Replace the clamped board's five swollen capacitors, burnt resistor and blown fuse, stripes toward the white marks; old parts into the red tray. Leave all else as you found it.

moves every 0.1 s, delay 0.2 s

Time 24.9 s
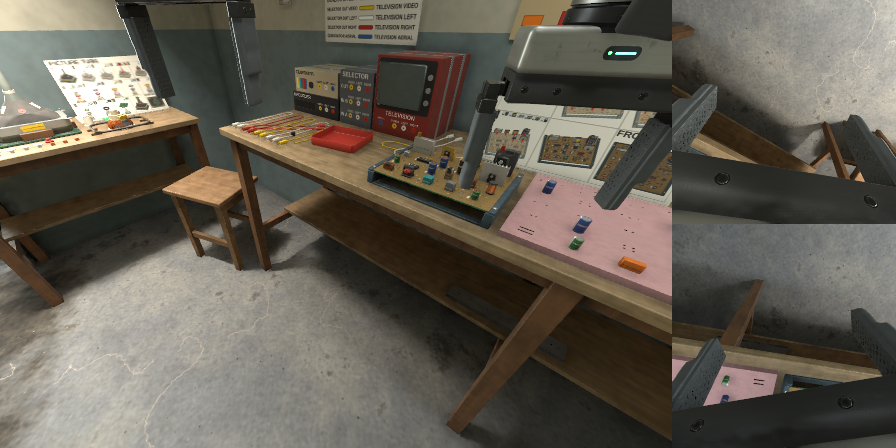C537 R550535303500600500405500531110e601512265 L466519328500600500405500531110e410497296 E518537

hold
B503500502
B510500508
B520500516
B531501523
B540501530
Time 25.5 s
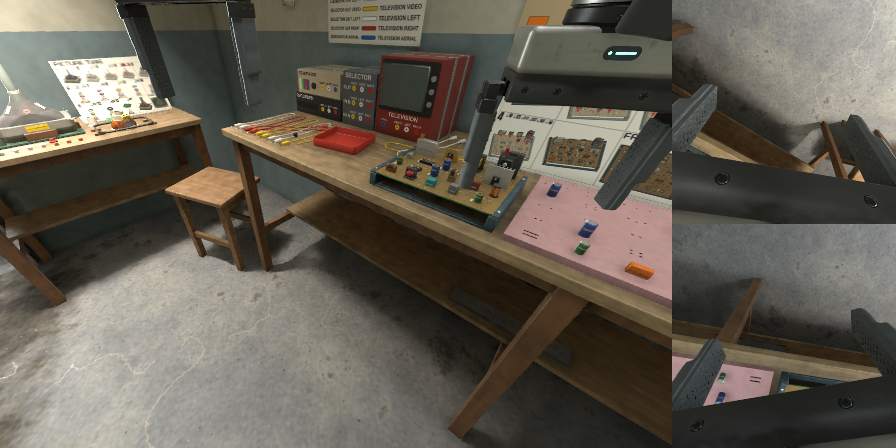C537 R550535303500600500405500531110e601512265 L466519328500600500405500531110e410497296 E518537

L499501501 B548501536
B555502542
R499500501 B560503546
B563503549
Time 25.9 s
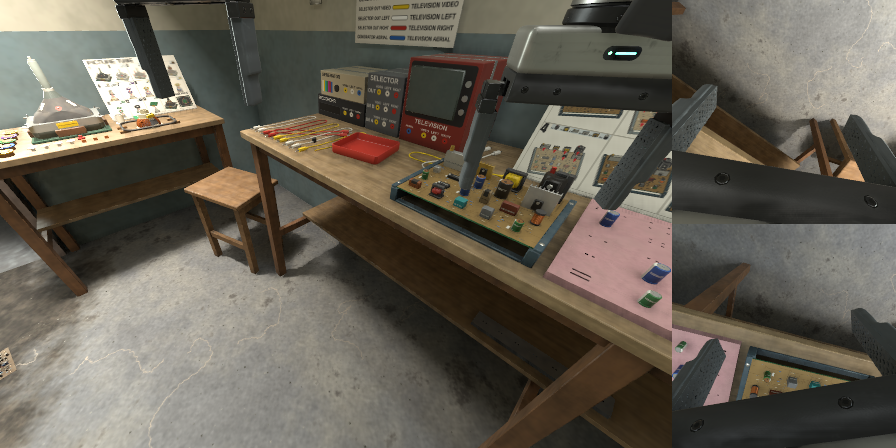C537 R550535303500600500405500531110e601512260 L465519328500600500405500531110e410497295 E518537

B565503550
B566503550
B565503550
B563503548
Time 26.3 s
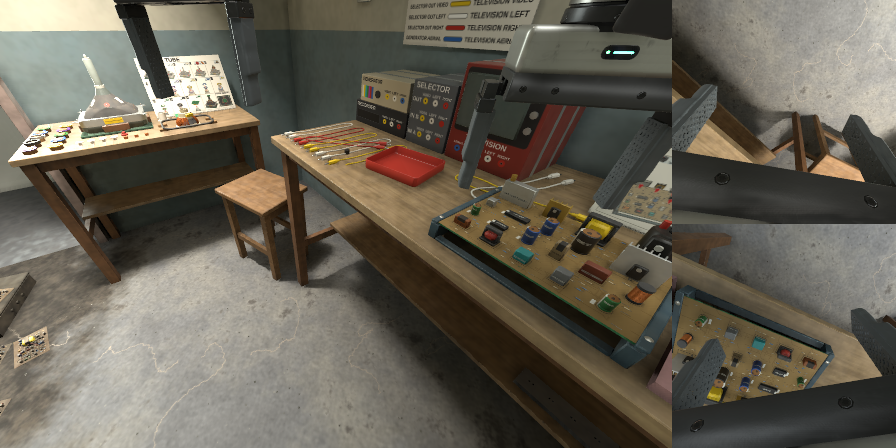C537 R549535303500600500405500531110e601512265 L465519328500600500405500531110e410497296 E518537

B559503545
B553502541
B545501535
R500500499 B537501529
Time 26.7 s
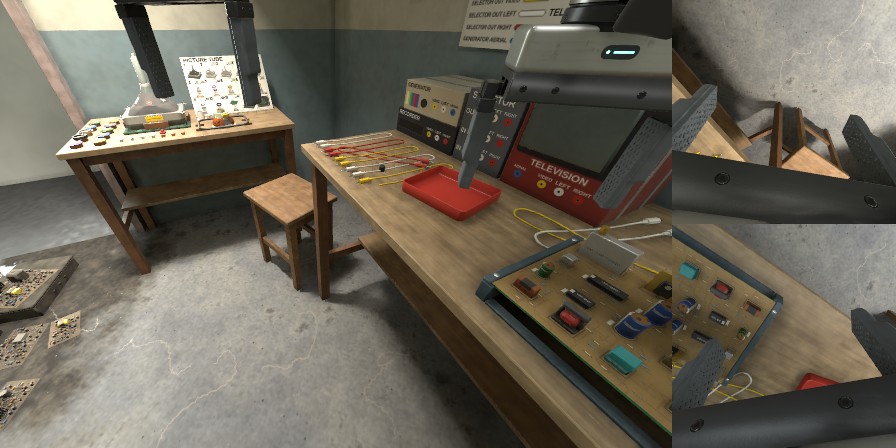C537 R550535303500600500405500531110e601512265 L465519328500600500405500531110e410497296 E518537

B529501522
B519500515
R501500499 L501499499 B509500507
B502500498
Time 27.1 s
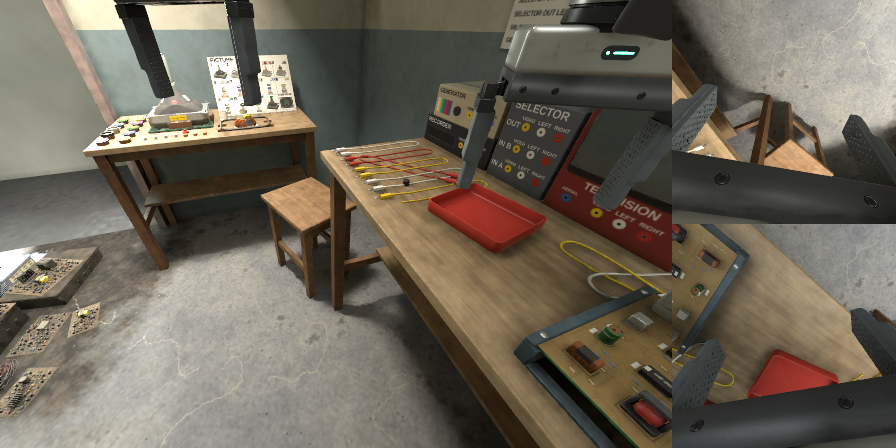C537 R550535303500600500405500531110e601512264 L465519328500600500405500531110e410497295 E518537

B499500488
B499500478
B500500468
R501500500 L501500501 B501500459
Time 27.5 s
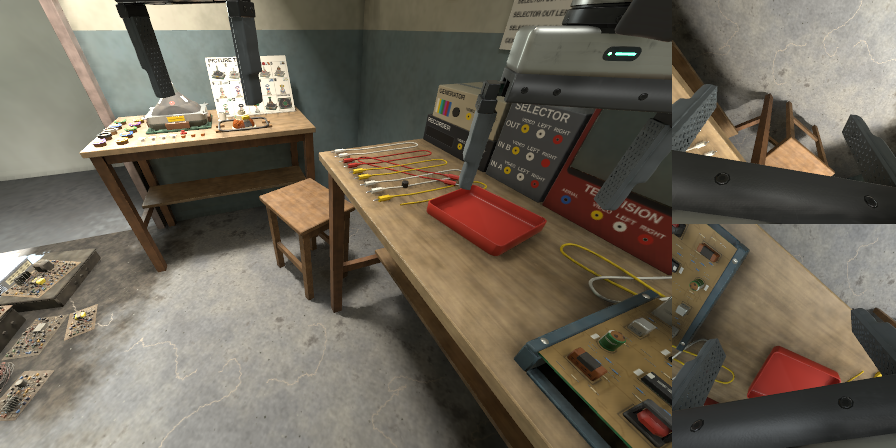C537 R550535303500600500405500531110e602512265 L466519328500600500405500531110e410497296 E518537

B501500450
B501500442
B500500436
L501500500 B500500431
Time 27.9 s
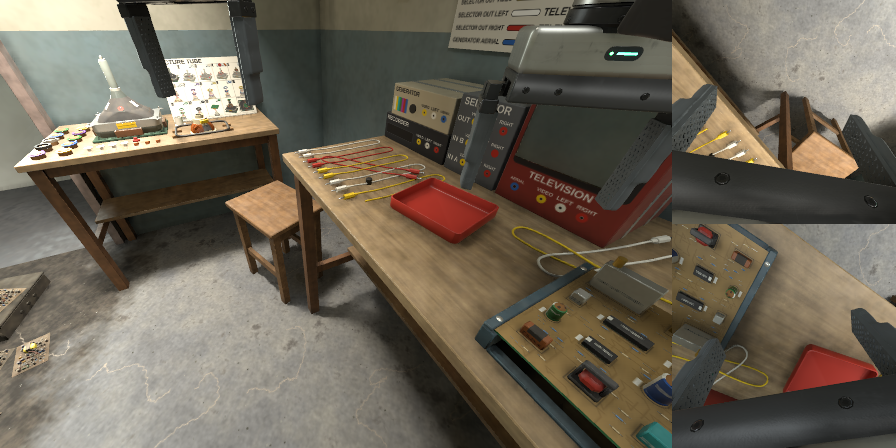C537 R550535303500600500405500531110e602512264 L466519329500600500405500531110e411497296 E518537

R500500499 B500500427
B500500424
B500500422
B500500422
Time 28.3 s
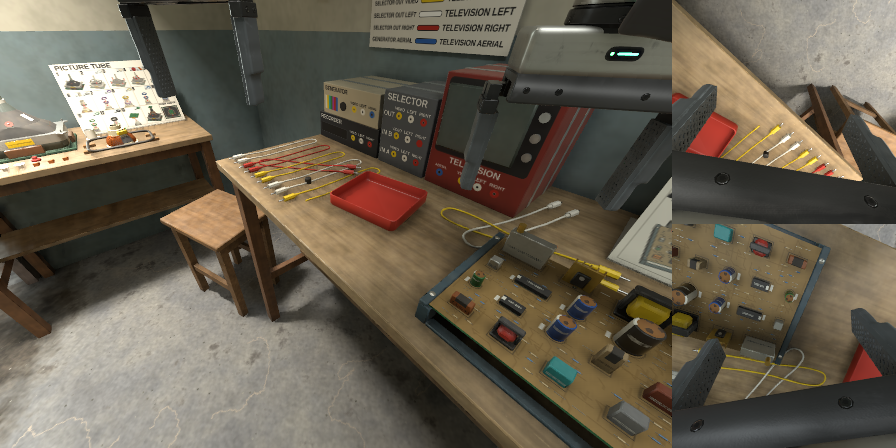C537 R550535303500600500405500531110e602512264 L466519329500600500405500531110e411497296 E518537

B500500424
B500500427
B500500431
B500500437
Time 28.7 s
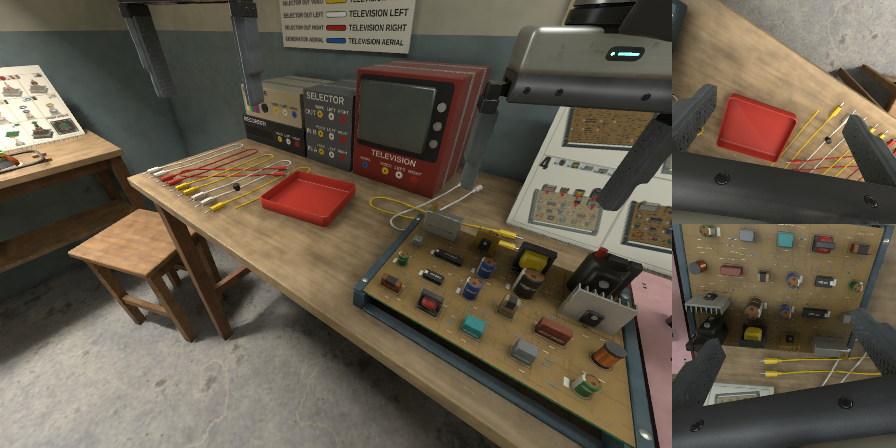C537 R550535303500600500405500531110e602512264 L466519329500600500405500531110e411497296 E518537

B500500443
B500500451
L499500500 B500500459
B500500469
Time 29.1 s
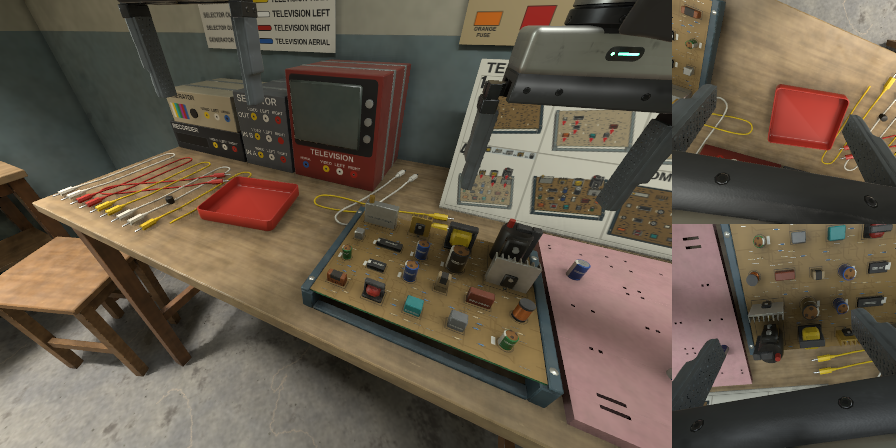C537 R550535303500600500405500531110e602512264 L466519329500600500405500531110e411497296 E518537

B500500479
R499500501 B500500489
L499500499
hold
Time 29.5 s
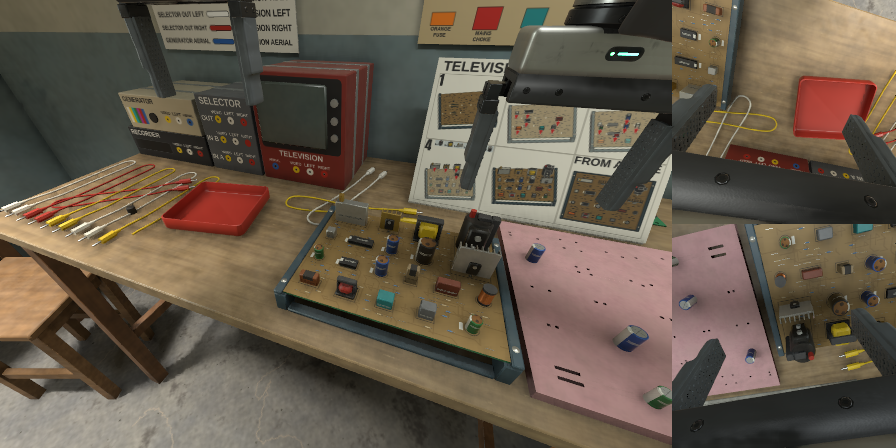C537 R550535303500600500405500531110e601512265 L466519329500600500405500531110e410497296 E518537

hold
hold
E498500
E481502
E453504
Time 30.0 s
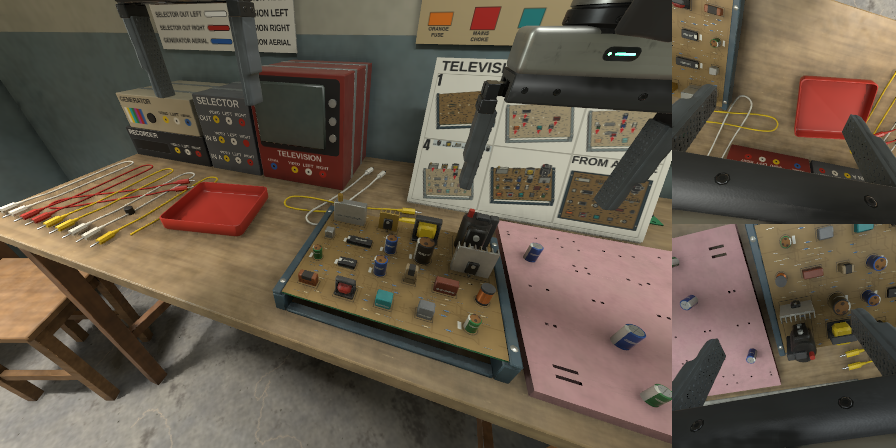C537 R550535303500600500405500531110e601512265 L465519328500600500405500531110e410497296 E518537

E425507
E413508
E423507
E451504
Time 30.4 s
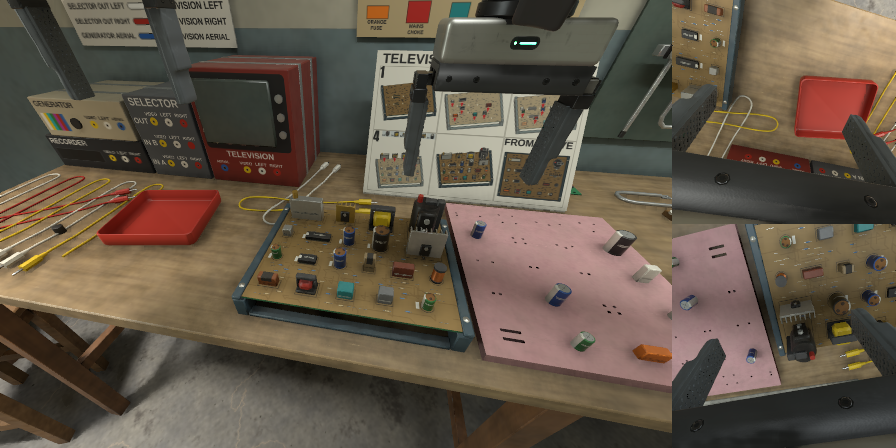C539 R528534313500600500400500505110e588512290 L440518315500600500400500505110e395496270 E503539

hold
hold
hold
hold
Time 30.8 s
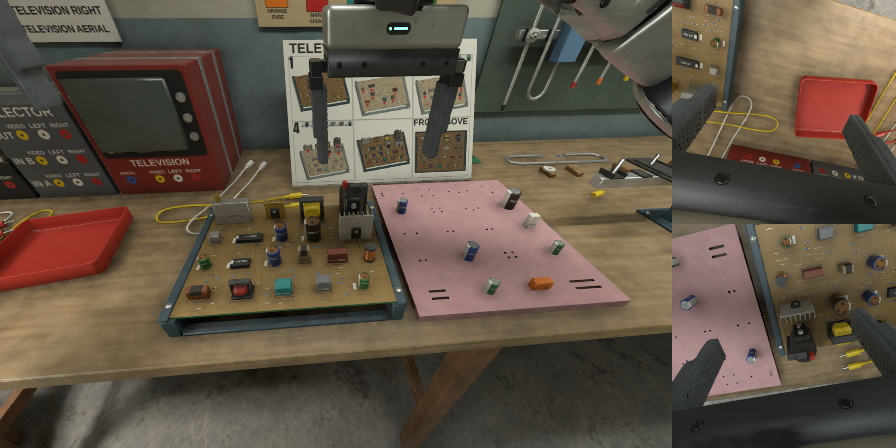C539 R513534317500600500401500489110e576511303 L426518304500600500401500489110e389496251 E493539

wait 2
R512501501500500500460e512497495 L514501499500500500460e506491499
R525502502500500500460e525494489 L530503499500500500460e513482499
R537503502500500500460e536491483 L543505499500500500460e518479503
R543505503500500500460e541490477 L549509499500500500460e520483510
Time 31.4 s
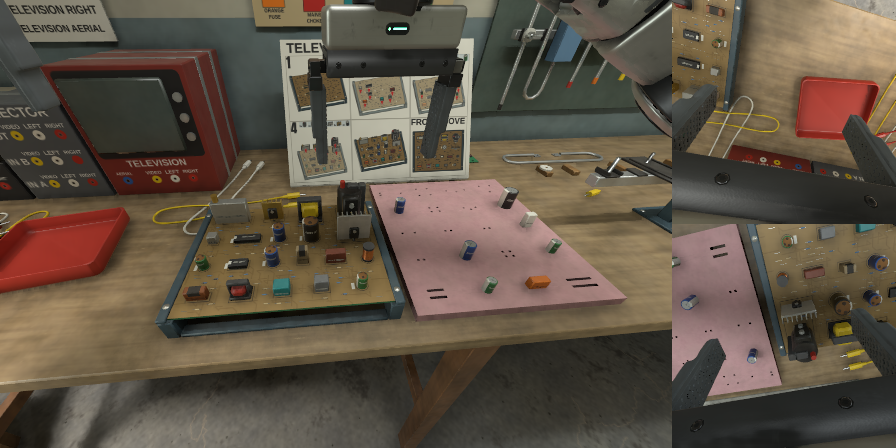C539 R516534317500600500401500488095e582510301 L430518304500600500401500489092e392492251 E493539

R546508504500501500460e542492472 L552513498500501500460e522487515
R547510503500501500486e540494470 L553516498500501500489e523489517
R547511503e536497470 L552518498e525490518
R546513504e533507474 L551520498e527492519
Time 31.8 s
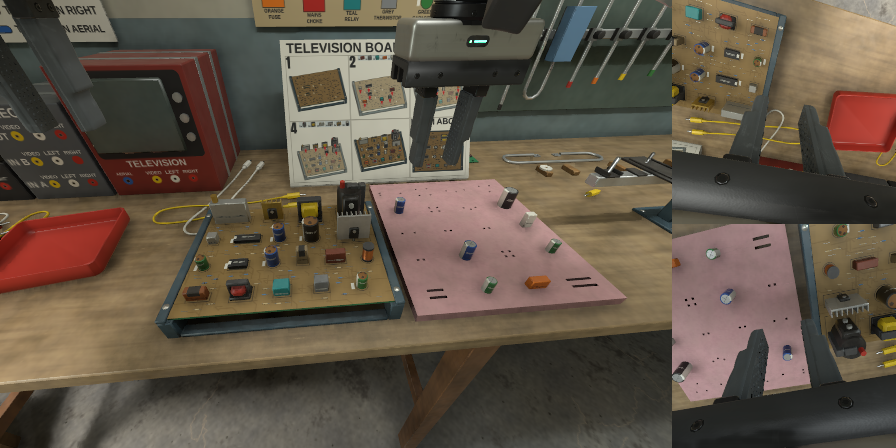C539 R535537318500600500401500489027e600506289 L452523303499600500401499489027e402485257 E493539

R546515503e529516478 L551522499
R546517503500501500500e527519478 L550523499500501499500
R545518503 L549526498e530502524
R543520503 L548527499e532504524
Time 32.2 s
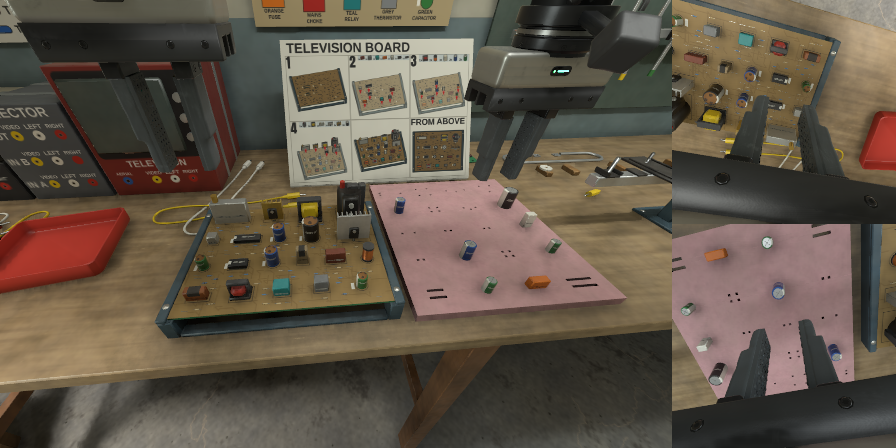C539 R556544320500600500401500489027e613512278 L474532302499600500401499489027e415482266 E493539

R542523504 L546529499e535504520
R541525503500501499500 L544532499e536505518
R538529503 L541536499500501499500e536508518
R533532503 L537537500
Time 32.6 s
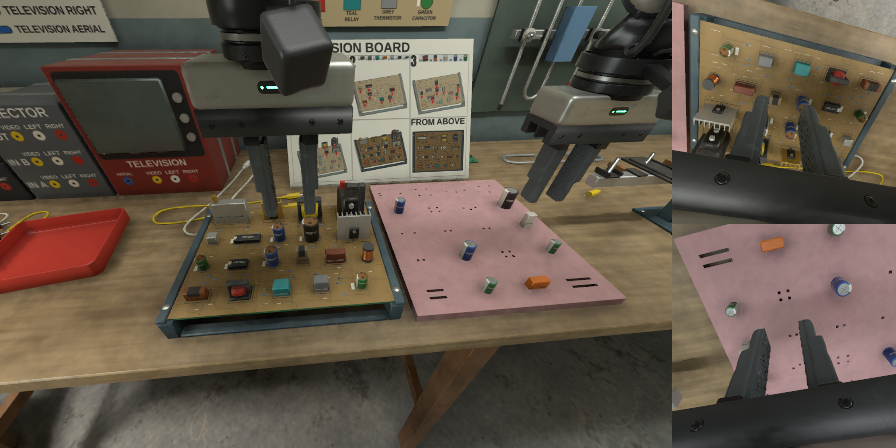C539 R575553321499600500400499490027e622521268 L495545301499600499400499490027e431484275 E493539

R522531502 L526536500
R512526500 L515531500
R505514500 L506518500
R501504500
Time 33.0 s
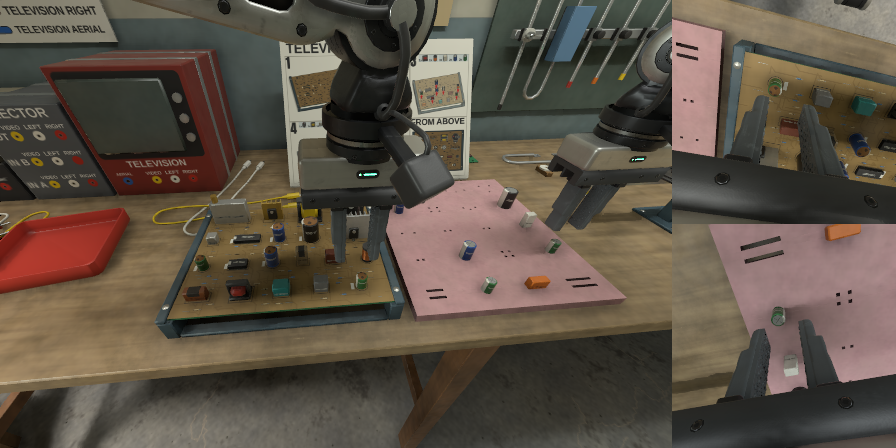C539 R587567322500600500400500491027e626527262 L509561301500600499400500491027e443489282 E493539

L500500500
R500500500
R500501500 L500501500
R499507500 L499506500
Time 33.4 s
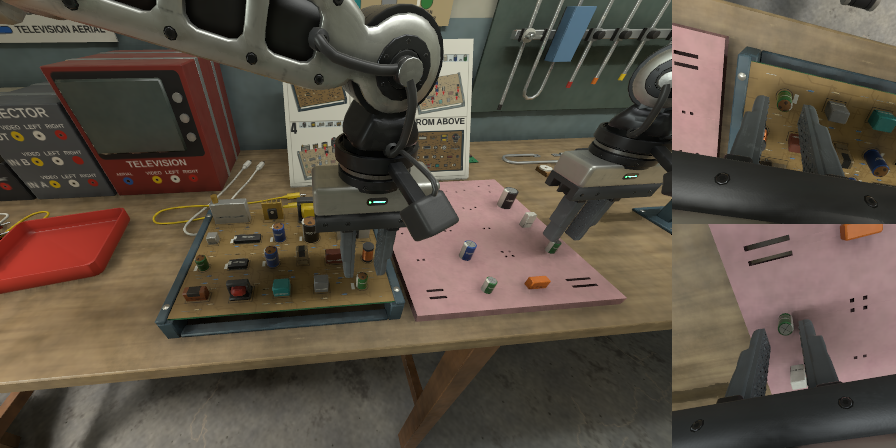C539 R588569322500600500400500491027e626527262 L510564301500600499400500491027e443490282 E493539

R499513500 L499511501
R499513500 L500512501
R500510500 L500510500
R500506500 L500506499
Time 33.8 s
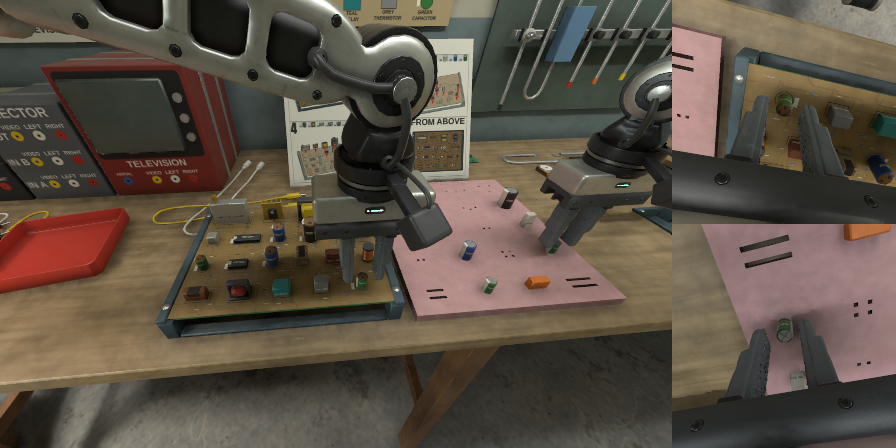C539 R588574322500600500400500491027e626528261 L510568301500600500400500491027e443491283 E493539

L500502499501500500500
L500500500
hold
hold
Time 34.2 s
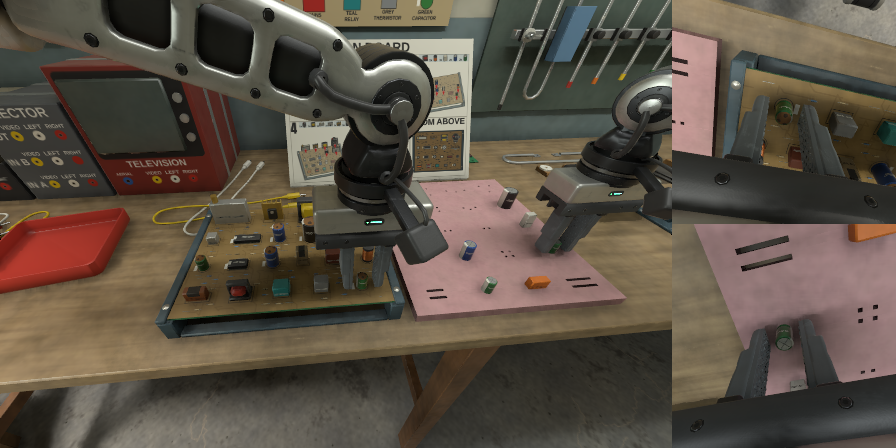C539 R588575322500600500400500491027e626529261 L510569301500600500400500491027e444492283 E493539

hold
R500500500500500500473 L500499500500500500473
hold
L500500500
hold
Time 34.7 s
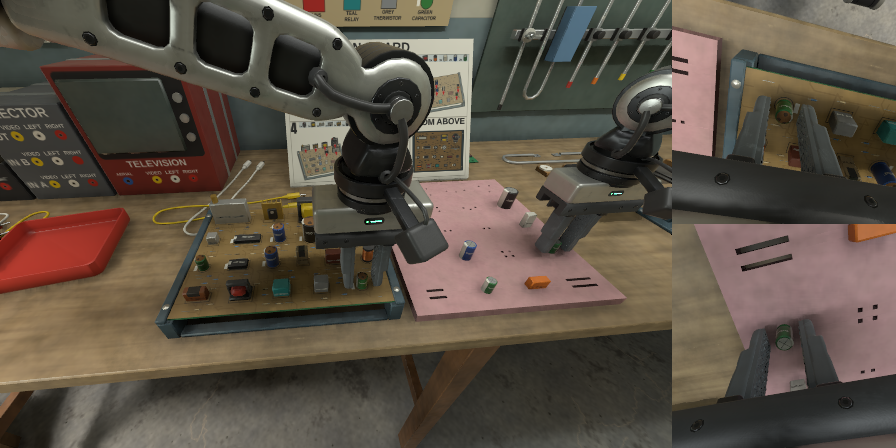C539 R588575322500600500400500491013e626529261 L510569301500600500400500491013e444492283 E493539

R500496500 L498494501
R499489500 L494482502e494492493
R492483498 L481476505e483489490
R481483495 L465478509500498500500
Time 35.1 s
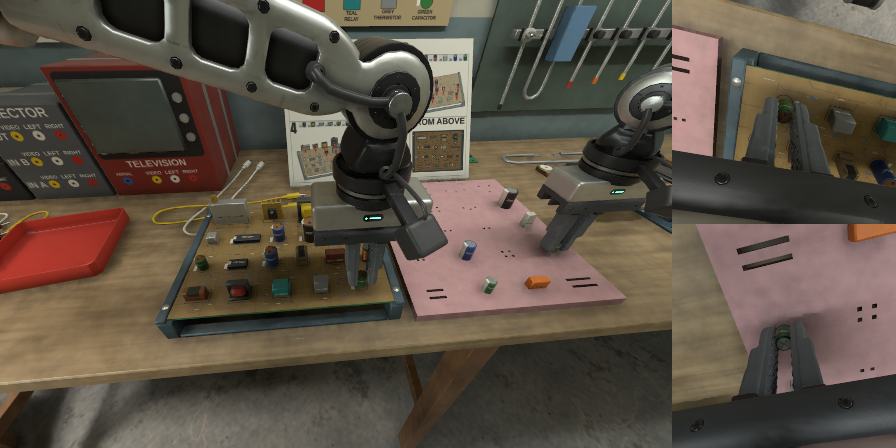C539 R588573322500600500400500491013e626528262 L509565301500600500400500491012e442490282 E493539

R473486492 L453484512499496500500
R468488491 L450489513499496501500
R467490491 L449493514500496501500e462502487
R466492491 L448496514500496501500e463503485
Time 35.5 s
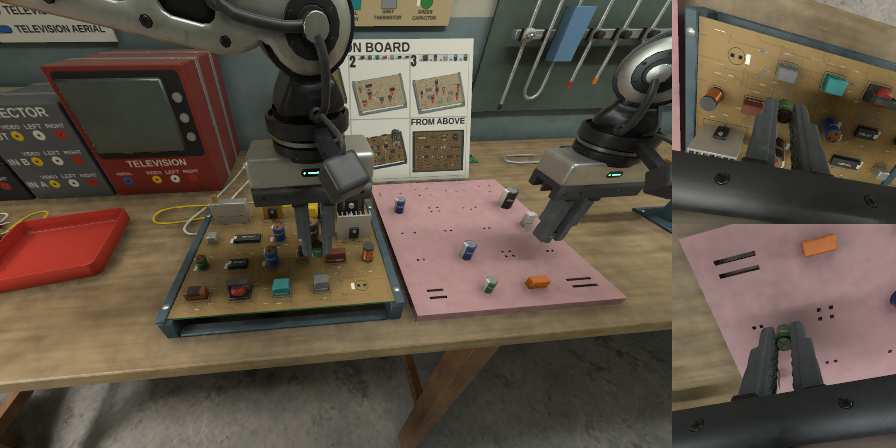C539 R577566319501600500400501491013e624525266 L491558306500600500401500487012e426489278 E493539

R465493490e490487515 L448497514500496500500e464506485
R465494490 L449498514500496500500e466508484
R465494491 L448499514500496501500e469509484
R465494491 L448499514500496501500e472511485
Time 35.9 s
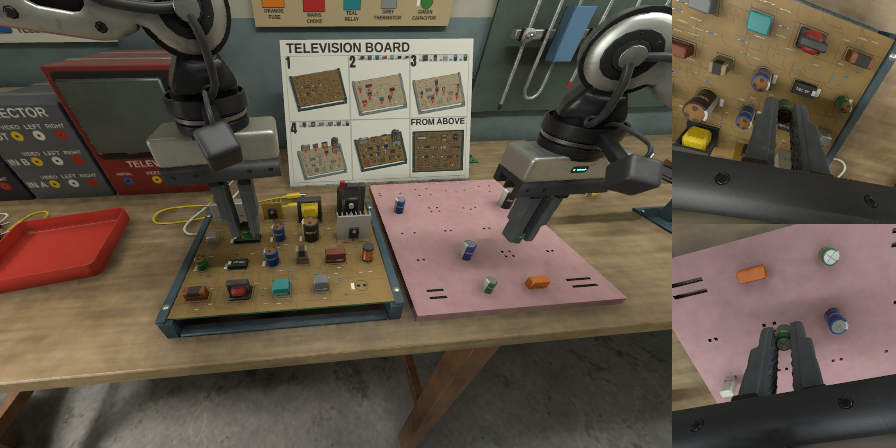C539 R562563315501600500400501491013e619520273 L468556312501600500402501480012e409491271 E493539

R465495491 L449500514500496501500e474511485
R465496490 L449502514500496500500e477512486
R465496490 L448503514500496500500e480512487
R465497490 L448503514500496501500e483512489
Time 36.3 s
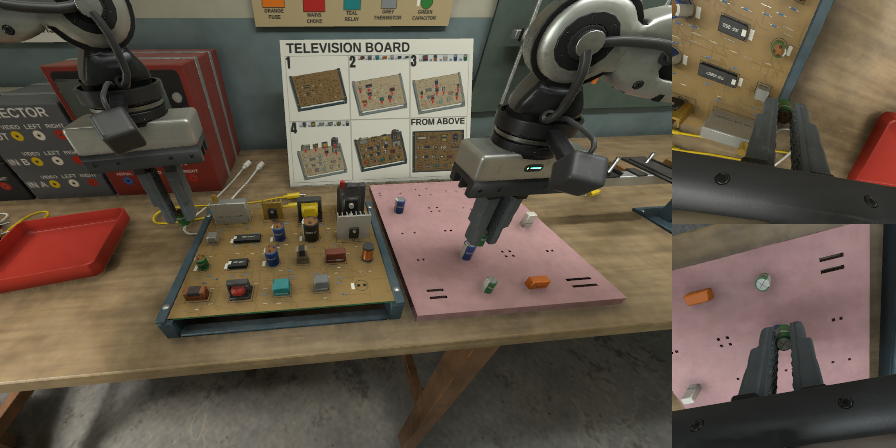C539 R546561311501600500400501491013e611515282 L444556319500600500403500475012e397497264 E493539

R465498491 L448504514500496501500e486511491
R465498491 L449505514500496500500e488511492
R465499491 L449506514500496500500e489513495
R465500490 L449507514501496501500e489518498
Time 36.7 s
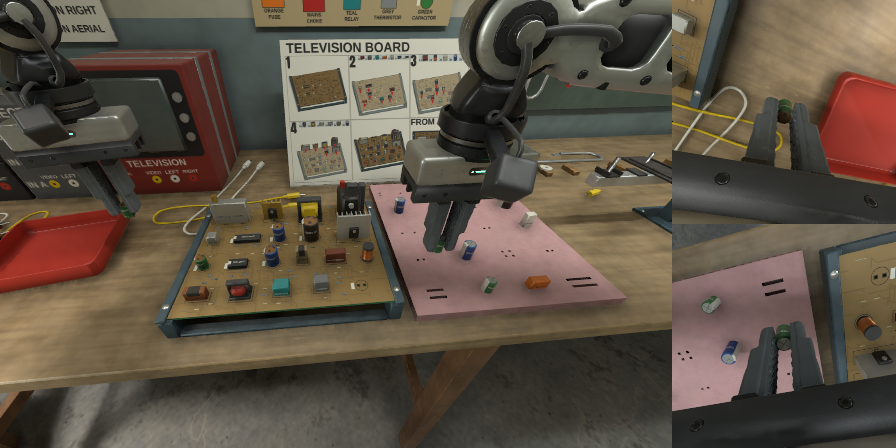C539 R530559306501600500400501491013e600509290 L421558325501600499405500469012e391502260 E493539

R466502490 L450510514501496501500
R467504491 L450513514500496501500
R474508493 L457516512
R483512496500500501500 L471520508
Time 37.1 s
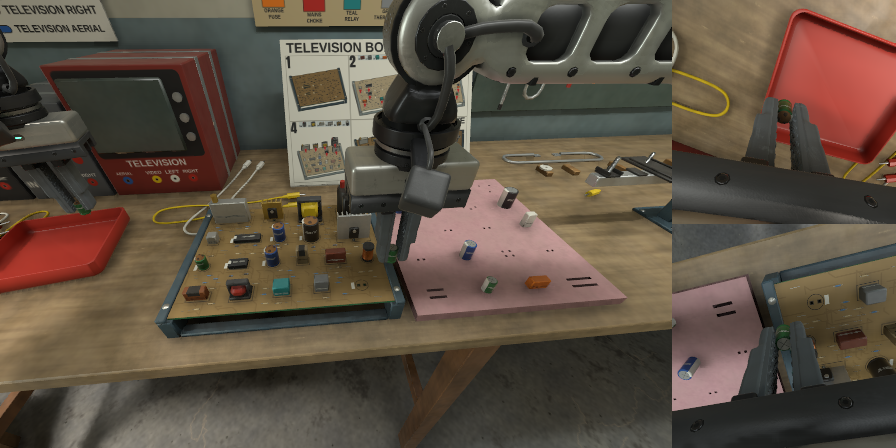C539 R515560302501600500400501491013e587506297 L399562331500600500407500463012e387509260 E493539

R492510498 L484516505
R498505499 L494507502
hold
R500500500 L501500500
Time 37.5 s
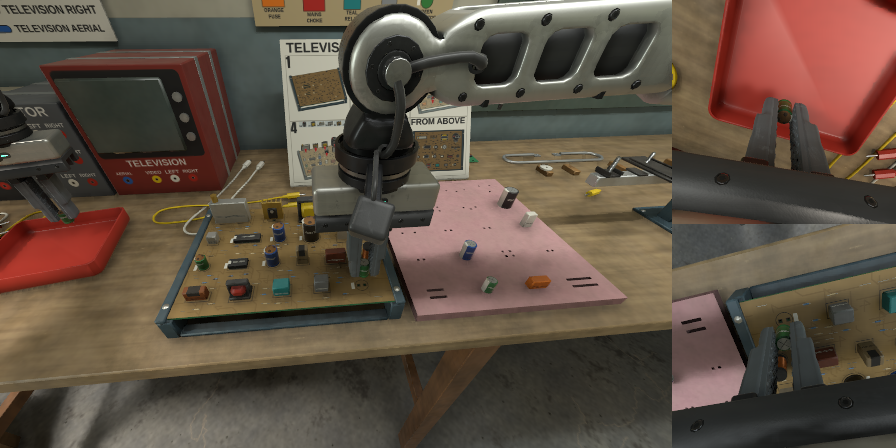C539 R510564301500600500400500491013e582507299 L390569333500600500407500462012e387512261 E493539

hold
R500501500 L500502500
R500503500 L500503500
R500505500 L500505500
R501505500 L500506500
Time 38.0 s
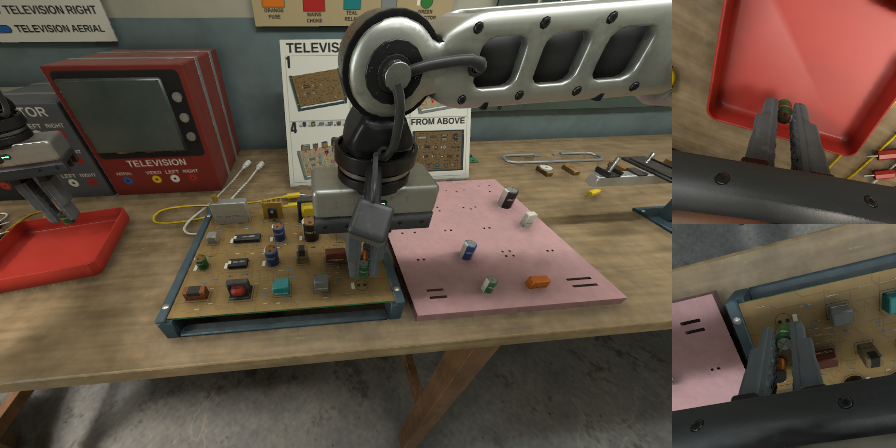C539 R510564301500600500400500491013e582507300 L390569333500600500407500462012e387513261 E493539

R501505500 L500506500
R500505501e500499500 L500506500
R500505501 L500506500
R500504500 L500505500
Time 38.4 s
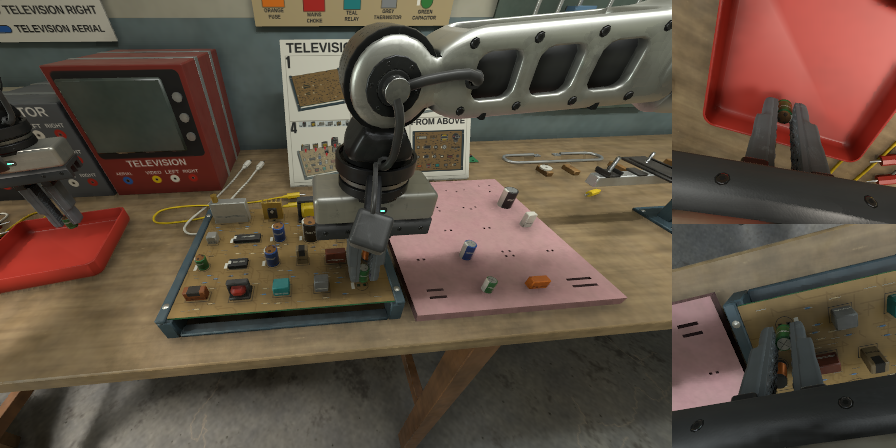C539 R510567301500600500400500491013e582508300 L390572333500600500407500462012e386514262 E493539

R500505499 L500505500
R500505500 L500506500
R500505500 L500506500
hold
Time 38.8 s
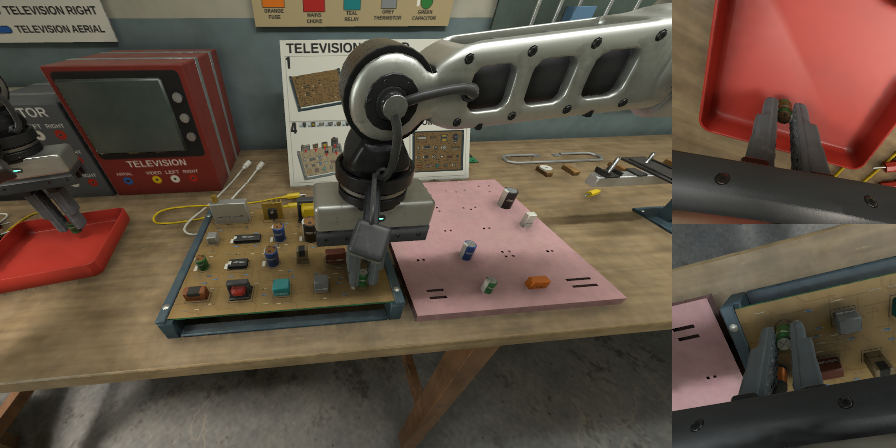C539 R510569301500600500400500491013e582509300 L390574333500600500407500462012e386515262 E493539

hold
hold
R500502500500500500515 L500500500500499499515
hold
R500501500 L500500500500500500500
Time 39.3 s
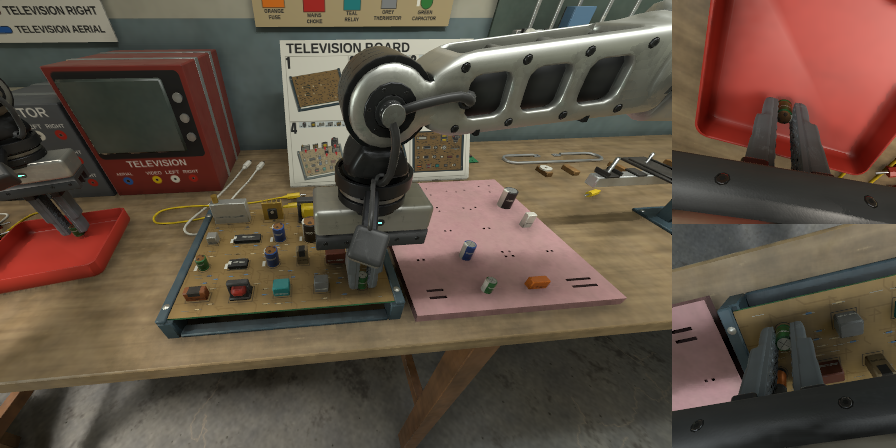C539 R510570301500600500400500491013e582509300 L390576333500600500407500462012e386515262 E493539

hold
R500495500 L502494499
R500488500 L506485498500501500500
R504482500 L516479494500503500500
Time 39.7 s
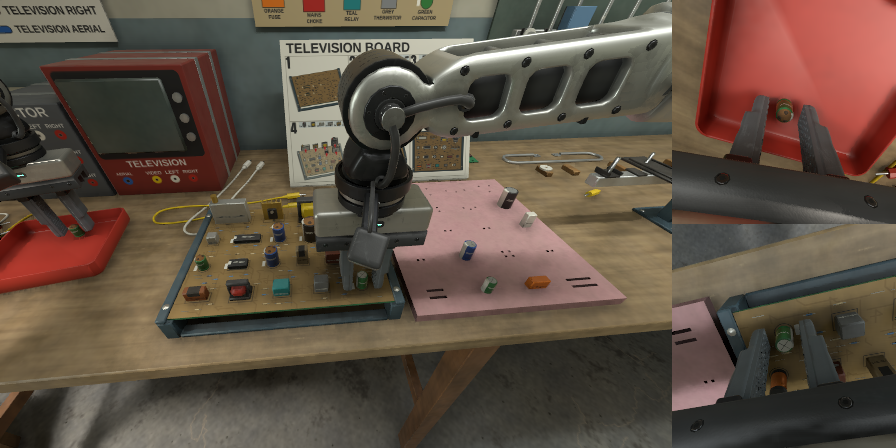C539 R510570301500600500400500491028e582509300 L390575333500600500408500462027e386515261 E493539

R512478501 L530479489500504500500
R521480501 L540482485500505500500
R529486501 L544486484500506500500
R534493502e531503483 L545489483500506500500
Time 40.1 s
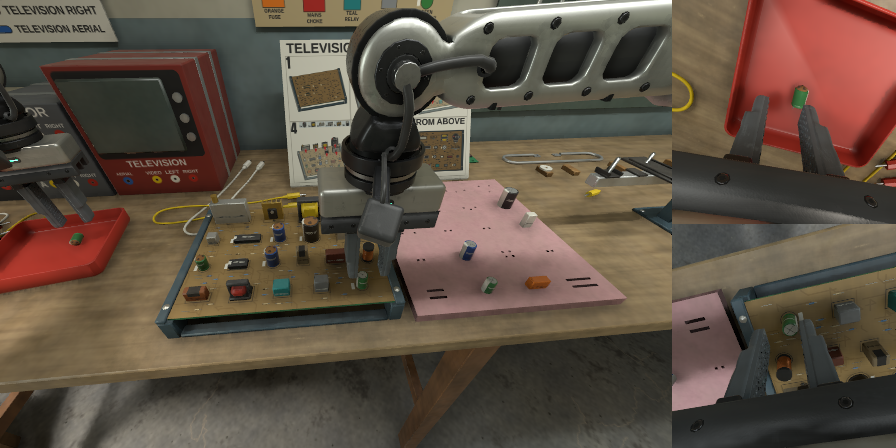C539 R514562301500600500400500491028e588506297 L400567330500600500406500466027e385511258 E493539

R536497502e532505481 L546490483500506500500
R536500501e532509480 L546491483499506499500
R536503502 L546492483499506499500
R536506502 L546494483500506500500e510488507
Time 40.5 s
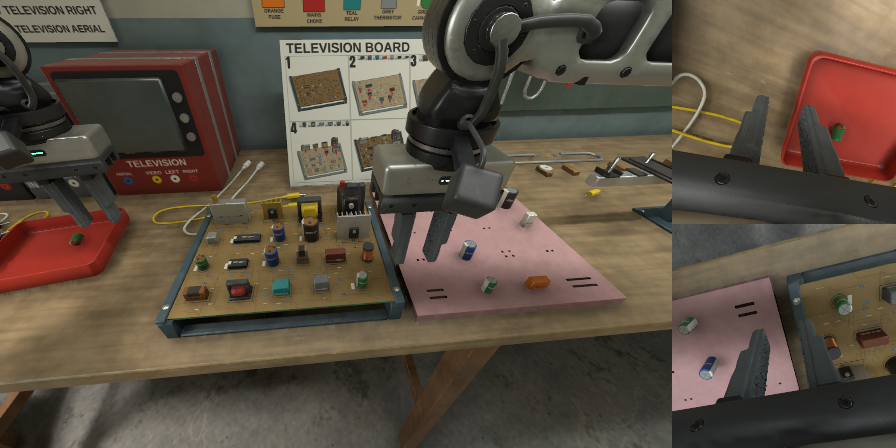C539 R529559302499600500400499491028e602509289 L420562322499600501403500475027e387507258 E493539

R536508502 L546495483500506500500e512487508
R534510502 L546498483500506499500e514489511
R531513502 L546501483500506499500e515490512
R524516501 L539506485499505499500
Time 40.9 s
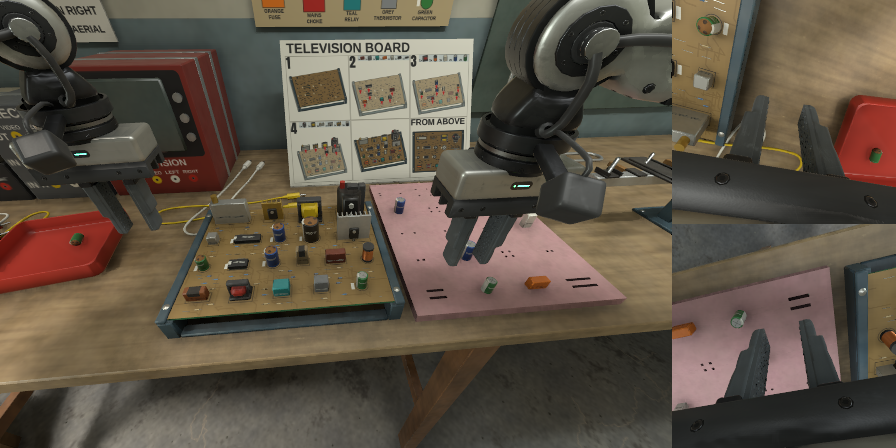C539 R543561302499600500400499491028e612514281 L438559315499600500401499483027e391503261 E493539

R514517500 L527512490499503500500
R506513500 L515513494500502500500
R502506500
L501501500500500499500
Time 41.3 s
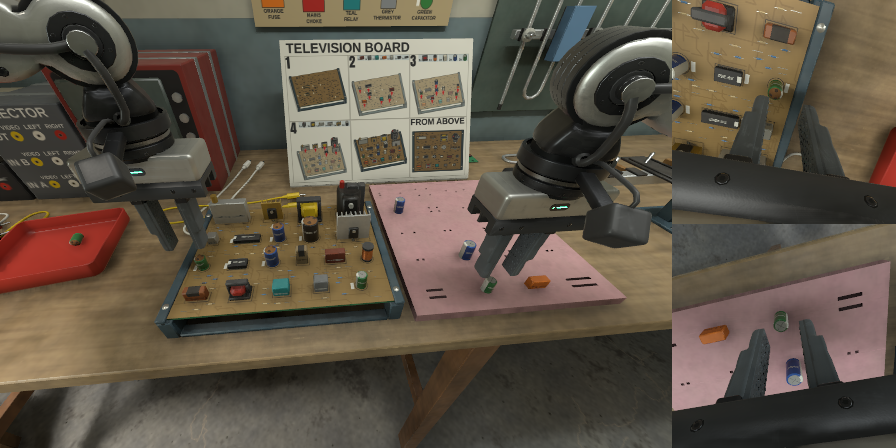C539 R554568303500600500400500491028e619521273 L455563309499600500400499491027e397500267 E493539

hold
hold
R500507501 L500506500
R500513501 L500512500
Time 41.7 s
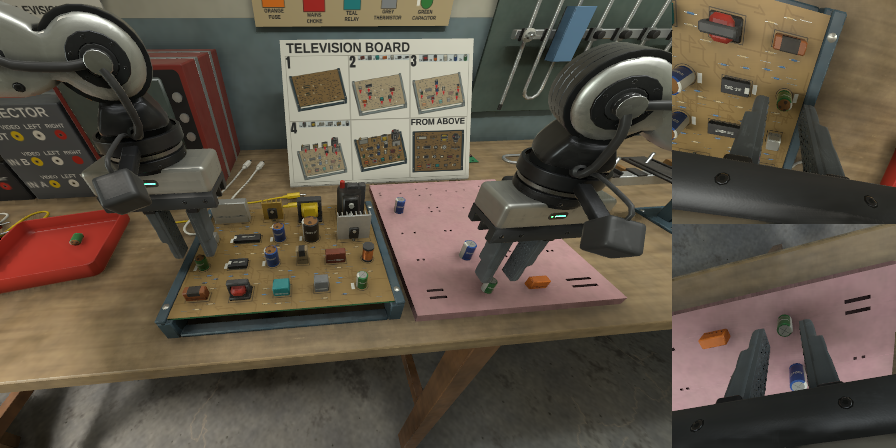C539 R554569303500600500400500491028e620521273 L456564308500600500400500491027e397501267 E493539

R500514501 L500513500
R500510500 L500510500
R500505500
hold
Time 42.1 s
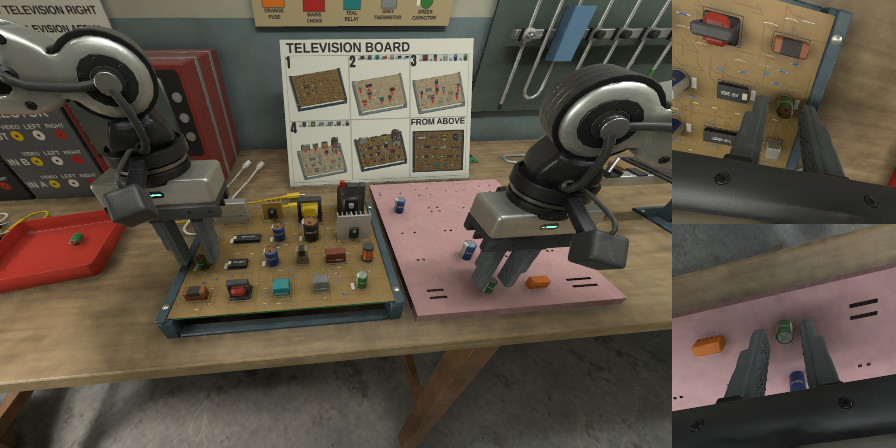C539 R554574303500600500400500491028e620523273 L456568308500600500400500491027e397503268 E493539

hold
R500500500500500500473 L499500500500500500473
hold
hold
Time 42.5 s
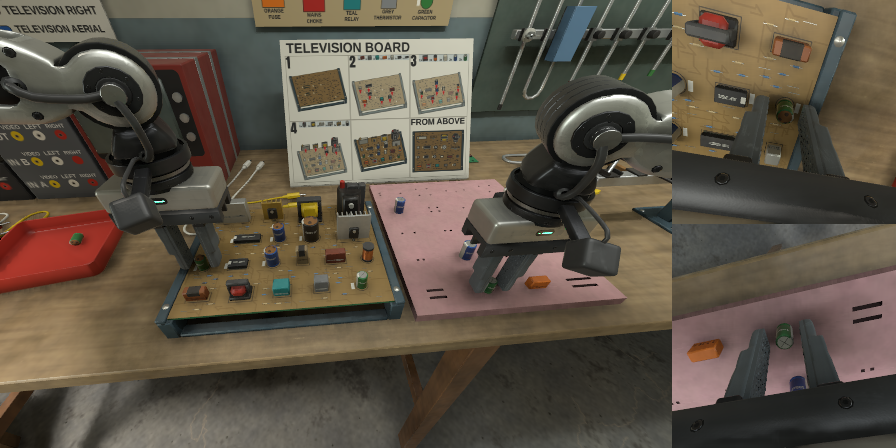C539 R554575303500600500400500491027e620523273 L456569308500600500400500491026e397503268 E493539

hold
R499498500 L500499500
R495489500 L497491501
R489479500 L492483502
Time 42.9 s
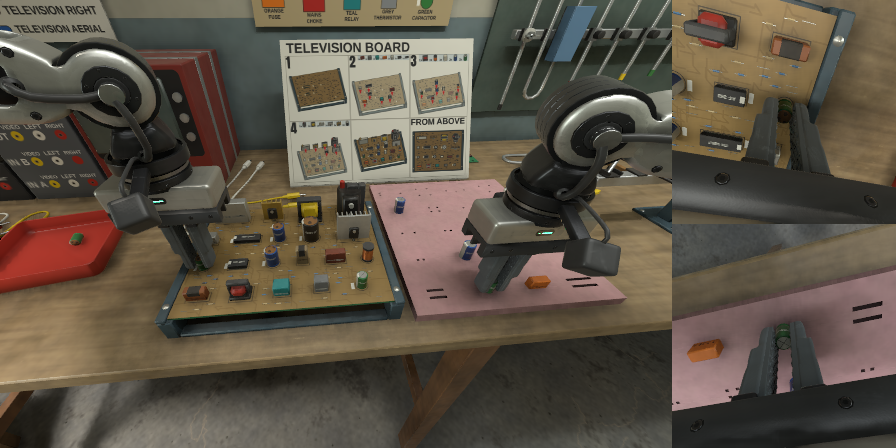C539 R554575303500600500400500491013e620523273 L456569308500600500400500491012e397503268 E493539

R474477501e481481520 L479483505500498500500e492496488
R460480503e470476531 L466488509500496500500e486500483
R452485503e462477534 L459492511500495500500
R449489503e458480532 L457495511500495500500
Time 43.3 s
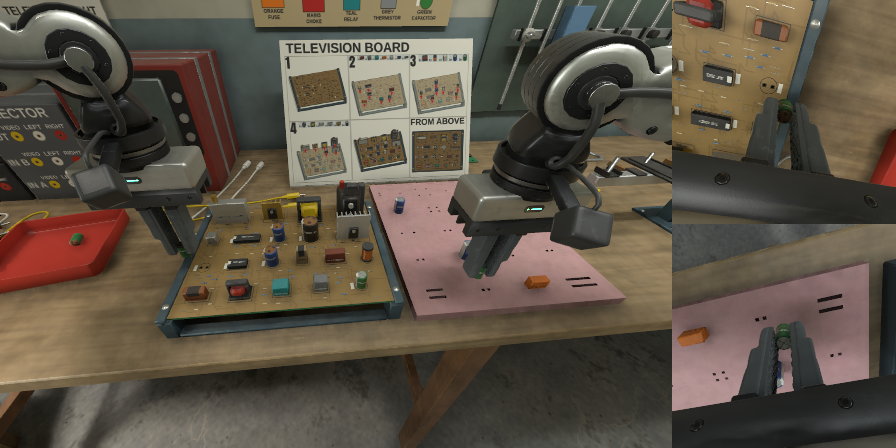C539 R543566304500600500400500491013e611516282 L447562311500600500401500488012e393502263 E493539

R449491503e455483529 L457497511500495501500
R449492503e454485525 L457498511500495501500
R448494503 L457498511500495501500
R448495503 L456500511500495500500
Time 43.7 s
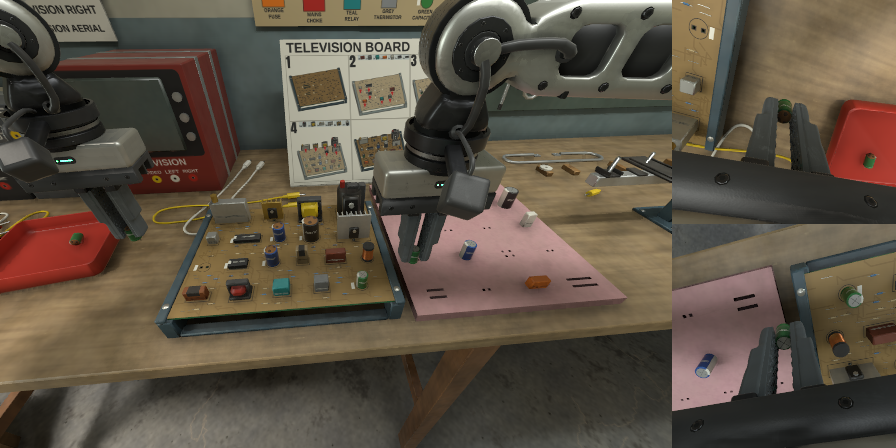C539 R520561305500600500400500491013e592508295 L428561316500600500402500480012e387506257 E493539

R449495502 L457501511500495500500
R449496502e450493510 L457501511500495501500
R448498503e449494506 L457502511500495501500
R448499504 L457504511500496500500
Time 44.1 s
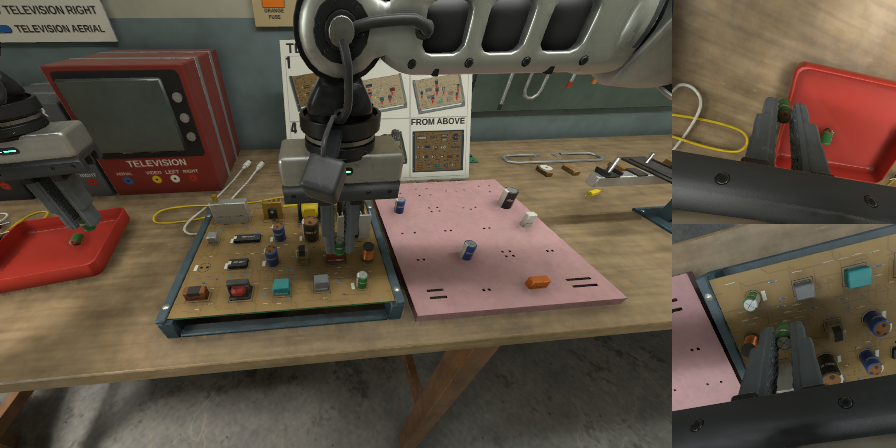C539 R497559306500600500400500491013e569504302 L409561321500600500404500473012e383510253 E493539

R449500504 L457505511501496500500
R449501503 L457505511501495501500e501501504
R449503503 L458507511500495501500
R451505504 L462509511500496501500
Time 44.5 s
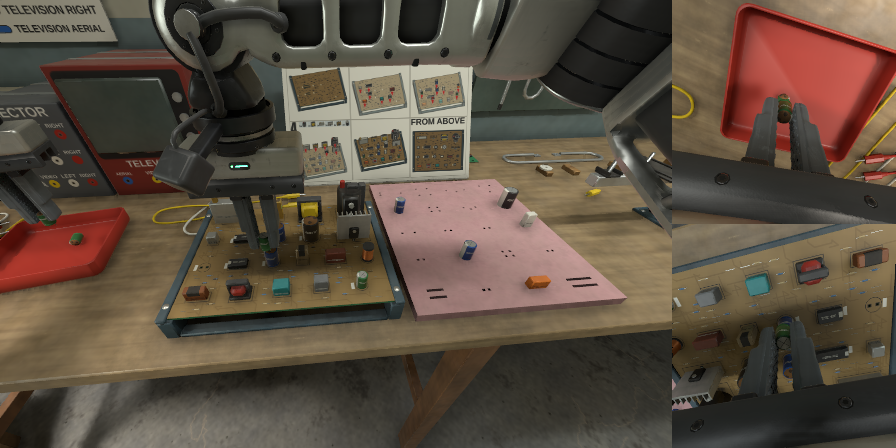C539 R474559307500600500400500491013e546504303 L389563326501600500406500466012e383512254 E493539

R462511504 L472514508500497500500
R475515502 L483515504
R488510502 L492510502501500501500
hold
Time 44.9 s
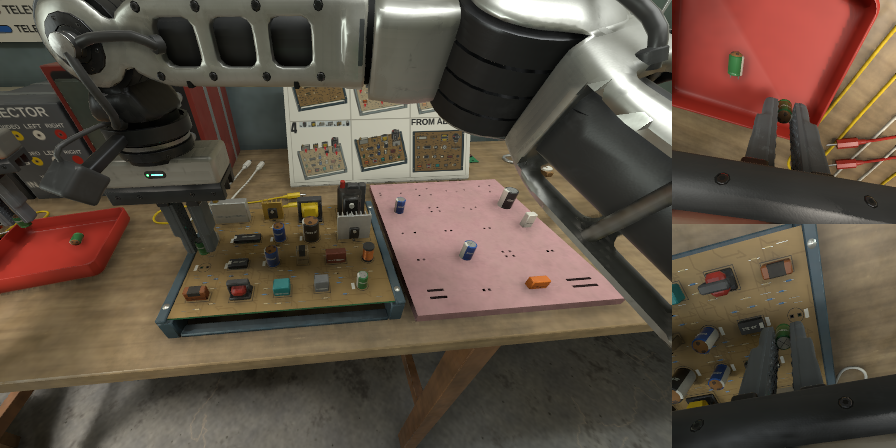C539 R457563308500600500400500491013e528509299 L376568329501600500408500462012e384515257 E493539

hold
hold
R500501500
R500502500 L500502500
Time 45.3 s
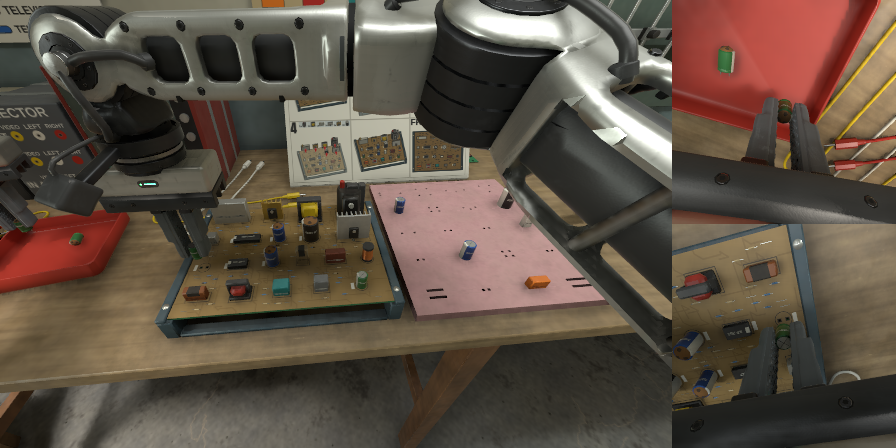C539 R456564309500600500400500491013e528509299 L376569329500600500407500462012e383515257 E493539

R500504500 L500505500
R501505500 L500506500
R501506500 L501506500
R500505500 L501505500
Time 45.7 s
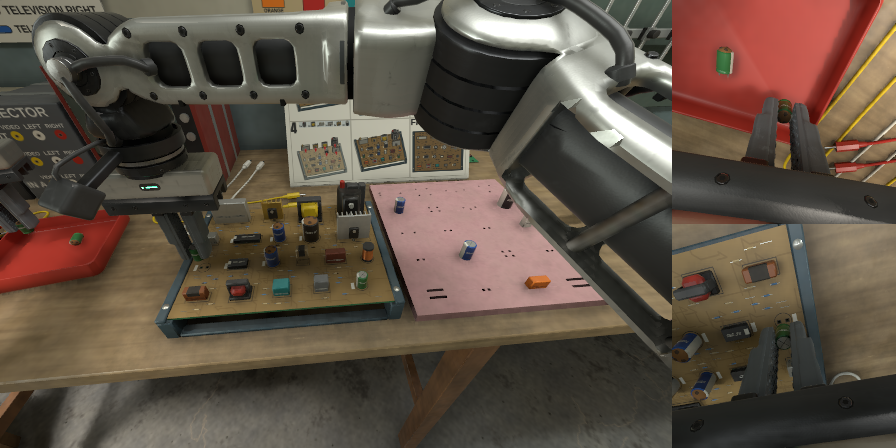C539 R456565309500600500400500491013e528510299 L376571329500600500407500462012e383516257 E493539

R500505500 L500505500
R500505500 L500506500
R500505500 L500506500
R500505500 L500505500
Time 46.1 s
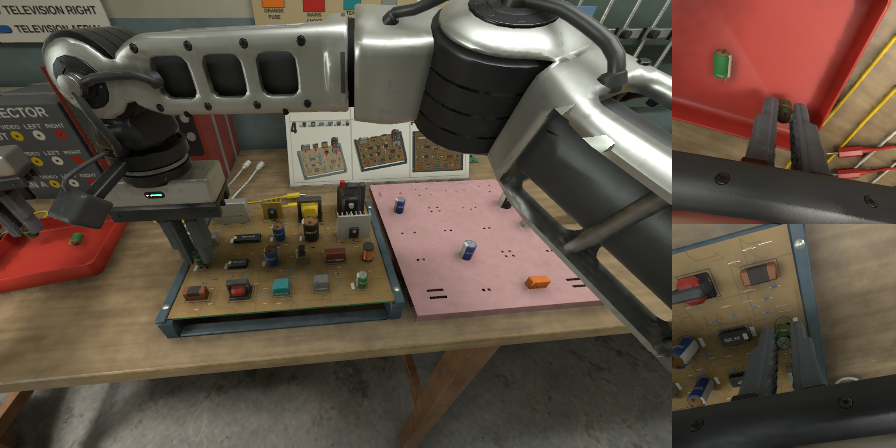C539 R456568309500600500400500491013e528511300 L376573329500600500408500462012e383517257 E493539

R500505500 L500505500
R500504500 L500504500
L500502500
hold
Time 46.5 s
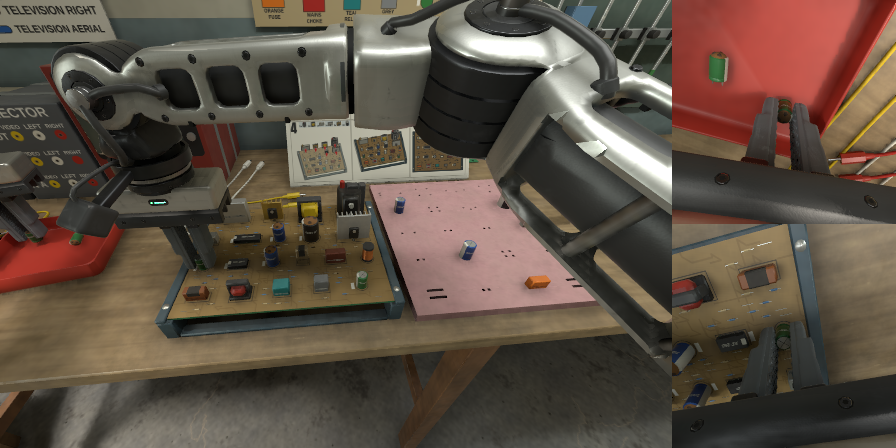C539 R456569309500600500400500491013e528512300 L376575329500600500408500462012e383517257 E493539

hold
R500500500
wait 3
R500500500500500500519 L500500500500500500519
hold
hold
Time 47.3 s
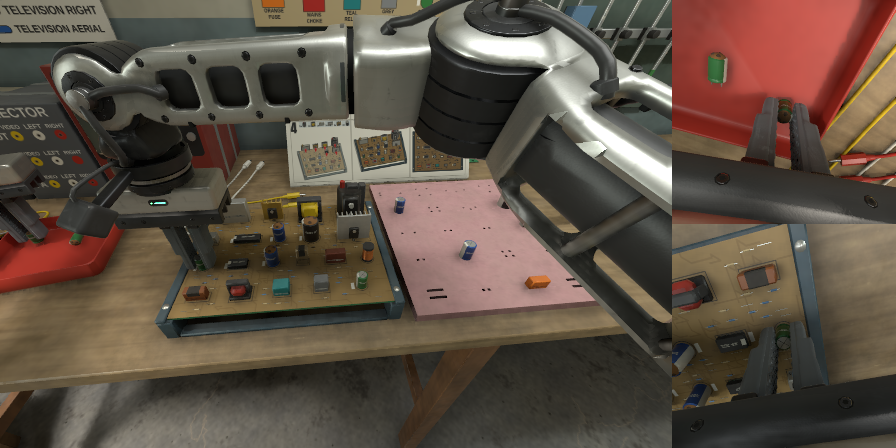C539 R456569309500600500400500491013e528512300 L376575329500600500408500462012e383517257 E493539

hold
R500499500 L501499500
R501491500 L504490500
R503481501 L509480499
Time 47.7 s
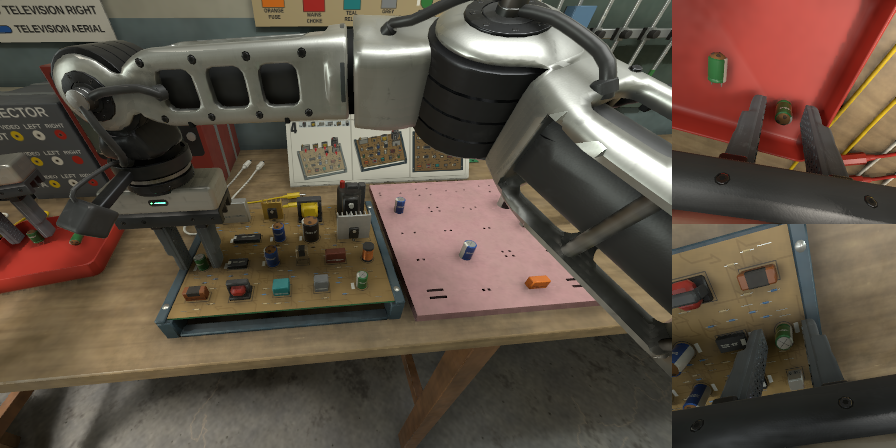C539 R456569309500600500400500491032e528512300 L376575329500600500408500462031e383517257 E493539

R513476507 L523478496500502500500
R525476514 L537480493500503500500
R533479518 L545484492500504500500
R537483519 L547487491499504500500
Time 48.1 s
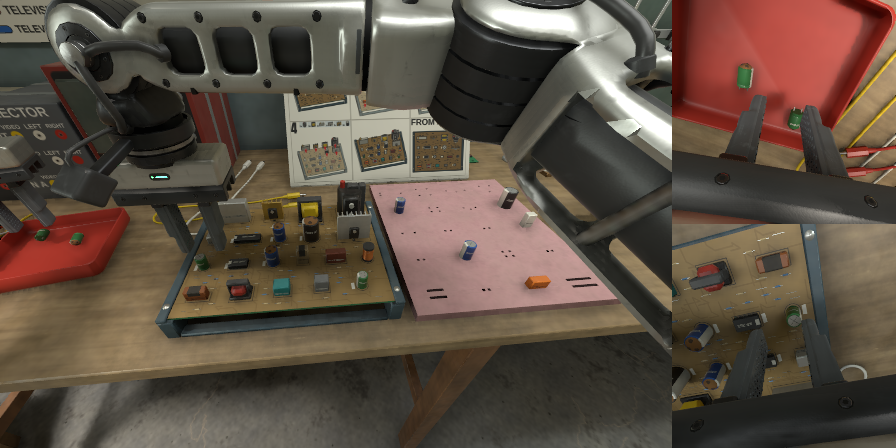C539 R462560312500600500400500491032e533508301 L386567327500600501407500464031e383514255 E493539

R539487520 L548490491499504499500e504490501
R540489521 L549491492500505499500e506488503
R540491521 L549492492500505500500e508488506
R540493521 L549493492500504500500
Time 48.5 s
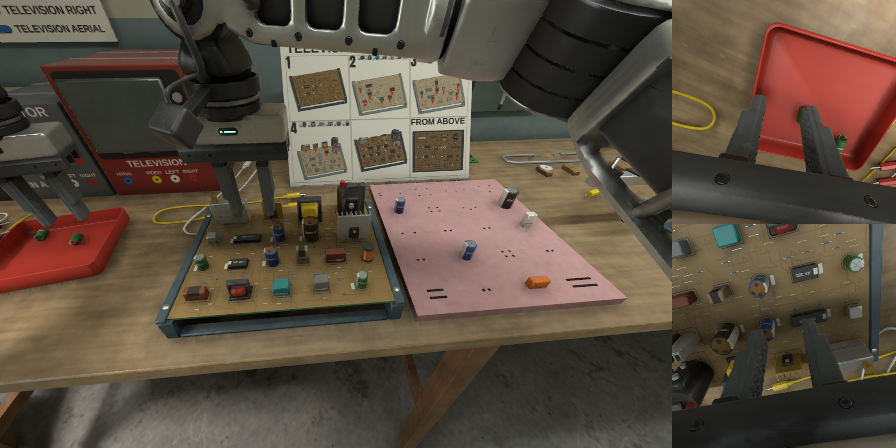C539 R477554319499600500400499491032e545506303 L404562324500600500405500470031e383511255 E493539

R540495521 L549494491500504499500
R540496521 L549494491500504499500
R540498521 L549495491499505499500
R541499522e527501496 L549496491499505500500e518487516
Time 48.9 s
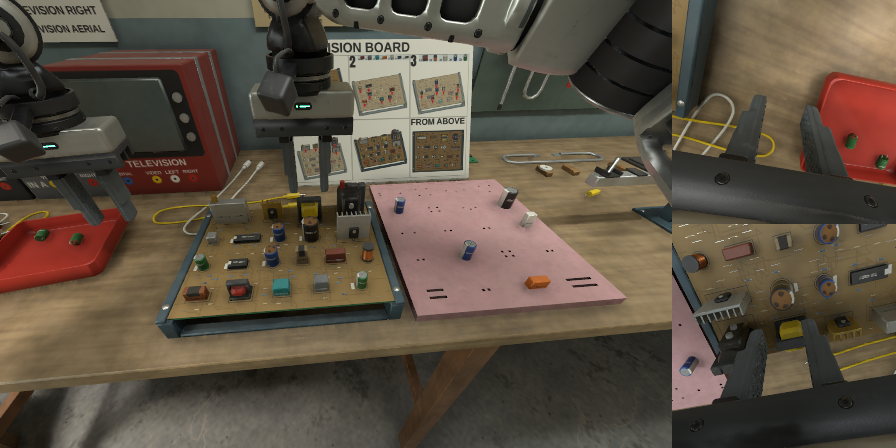C539 R497551330500600500400500491032e564506304 L429559320500600501403500477031e389505260 E493539

R541502522 L549497492500504500500e521486516
R540504521 L549498492500504499500e523488517
R540508521 L550499492500505499500e524489518
R539512521 L550499491500505500500e527490519
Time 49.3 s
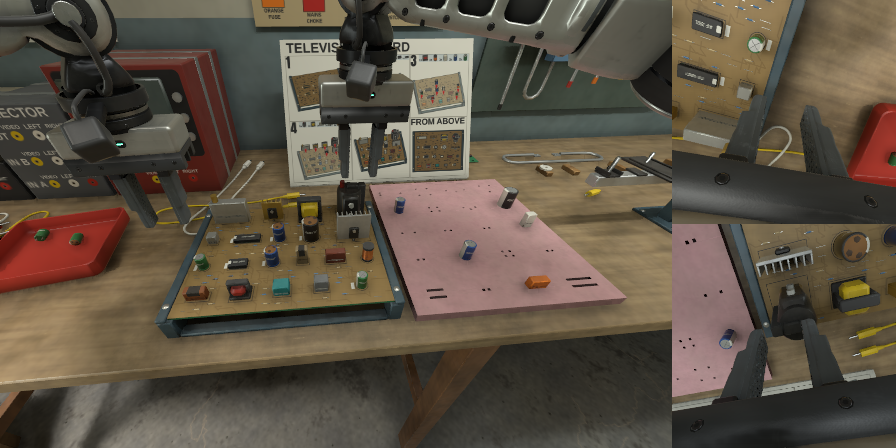C539 R515551340500600500400500491032e576508302 L451557316500600500401500484031e398500267 E493539

R534520518 L549502491500504500500e529492519
R527528514 L547505492500503499500e530494517
R517529509 L537509494500502499500e525497514
R507526503 L525513495
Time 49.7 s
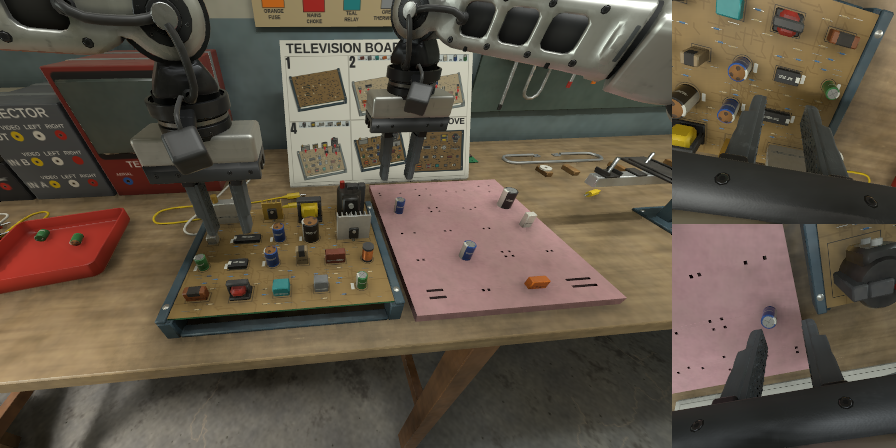C539 R530560347500600500400500491032e585513301 L473558312500600500401500490031e411496275 E493539

R501516501 L512510497
R500506500
L500500500
hold
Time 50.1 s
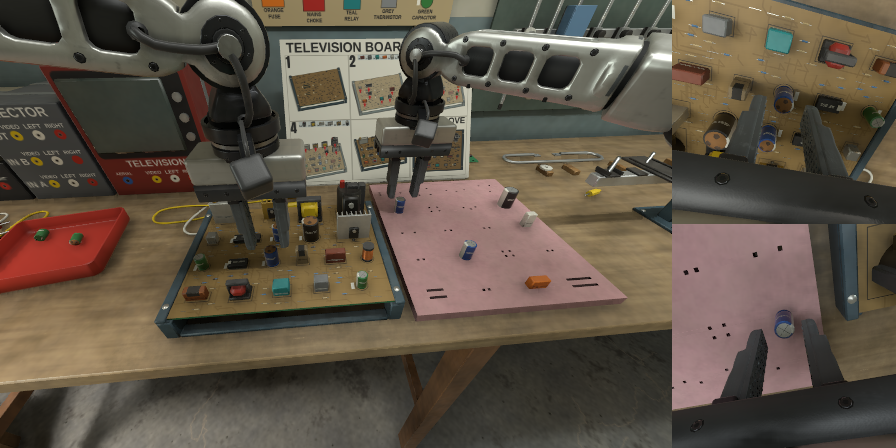C539 R532568348500600500400500491032e587517301 L480562310500600500400500491031e416496278 E493539

R500501500 L500501501
R500507500 L500506501
R500515501 L500512501
R500516501 L500513500
R500513500 L500510500
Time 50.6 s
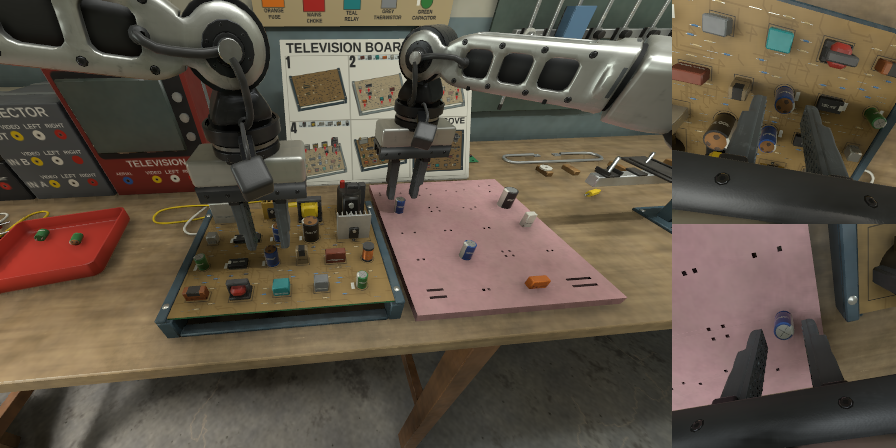C539 R532570348500600500400500491032e587518301 L480564311500600500400500491031e416497279 E493539

R500507500 L500505500
R500503500 L500502500
hold
hold
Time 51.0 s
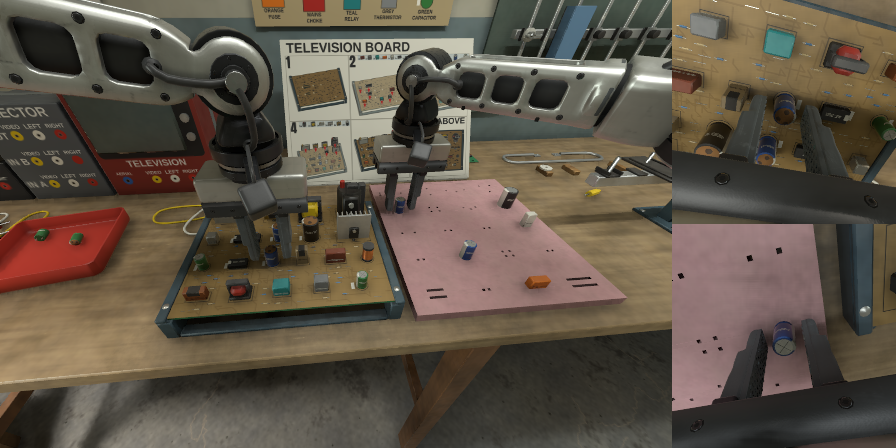C539 R532574349500600500400500491032e587520302 L480567311500600500400500491031e416498280 E493539

R500499500500500500469 L500500500500500500469
hold
hold
hold
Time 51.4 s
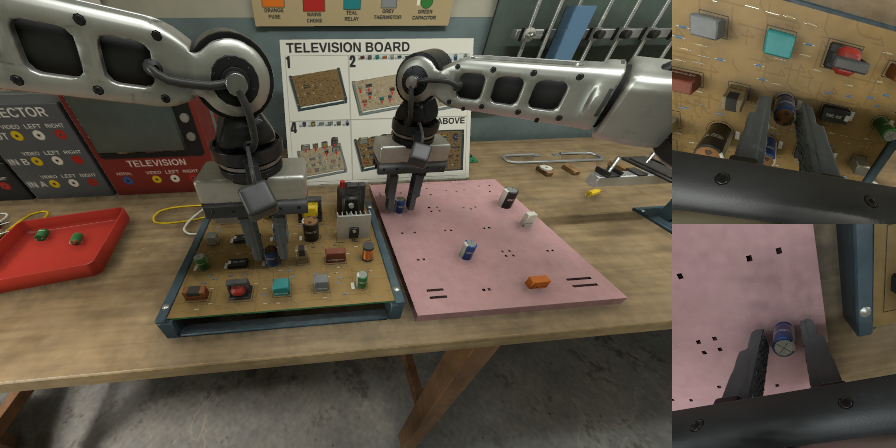C539 R532574348500600500400500491017e587520302 L480567311500600500400500491016e416498280 E493539

R500499500 L499499500
R500490500 L496491501
R499477499 L489481503
R494466496 L473480507500498501500
R489460492 L460487512500495500500e475500484
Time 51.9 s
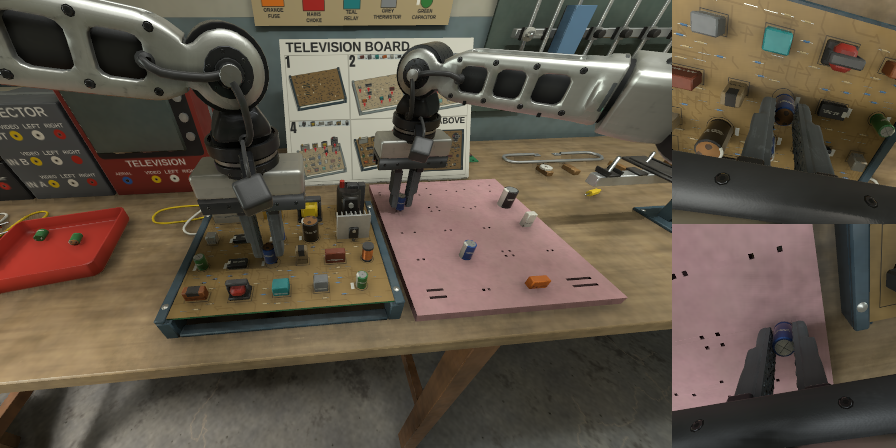C539 R532569348500600500400500491017e587518301 L477563311500600500400500491016e414497278 E493539

R481461487 L452493515500494500500e473503482
R474465481 L451495514500495500500e474506483
R468474477 L451497514500495500500e476509485
R464481474 L451498515500495501500e479509486
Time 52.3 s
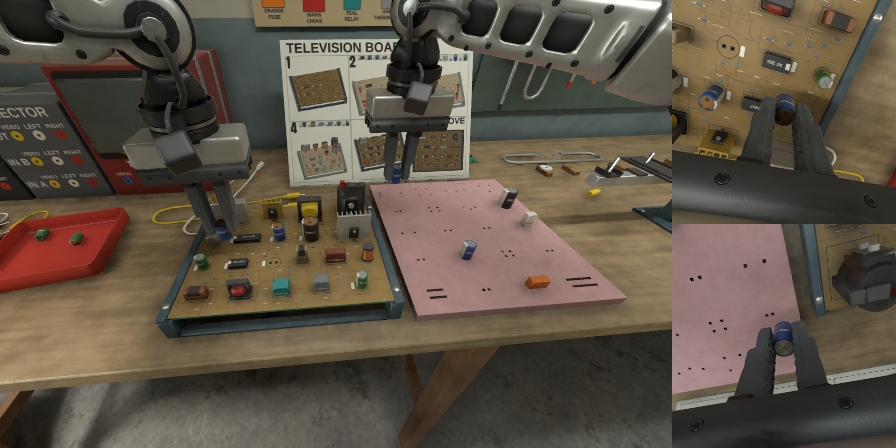C539 R524553343500600500400500491017e582510301 L458559317501600500401501483016e402499271 E493539

R462489472 L451500515500495501500e482509487
R461494472 L451501515500494501500e484509488
R461499472 L451502515500494500500e487509490
R461504472 L451503515500495500500e489509492
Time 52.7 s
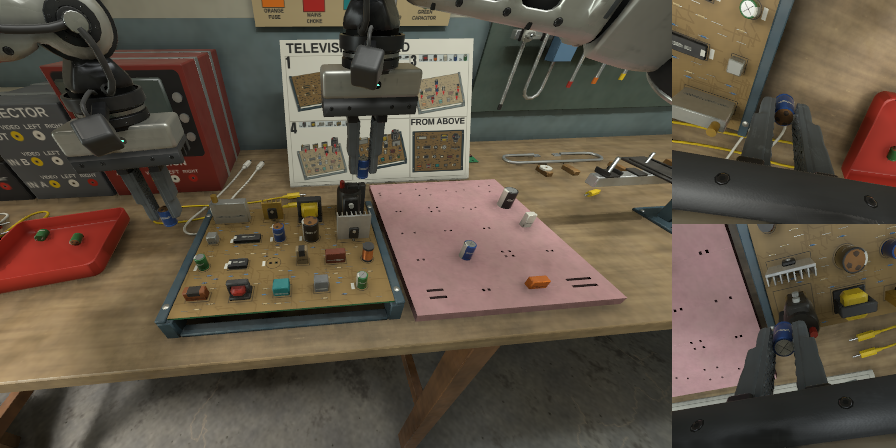C539 R507547331500600500400500491017e572505302 L436559324500600500403500475016e394503265 E493539

R461509472 L451504514500495501500e491509494
R462513472 L451505514500495501500e493508497
R465520474 L451507515500494500500e495509499
R469525477 L454510514500495500500e498508502
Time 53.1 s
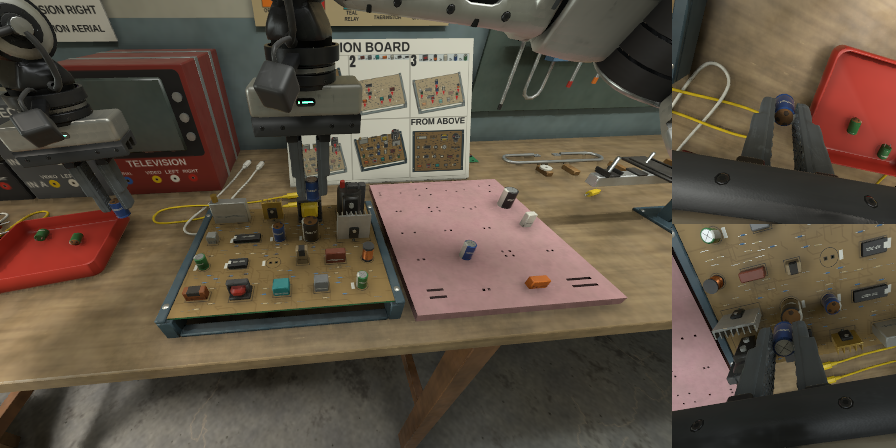C539 R490550318500600500400500491017e560503303 L414561330500600500405500467016e390507263 E493539

R478527484 L464514511501497501500e498509503
R488525491 L476516508501498501500
R496517497 L488511504
R499506500 L497504501
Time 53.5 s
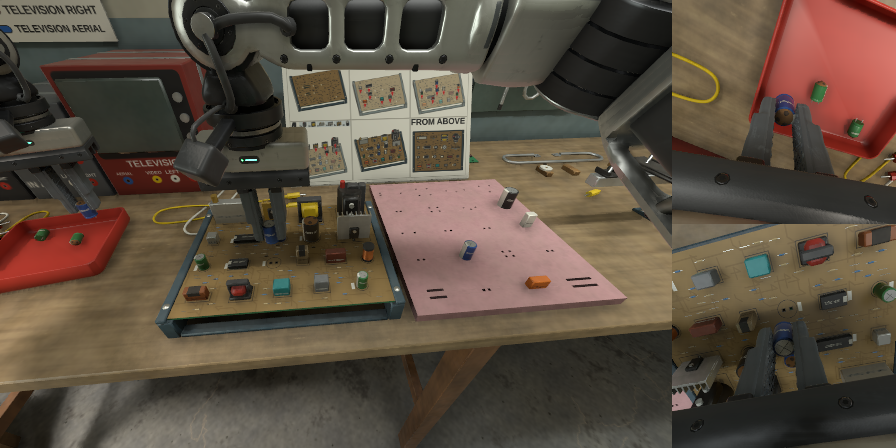C539 R480562311500600500400500491017e552507304 L398566335500600500407500462016e389512264 E493539

hold
hold
hold
R501502500 L500502500
R501504500 L500505500
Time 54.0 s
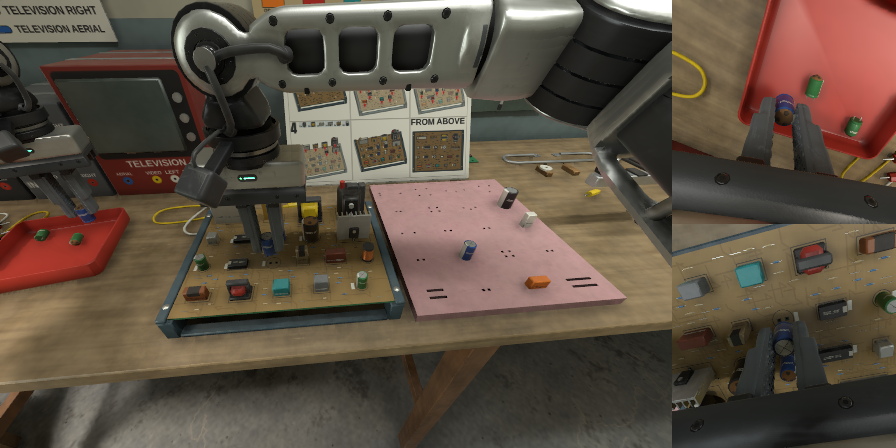C539 R480563311500600500400500491017e552508305 L397568335500600500408500462016e388512264 E493539

R500505500 L500506500
R500505500 L500505500
R500506500 L500505500
R500506500 L500506500
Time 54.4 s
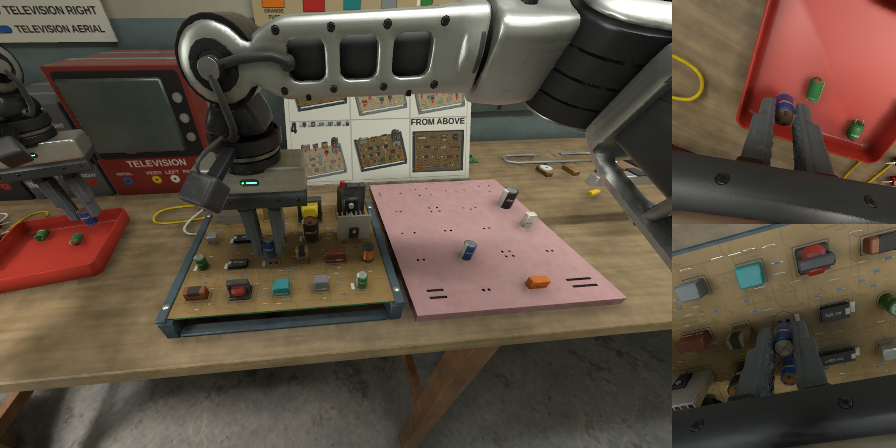C539 R480565311500600500400500491017e552509305 L397570335500600500408500462016e388513264 E493539

R500506500 L500506500
R500505500 L500505500
R501505500e500499500 L500505500
R500506500 L500506500
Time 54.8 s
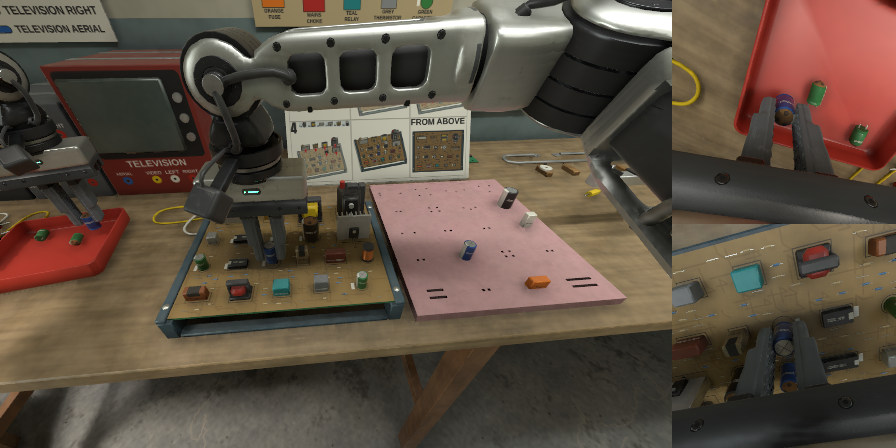C539 R480568311500600500400500491017e552510305 L397572335500600500408500462016e388514264 E493539

R500504500 L500505500
hold
hold
hold
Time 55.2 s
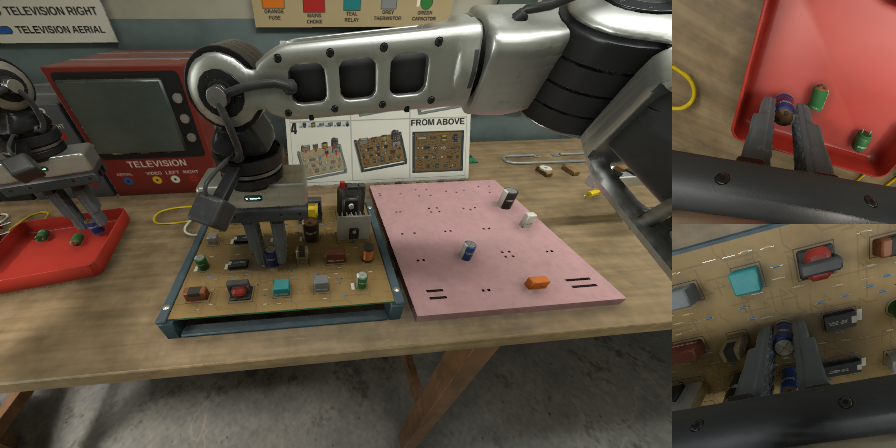C539 R480569311500600500400500491017e552510305 L397574335500600500408500462016e388515264 E493539

R500500500
hold
hold
hold
R500500500500500500515 L500500500500500500515
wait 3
R500497500 L501496500
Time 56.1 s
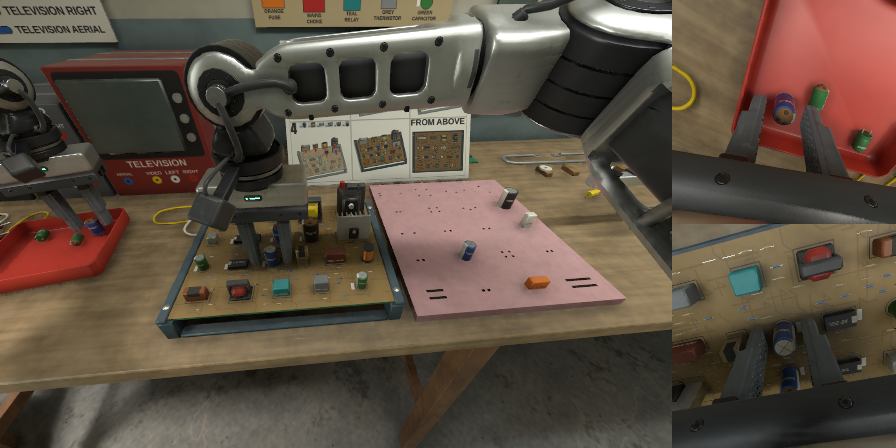C539 R480569311500600500400500491032e552510305 L397574335500600500408500462031e388515264 E493539

R500488500 L504485500
R505480501 L511476499500501500500
R519478502 L526473496500503500500
R533481504 L539475494500505500500
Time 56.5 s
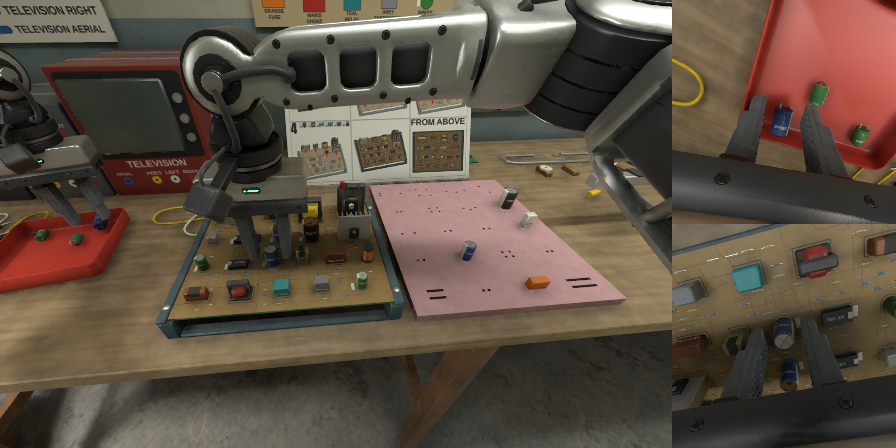C539 R481564311500600500400500491032e553508305 L399568335500600500407500462031e388512264 E493539

R541488505 L547479493500506500500
R545494505 L549484493499506500500e512486506
R546497505 L550488493500505500500e514486509
R546499505 L551490492500505500500e514488509
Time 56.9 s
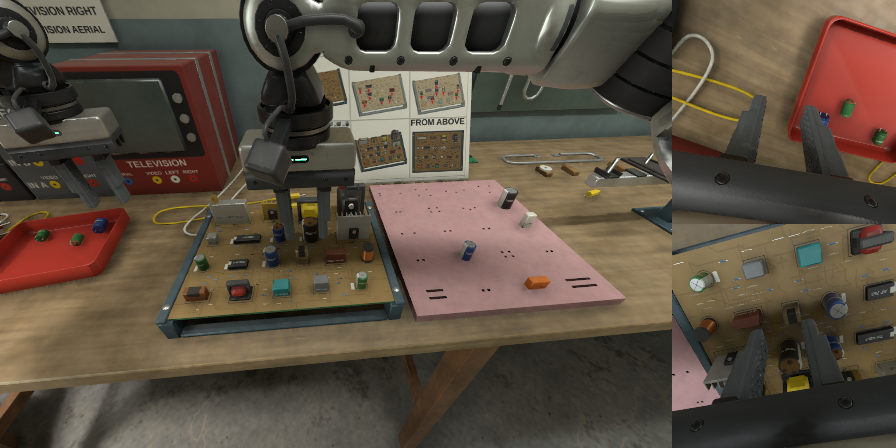C539 R498559313500600500400500491032e569506303 L419559332500600500405500470031e392507265 E493539

R546500505 L551492492500506499500e517489512
R547501505 L551494493499506499500e519490513
R547503505 L552496493500505500500e521491515
R546504505 L552498493500505500500e523492515
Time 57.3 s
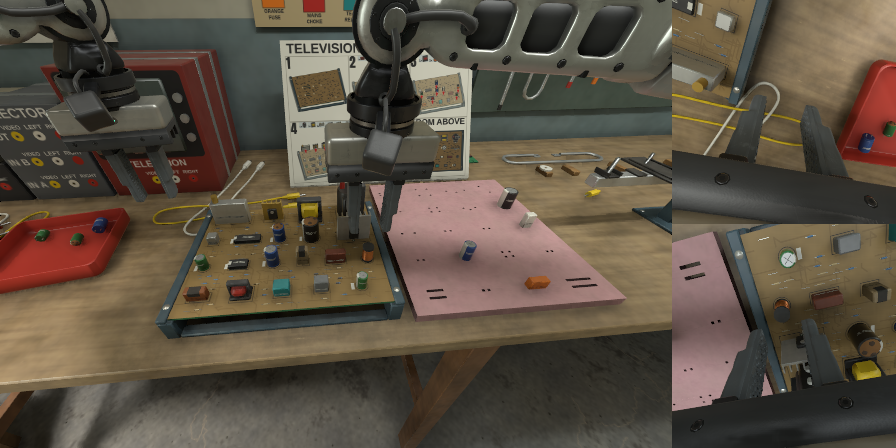C539 R518558315499600500400499491032e589509298 L441555329500600500402500478031e400501270 E493539

R546505505 L552500492500505499500e525493515
R545506506 L551502492500505499500e527494515
R544509505 L550505493500506500500e529496516
R541513504 L546510493500505500500e528499515
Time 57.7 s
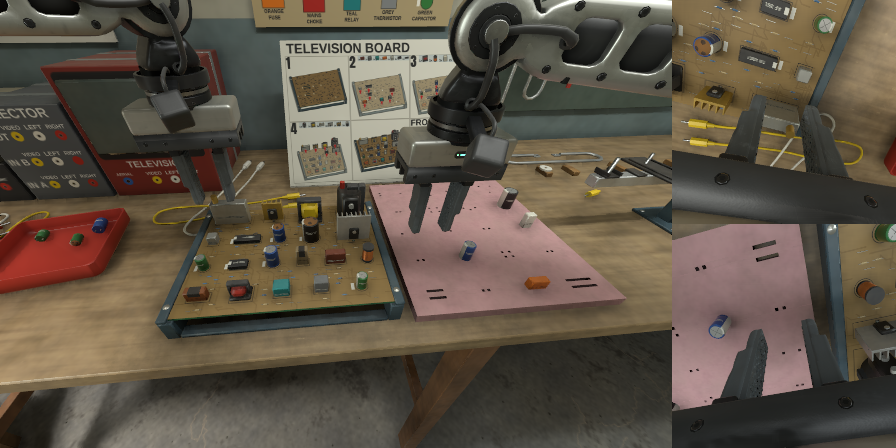C539 R539561317499600500400499491032e605514288 L464555325500600500401500486031e411498277 E493539

R529516503 L534517495e521503512
R516515502 L519519497500501499500
R507509501 L507511499
L502503500
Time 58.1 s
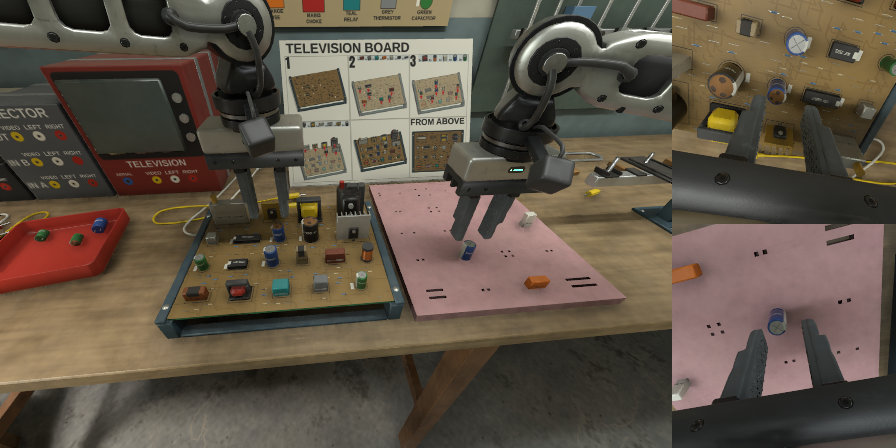C539 R552567319500600500400500491032e613520281 L480561323500600500400500491031e420499282 E493539

hold
hold
R500508500 L500506500
R500516501 L500512500
R500516501 L499513500
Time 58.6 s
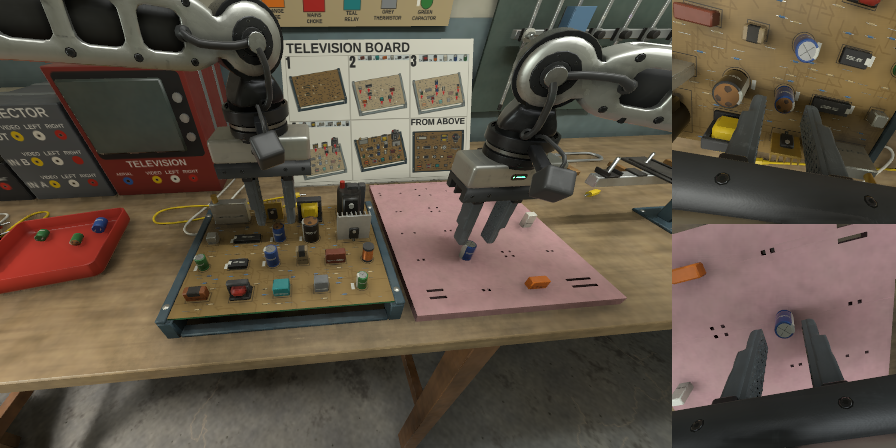C539 R553568319500600500400500491032e614521281 L480562323500600500400500491031e421500283 E493539

R500512500 L499510500
R500507500 L500506500
hold
hold
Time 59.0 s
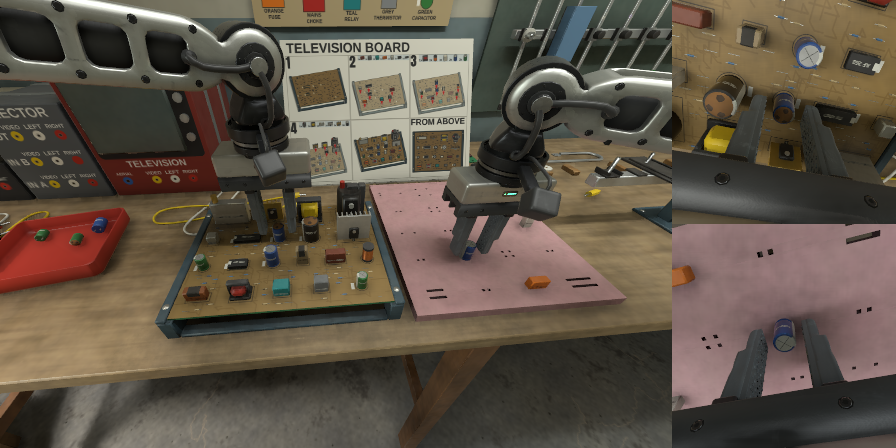C539 R553574319500600500400500491032e614523281 L480567323500600500400500491031e420502284 E493539

hold
R500500500500500500469 L500500500500500500469
hold
hold
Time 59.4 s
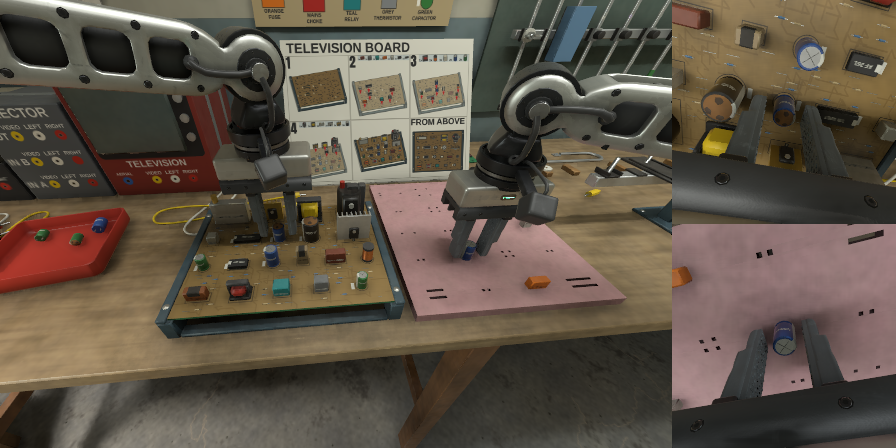C539 R553574319500600500400500491020e614523281 L480568323500600500400500491017e420502284 E493539

hold
R499495500 L497494500
R499485500e498491500 L492485501
R493476500 L479480502500499501500
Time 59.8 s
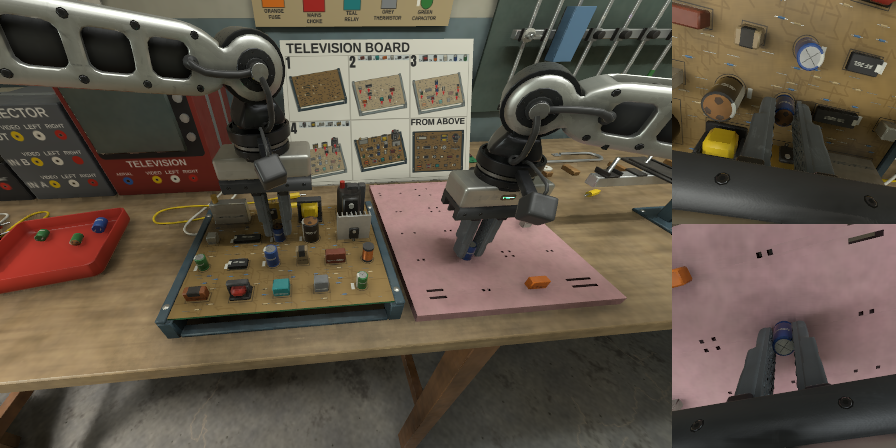C539 R552574319500600500400500491017e614522281 L480567323501600500400501491016e420501283 E493539

R483471501 L464484503500497500500
R473472502 L453489504500496500500e470498482
R465476502 L449492504500495500500e470500480
R461482502 L449494504500495500500e472504481
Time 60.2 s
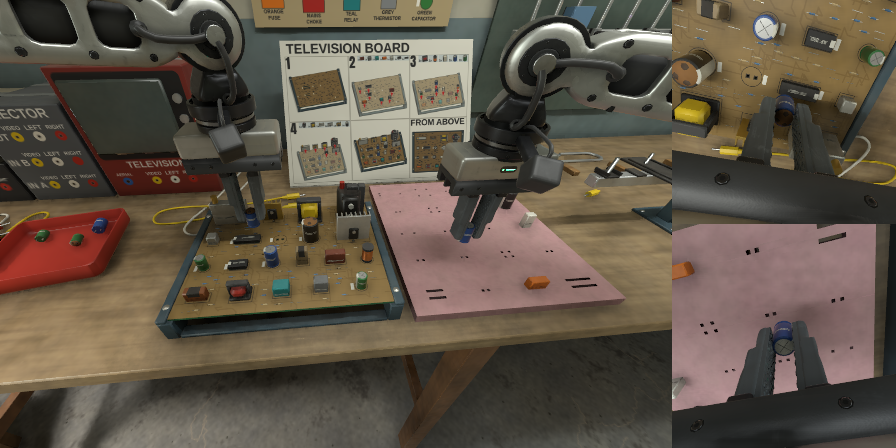C539 R546562319500600500400500491017e609516285 L465560324500600500401500487016e410500278 E493539

R459486503 L448496504499495501500e474506482
R458488503 L448498504499495501500e476507482
R458490503 L449499505500495500500e478507482
R457493503 L449499505500495500500
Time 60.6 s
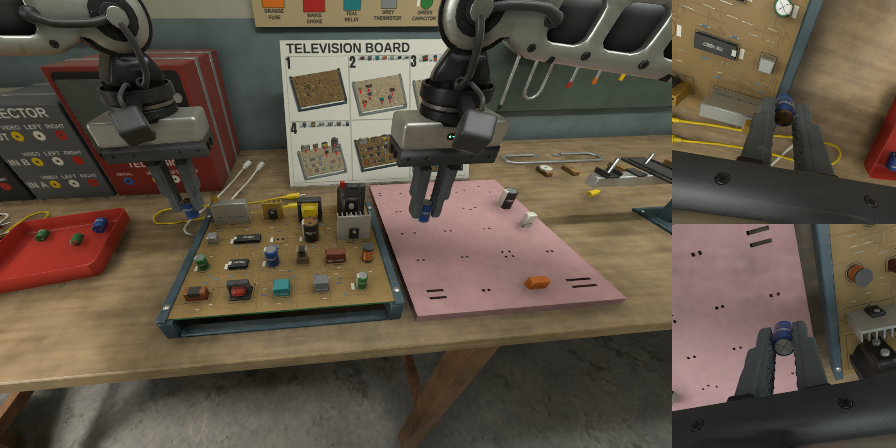C539 R528555320500600500400500491017e594509294 L442558326500600500402500480016e398502269 E493539

R457495503 L449499504500495501500
R457497502e460493512 L448502504500495501500
R457499502500500500500e460493509 L448503504500495500500
R457501503e459495507 L449503504500495500500
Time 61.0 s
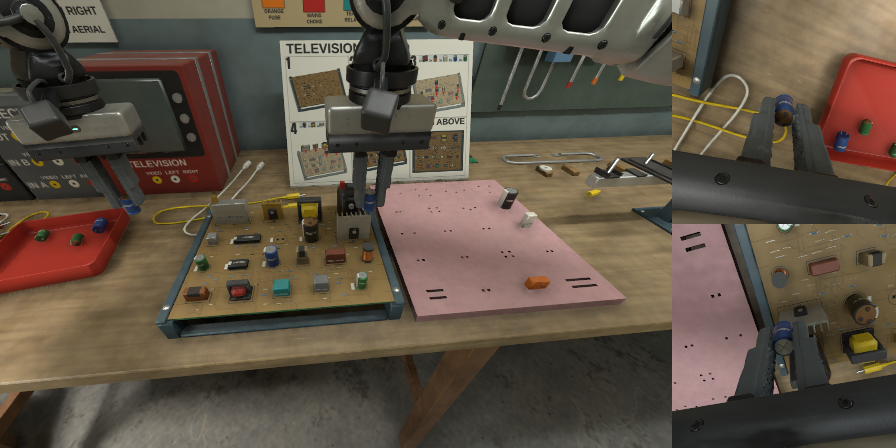C539 R508553322500600500400500491017e577506301 L419558328500600500404500472016e390506262 E493539

R457504503 L449504504500495501500
R458509502 L450507505500496501500
R460514502 L451511505500496501500
R470518502 L458515503501496501500
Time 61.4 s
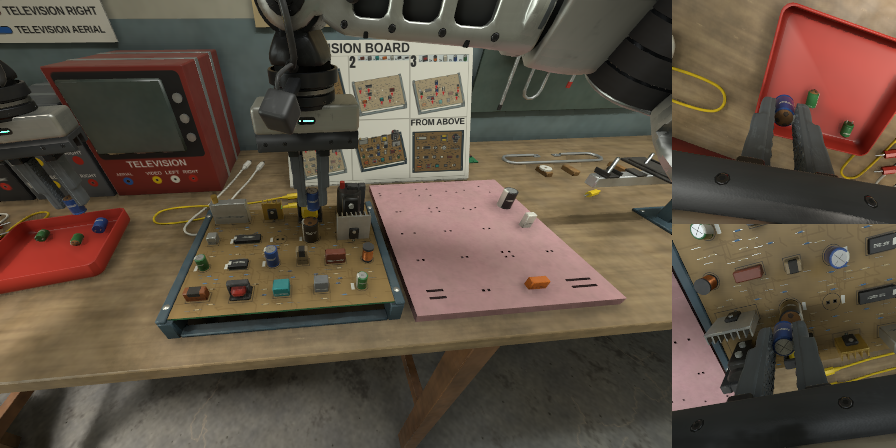C539 R489555323501600500400501491017e558505304 L397560330501600499406500465016e386510259 E493539

R483521502 L471519502e497506500
R493517501 L485516502
R498508500 L495507501500500500500
hold
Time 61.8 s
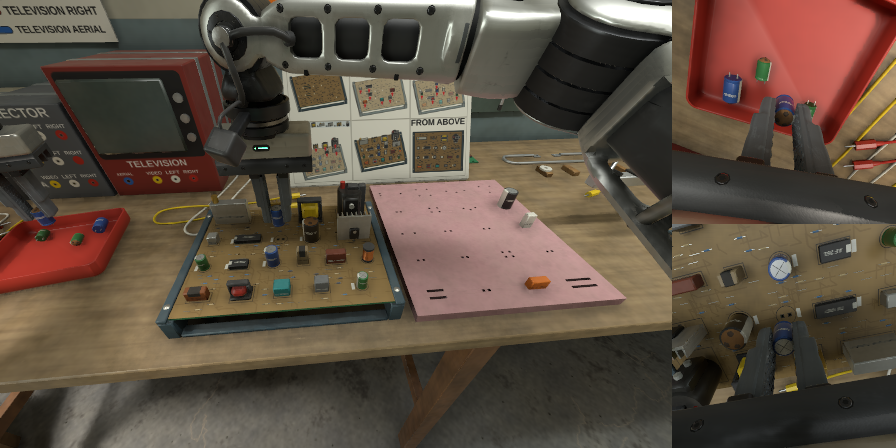C539 R480563323500600500400500491017e550509305 L383567331500600500407500462016e385514259 E493539

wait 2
R500501500 L500501500
R500503500 L500504500
R500505500 L500506500
R501506501 L500506500
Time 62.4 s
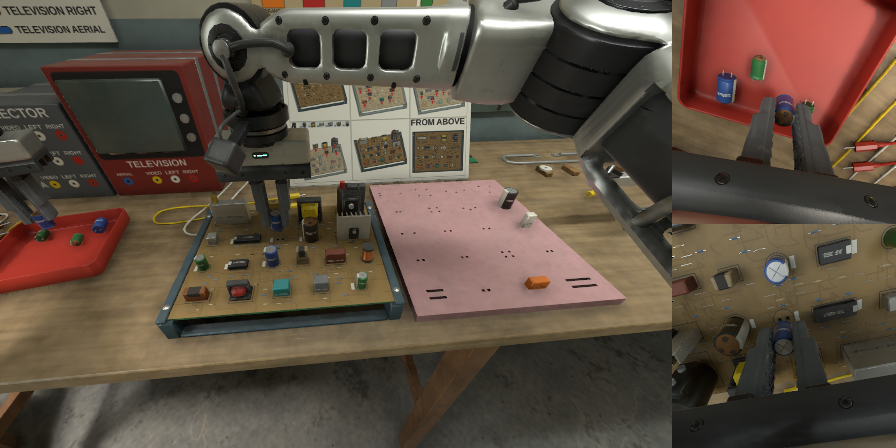C539 R480564323500600500400500491017e550510305 L383568331500600500407500462016e385514259 E493539

R501506501 L500506500
R500505500 L500506500
R500505499 L500505500
R500506500 L500505500
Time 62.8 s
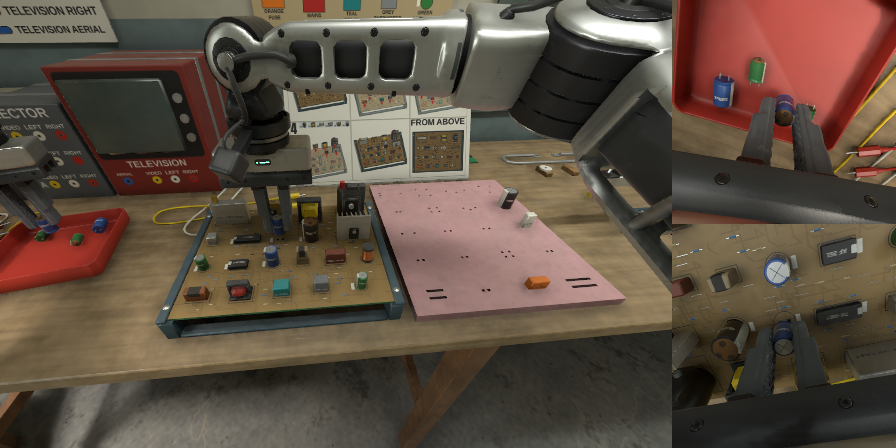C539 R480566323500600500400500491017e550511306 L383571331500600500407500462016e384515259 E493539

R500506500 L500505500
R500505500 L500506500
R500505500 L500505500
L500503500
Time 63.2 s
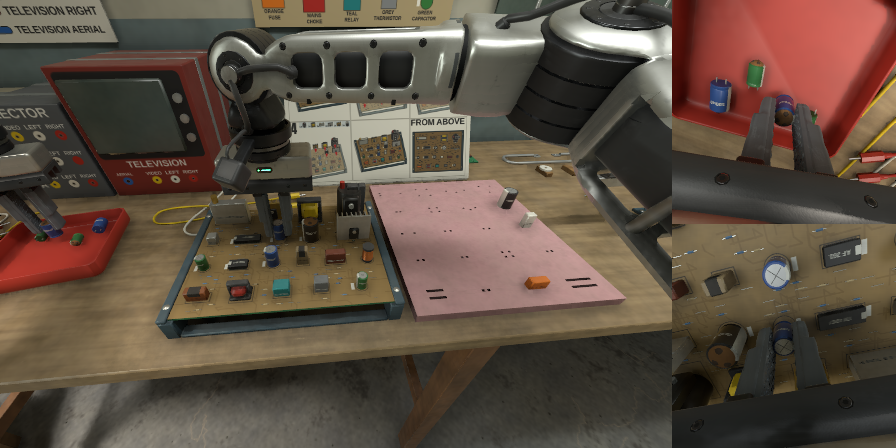C539 R480569323500600500400500491017e550512306 L383573331500600500407500462016e384516259 E493539

hold
hold
hold
R500502500500500500520 L500500500500500500520
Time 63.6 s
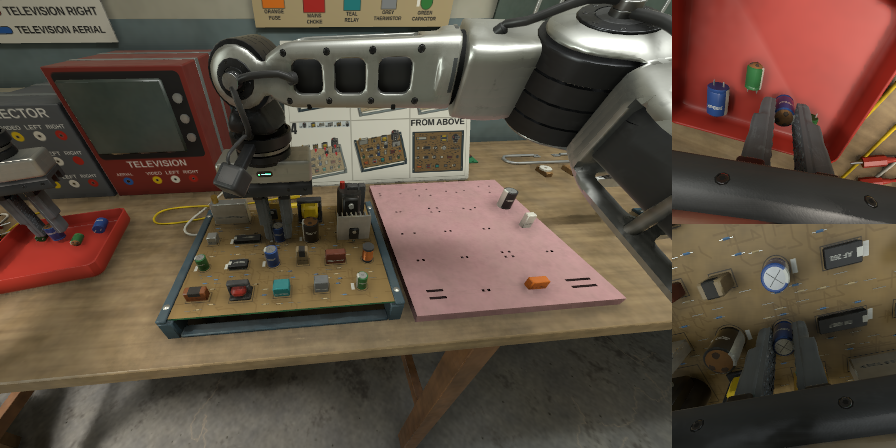C539 R480569323500600500400500491017e550513306 L383574331500600500407500462016e384516259 E493539

hold
hold
hold
R500492500 L502494500
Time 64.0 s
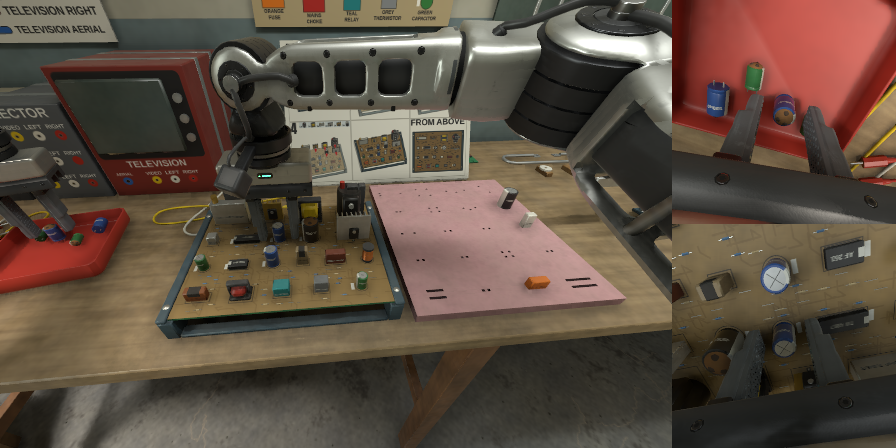C539 R480570323500600500400500491037e550513306 L383574331500600500407500462036e384516259 E493539

R501479500 L507483500
R509468502 L519477499500501500500
R522464507 L535477498500503500500
R535469511 L546481497500504500500
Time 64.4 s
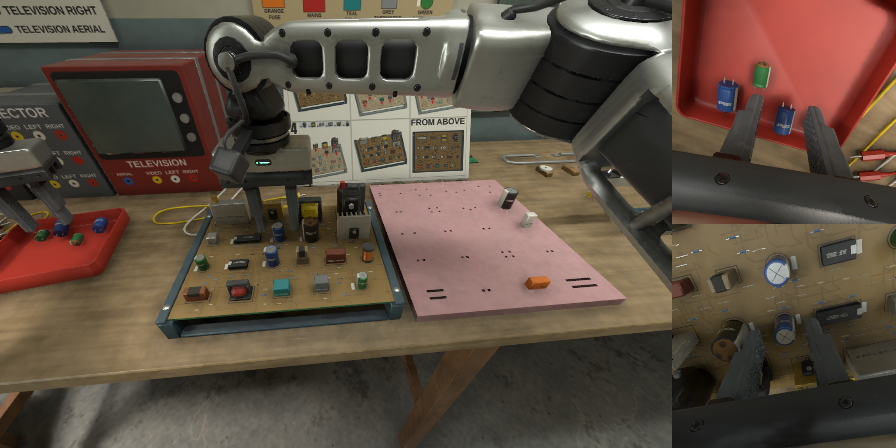C539 R482562324500600500400500491037e552509305 L387568331500600500407500462036e385514259 E493539

R545479513e537490495 L550484497500504500500e507487504
R550488514 L551487497500504500500e510486507
R552493514 L551489496500504500500e511488509
R553497515 L551490496499505499500e513489511
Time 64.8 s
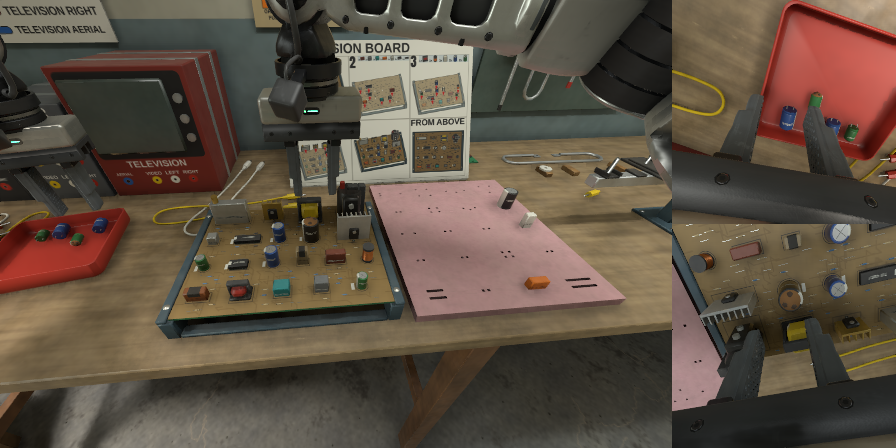C539 R500551329500600500400500491037e567505303 L408561330499600500405500468036e388508260 E493539

R552499515 L551491497499505499500e515489513
R552501515 L552492497500504500500e517489514
R552503515 L552493496500504500500e519490515
R553505515 L552494496500505499500e522490516
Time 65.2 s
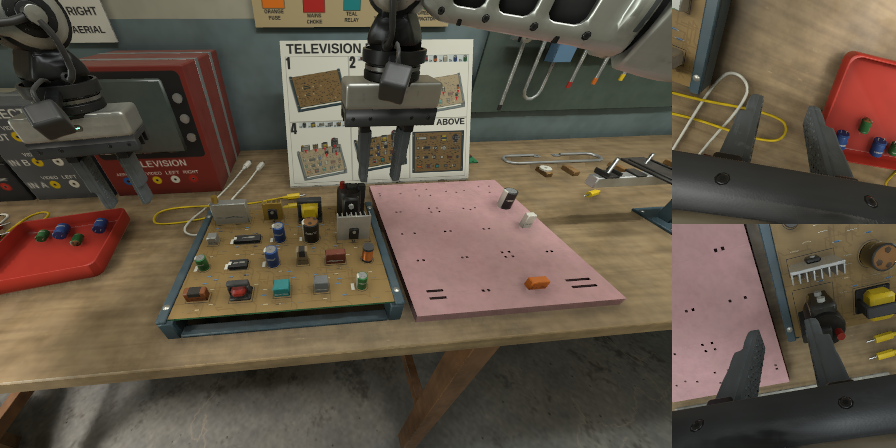C539 R524551336500600500400500491037e585508299 L431557328500600500403500475036e394504266 E493539

R552506515 L552495497500505499500e524490517
R552506515 L552496497500504500500e527490517
R552507515 L552497496500504500500
R552510514 L552498497500505499500
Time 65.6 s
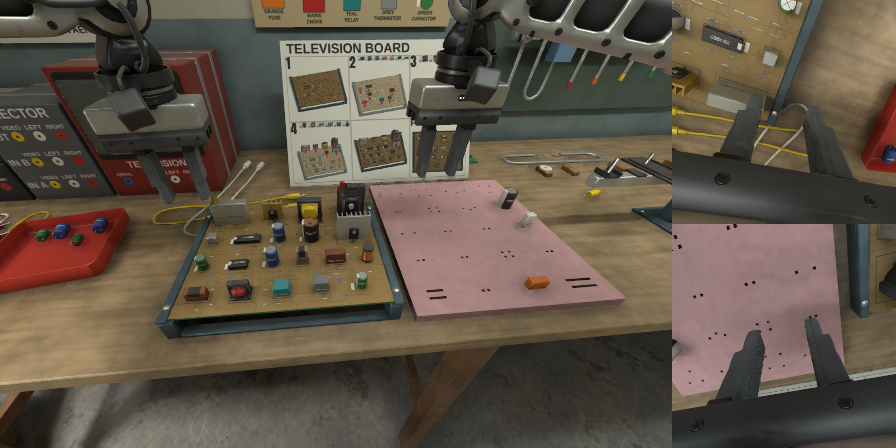C539 R547553342500600500400500491037e598512293 L454555326500600500402500482036e405499274 E493539

R551511514 L552500497500505499500
R550512515 L552502497500504500500e536495515
R550514514 L552504496500504500500e538496514
R544517512 L543509497e532501512
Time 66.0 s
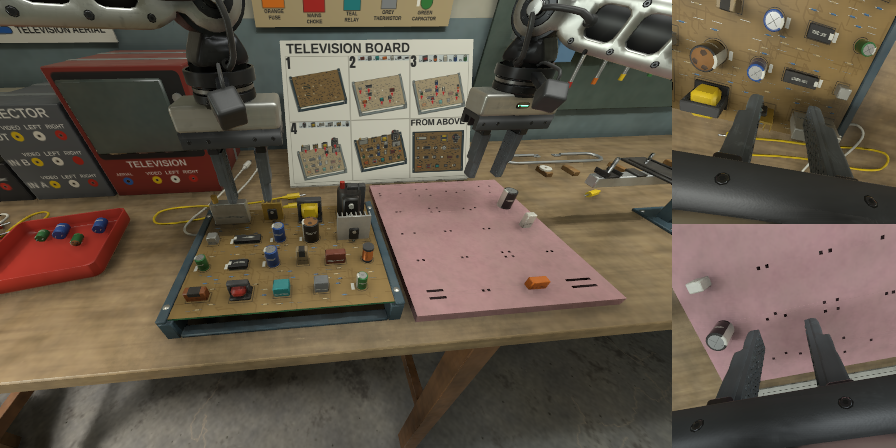C539 R570558349500600500400500491037e606517288 L478554325500600500401500488036e421497281 E493539

R531520509 L530517498500501499500
R517516506 L517516499
R507507502
L501501500
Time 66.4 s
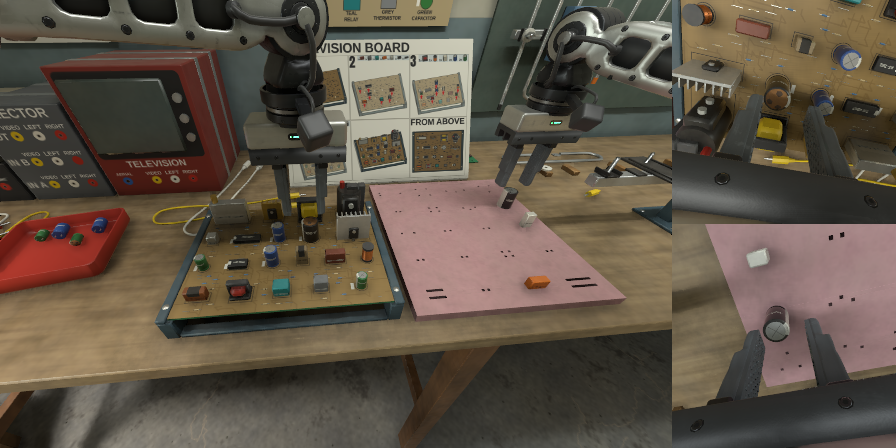C539 R584565352500600500400500491037e609520286 L491559324500600500400500491036e430497285 E493539

hold
hold
R500509501 L500507500
R501518502 L499513500
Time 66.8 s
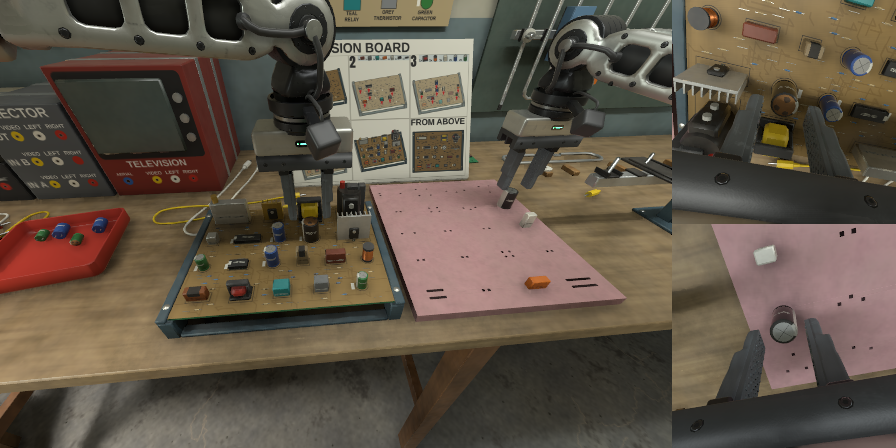C539 R585566353500600500400500491037e610521286 L492560324500600500400500491036e431498286 E493539

R501519501 L500514500
R500514500 L500511500
R500508500 L500506500
L500502500
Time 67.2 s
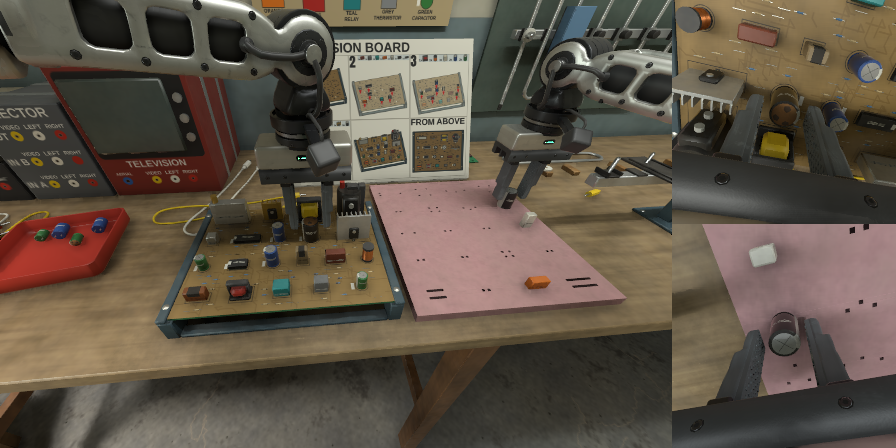C539 R585573353500600500400500491037e610524286 L492566324500600500400500491036e431501287 E493539

hold
hold
R500500500500500500464 L500500500500500500464
hold
hold
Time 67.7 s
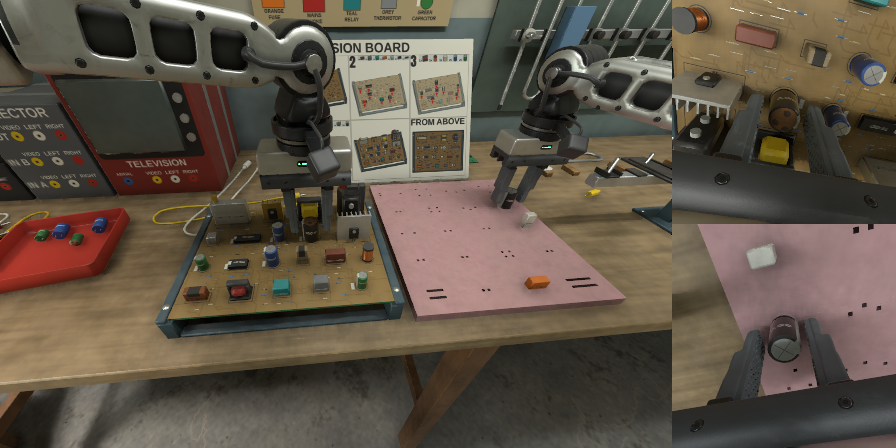C539 R585574353500600500400500491037e610524286 L492566324500600500400500491034e431501287 E493539

hold
R499498499 L500498500
R496489498 L500489500
R490479497e497489501 L497478500
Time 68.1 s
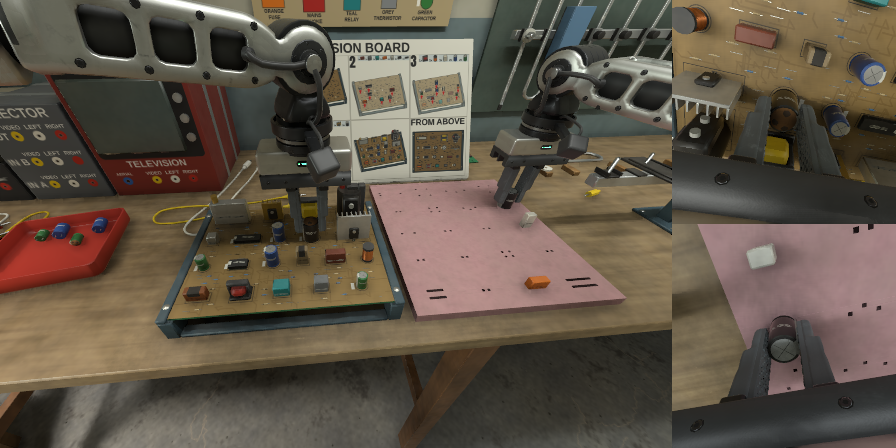C539 R585573353500600500400500491024e610524286 L492566324500600500400500491023e431501287 E493539

R477475493e494486503 L484474499500499500500
R464475489 L471477499500497500500
R457477487 L461482498500496500500e471491484
R456479486 L456488498500495501500
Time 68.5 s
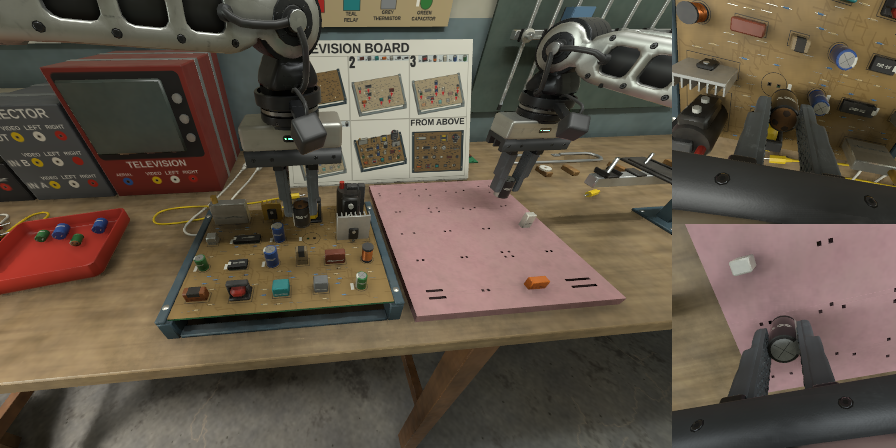C539 R575563350500600500400500491024e608519287 L486556323500600500401500489023e425497283 E493539

R455482485 L454494498500495501500
R454483485 L454497498499496500500
R454484486 L454498498499496500500
R454485486 L454499498500496500500e471503480
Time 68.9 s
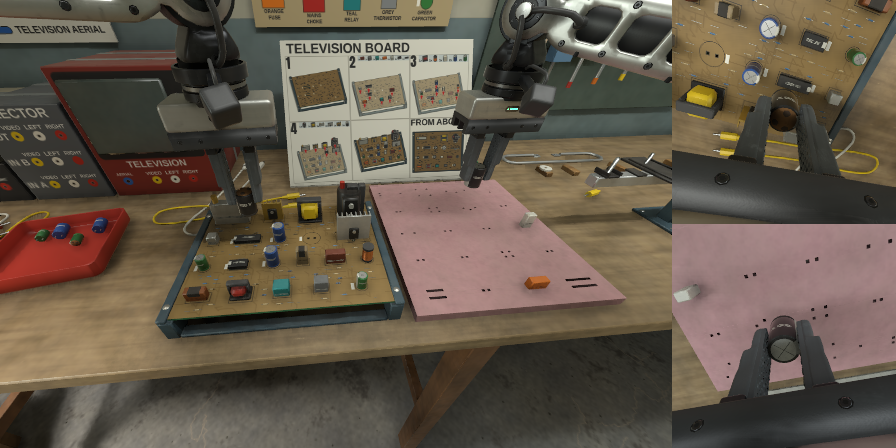C539 R555555344500600500400500491024e602514291 L466552323500600500402500482023e410497276 E493539

R454487485 L454501498500496501500
R453488485e474487511 L454502497500495501500
R453490485e472486510 L454503498500495500500
R453491485e470488510 L454504498500496500500
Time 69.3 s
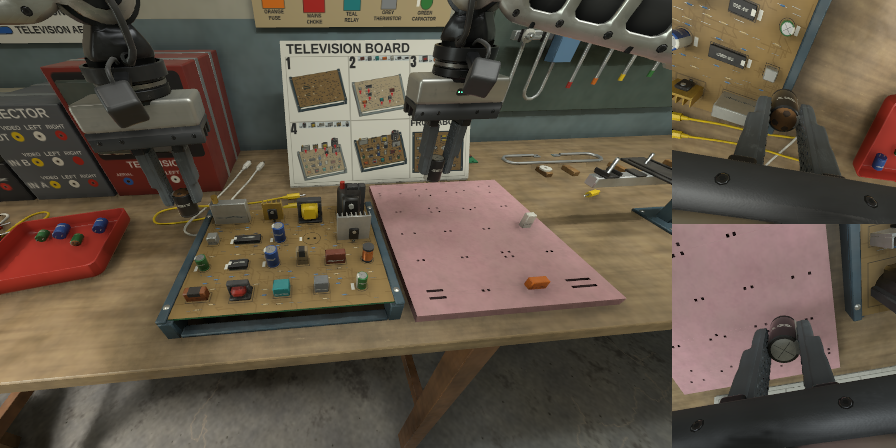C539 R534549337500600500400500491024e591509296 L445553322500600500403500475023e398499267 E493539

R452494485e467490510 L455506498500496501500
R452497485e465491509 L455507498500495501500
R452501485 L455508498500495500500
R453506485 L455509498500496500500
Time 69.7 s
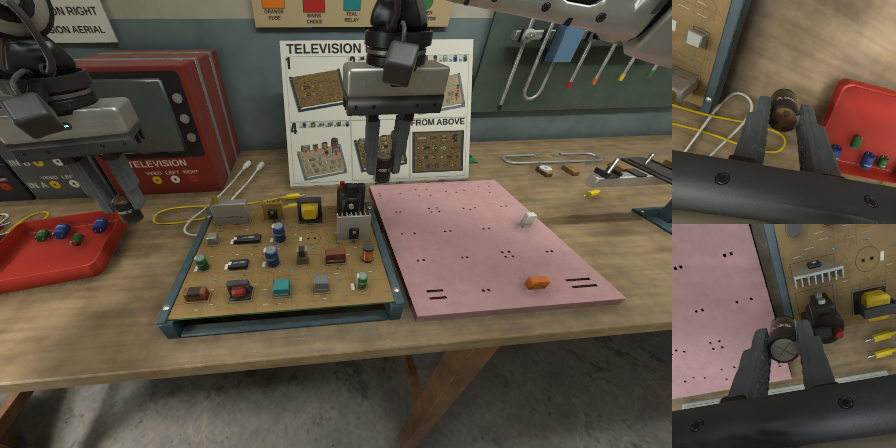C539 R513546331501600500400501491024e577504300 L425555321500600500405500468023e388504258 E493539

R458517486 L456513498500496500500
R465526489 L460516498500496500500
R479531493 L472519499e493508491
R492529498 L484519500
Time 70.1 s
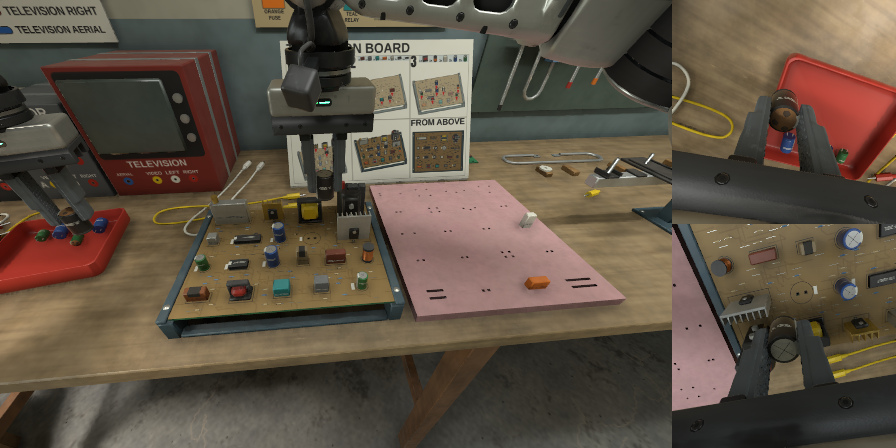C539 R494553324500600500400500491024e563505304 L406561320501600500407501463023e382511252 E493539

R499517500 L494511499500500501500
R500505500 L498505499
hold
hold
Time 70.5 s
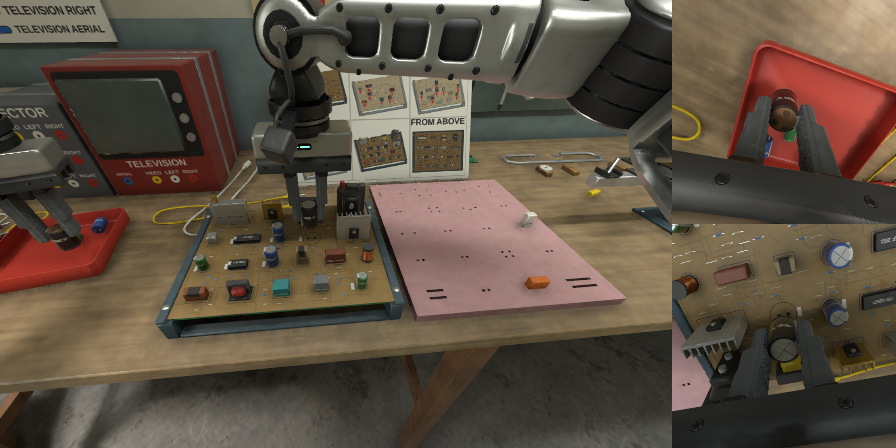C539 R492561324500600500400500491024e562509305 L401566319500600500407500462023e381512250 E493539

hold
R500502500 L500501500
R500505500 L500503500
R501506500 L500505500
R501505500 L500505500
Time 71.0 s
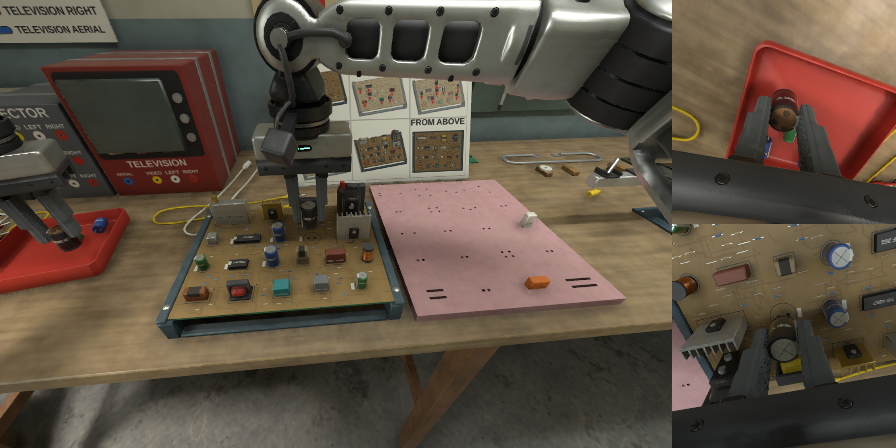C539 R492562324500600500400500491024e562509305 L401567320500600500407500462023e381513250 E493539

R500506500 L500505500
R500506500 L500505500
R500506500 L500505500
R500505500 L500504500
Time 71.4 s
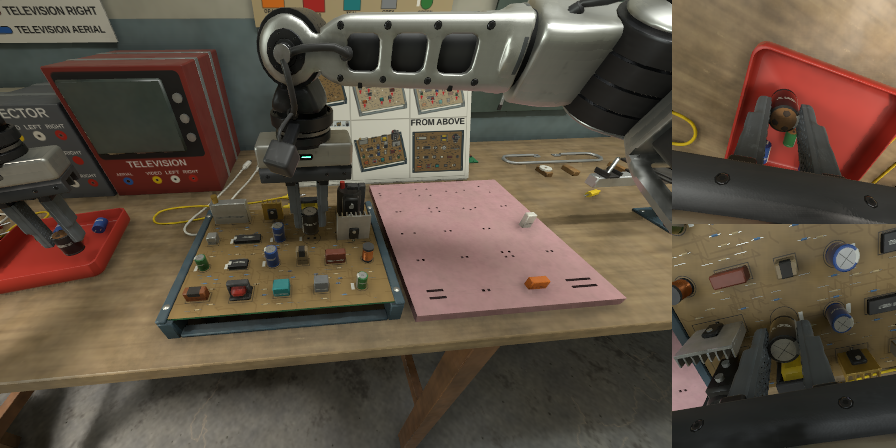C539 R492565324500600500400500491024e562511306 L401569320500600500407500462023e380514250 E493539

R500505500e500499500 L500504500
R500505500 L500505500
R500505500 L500505500
R500506500 L500505500
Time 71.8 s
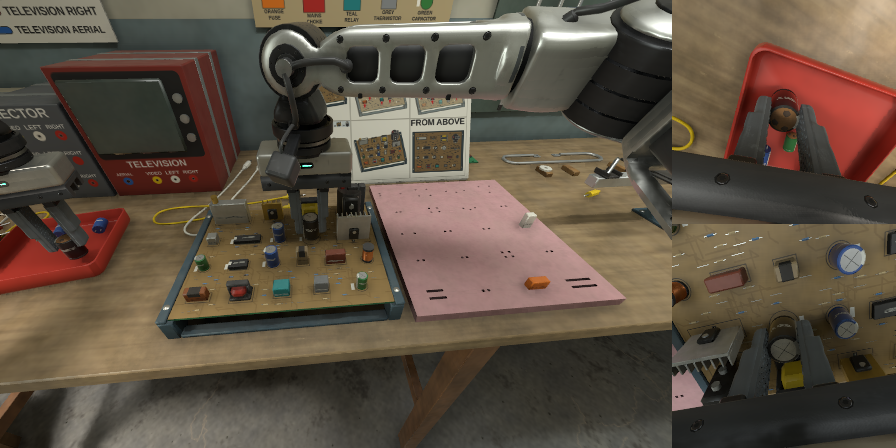C539 R492567324500600500400500491024e562511306 L401572320500600500407500462023e380514251 E493539

hold
hold
hold
R500502500500500500514 L500500500500500500515
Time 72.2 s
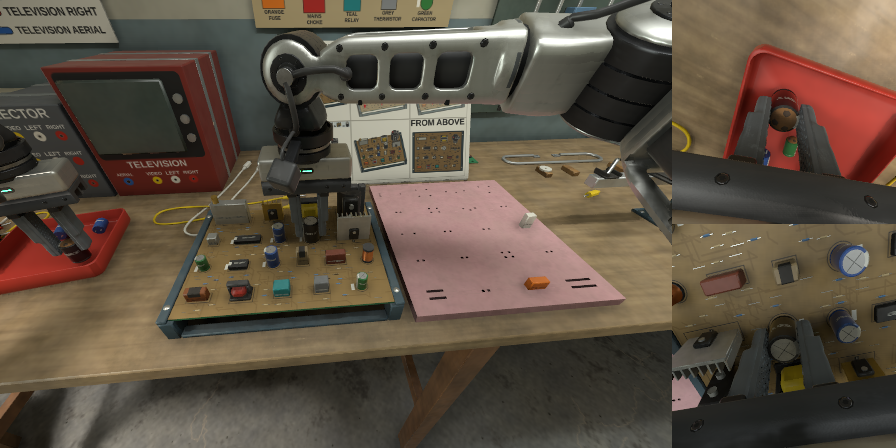C539 R492568324500600500400500491024e562512306 L401573320500600500407500462023e380515251 E493539

R500502500500500500509 L500500500500500500509
hold
hold
R500492500 L502494500
R500479500 L505484500
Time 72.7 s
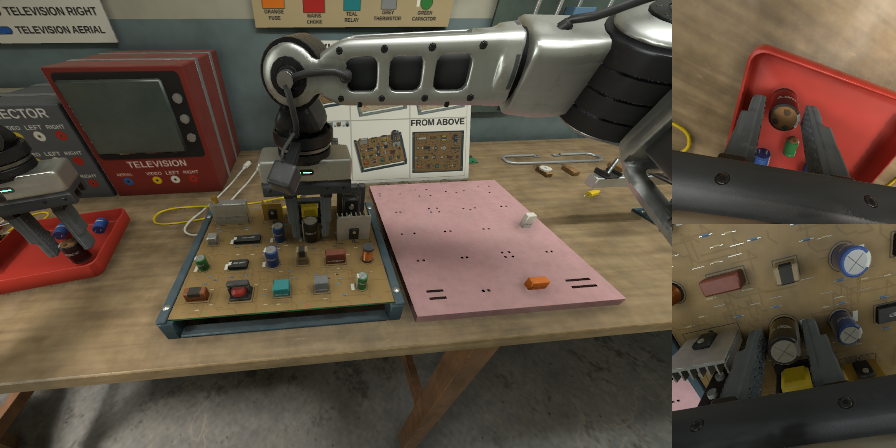C539 R492569324500600500400500491033e562512306 L401573320500600500407500462032e380515250 E493539

R509470501 L515478499500501500500
R525468504 L530479497500503500500
R539473506 L542482496500505500500
R548482507 L546486495500505500500e512485512
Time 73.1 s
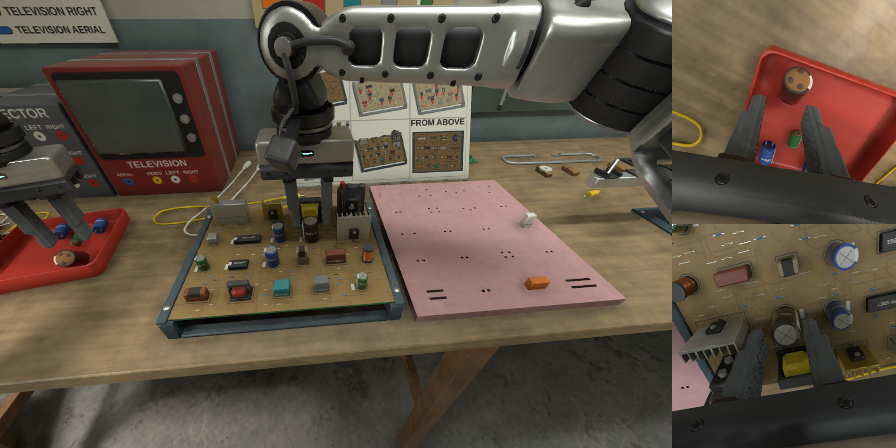C539 R495559324500600500400500491033e567507304 L406566319500600500407500463032e382512252 E493539

R552490507e542499487 L546490496500505500500e514485513
R553495507e541502485 L547492496500505500500e515487516
R553498508e540506485 L548493495500505499500e517487517
R553501508e537508484 L547494495500504499500
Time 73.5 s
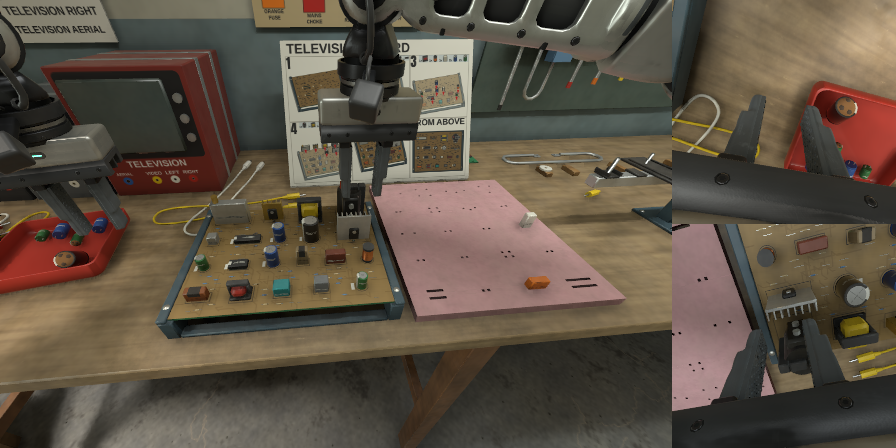C539 R517552327500600500400500491033e585507298 L426560317499600500404499471032e388505258 E493539

R553503508e535510482 L547495496500504500500
R553504508e533511481 L548496496500505500500
R553506508e530513481 L548497496500505499500
R553507507e527512480 L548498495499505499500
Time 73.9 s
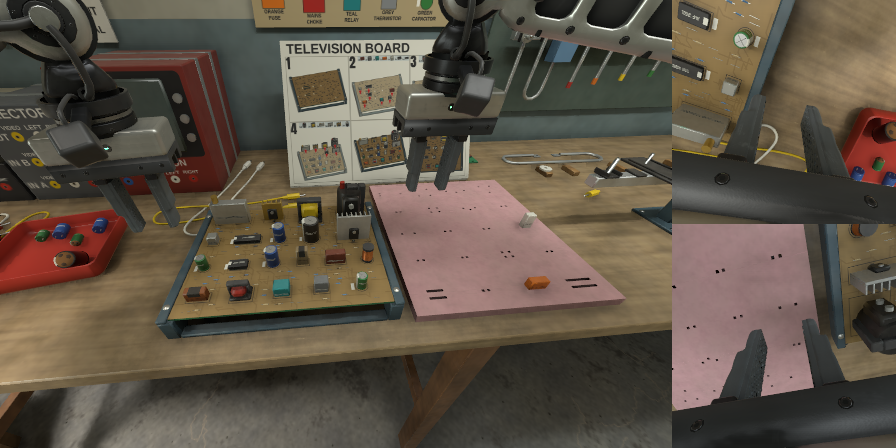C539 R540552331500600500400500491033e601511290 L447557315499600500403499477032e397499266 E493539

R552509507e524512480 L548499496500505500500
R552510508e522512480 L548500496500505500500
R551514508 L547502495500505499500
R550517507 L546504495500505499500
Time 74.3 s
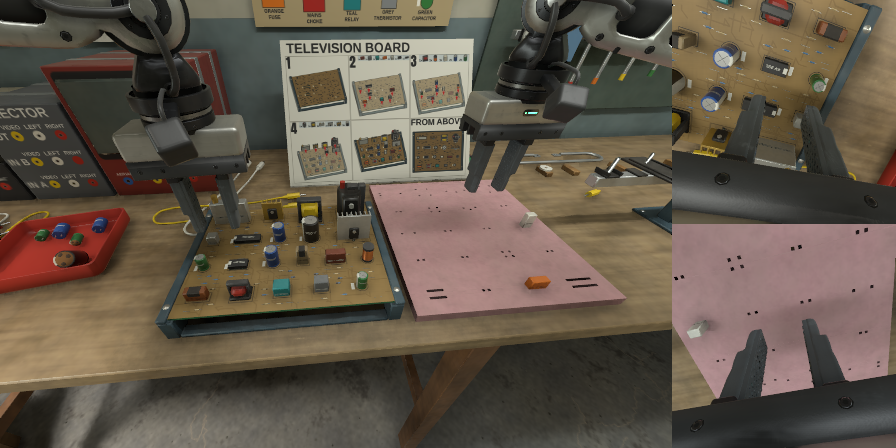C539 R564556334500600500400500491033e613517281 L469556313499600500401499485032e411495275 E493539

R542520506 L539509496500504500500
R529523504 L528514498
R515519503 L516513499
R505509501
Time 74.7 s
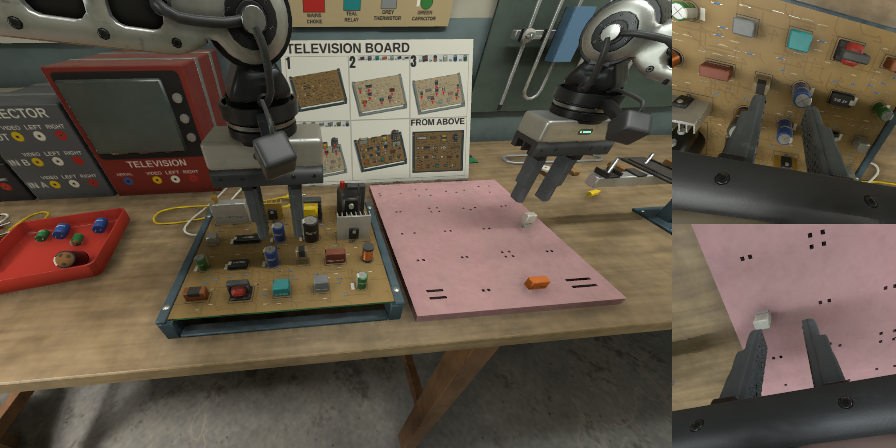C539 R584564337499600500400499491033e619523274 L487560311499600500400499491032e424496282 E493539

R501501500 L501501500
hold
hold
R500508501 L499507500
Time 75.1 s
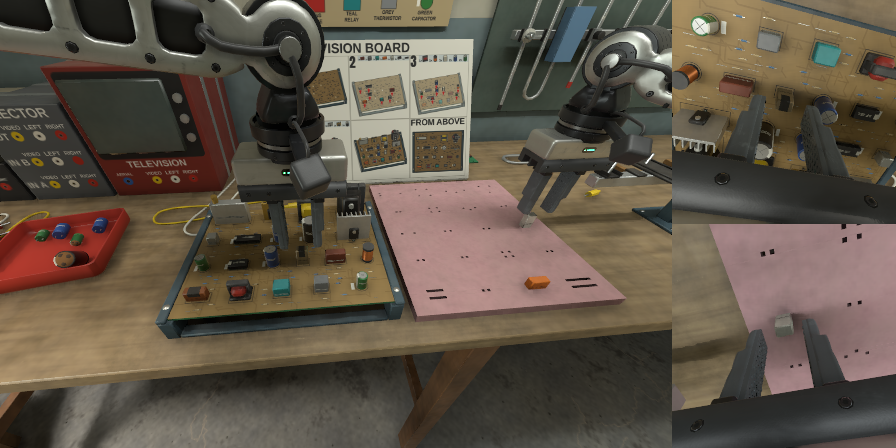C539 R587568337500600500400500491033e619524274 L490562311500600500400500491032e425496283 E493539

R500516502 L499513500e500502501
R500517501 L500513501
R500512500 L501509500
R500507500 L500505499
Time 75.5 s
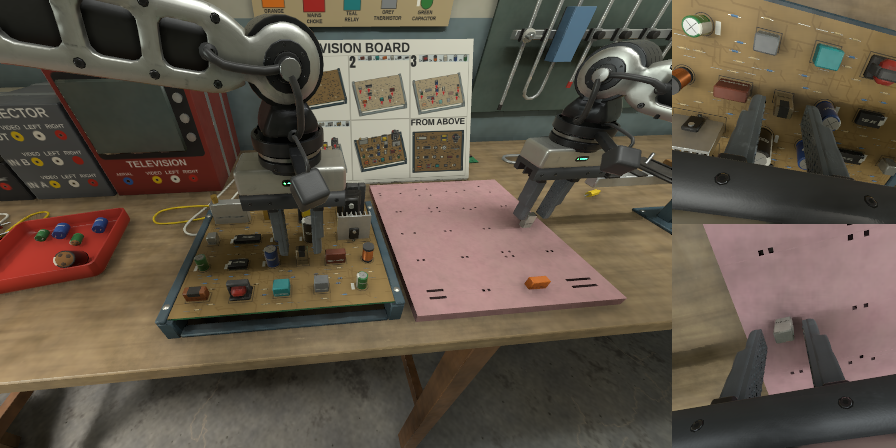C539 R586573338500600500400500491033e620525274 L490566311500600500400500491032e425497283 E493539

L500502500
hold
hold
R500500500500500500468 L500500500500500500468
hold
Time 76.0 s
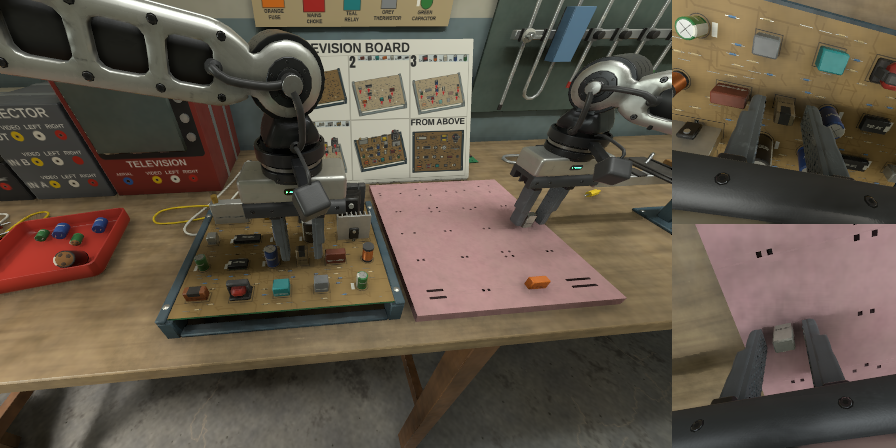C539 R587575338500600500400500491033e620526274 L490568311500600500400500491032e425498284 E493539

hold
hold
R499498500 L500497500
R495488499 L498486500
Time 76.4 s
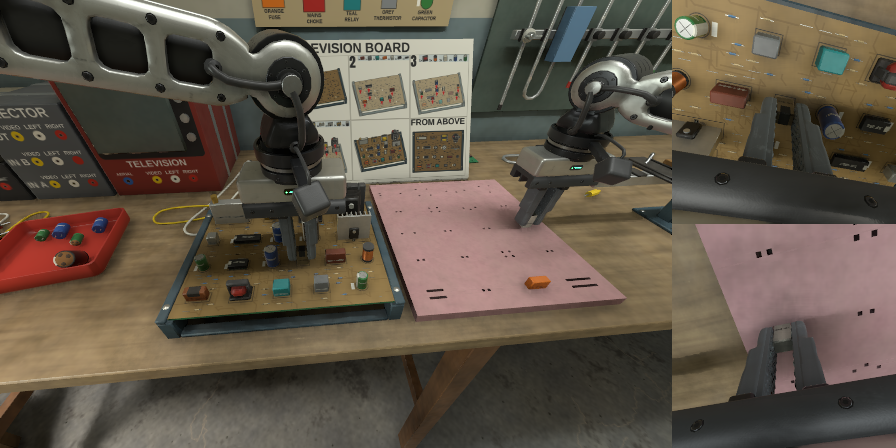C539 R587575338500600500400500491015e620526274 L490568311500600500400500491015e425498284 E493539

R489478497 L493473500
R474476492e494488506 L477470501500498500500
R460479489e490486511 L462473502500496500500
R452482487e487486514 L452481502500495500500
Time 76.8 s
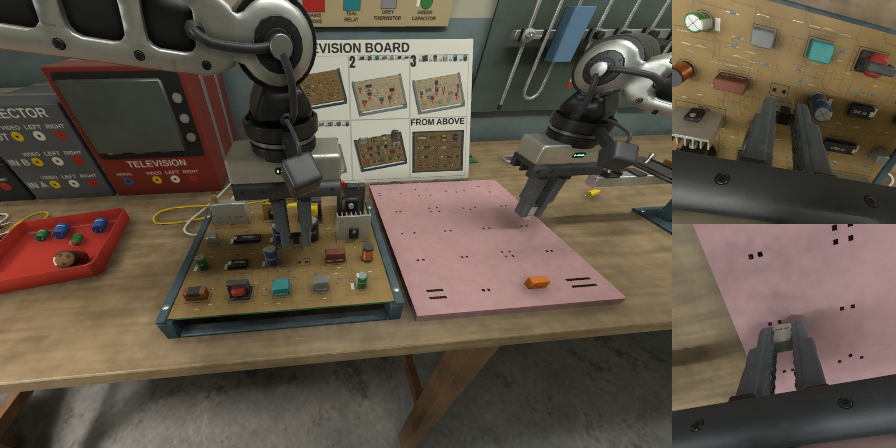C539 R580567336500600500400500491015e618523275 L485558311500600500400500490015e421495280 E493539

R450487486 L448489503500495500500
R450490486 L446494503499495500500e464506477
R449491486 L446497503499495501500e467507477
R449492486 L446501503500495501500e469510477
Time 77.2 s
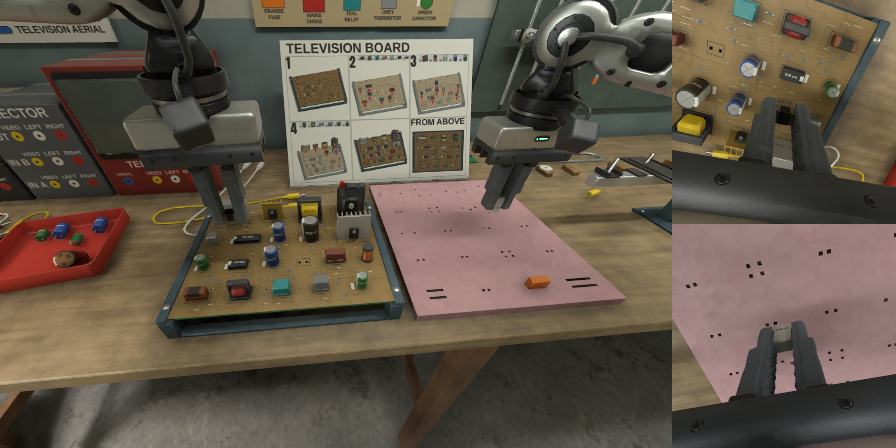C539 R559561330501600500400501491015e612517282 L463552313501600500402501482015e404496270 E493539

R449493486 L446503503500495501500e471513477
R449495486 L446504503500495501500e473514477
R449496486 L446506503500495500500e476515478
R449497486 L446507503500495500500e479515479
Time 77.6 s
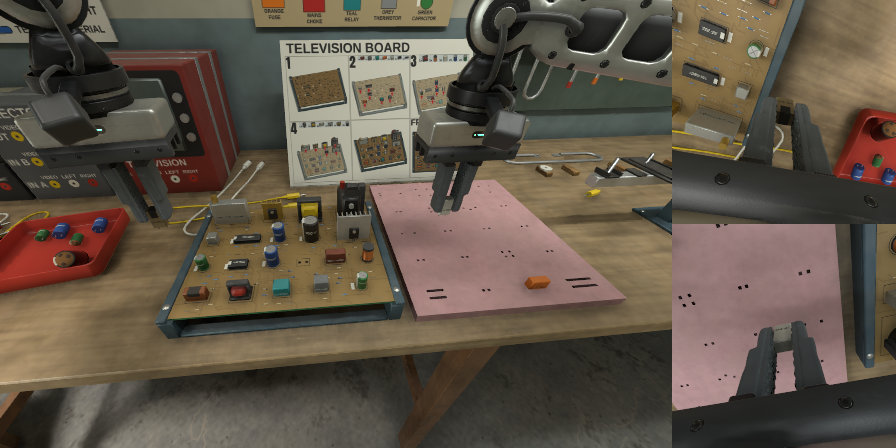C539 R536558324501600500400501491015e600511292 L439553314500600500403500475015e391501260 E493539

R449498486 L446509503500495501500e482515480
R449499486 L447510503500495501500e485515482
R449501486 L448511503500495500500e487515484
R449504486 L448514503500495500500e489514486
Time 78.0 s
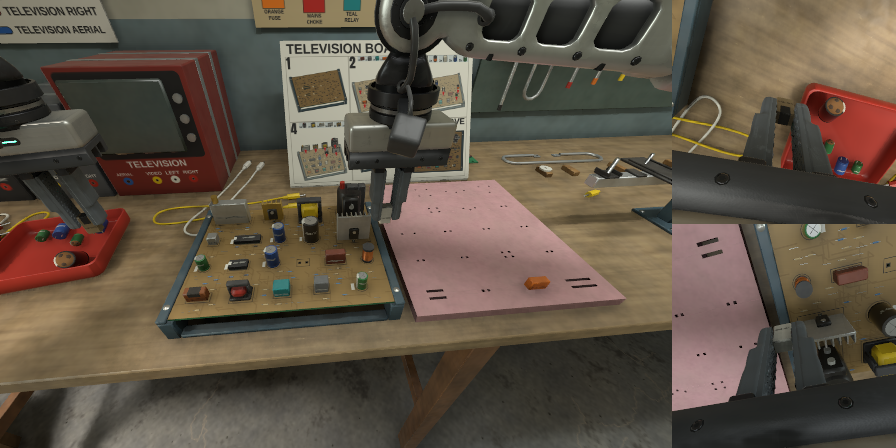C539 R513557318500600500400500491015e582506299 L415557315500600500405500468015e383508251 E493539

R452508486 L451517503500496501500
R464515490 L462520502
R477518494 L475520502
R489513497 L488512501
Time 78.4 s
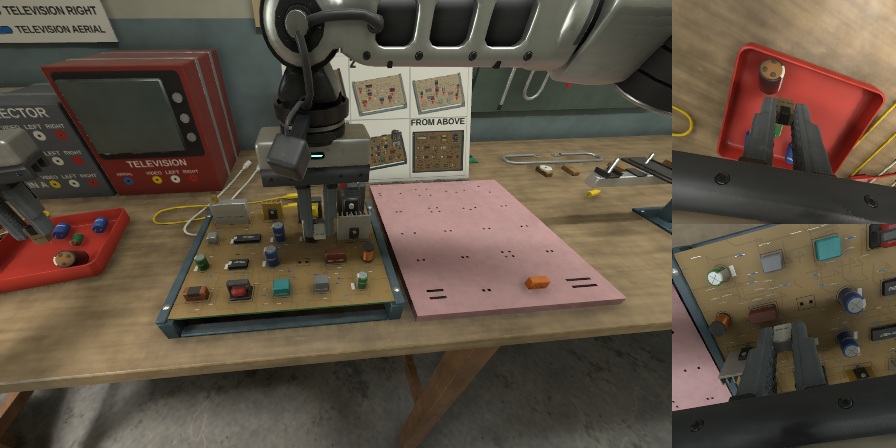C539 R493560312501600500400501491015e565506304 L394564316500600499407500462015e379514246 E493539

L496504500
hold
hold
hold
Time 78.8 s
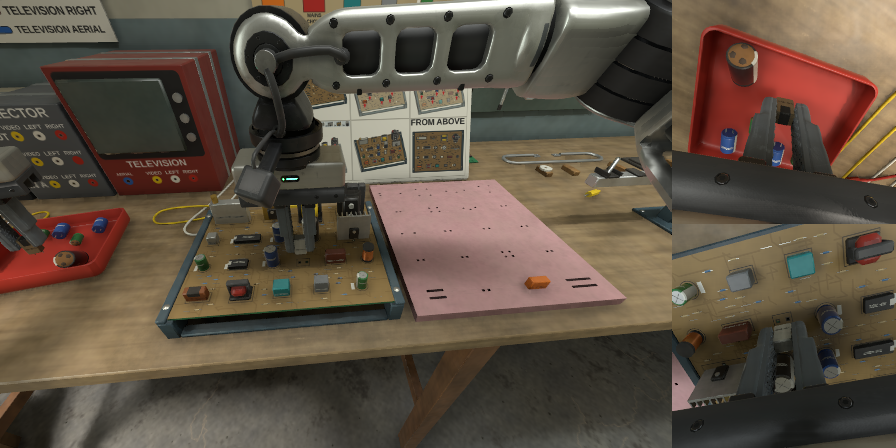C539 R490564311500600500400500491015e562507304 L391568316500600500407500463015e378516246 E493539

R501502500 L500502500
R501504501 L500504500
R500505501 L500506500
R500505500 L500506500
R500505500 L500505500
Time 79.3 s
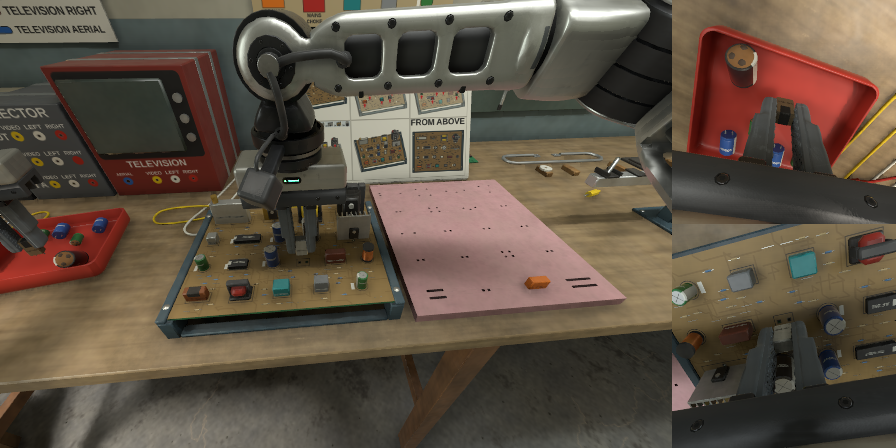C539 R490565311500600500400500491015e562508305 L391569316500600500407500463015e378516246 E493539

R500505500 L500505500
R500505500 L500505500
R500505500 L500506500
R500504500 L500506500
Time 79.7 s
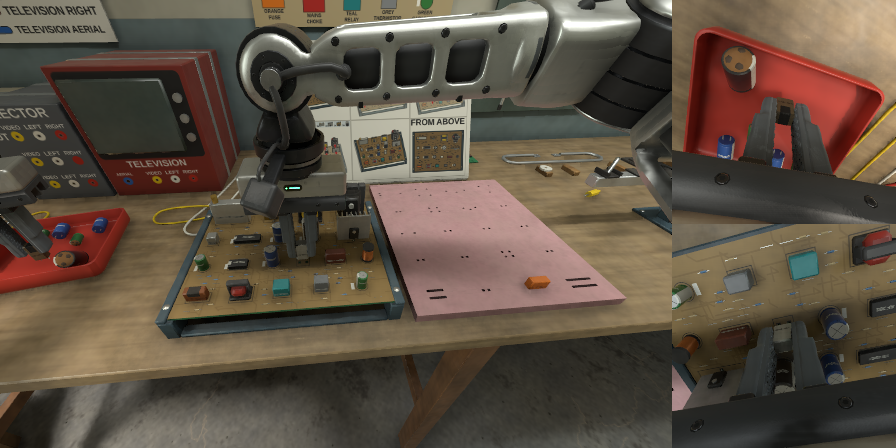C539 R490567311500600500400500491015e562509305 L391571316500600500407500463015e378517246 E493539

R500504500 L500505500
R500504500 L500504500
hold
hold
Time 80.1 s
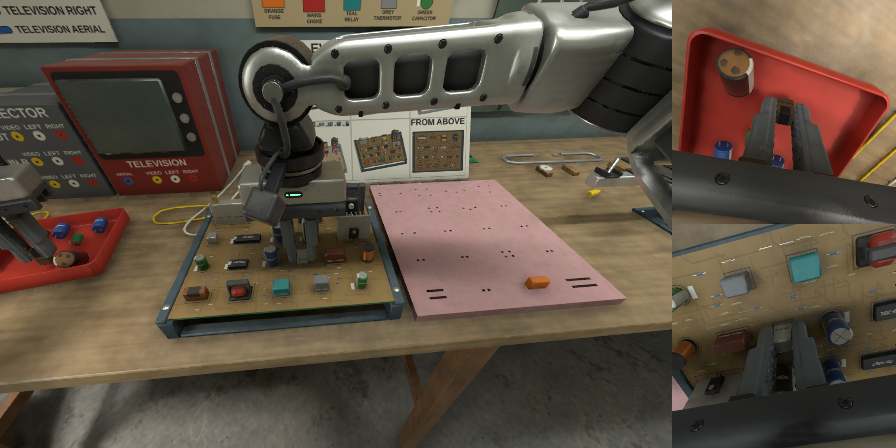C539 R490569311500600500400500491015e562510305 L391574316500600500407500463015e377518246 E493539

hold
R501501500500500500523 L500500501500499500523
hold
R500501500
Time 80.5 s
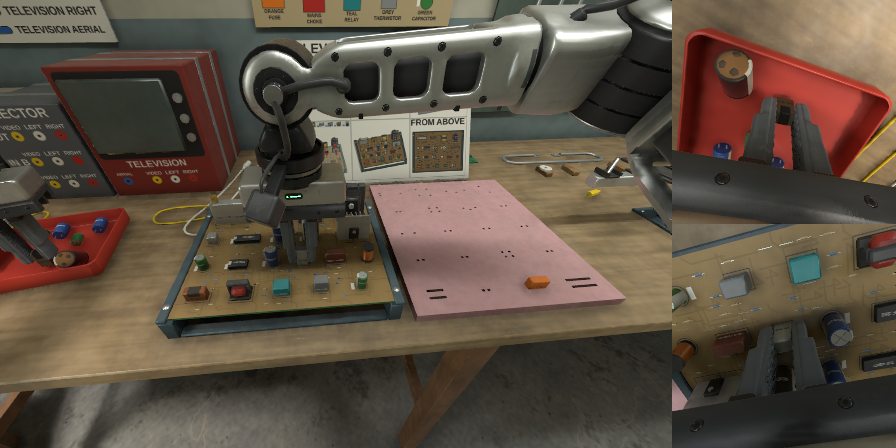C539 R490569311500600500400500491036e562510305 L391574316500600500408500462023e377518246 E493539

hold
R500493500 L502495499
R500481500 L504486498500501500500
R510476500 L513481496500502500500
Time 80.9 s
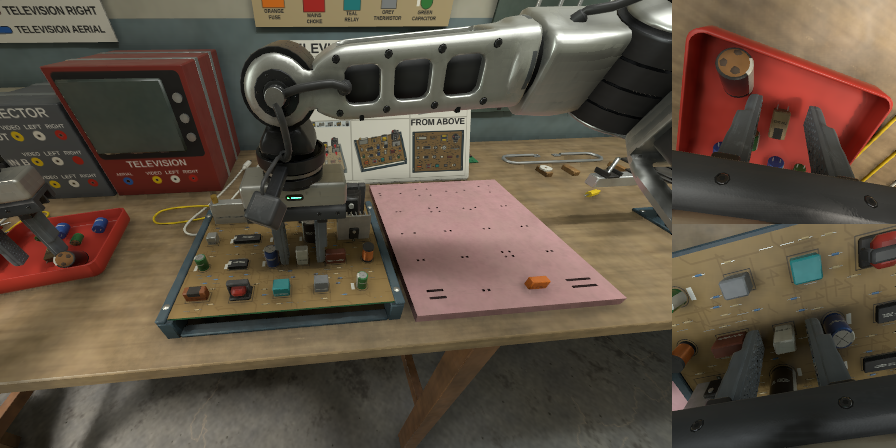C539 R490568311500600500400500491038e562509305 L391573316500600500408500462038e378518246 E493539

R529479498 L526482493500504500500e502491499
R544486497 L536484490500505500500e502490498
R549493496 L540487488500505500500e503491501
R550498496 L540491488500505500500e504492504
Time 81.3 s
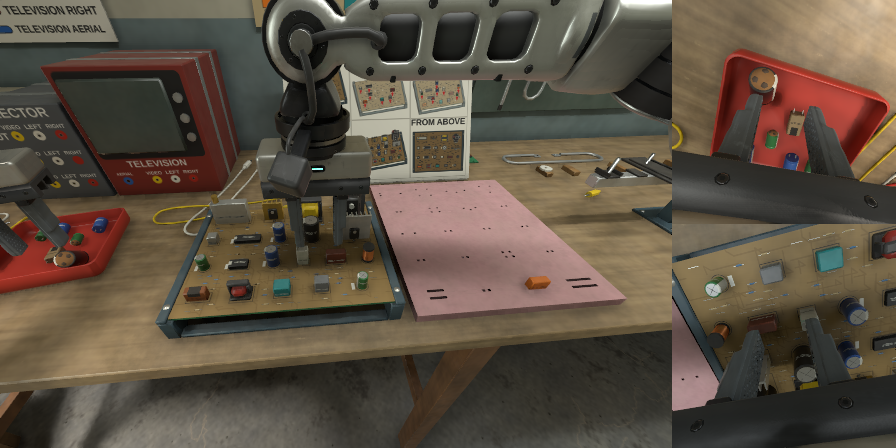C539 R502560311500600500400500491038e573506302 L402566313500600500406500467038e378514245 E493539

R551500496 L541492488500506499500e505491505
R551501495e546507478 L542493487500506499500
R551503495e544509475 L542494487500505500500
R551504496e542513472 L542496488500505500500
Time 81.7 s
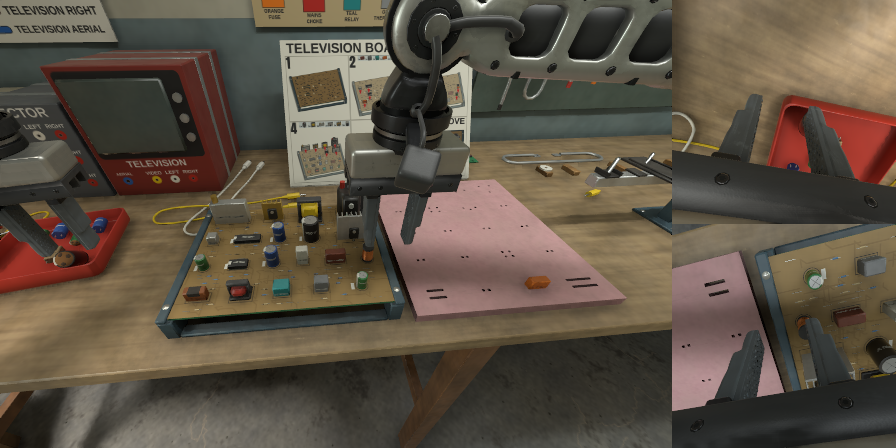C539 R524559309499600500400499491038e595509294 L420562308500600500403500475038e380510247 E493539

R551505497e540516469 L542497488499505499500
R550506496e537518467 L542497488499505499500
R550507495e533519465 L542498488500506500500
R550509496e530519462 L541501487500506500500
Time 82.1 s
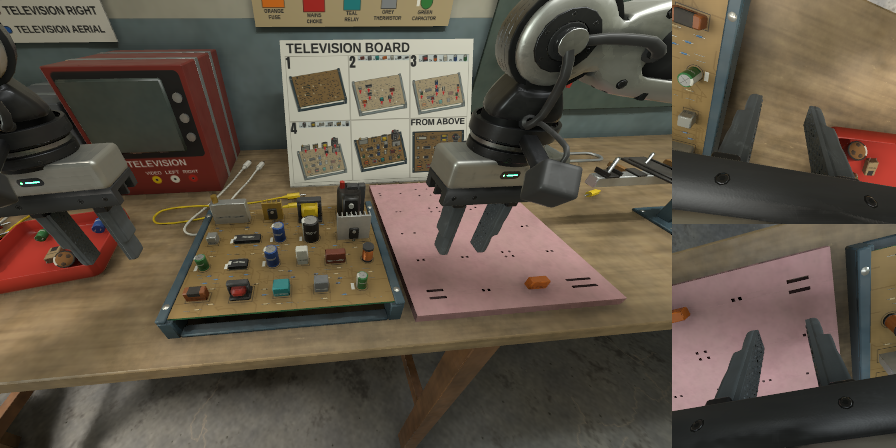C539 R547561307499600500400499491038e613516280 L439560302500600500402500482038e386504253 E493539

R549511496 L541504488500505499500
R541514497 L534508490500504499500
R529518498 L523513493
R516515499 L511512496
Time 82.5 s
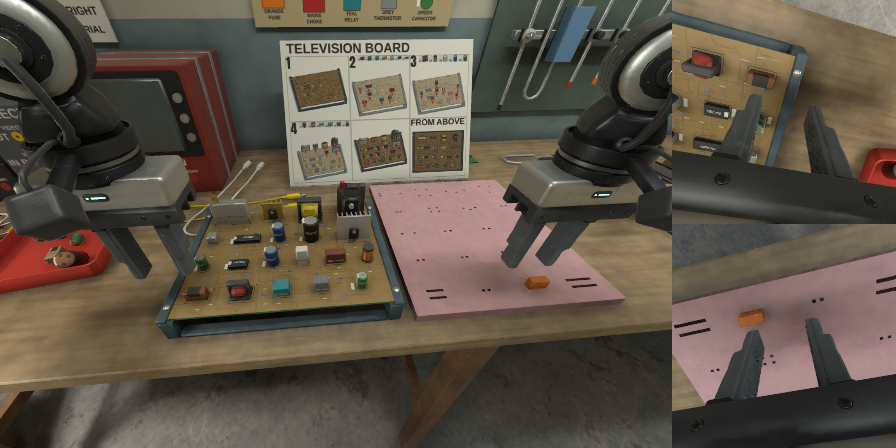C539 R567567305499600500400499491038e625525263 L456562297500600500400500490038e393500262 E493539

R506507499 L504506499
L501501500500501500500
R500500500 L500500500
hold
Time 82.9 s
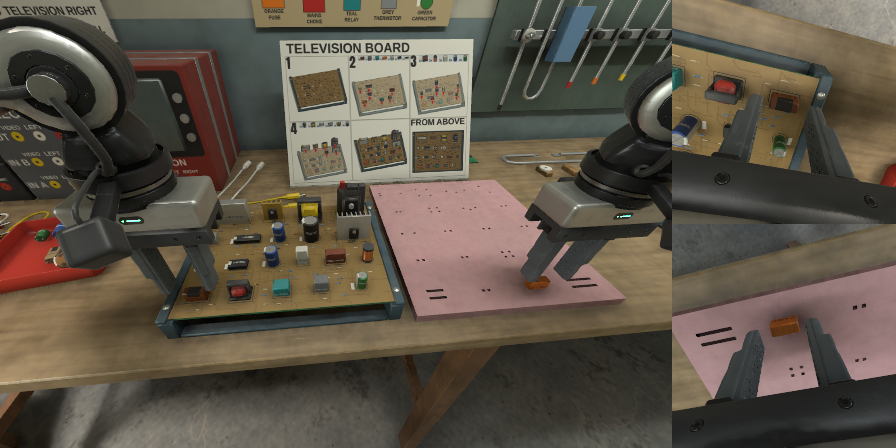C539 R572571304500600500400500491038e627528259 L459565296500600500400500491038e395500264 E493539

R500503500 L500503500
R499509501 L500508500
R499511501 L500511500
R499510500 L500510501
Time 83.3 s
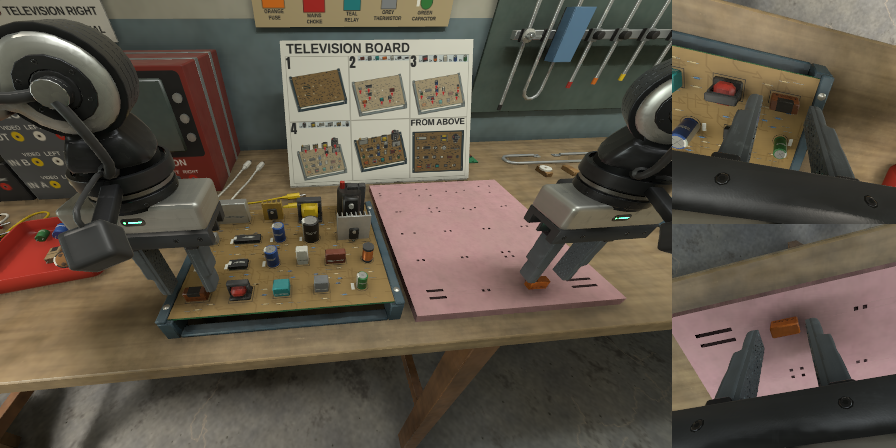C539 R572572305500600500400500491038e627528259 L459567296500600500400500491038e395501265 E493539

R500507500 L499507501
L500503500
hold
hold
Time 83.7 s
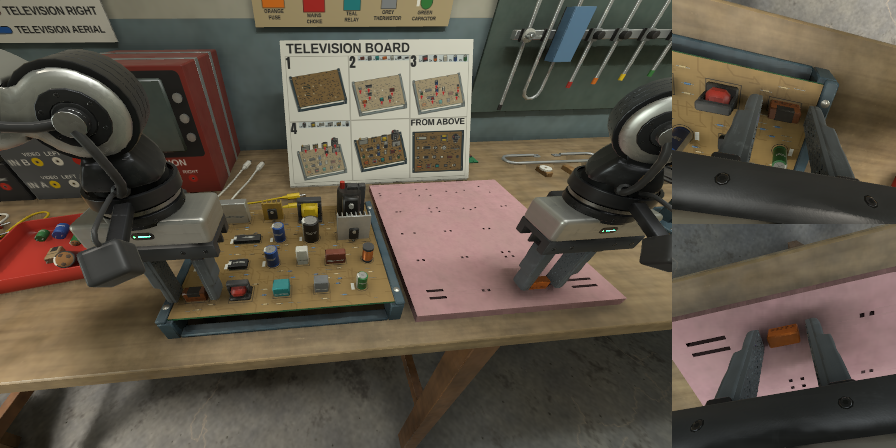C539 R572575305500600500400500491038e627529259 L459570296500600500400500491038e395502266 E493539

hold
R500500500500500500462 L500500500500500500462
hold
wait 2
R497494500 L499496500
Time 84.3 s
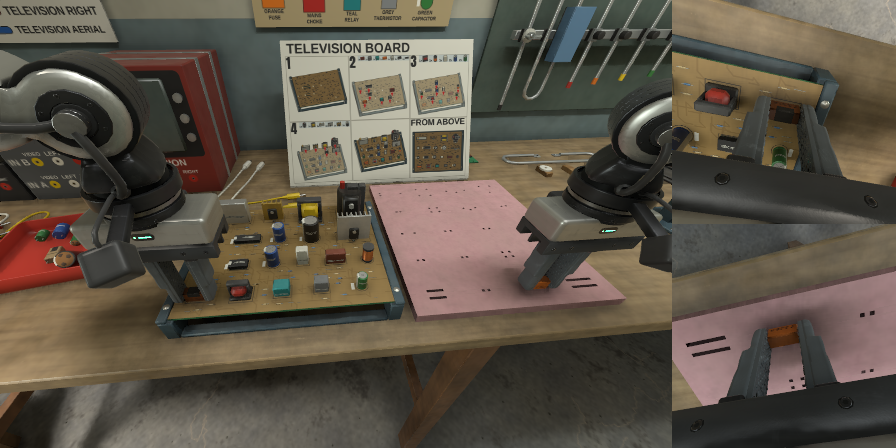C539 R572575305500600500400500491025e627529259 L459570296500600500400500491025e395502266 E493539

R493483500 L498488501
R480476499 L490483502500499500500
R464478497 L477486505500497500500e487500483
R453482496 L467490508500496500500e483504479
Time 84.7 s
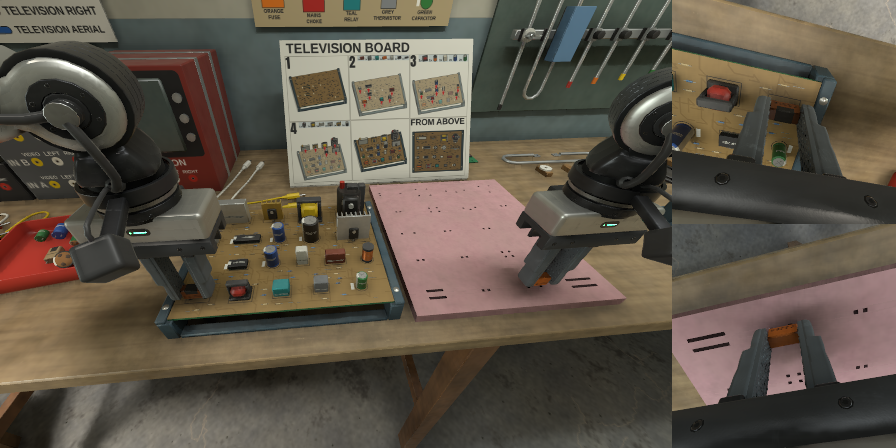C539 R569571305500600500400500491025e625526263 L458566296500600500400500491025e393501263 E493539

R449486496 L463493509500496500500e482509479
R447489496e467474538 L462495509500496500500e483511481
R447491496e463475536 L461497509500495501500e485511482
R447492496e459478533 L461498509500495501500e487511483
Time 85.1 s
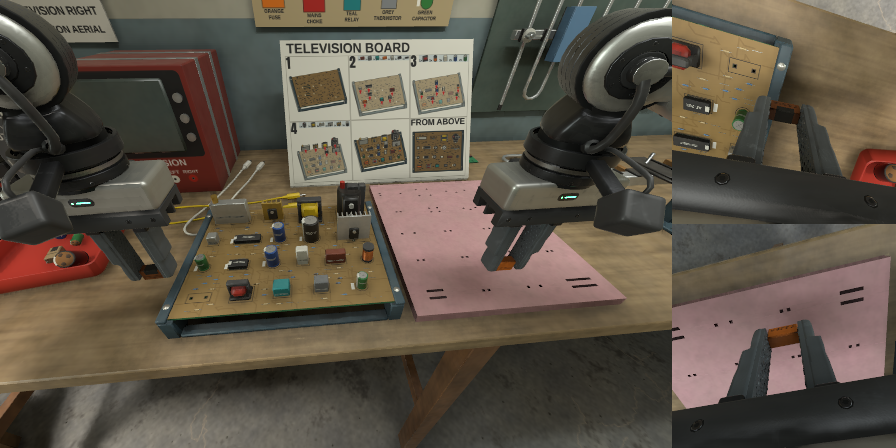C539 R548563303501600500400501491025e613516280 L444562300501600500401501486025e386505254 E493539

R447493496e456481530 L462499509500496500500e489511484
R447494496e453484527 L461500509500496500500
R447495496e451485523 L461500509500495501500
R447496496e449487519 L462501509500495501500
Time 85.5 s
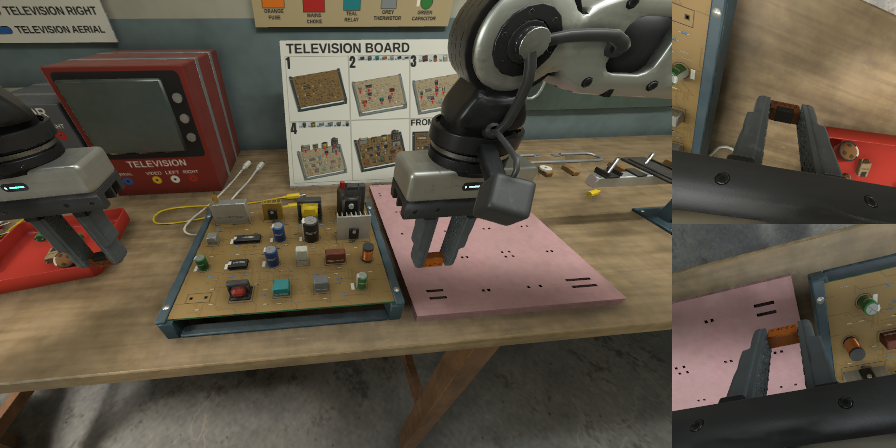C539 R525560301501600500400501491025e593507294 L426561304501600500402501479025e380510247 E493539

R447496496e448490515 L462501509500496501500
R446497496e447492511 L461502509500496500500
R446498497e447494507 L461503509500496500500
R447500497e448497503 L462504509500495501500
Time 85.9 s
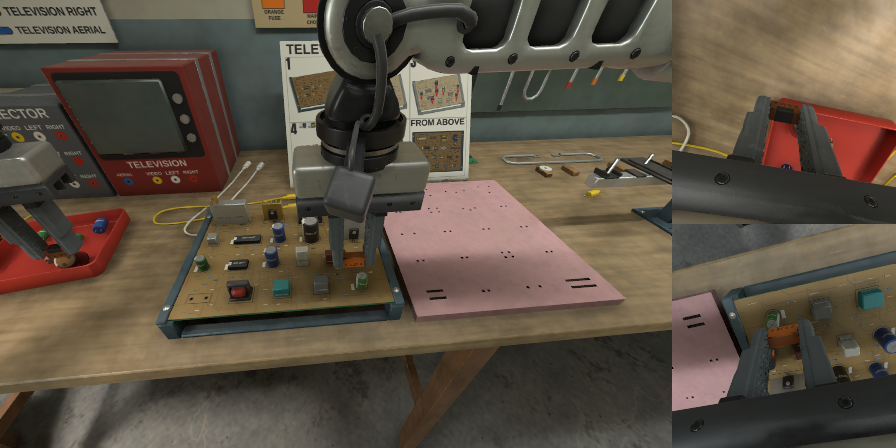C539 R501558299501600500400501491025e570502301 L409562308500600500404500472025e378513243 E493539

R447502496e448500500 L463505509500495501500
R447503496e448502497 L463507509500496500500
R447506497e449505494 L464509509501496500500
R455511498 L471512507
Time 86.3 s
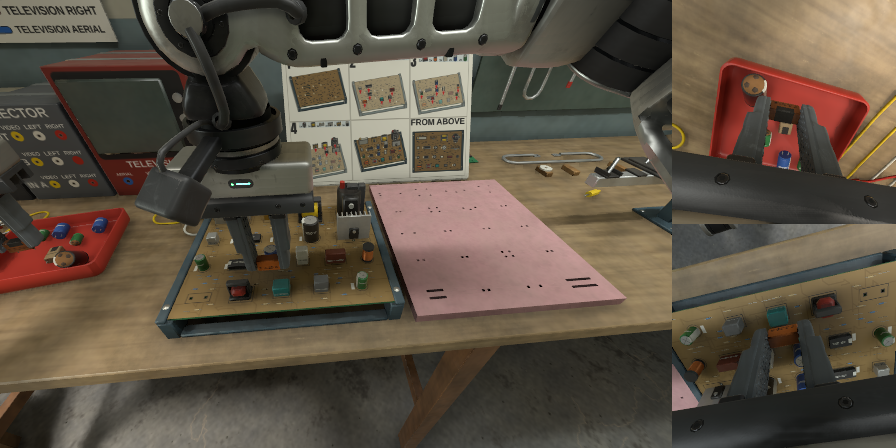C539 R477558297501600500400501491025e546501301 L392564312500600499406500465025e377516242 E493539

R469517499 L481514504500499501500
R483516500 L491512502
R494508501 L497506501
hold
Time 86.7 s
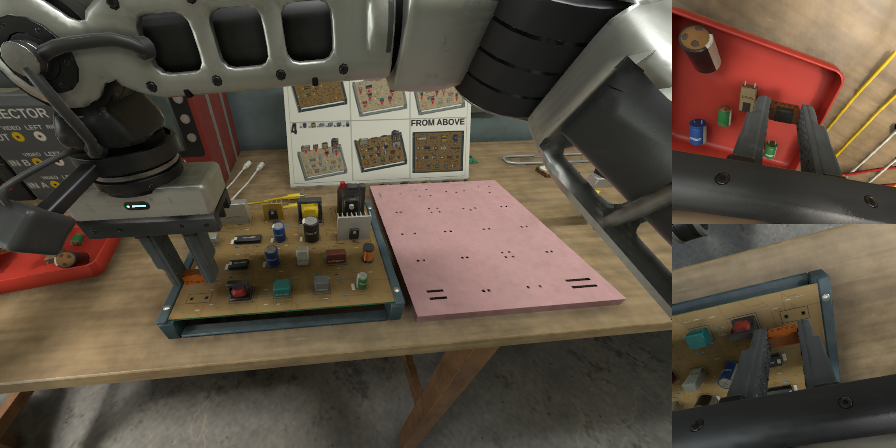C539 R460564296500600500400500491025e531506299 L381569315500600500407500462025e377518243 E493539

hold
R500500500
R500501500 L500501500
R500503500 L500503500
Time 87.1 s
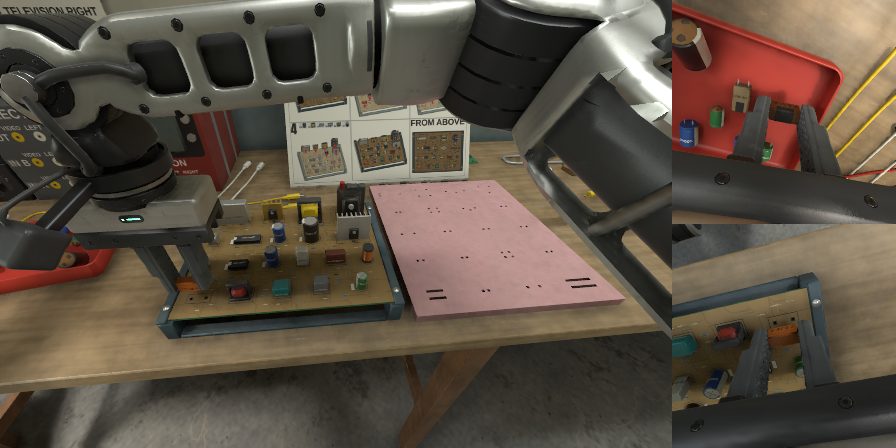C539 R459565296500600500400500491025e531506299 L381570315500600500407500462025e376518243 E493539

R500505500 L500505500
R500505500 L500506500
R501505500 L500506500
R501505500 L500505500
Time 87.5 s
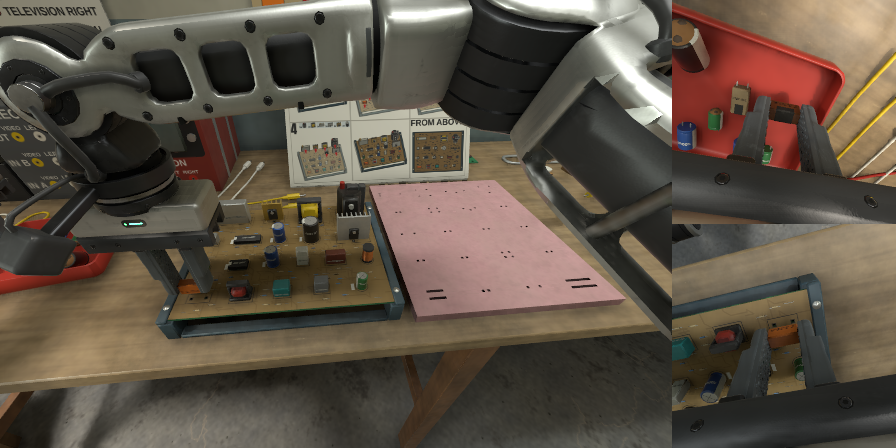C539 R459567296500600500400500491025e531507299 L381572315500600500407500462025e376519243 E493539

R500504501 L500505500
R500504501 L500506500
R500505500 L500506500
R500506500 L500505500
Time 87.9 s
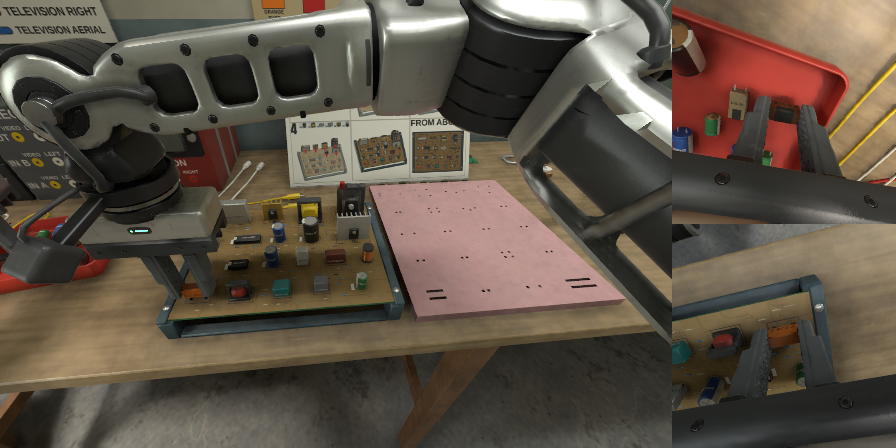C539 R459569296500600500400500491025e531508300 L381575315500600500407500462025e376519243 E493539

R500505500 L500505500
hold
hold
R500502500500500500514 L500500500500500500514
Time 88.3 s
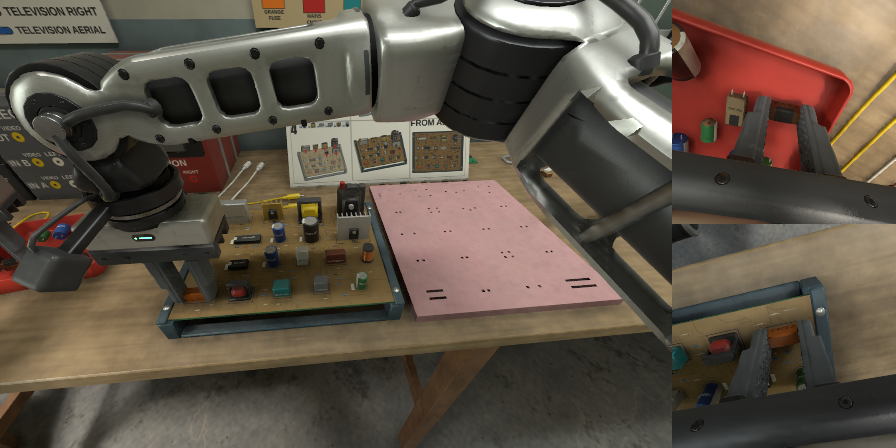C539 R459570296500600500400500491025e531508300 L381577315500600500407500462025e376520243 E493539

R500502500500500500511 L500500500500500500511
R500501500
R501492500 L500497500
R502480501 L500492500
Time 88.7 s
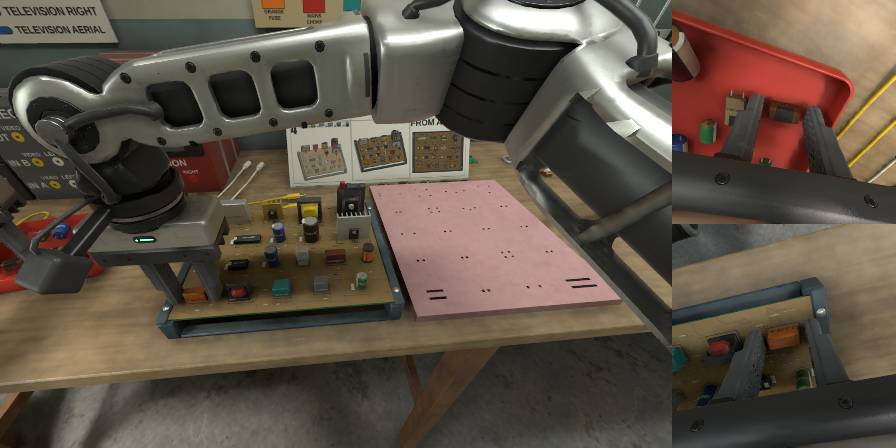C539 R459571296500600500400500491036e531509300 L381577315500600500407500462036e376520243 E493539

R511471503 L500487500
R525469506 L500485500
R536472508 L502482500
R542477510e541487503 L503479500
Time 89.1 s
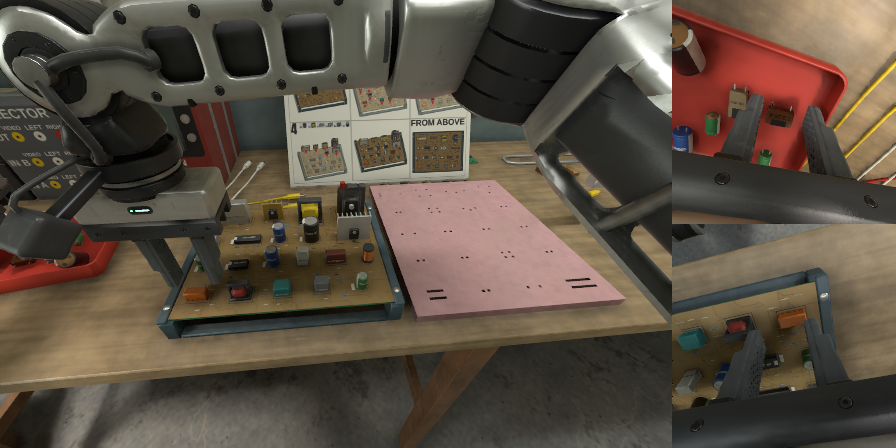C539 R465560298500600500400500491036e537504300 L381572315500600500407500462036e376519243 E493539

R546483511e544490501 L504477499
R547486511 L505476499
R548488510 L507476499
R548489511 L509477499
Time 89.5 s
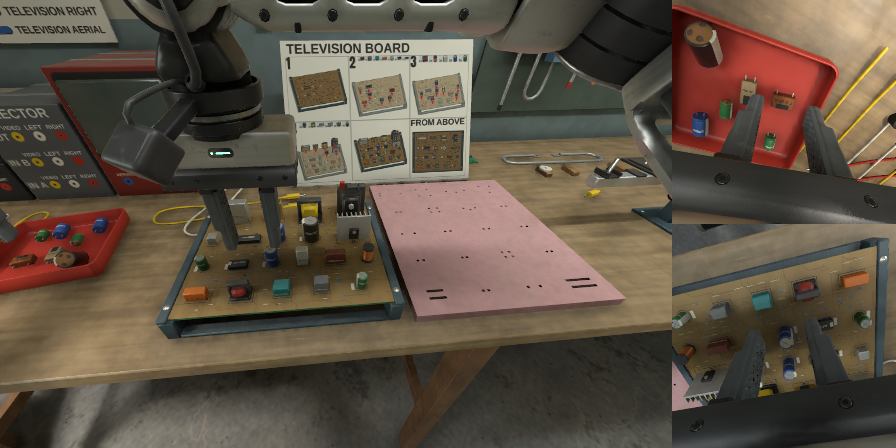C539 R484551302499600500400499491036e557499301 L382561314500600500407500462036e377516243 E493539

R549491511 L511479498e503490500
R549492511 L512480498e503490499
R548492511 L512481498e503492500
R548493511 L512484498e503493501
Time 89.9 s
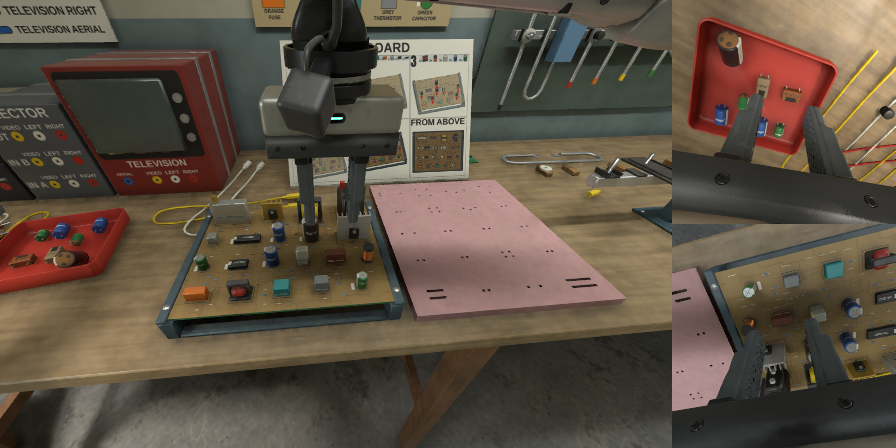C539 R506547307499600500400499491036e578501298 L387552314500600500407500462036e378512243 E493539

R543495510 L511488498
R535496508 L510491498
R522498505 L506495499
R509499502
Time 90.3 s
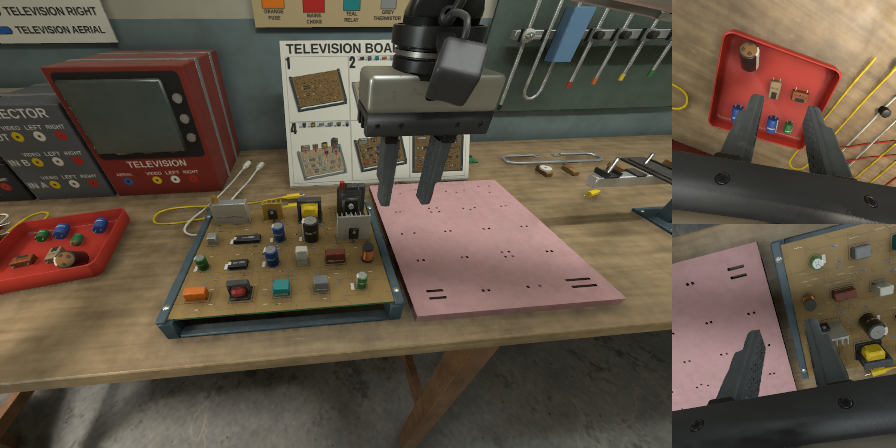C539 R525544311499600500400499491036e593505293 L392546313500600500407500462036e379509244 E493539

L500500500
hold
hold
hold
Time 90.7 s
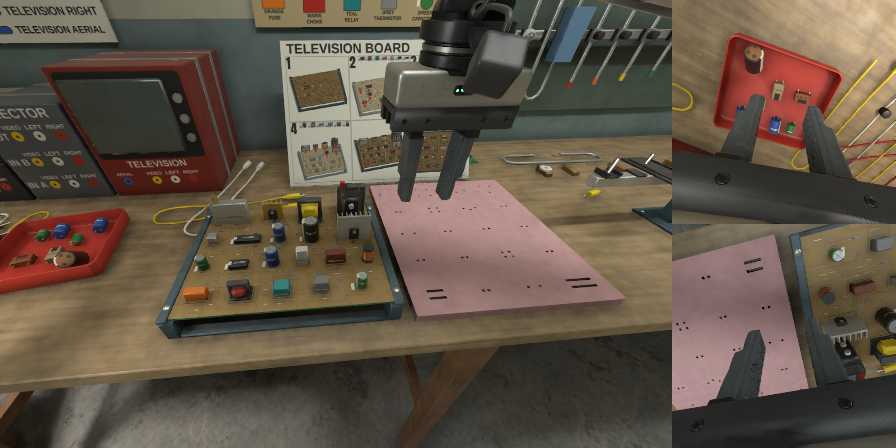C539 R527544312500600500400500491036e595505292 L392545312500600500407500462036e380509244 E493539

hold
hold
hold
hold
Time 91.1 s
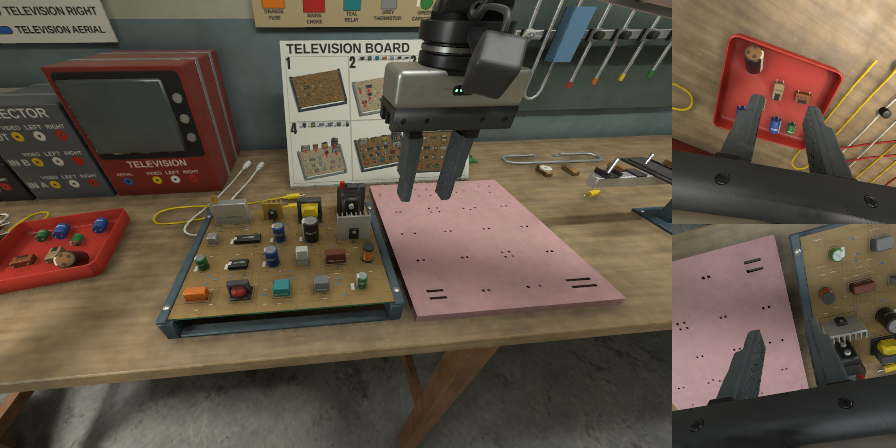C539 R527544312500600500400500491036e595505292 L392546312500600500407500462036e380509244 E493539

hold
hold
hold
hold
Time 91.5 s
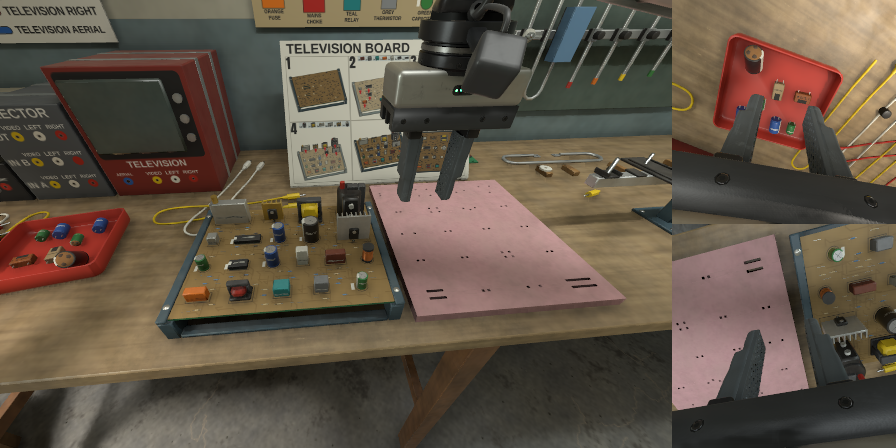C539 R527544312500600500400500491036e595505292 L392546312500600500407500462036e380509244 E493539

done
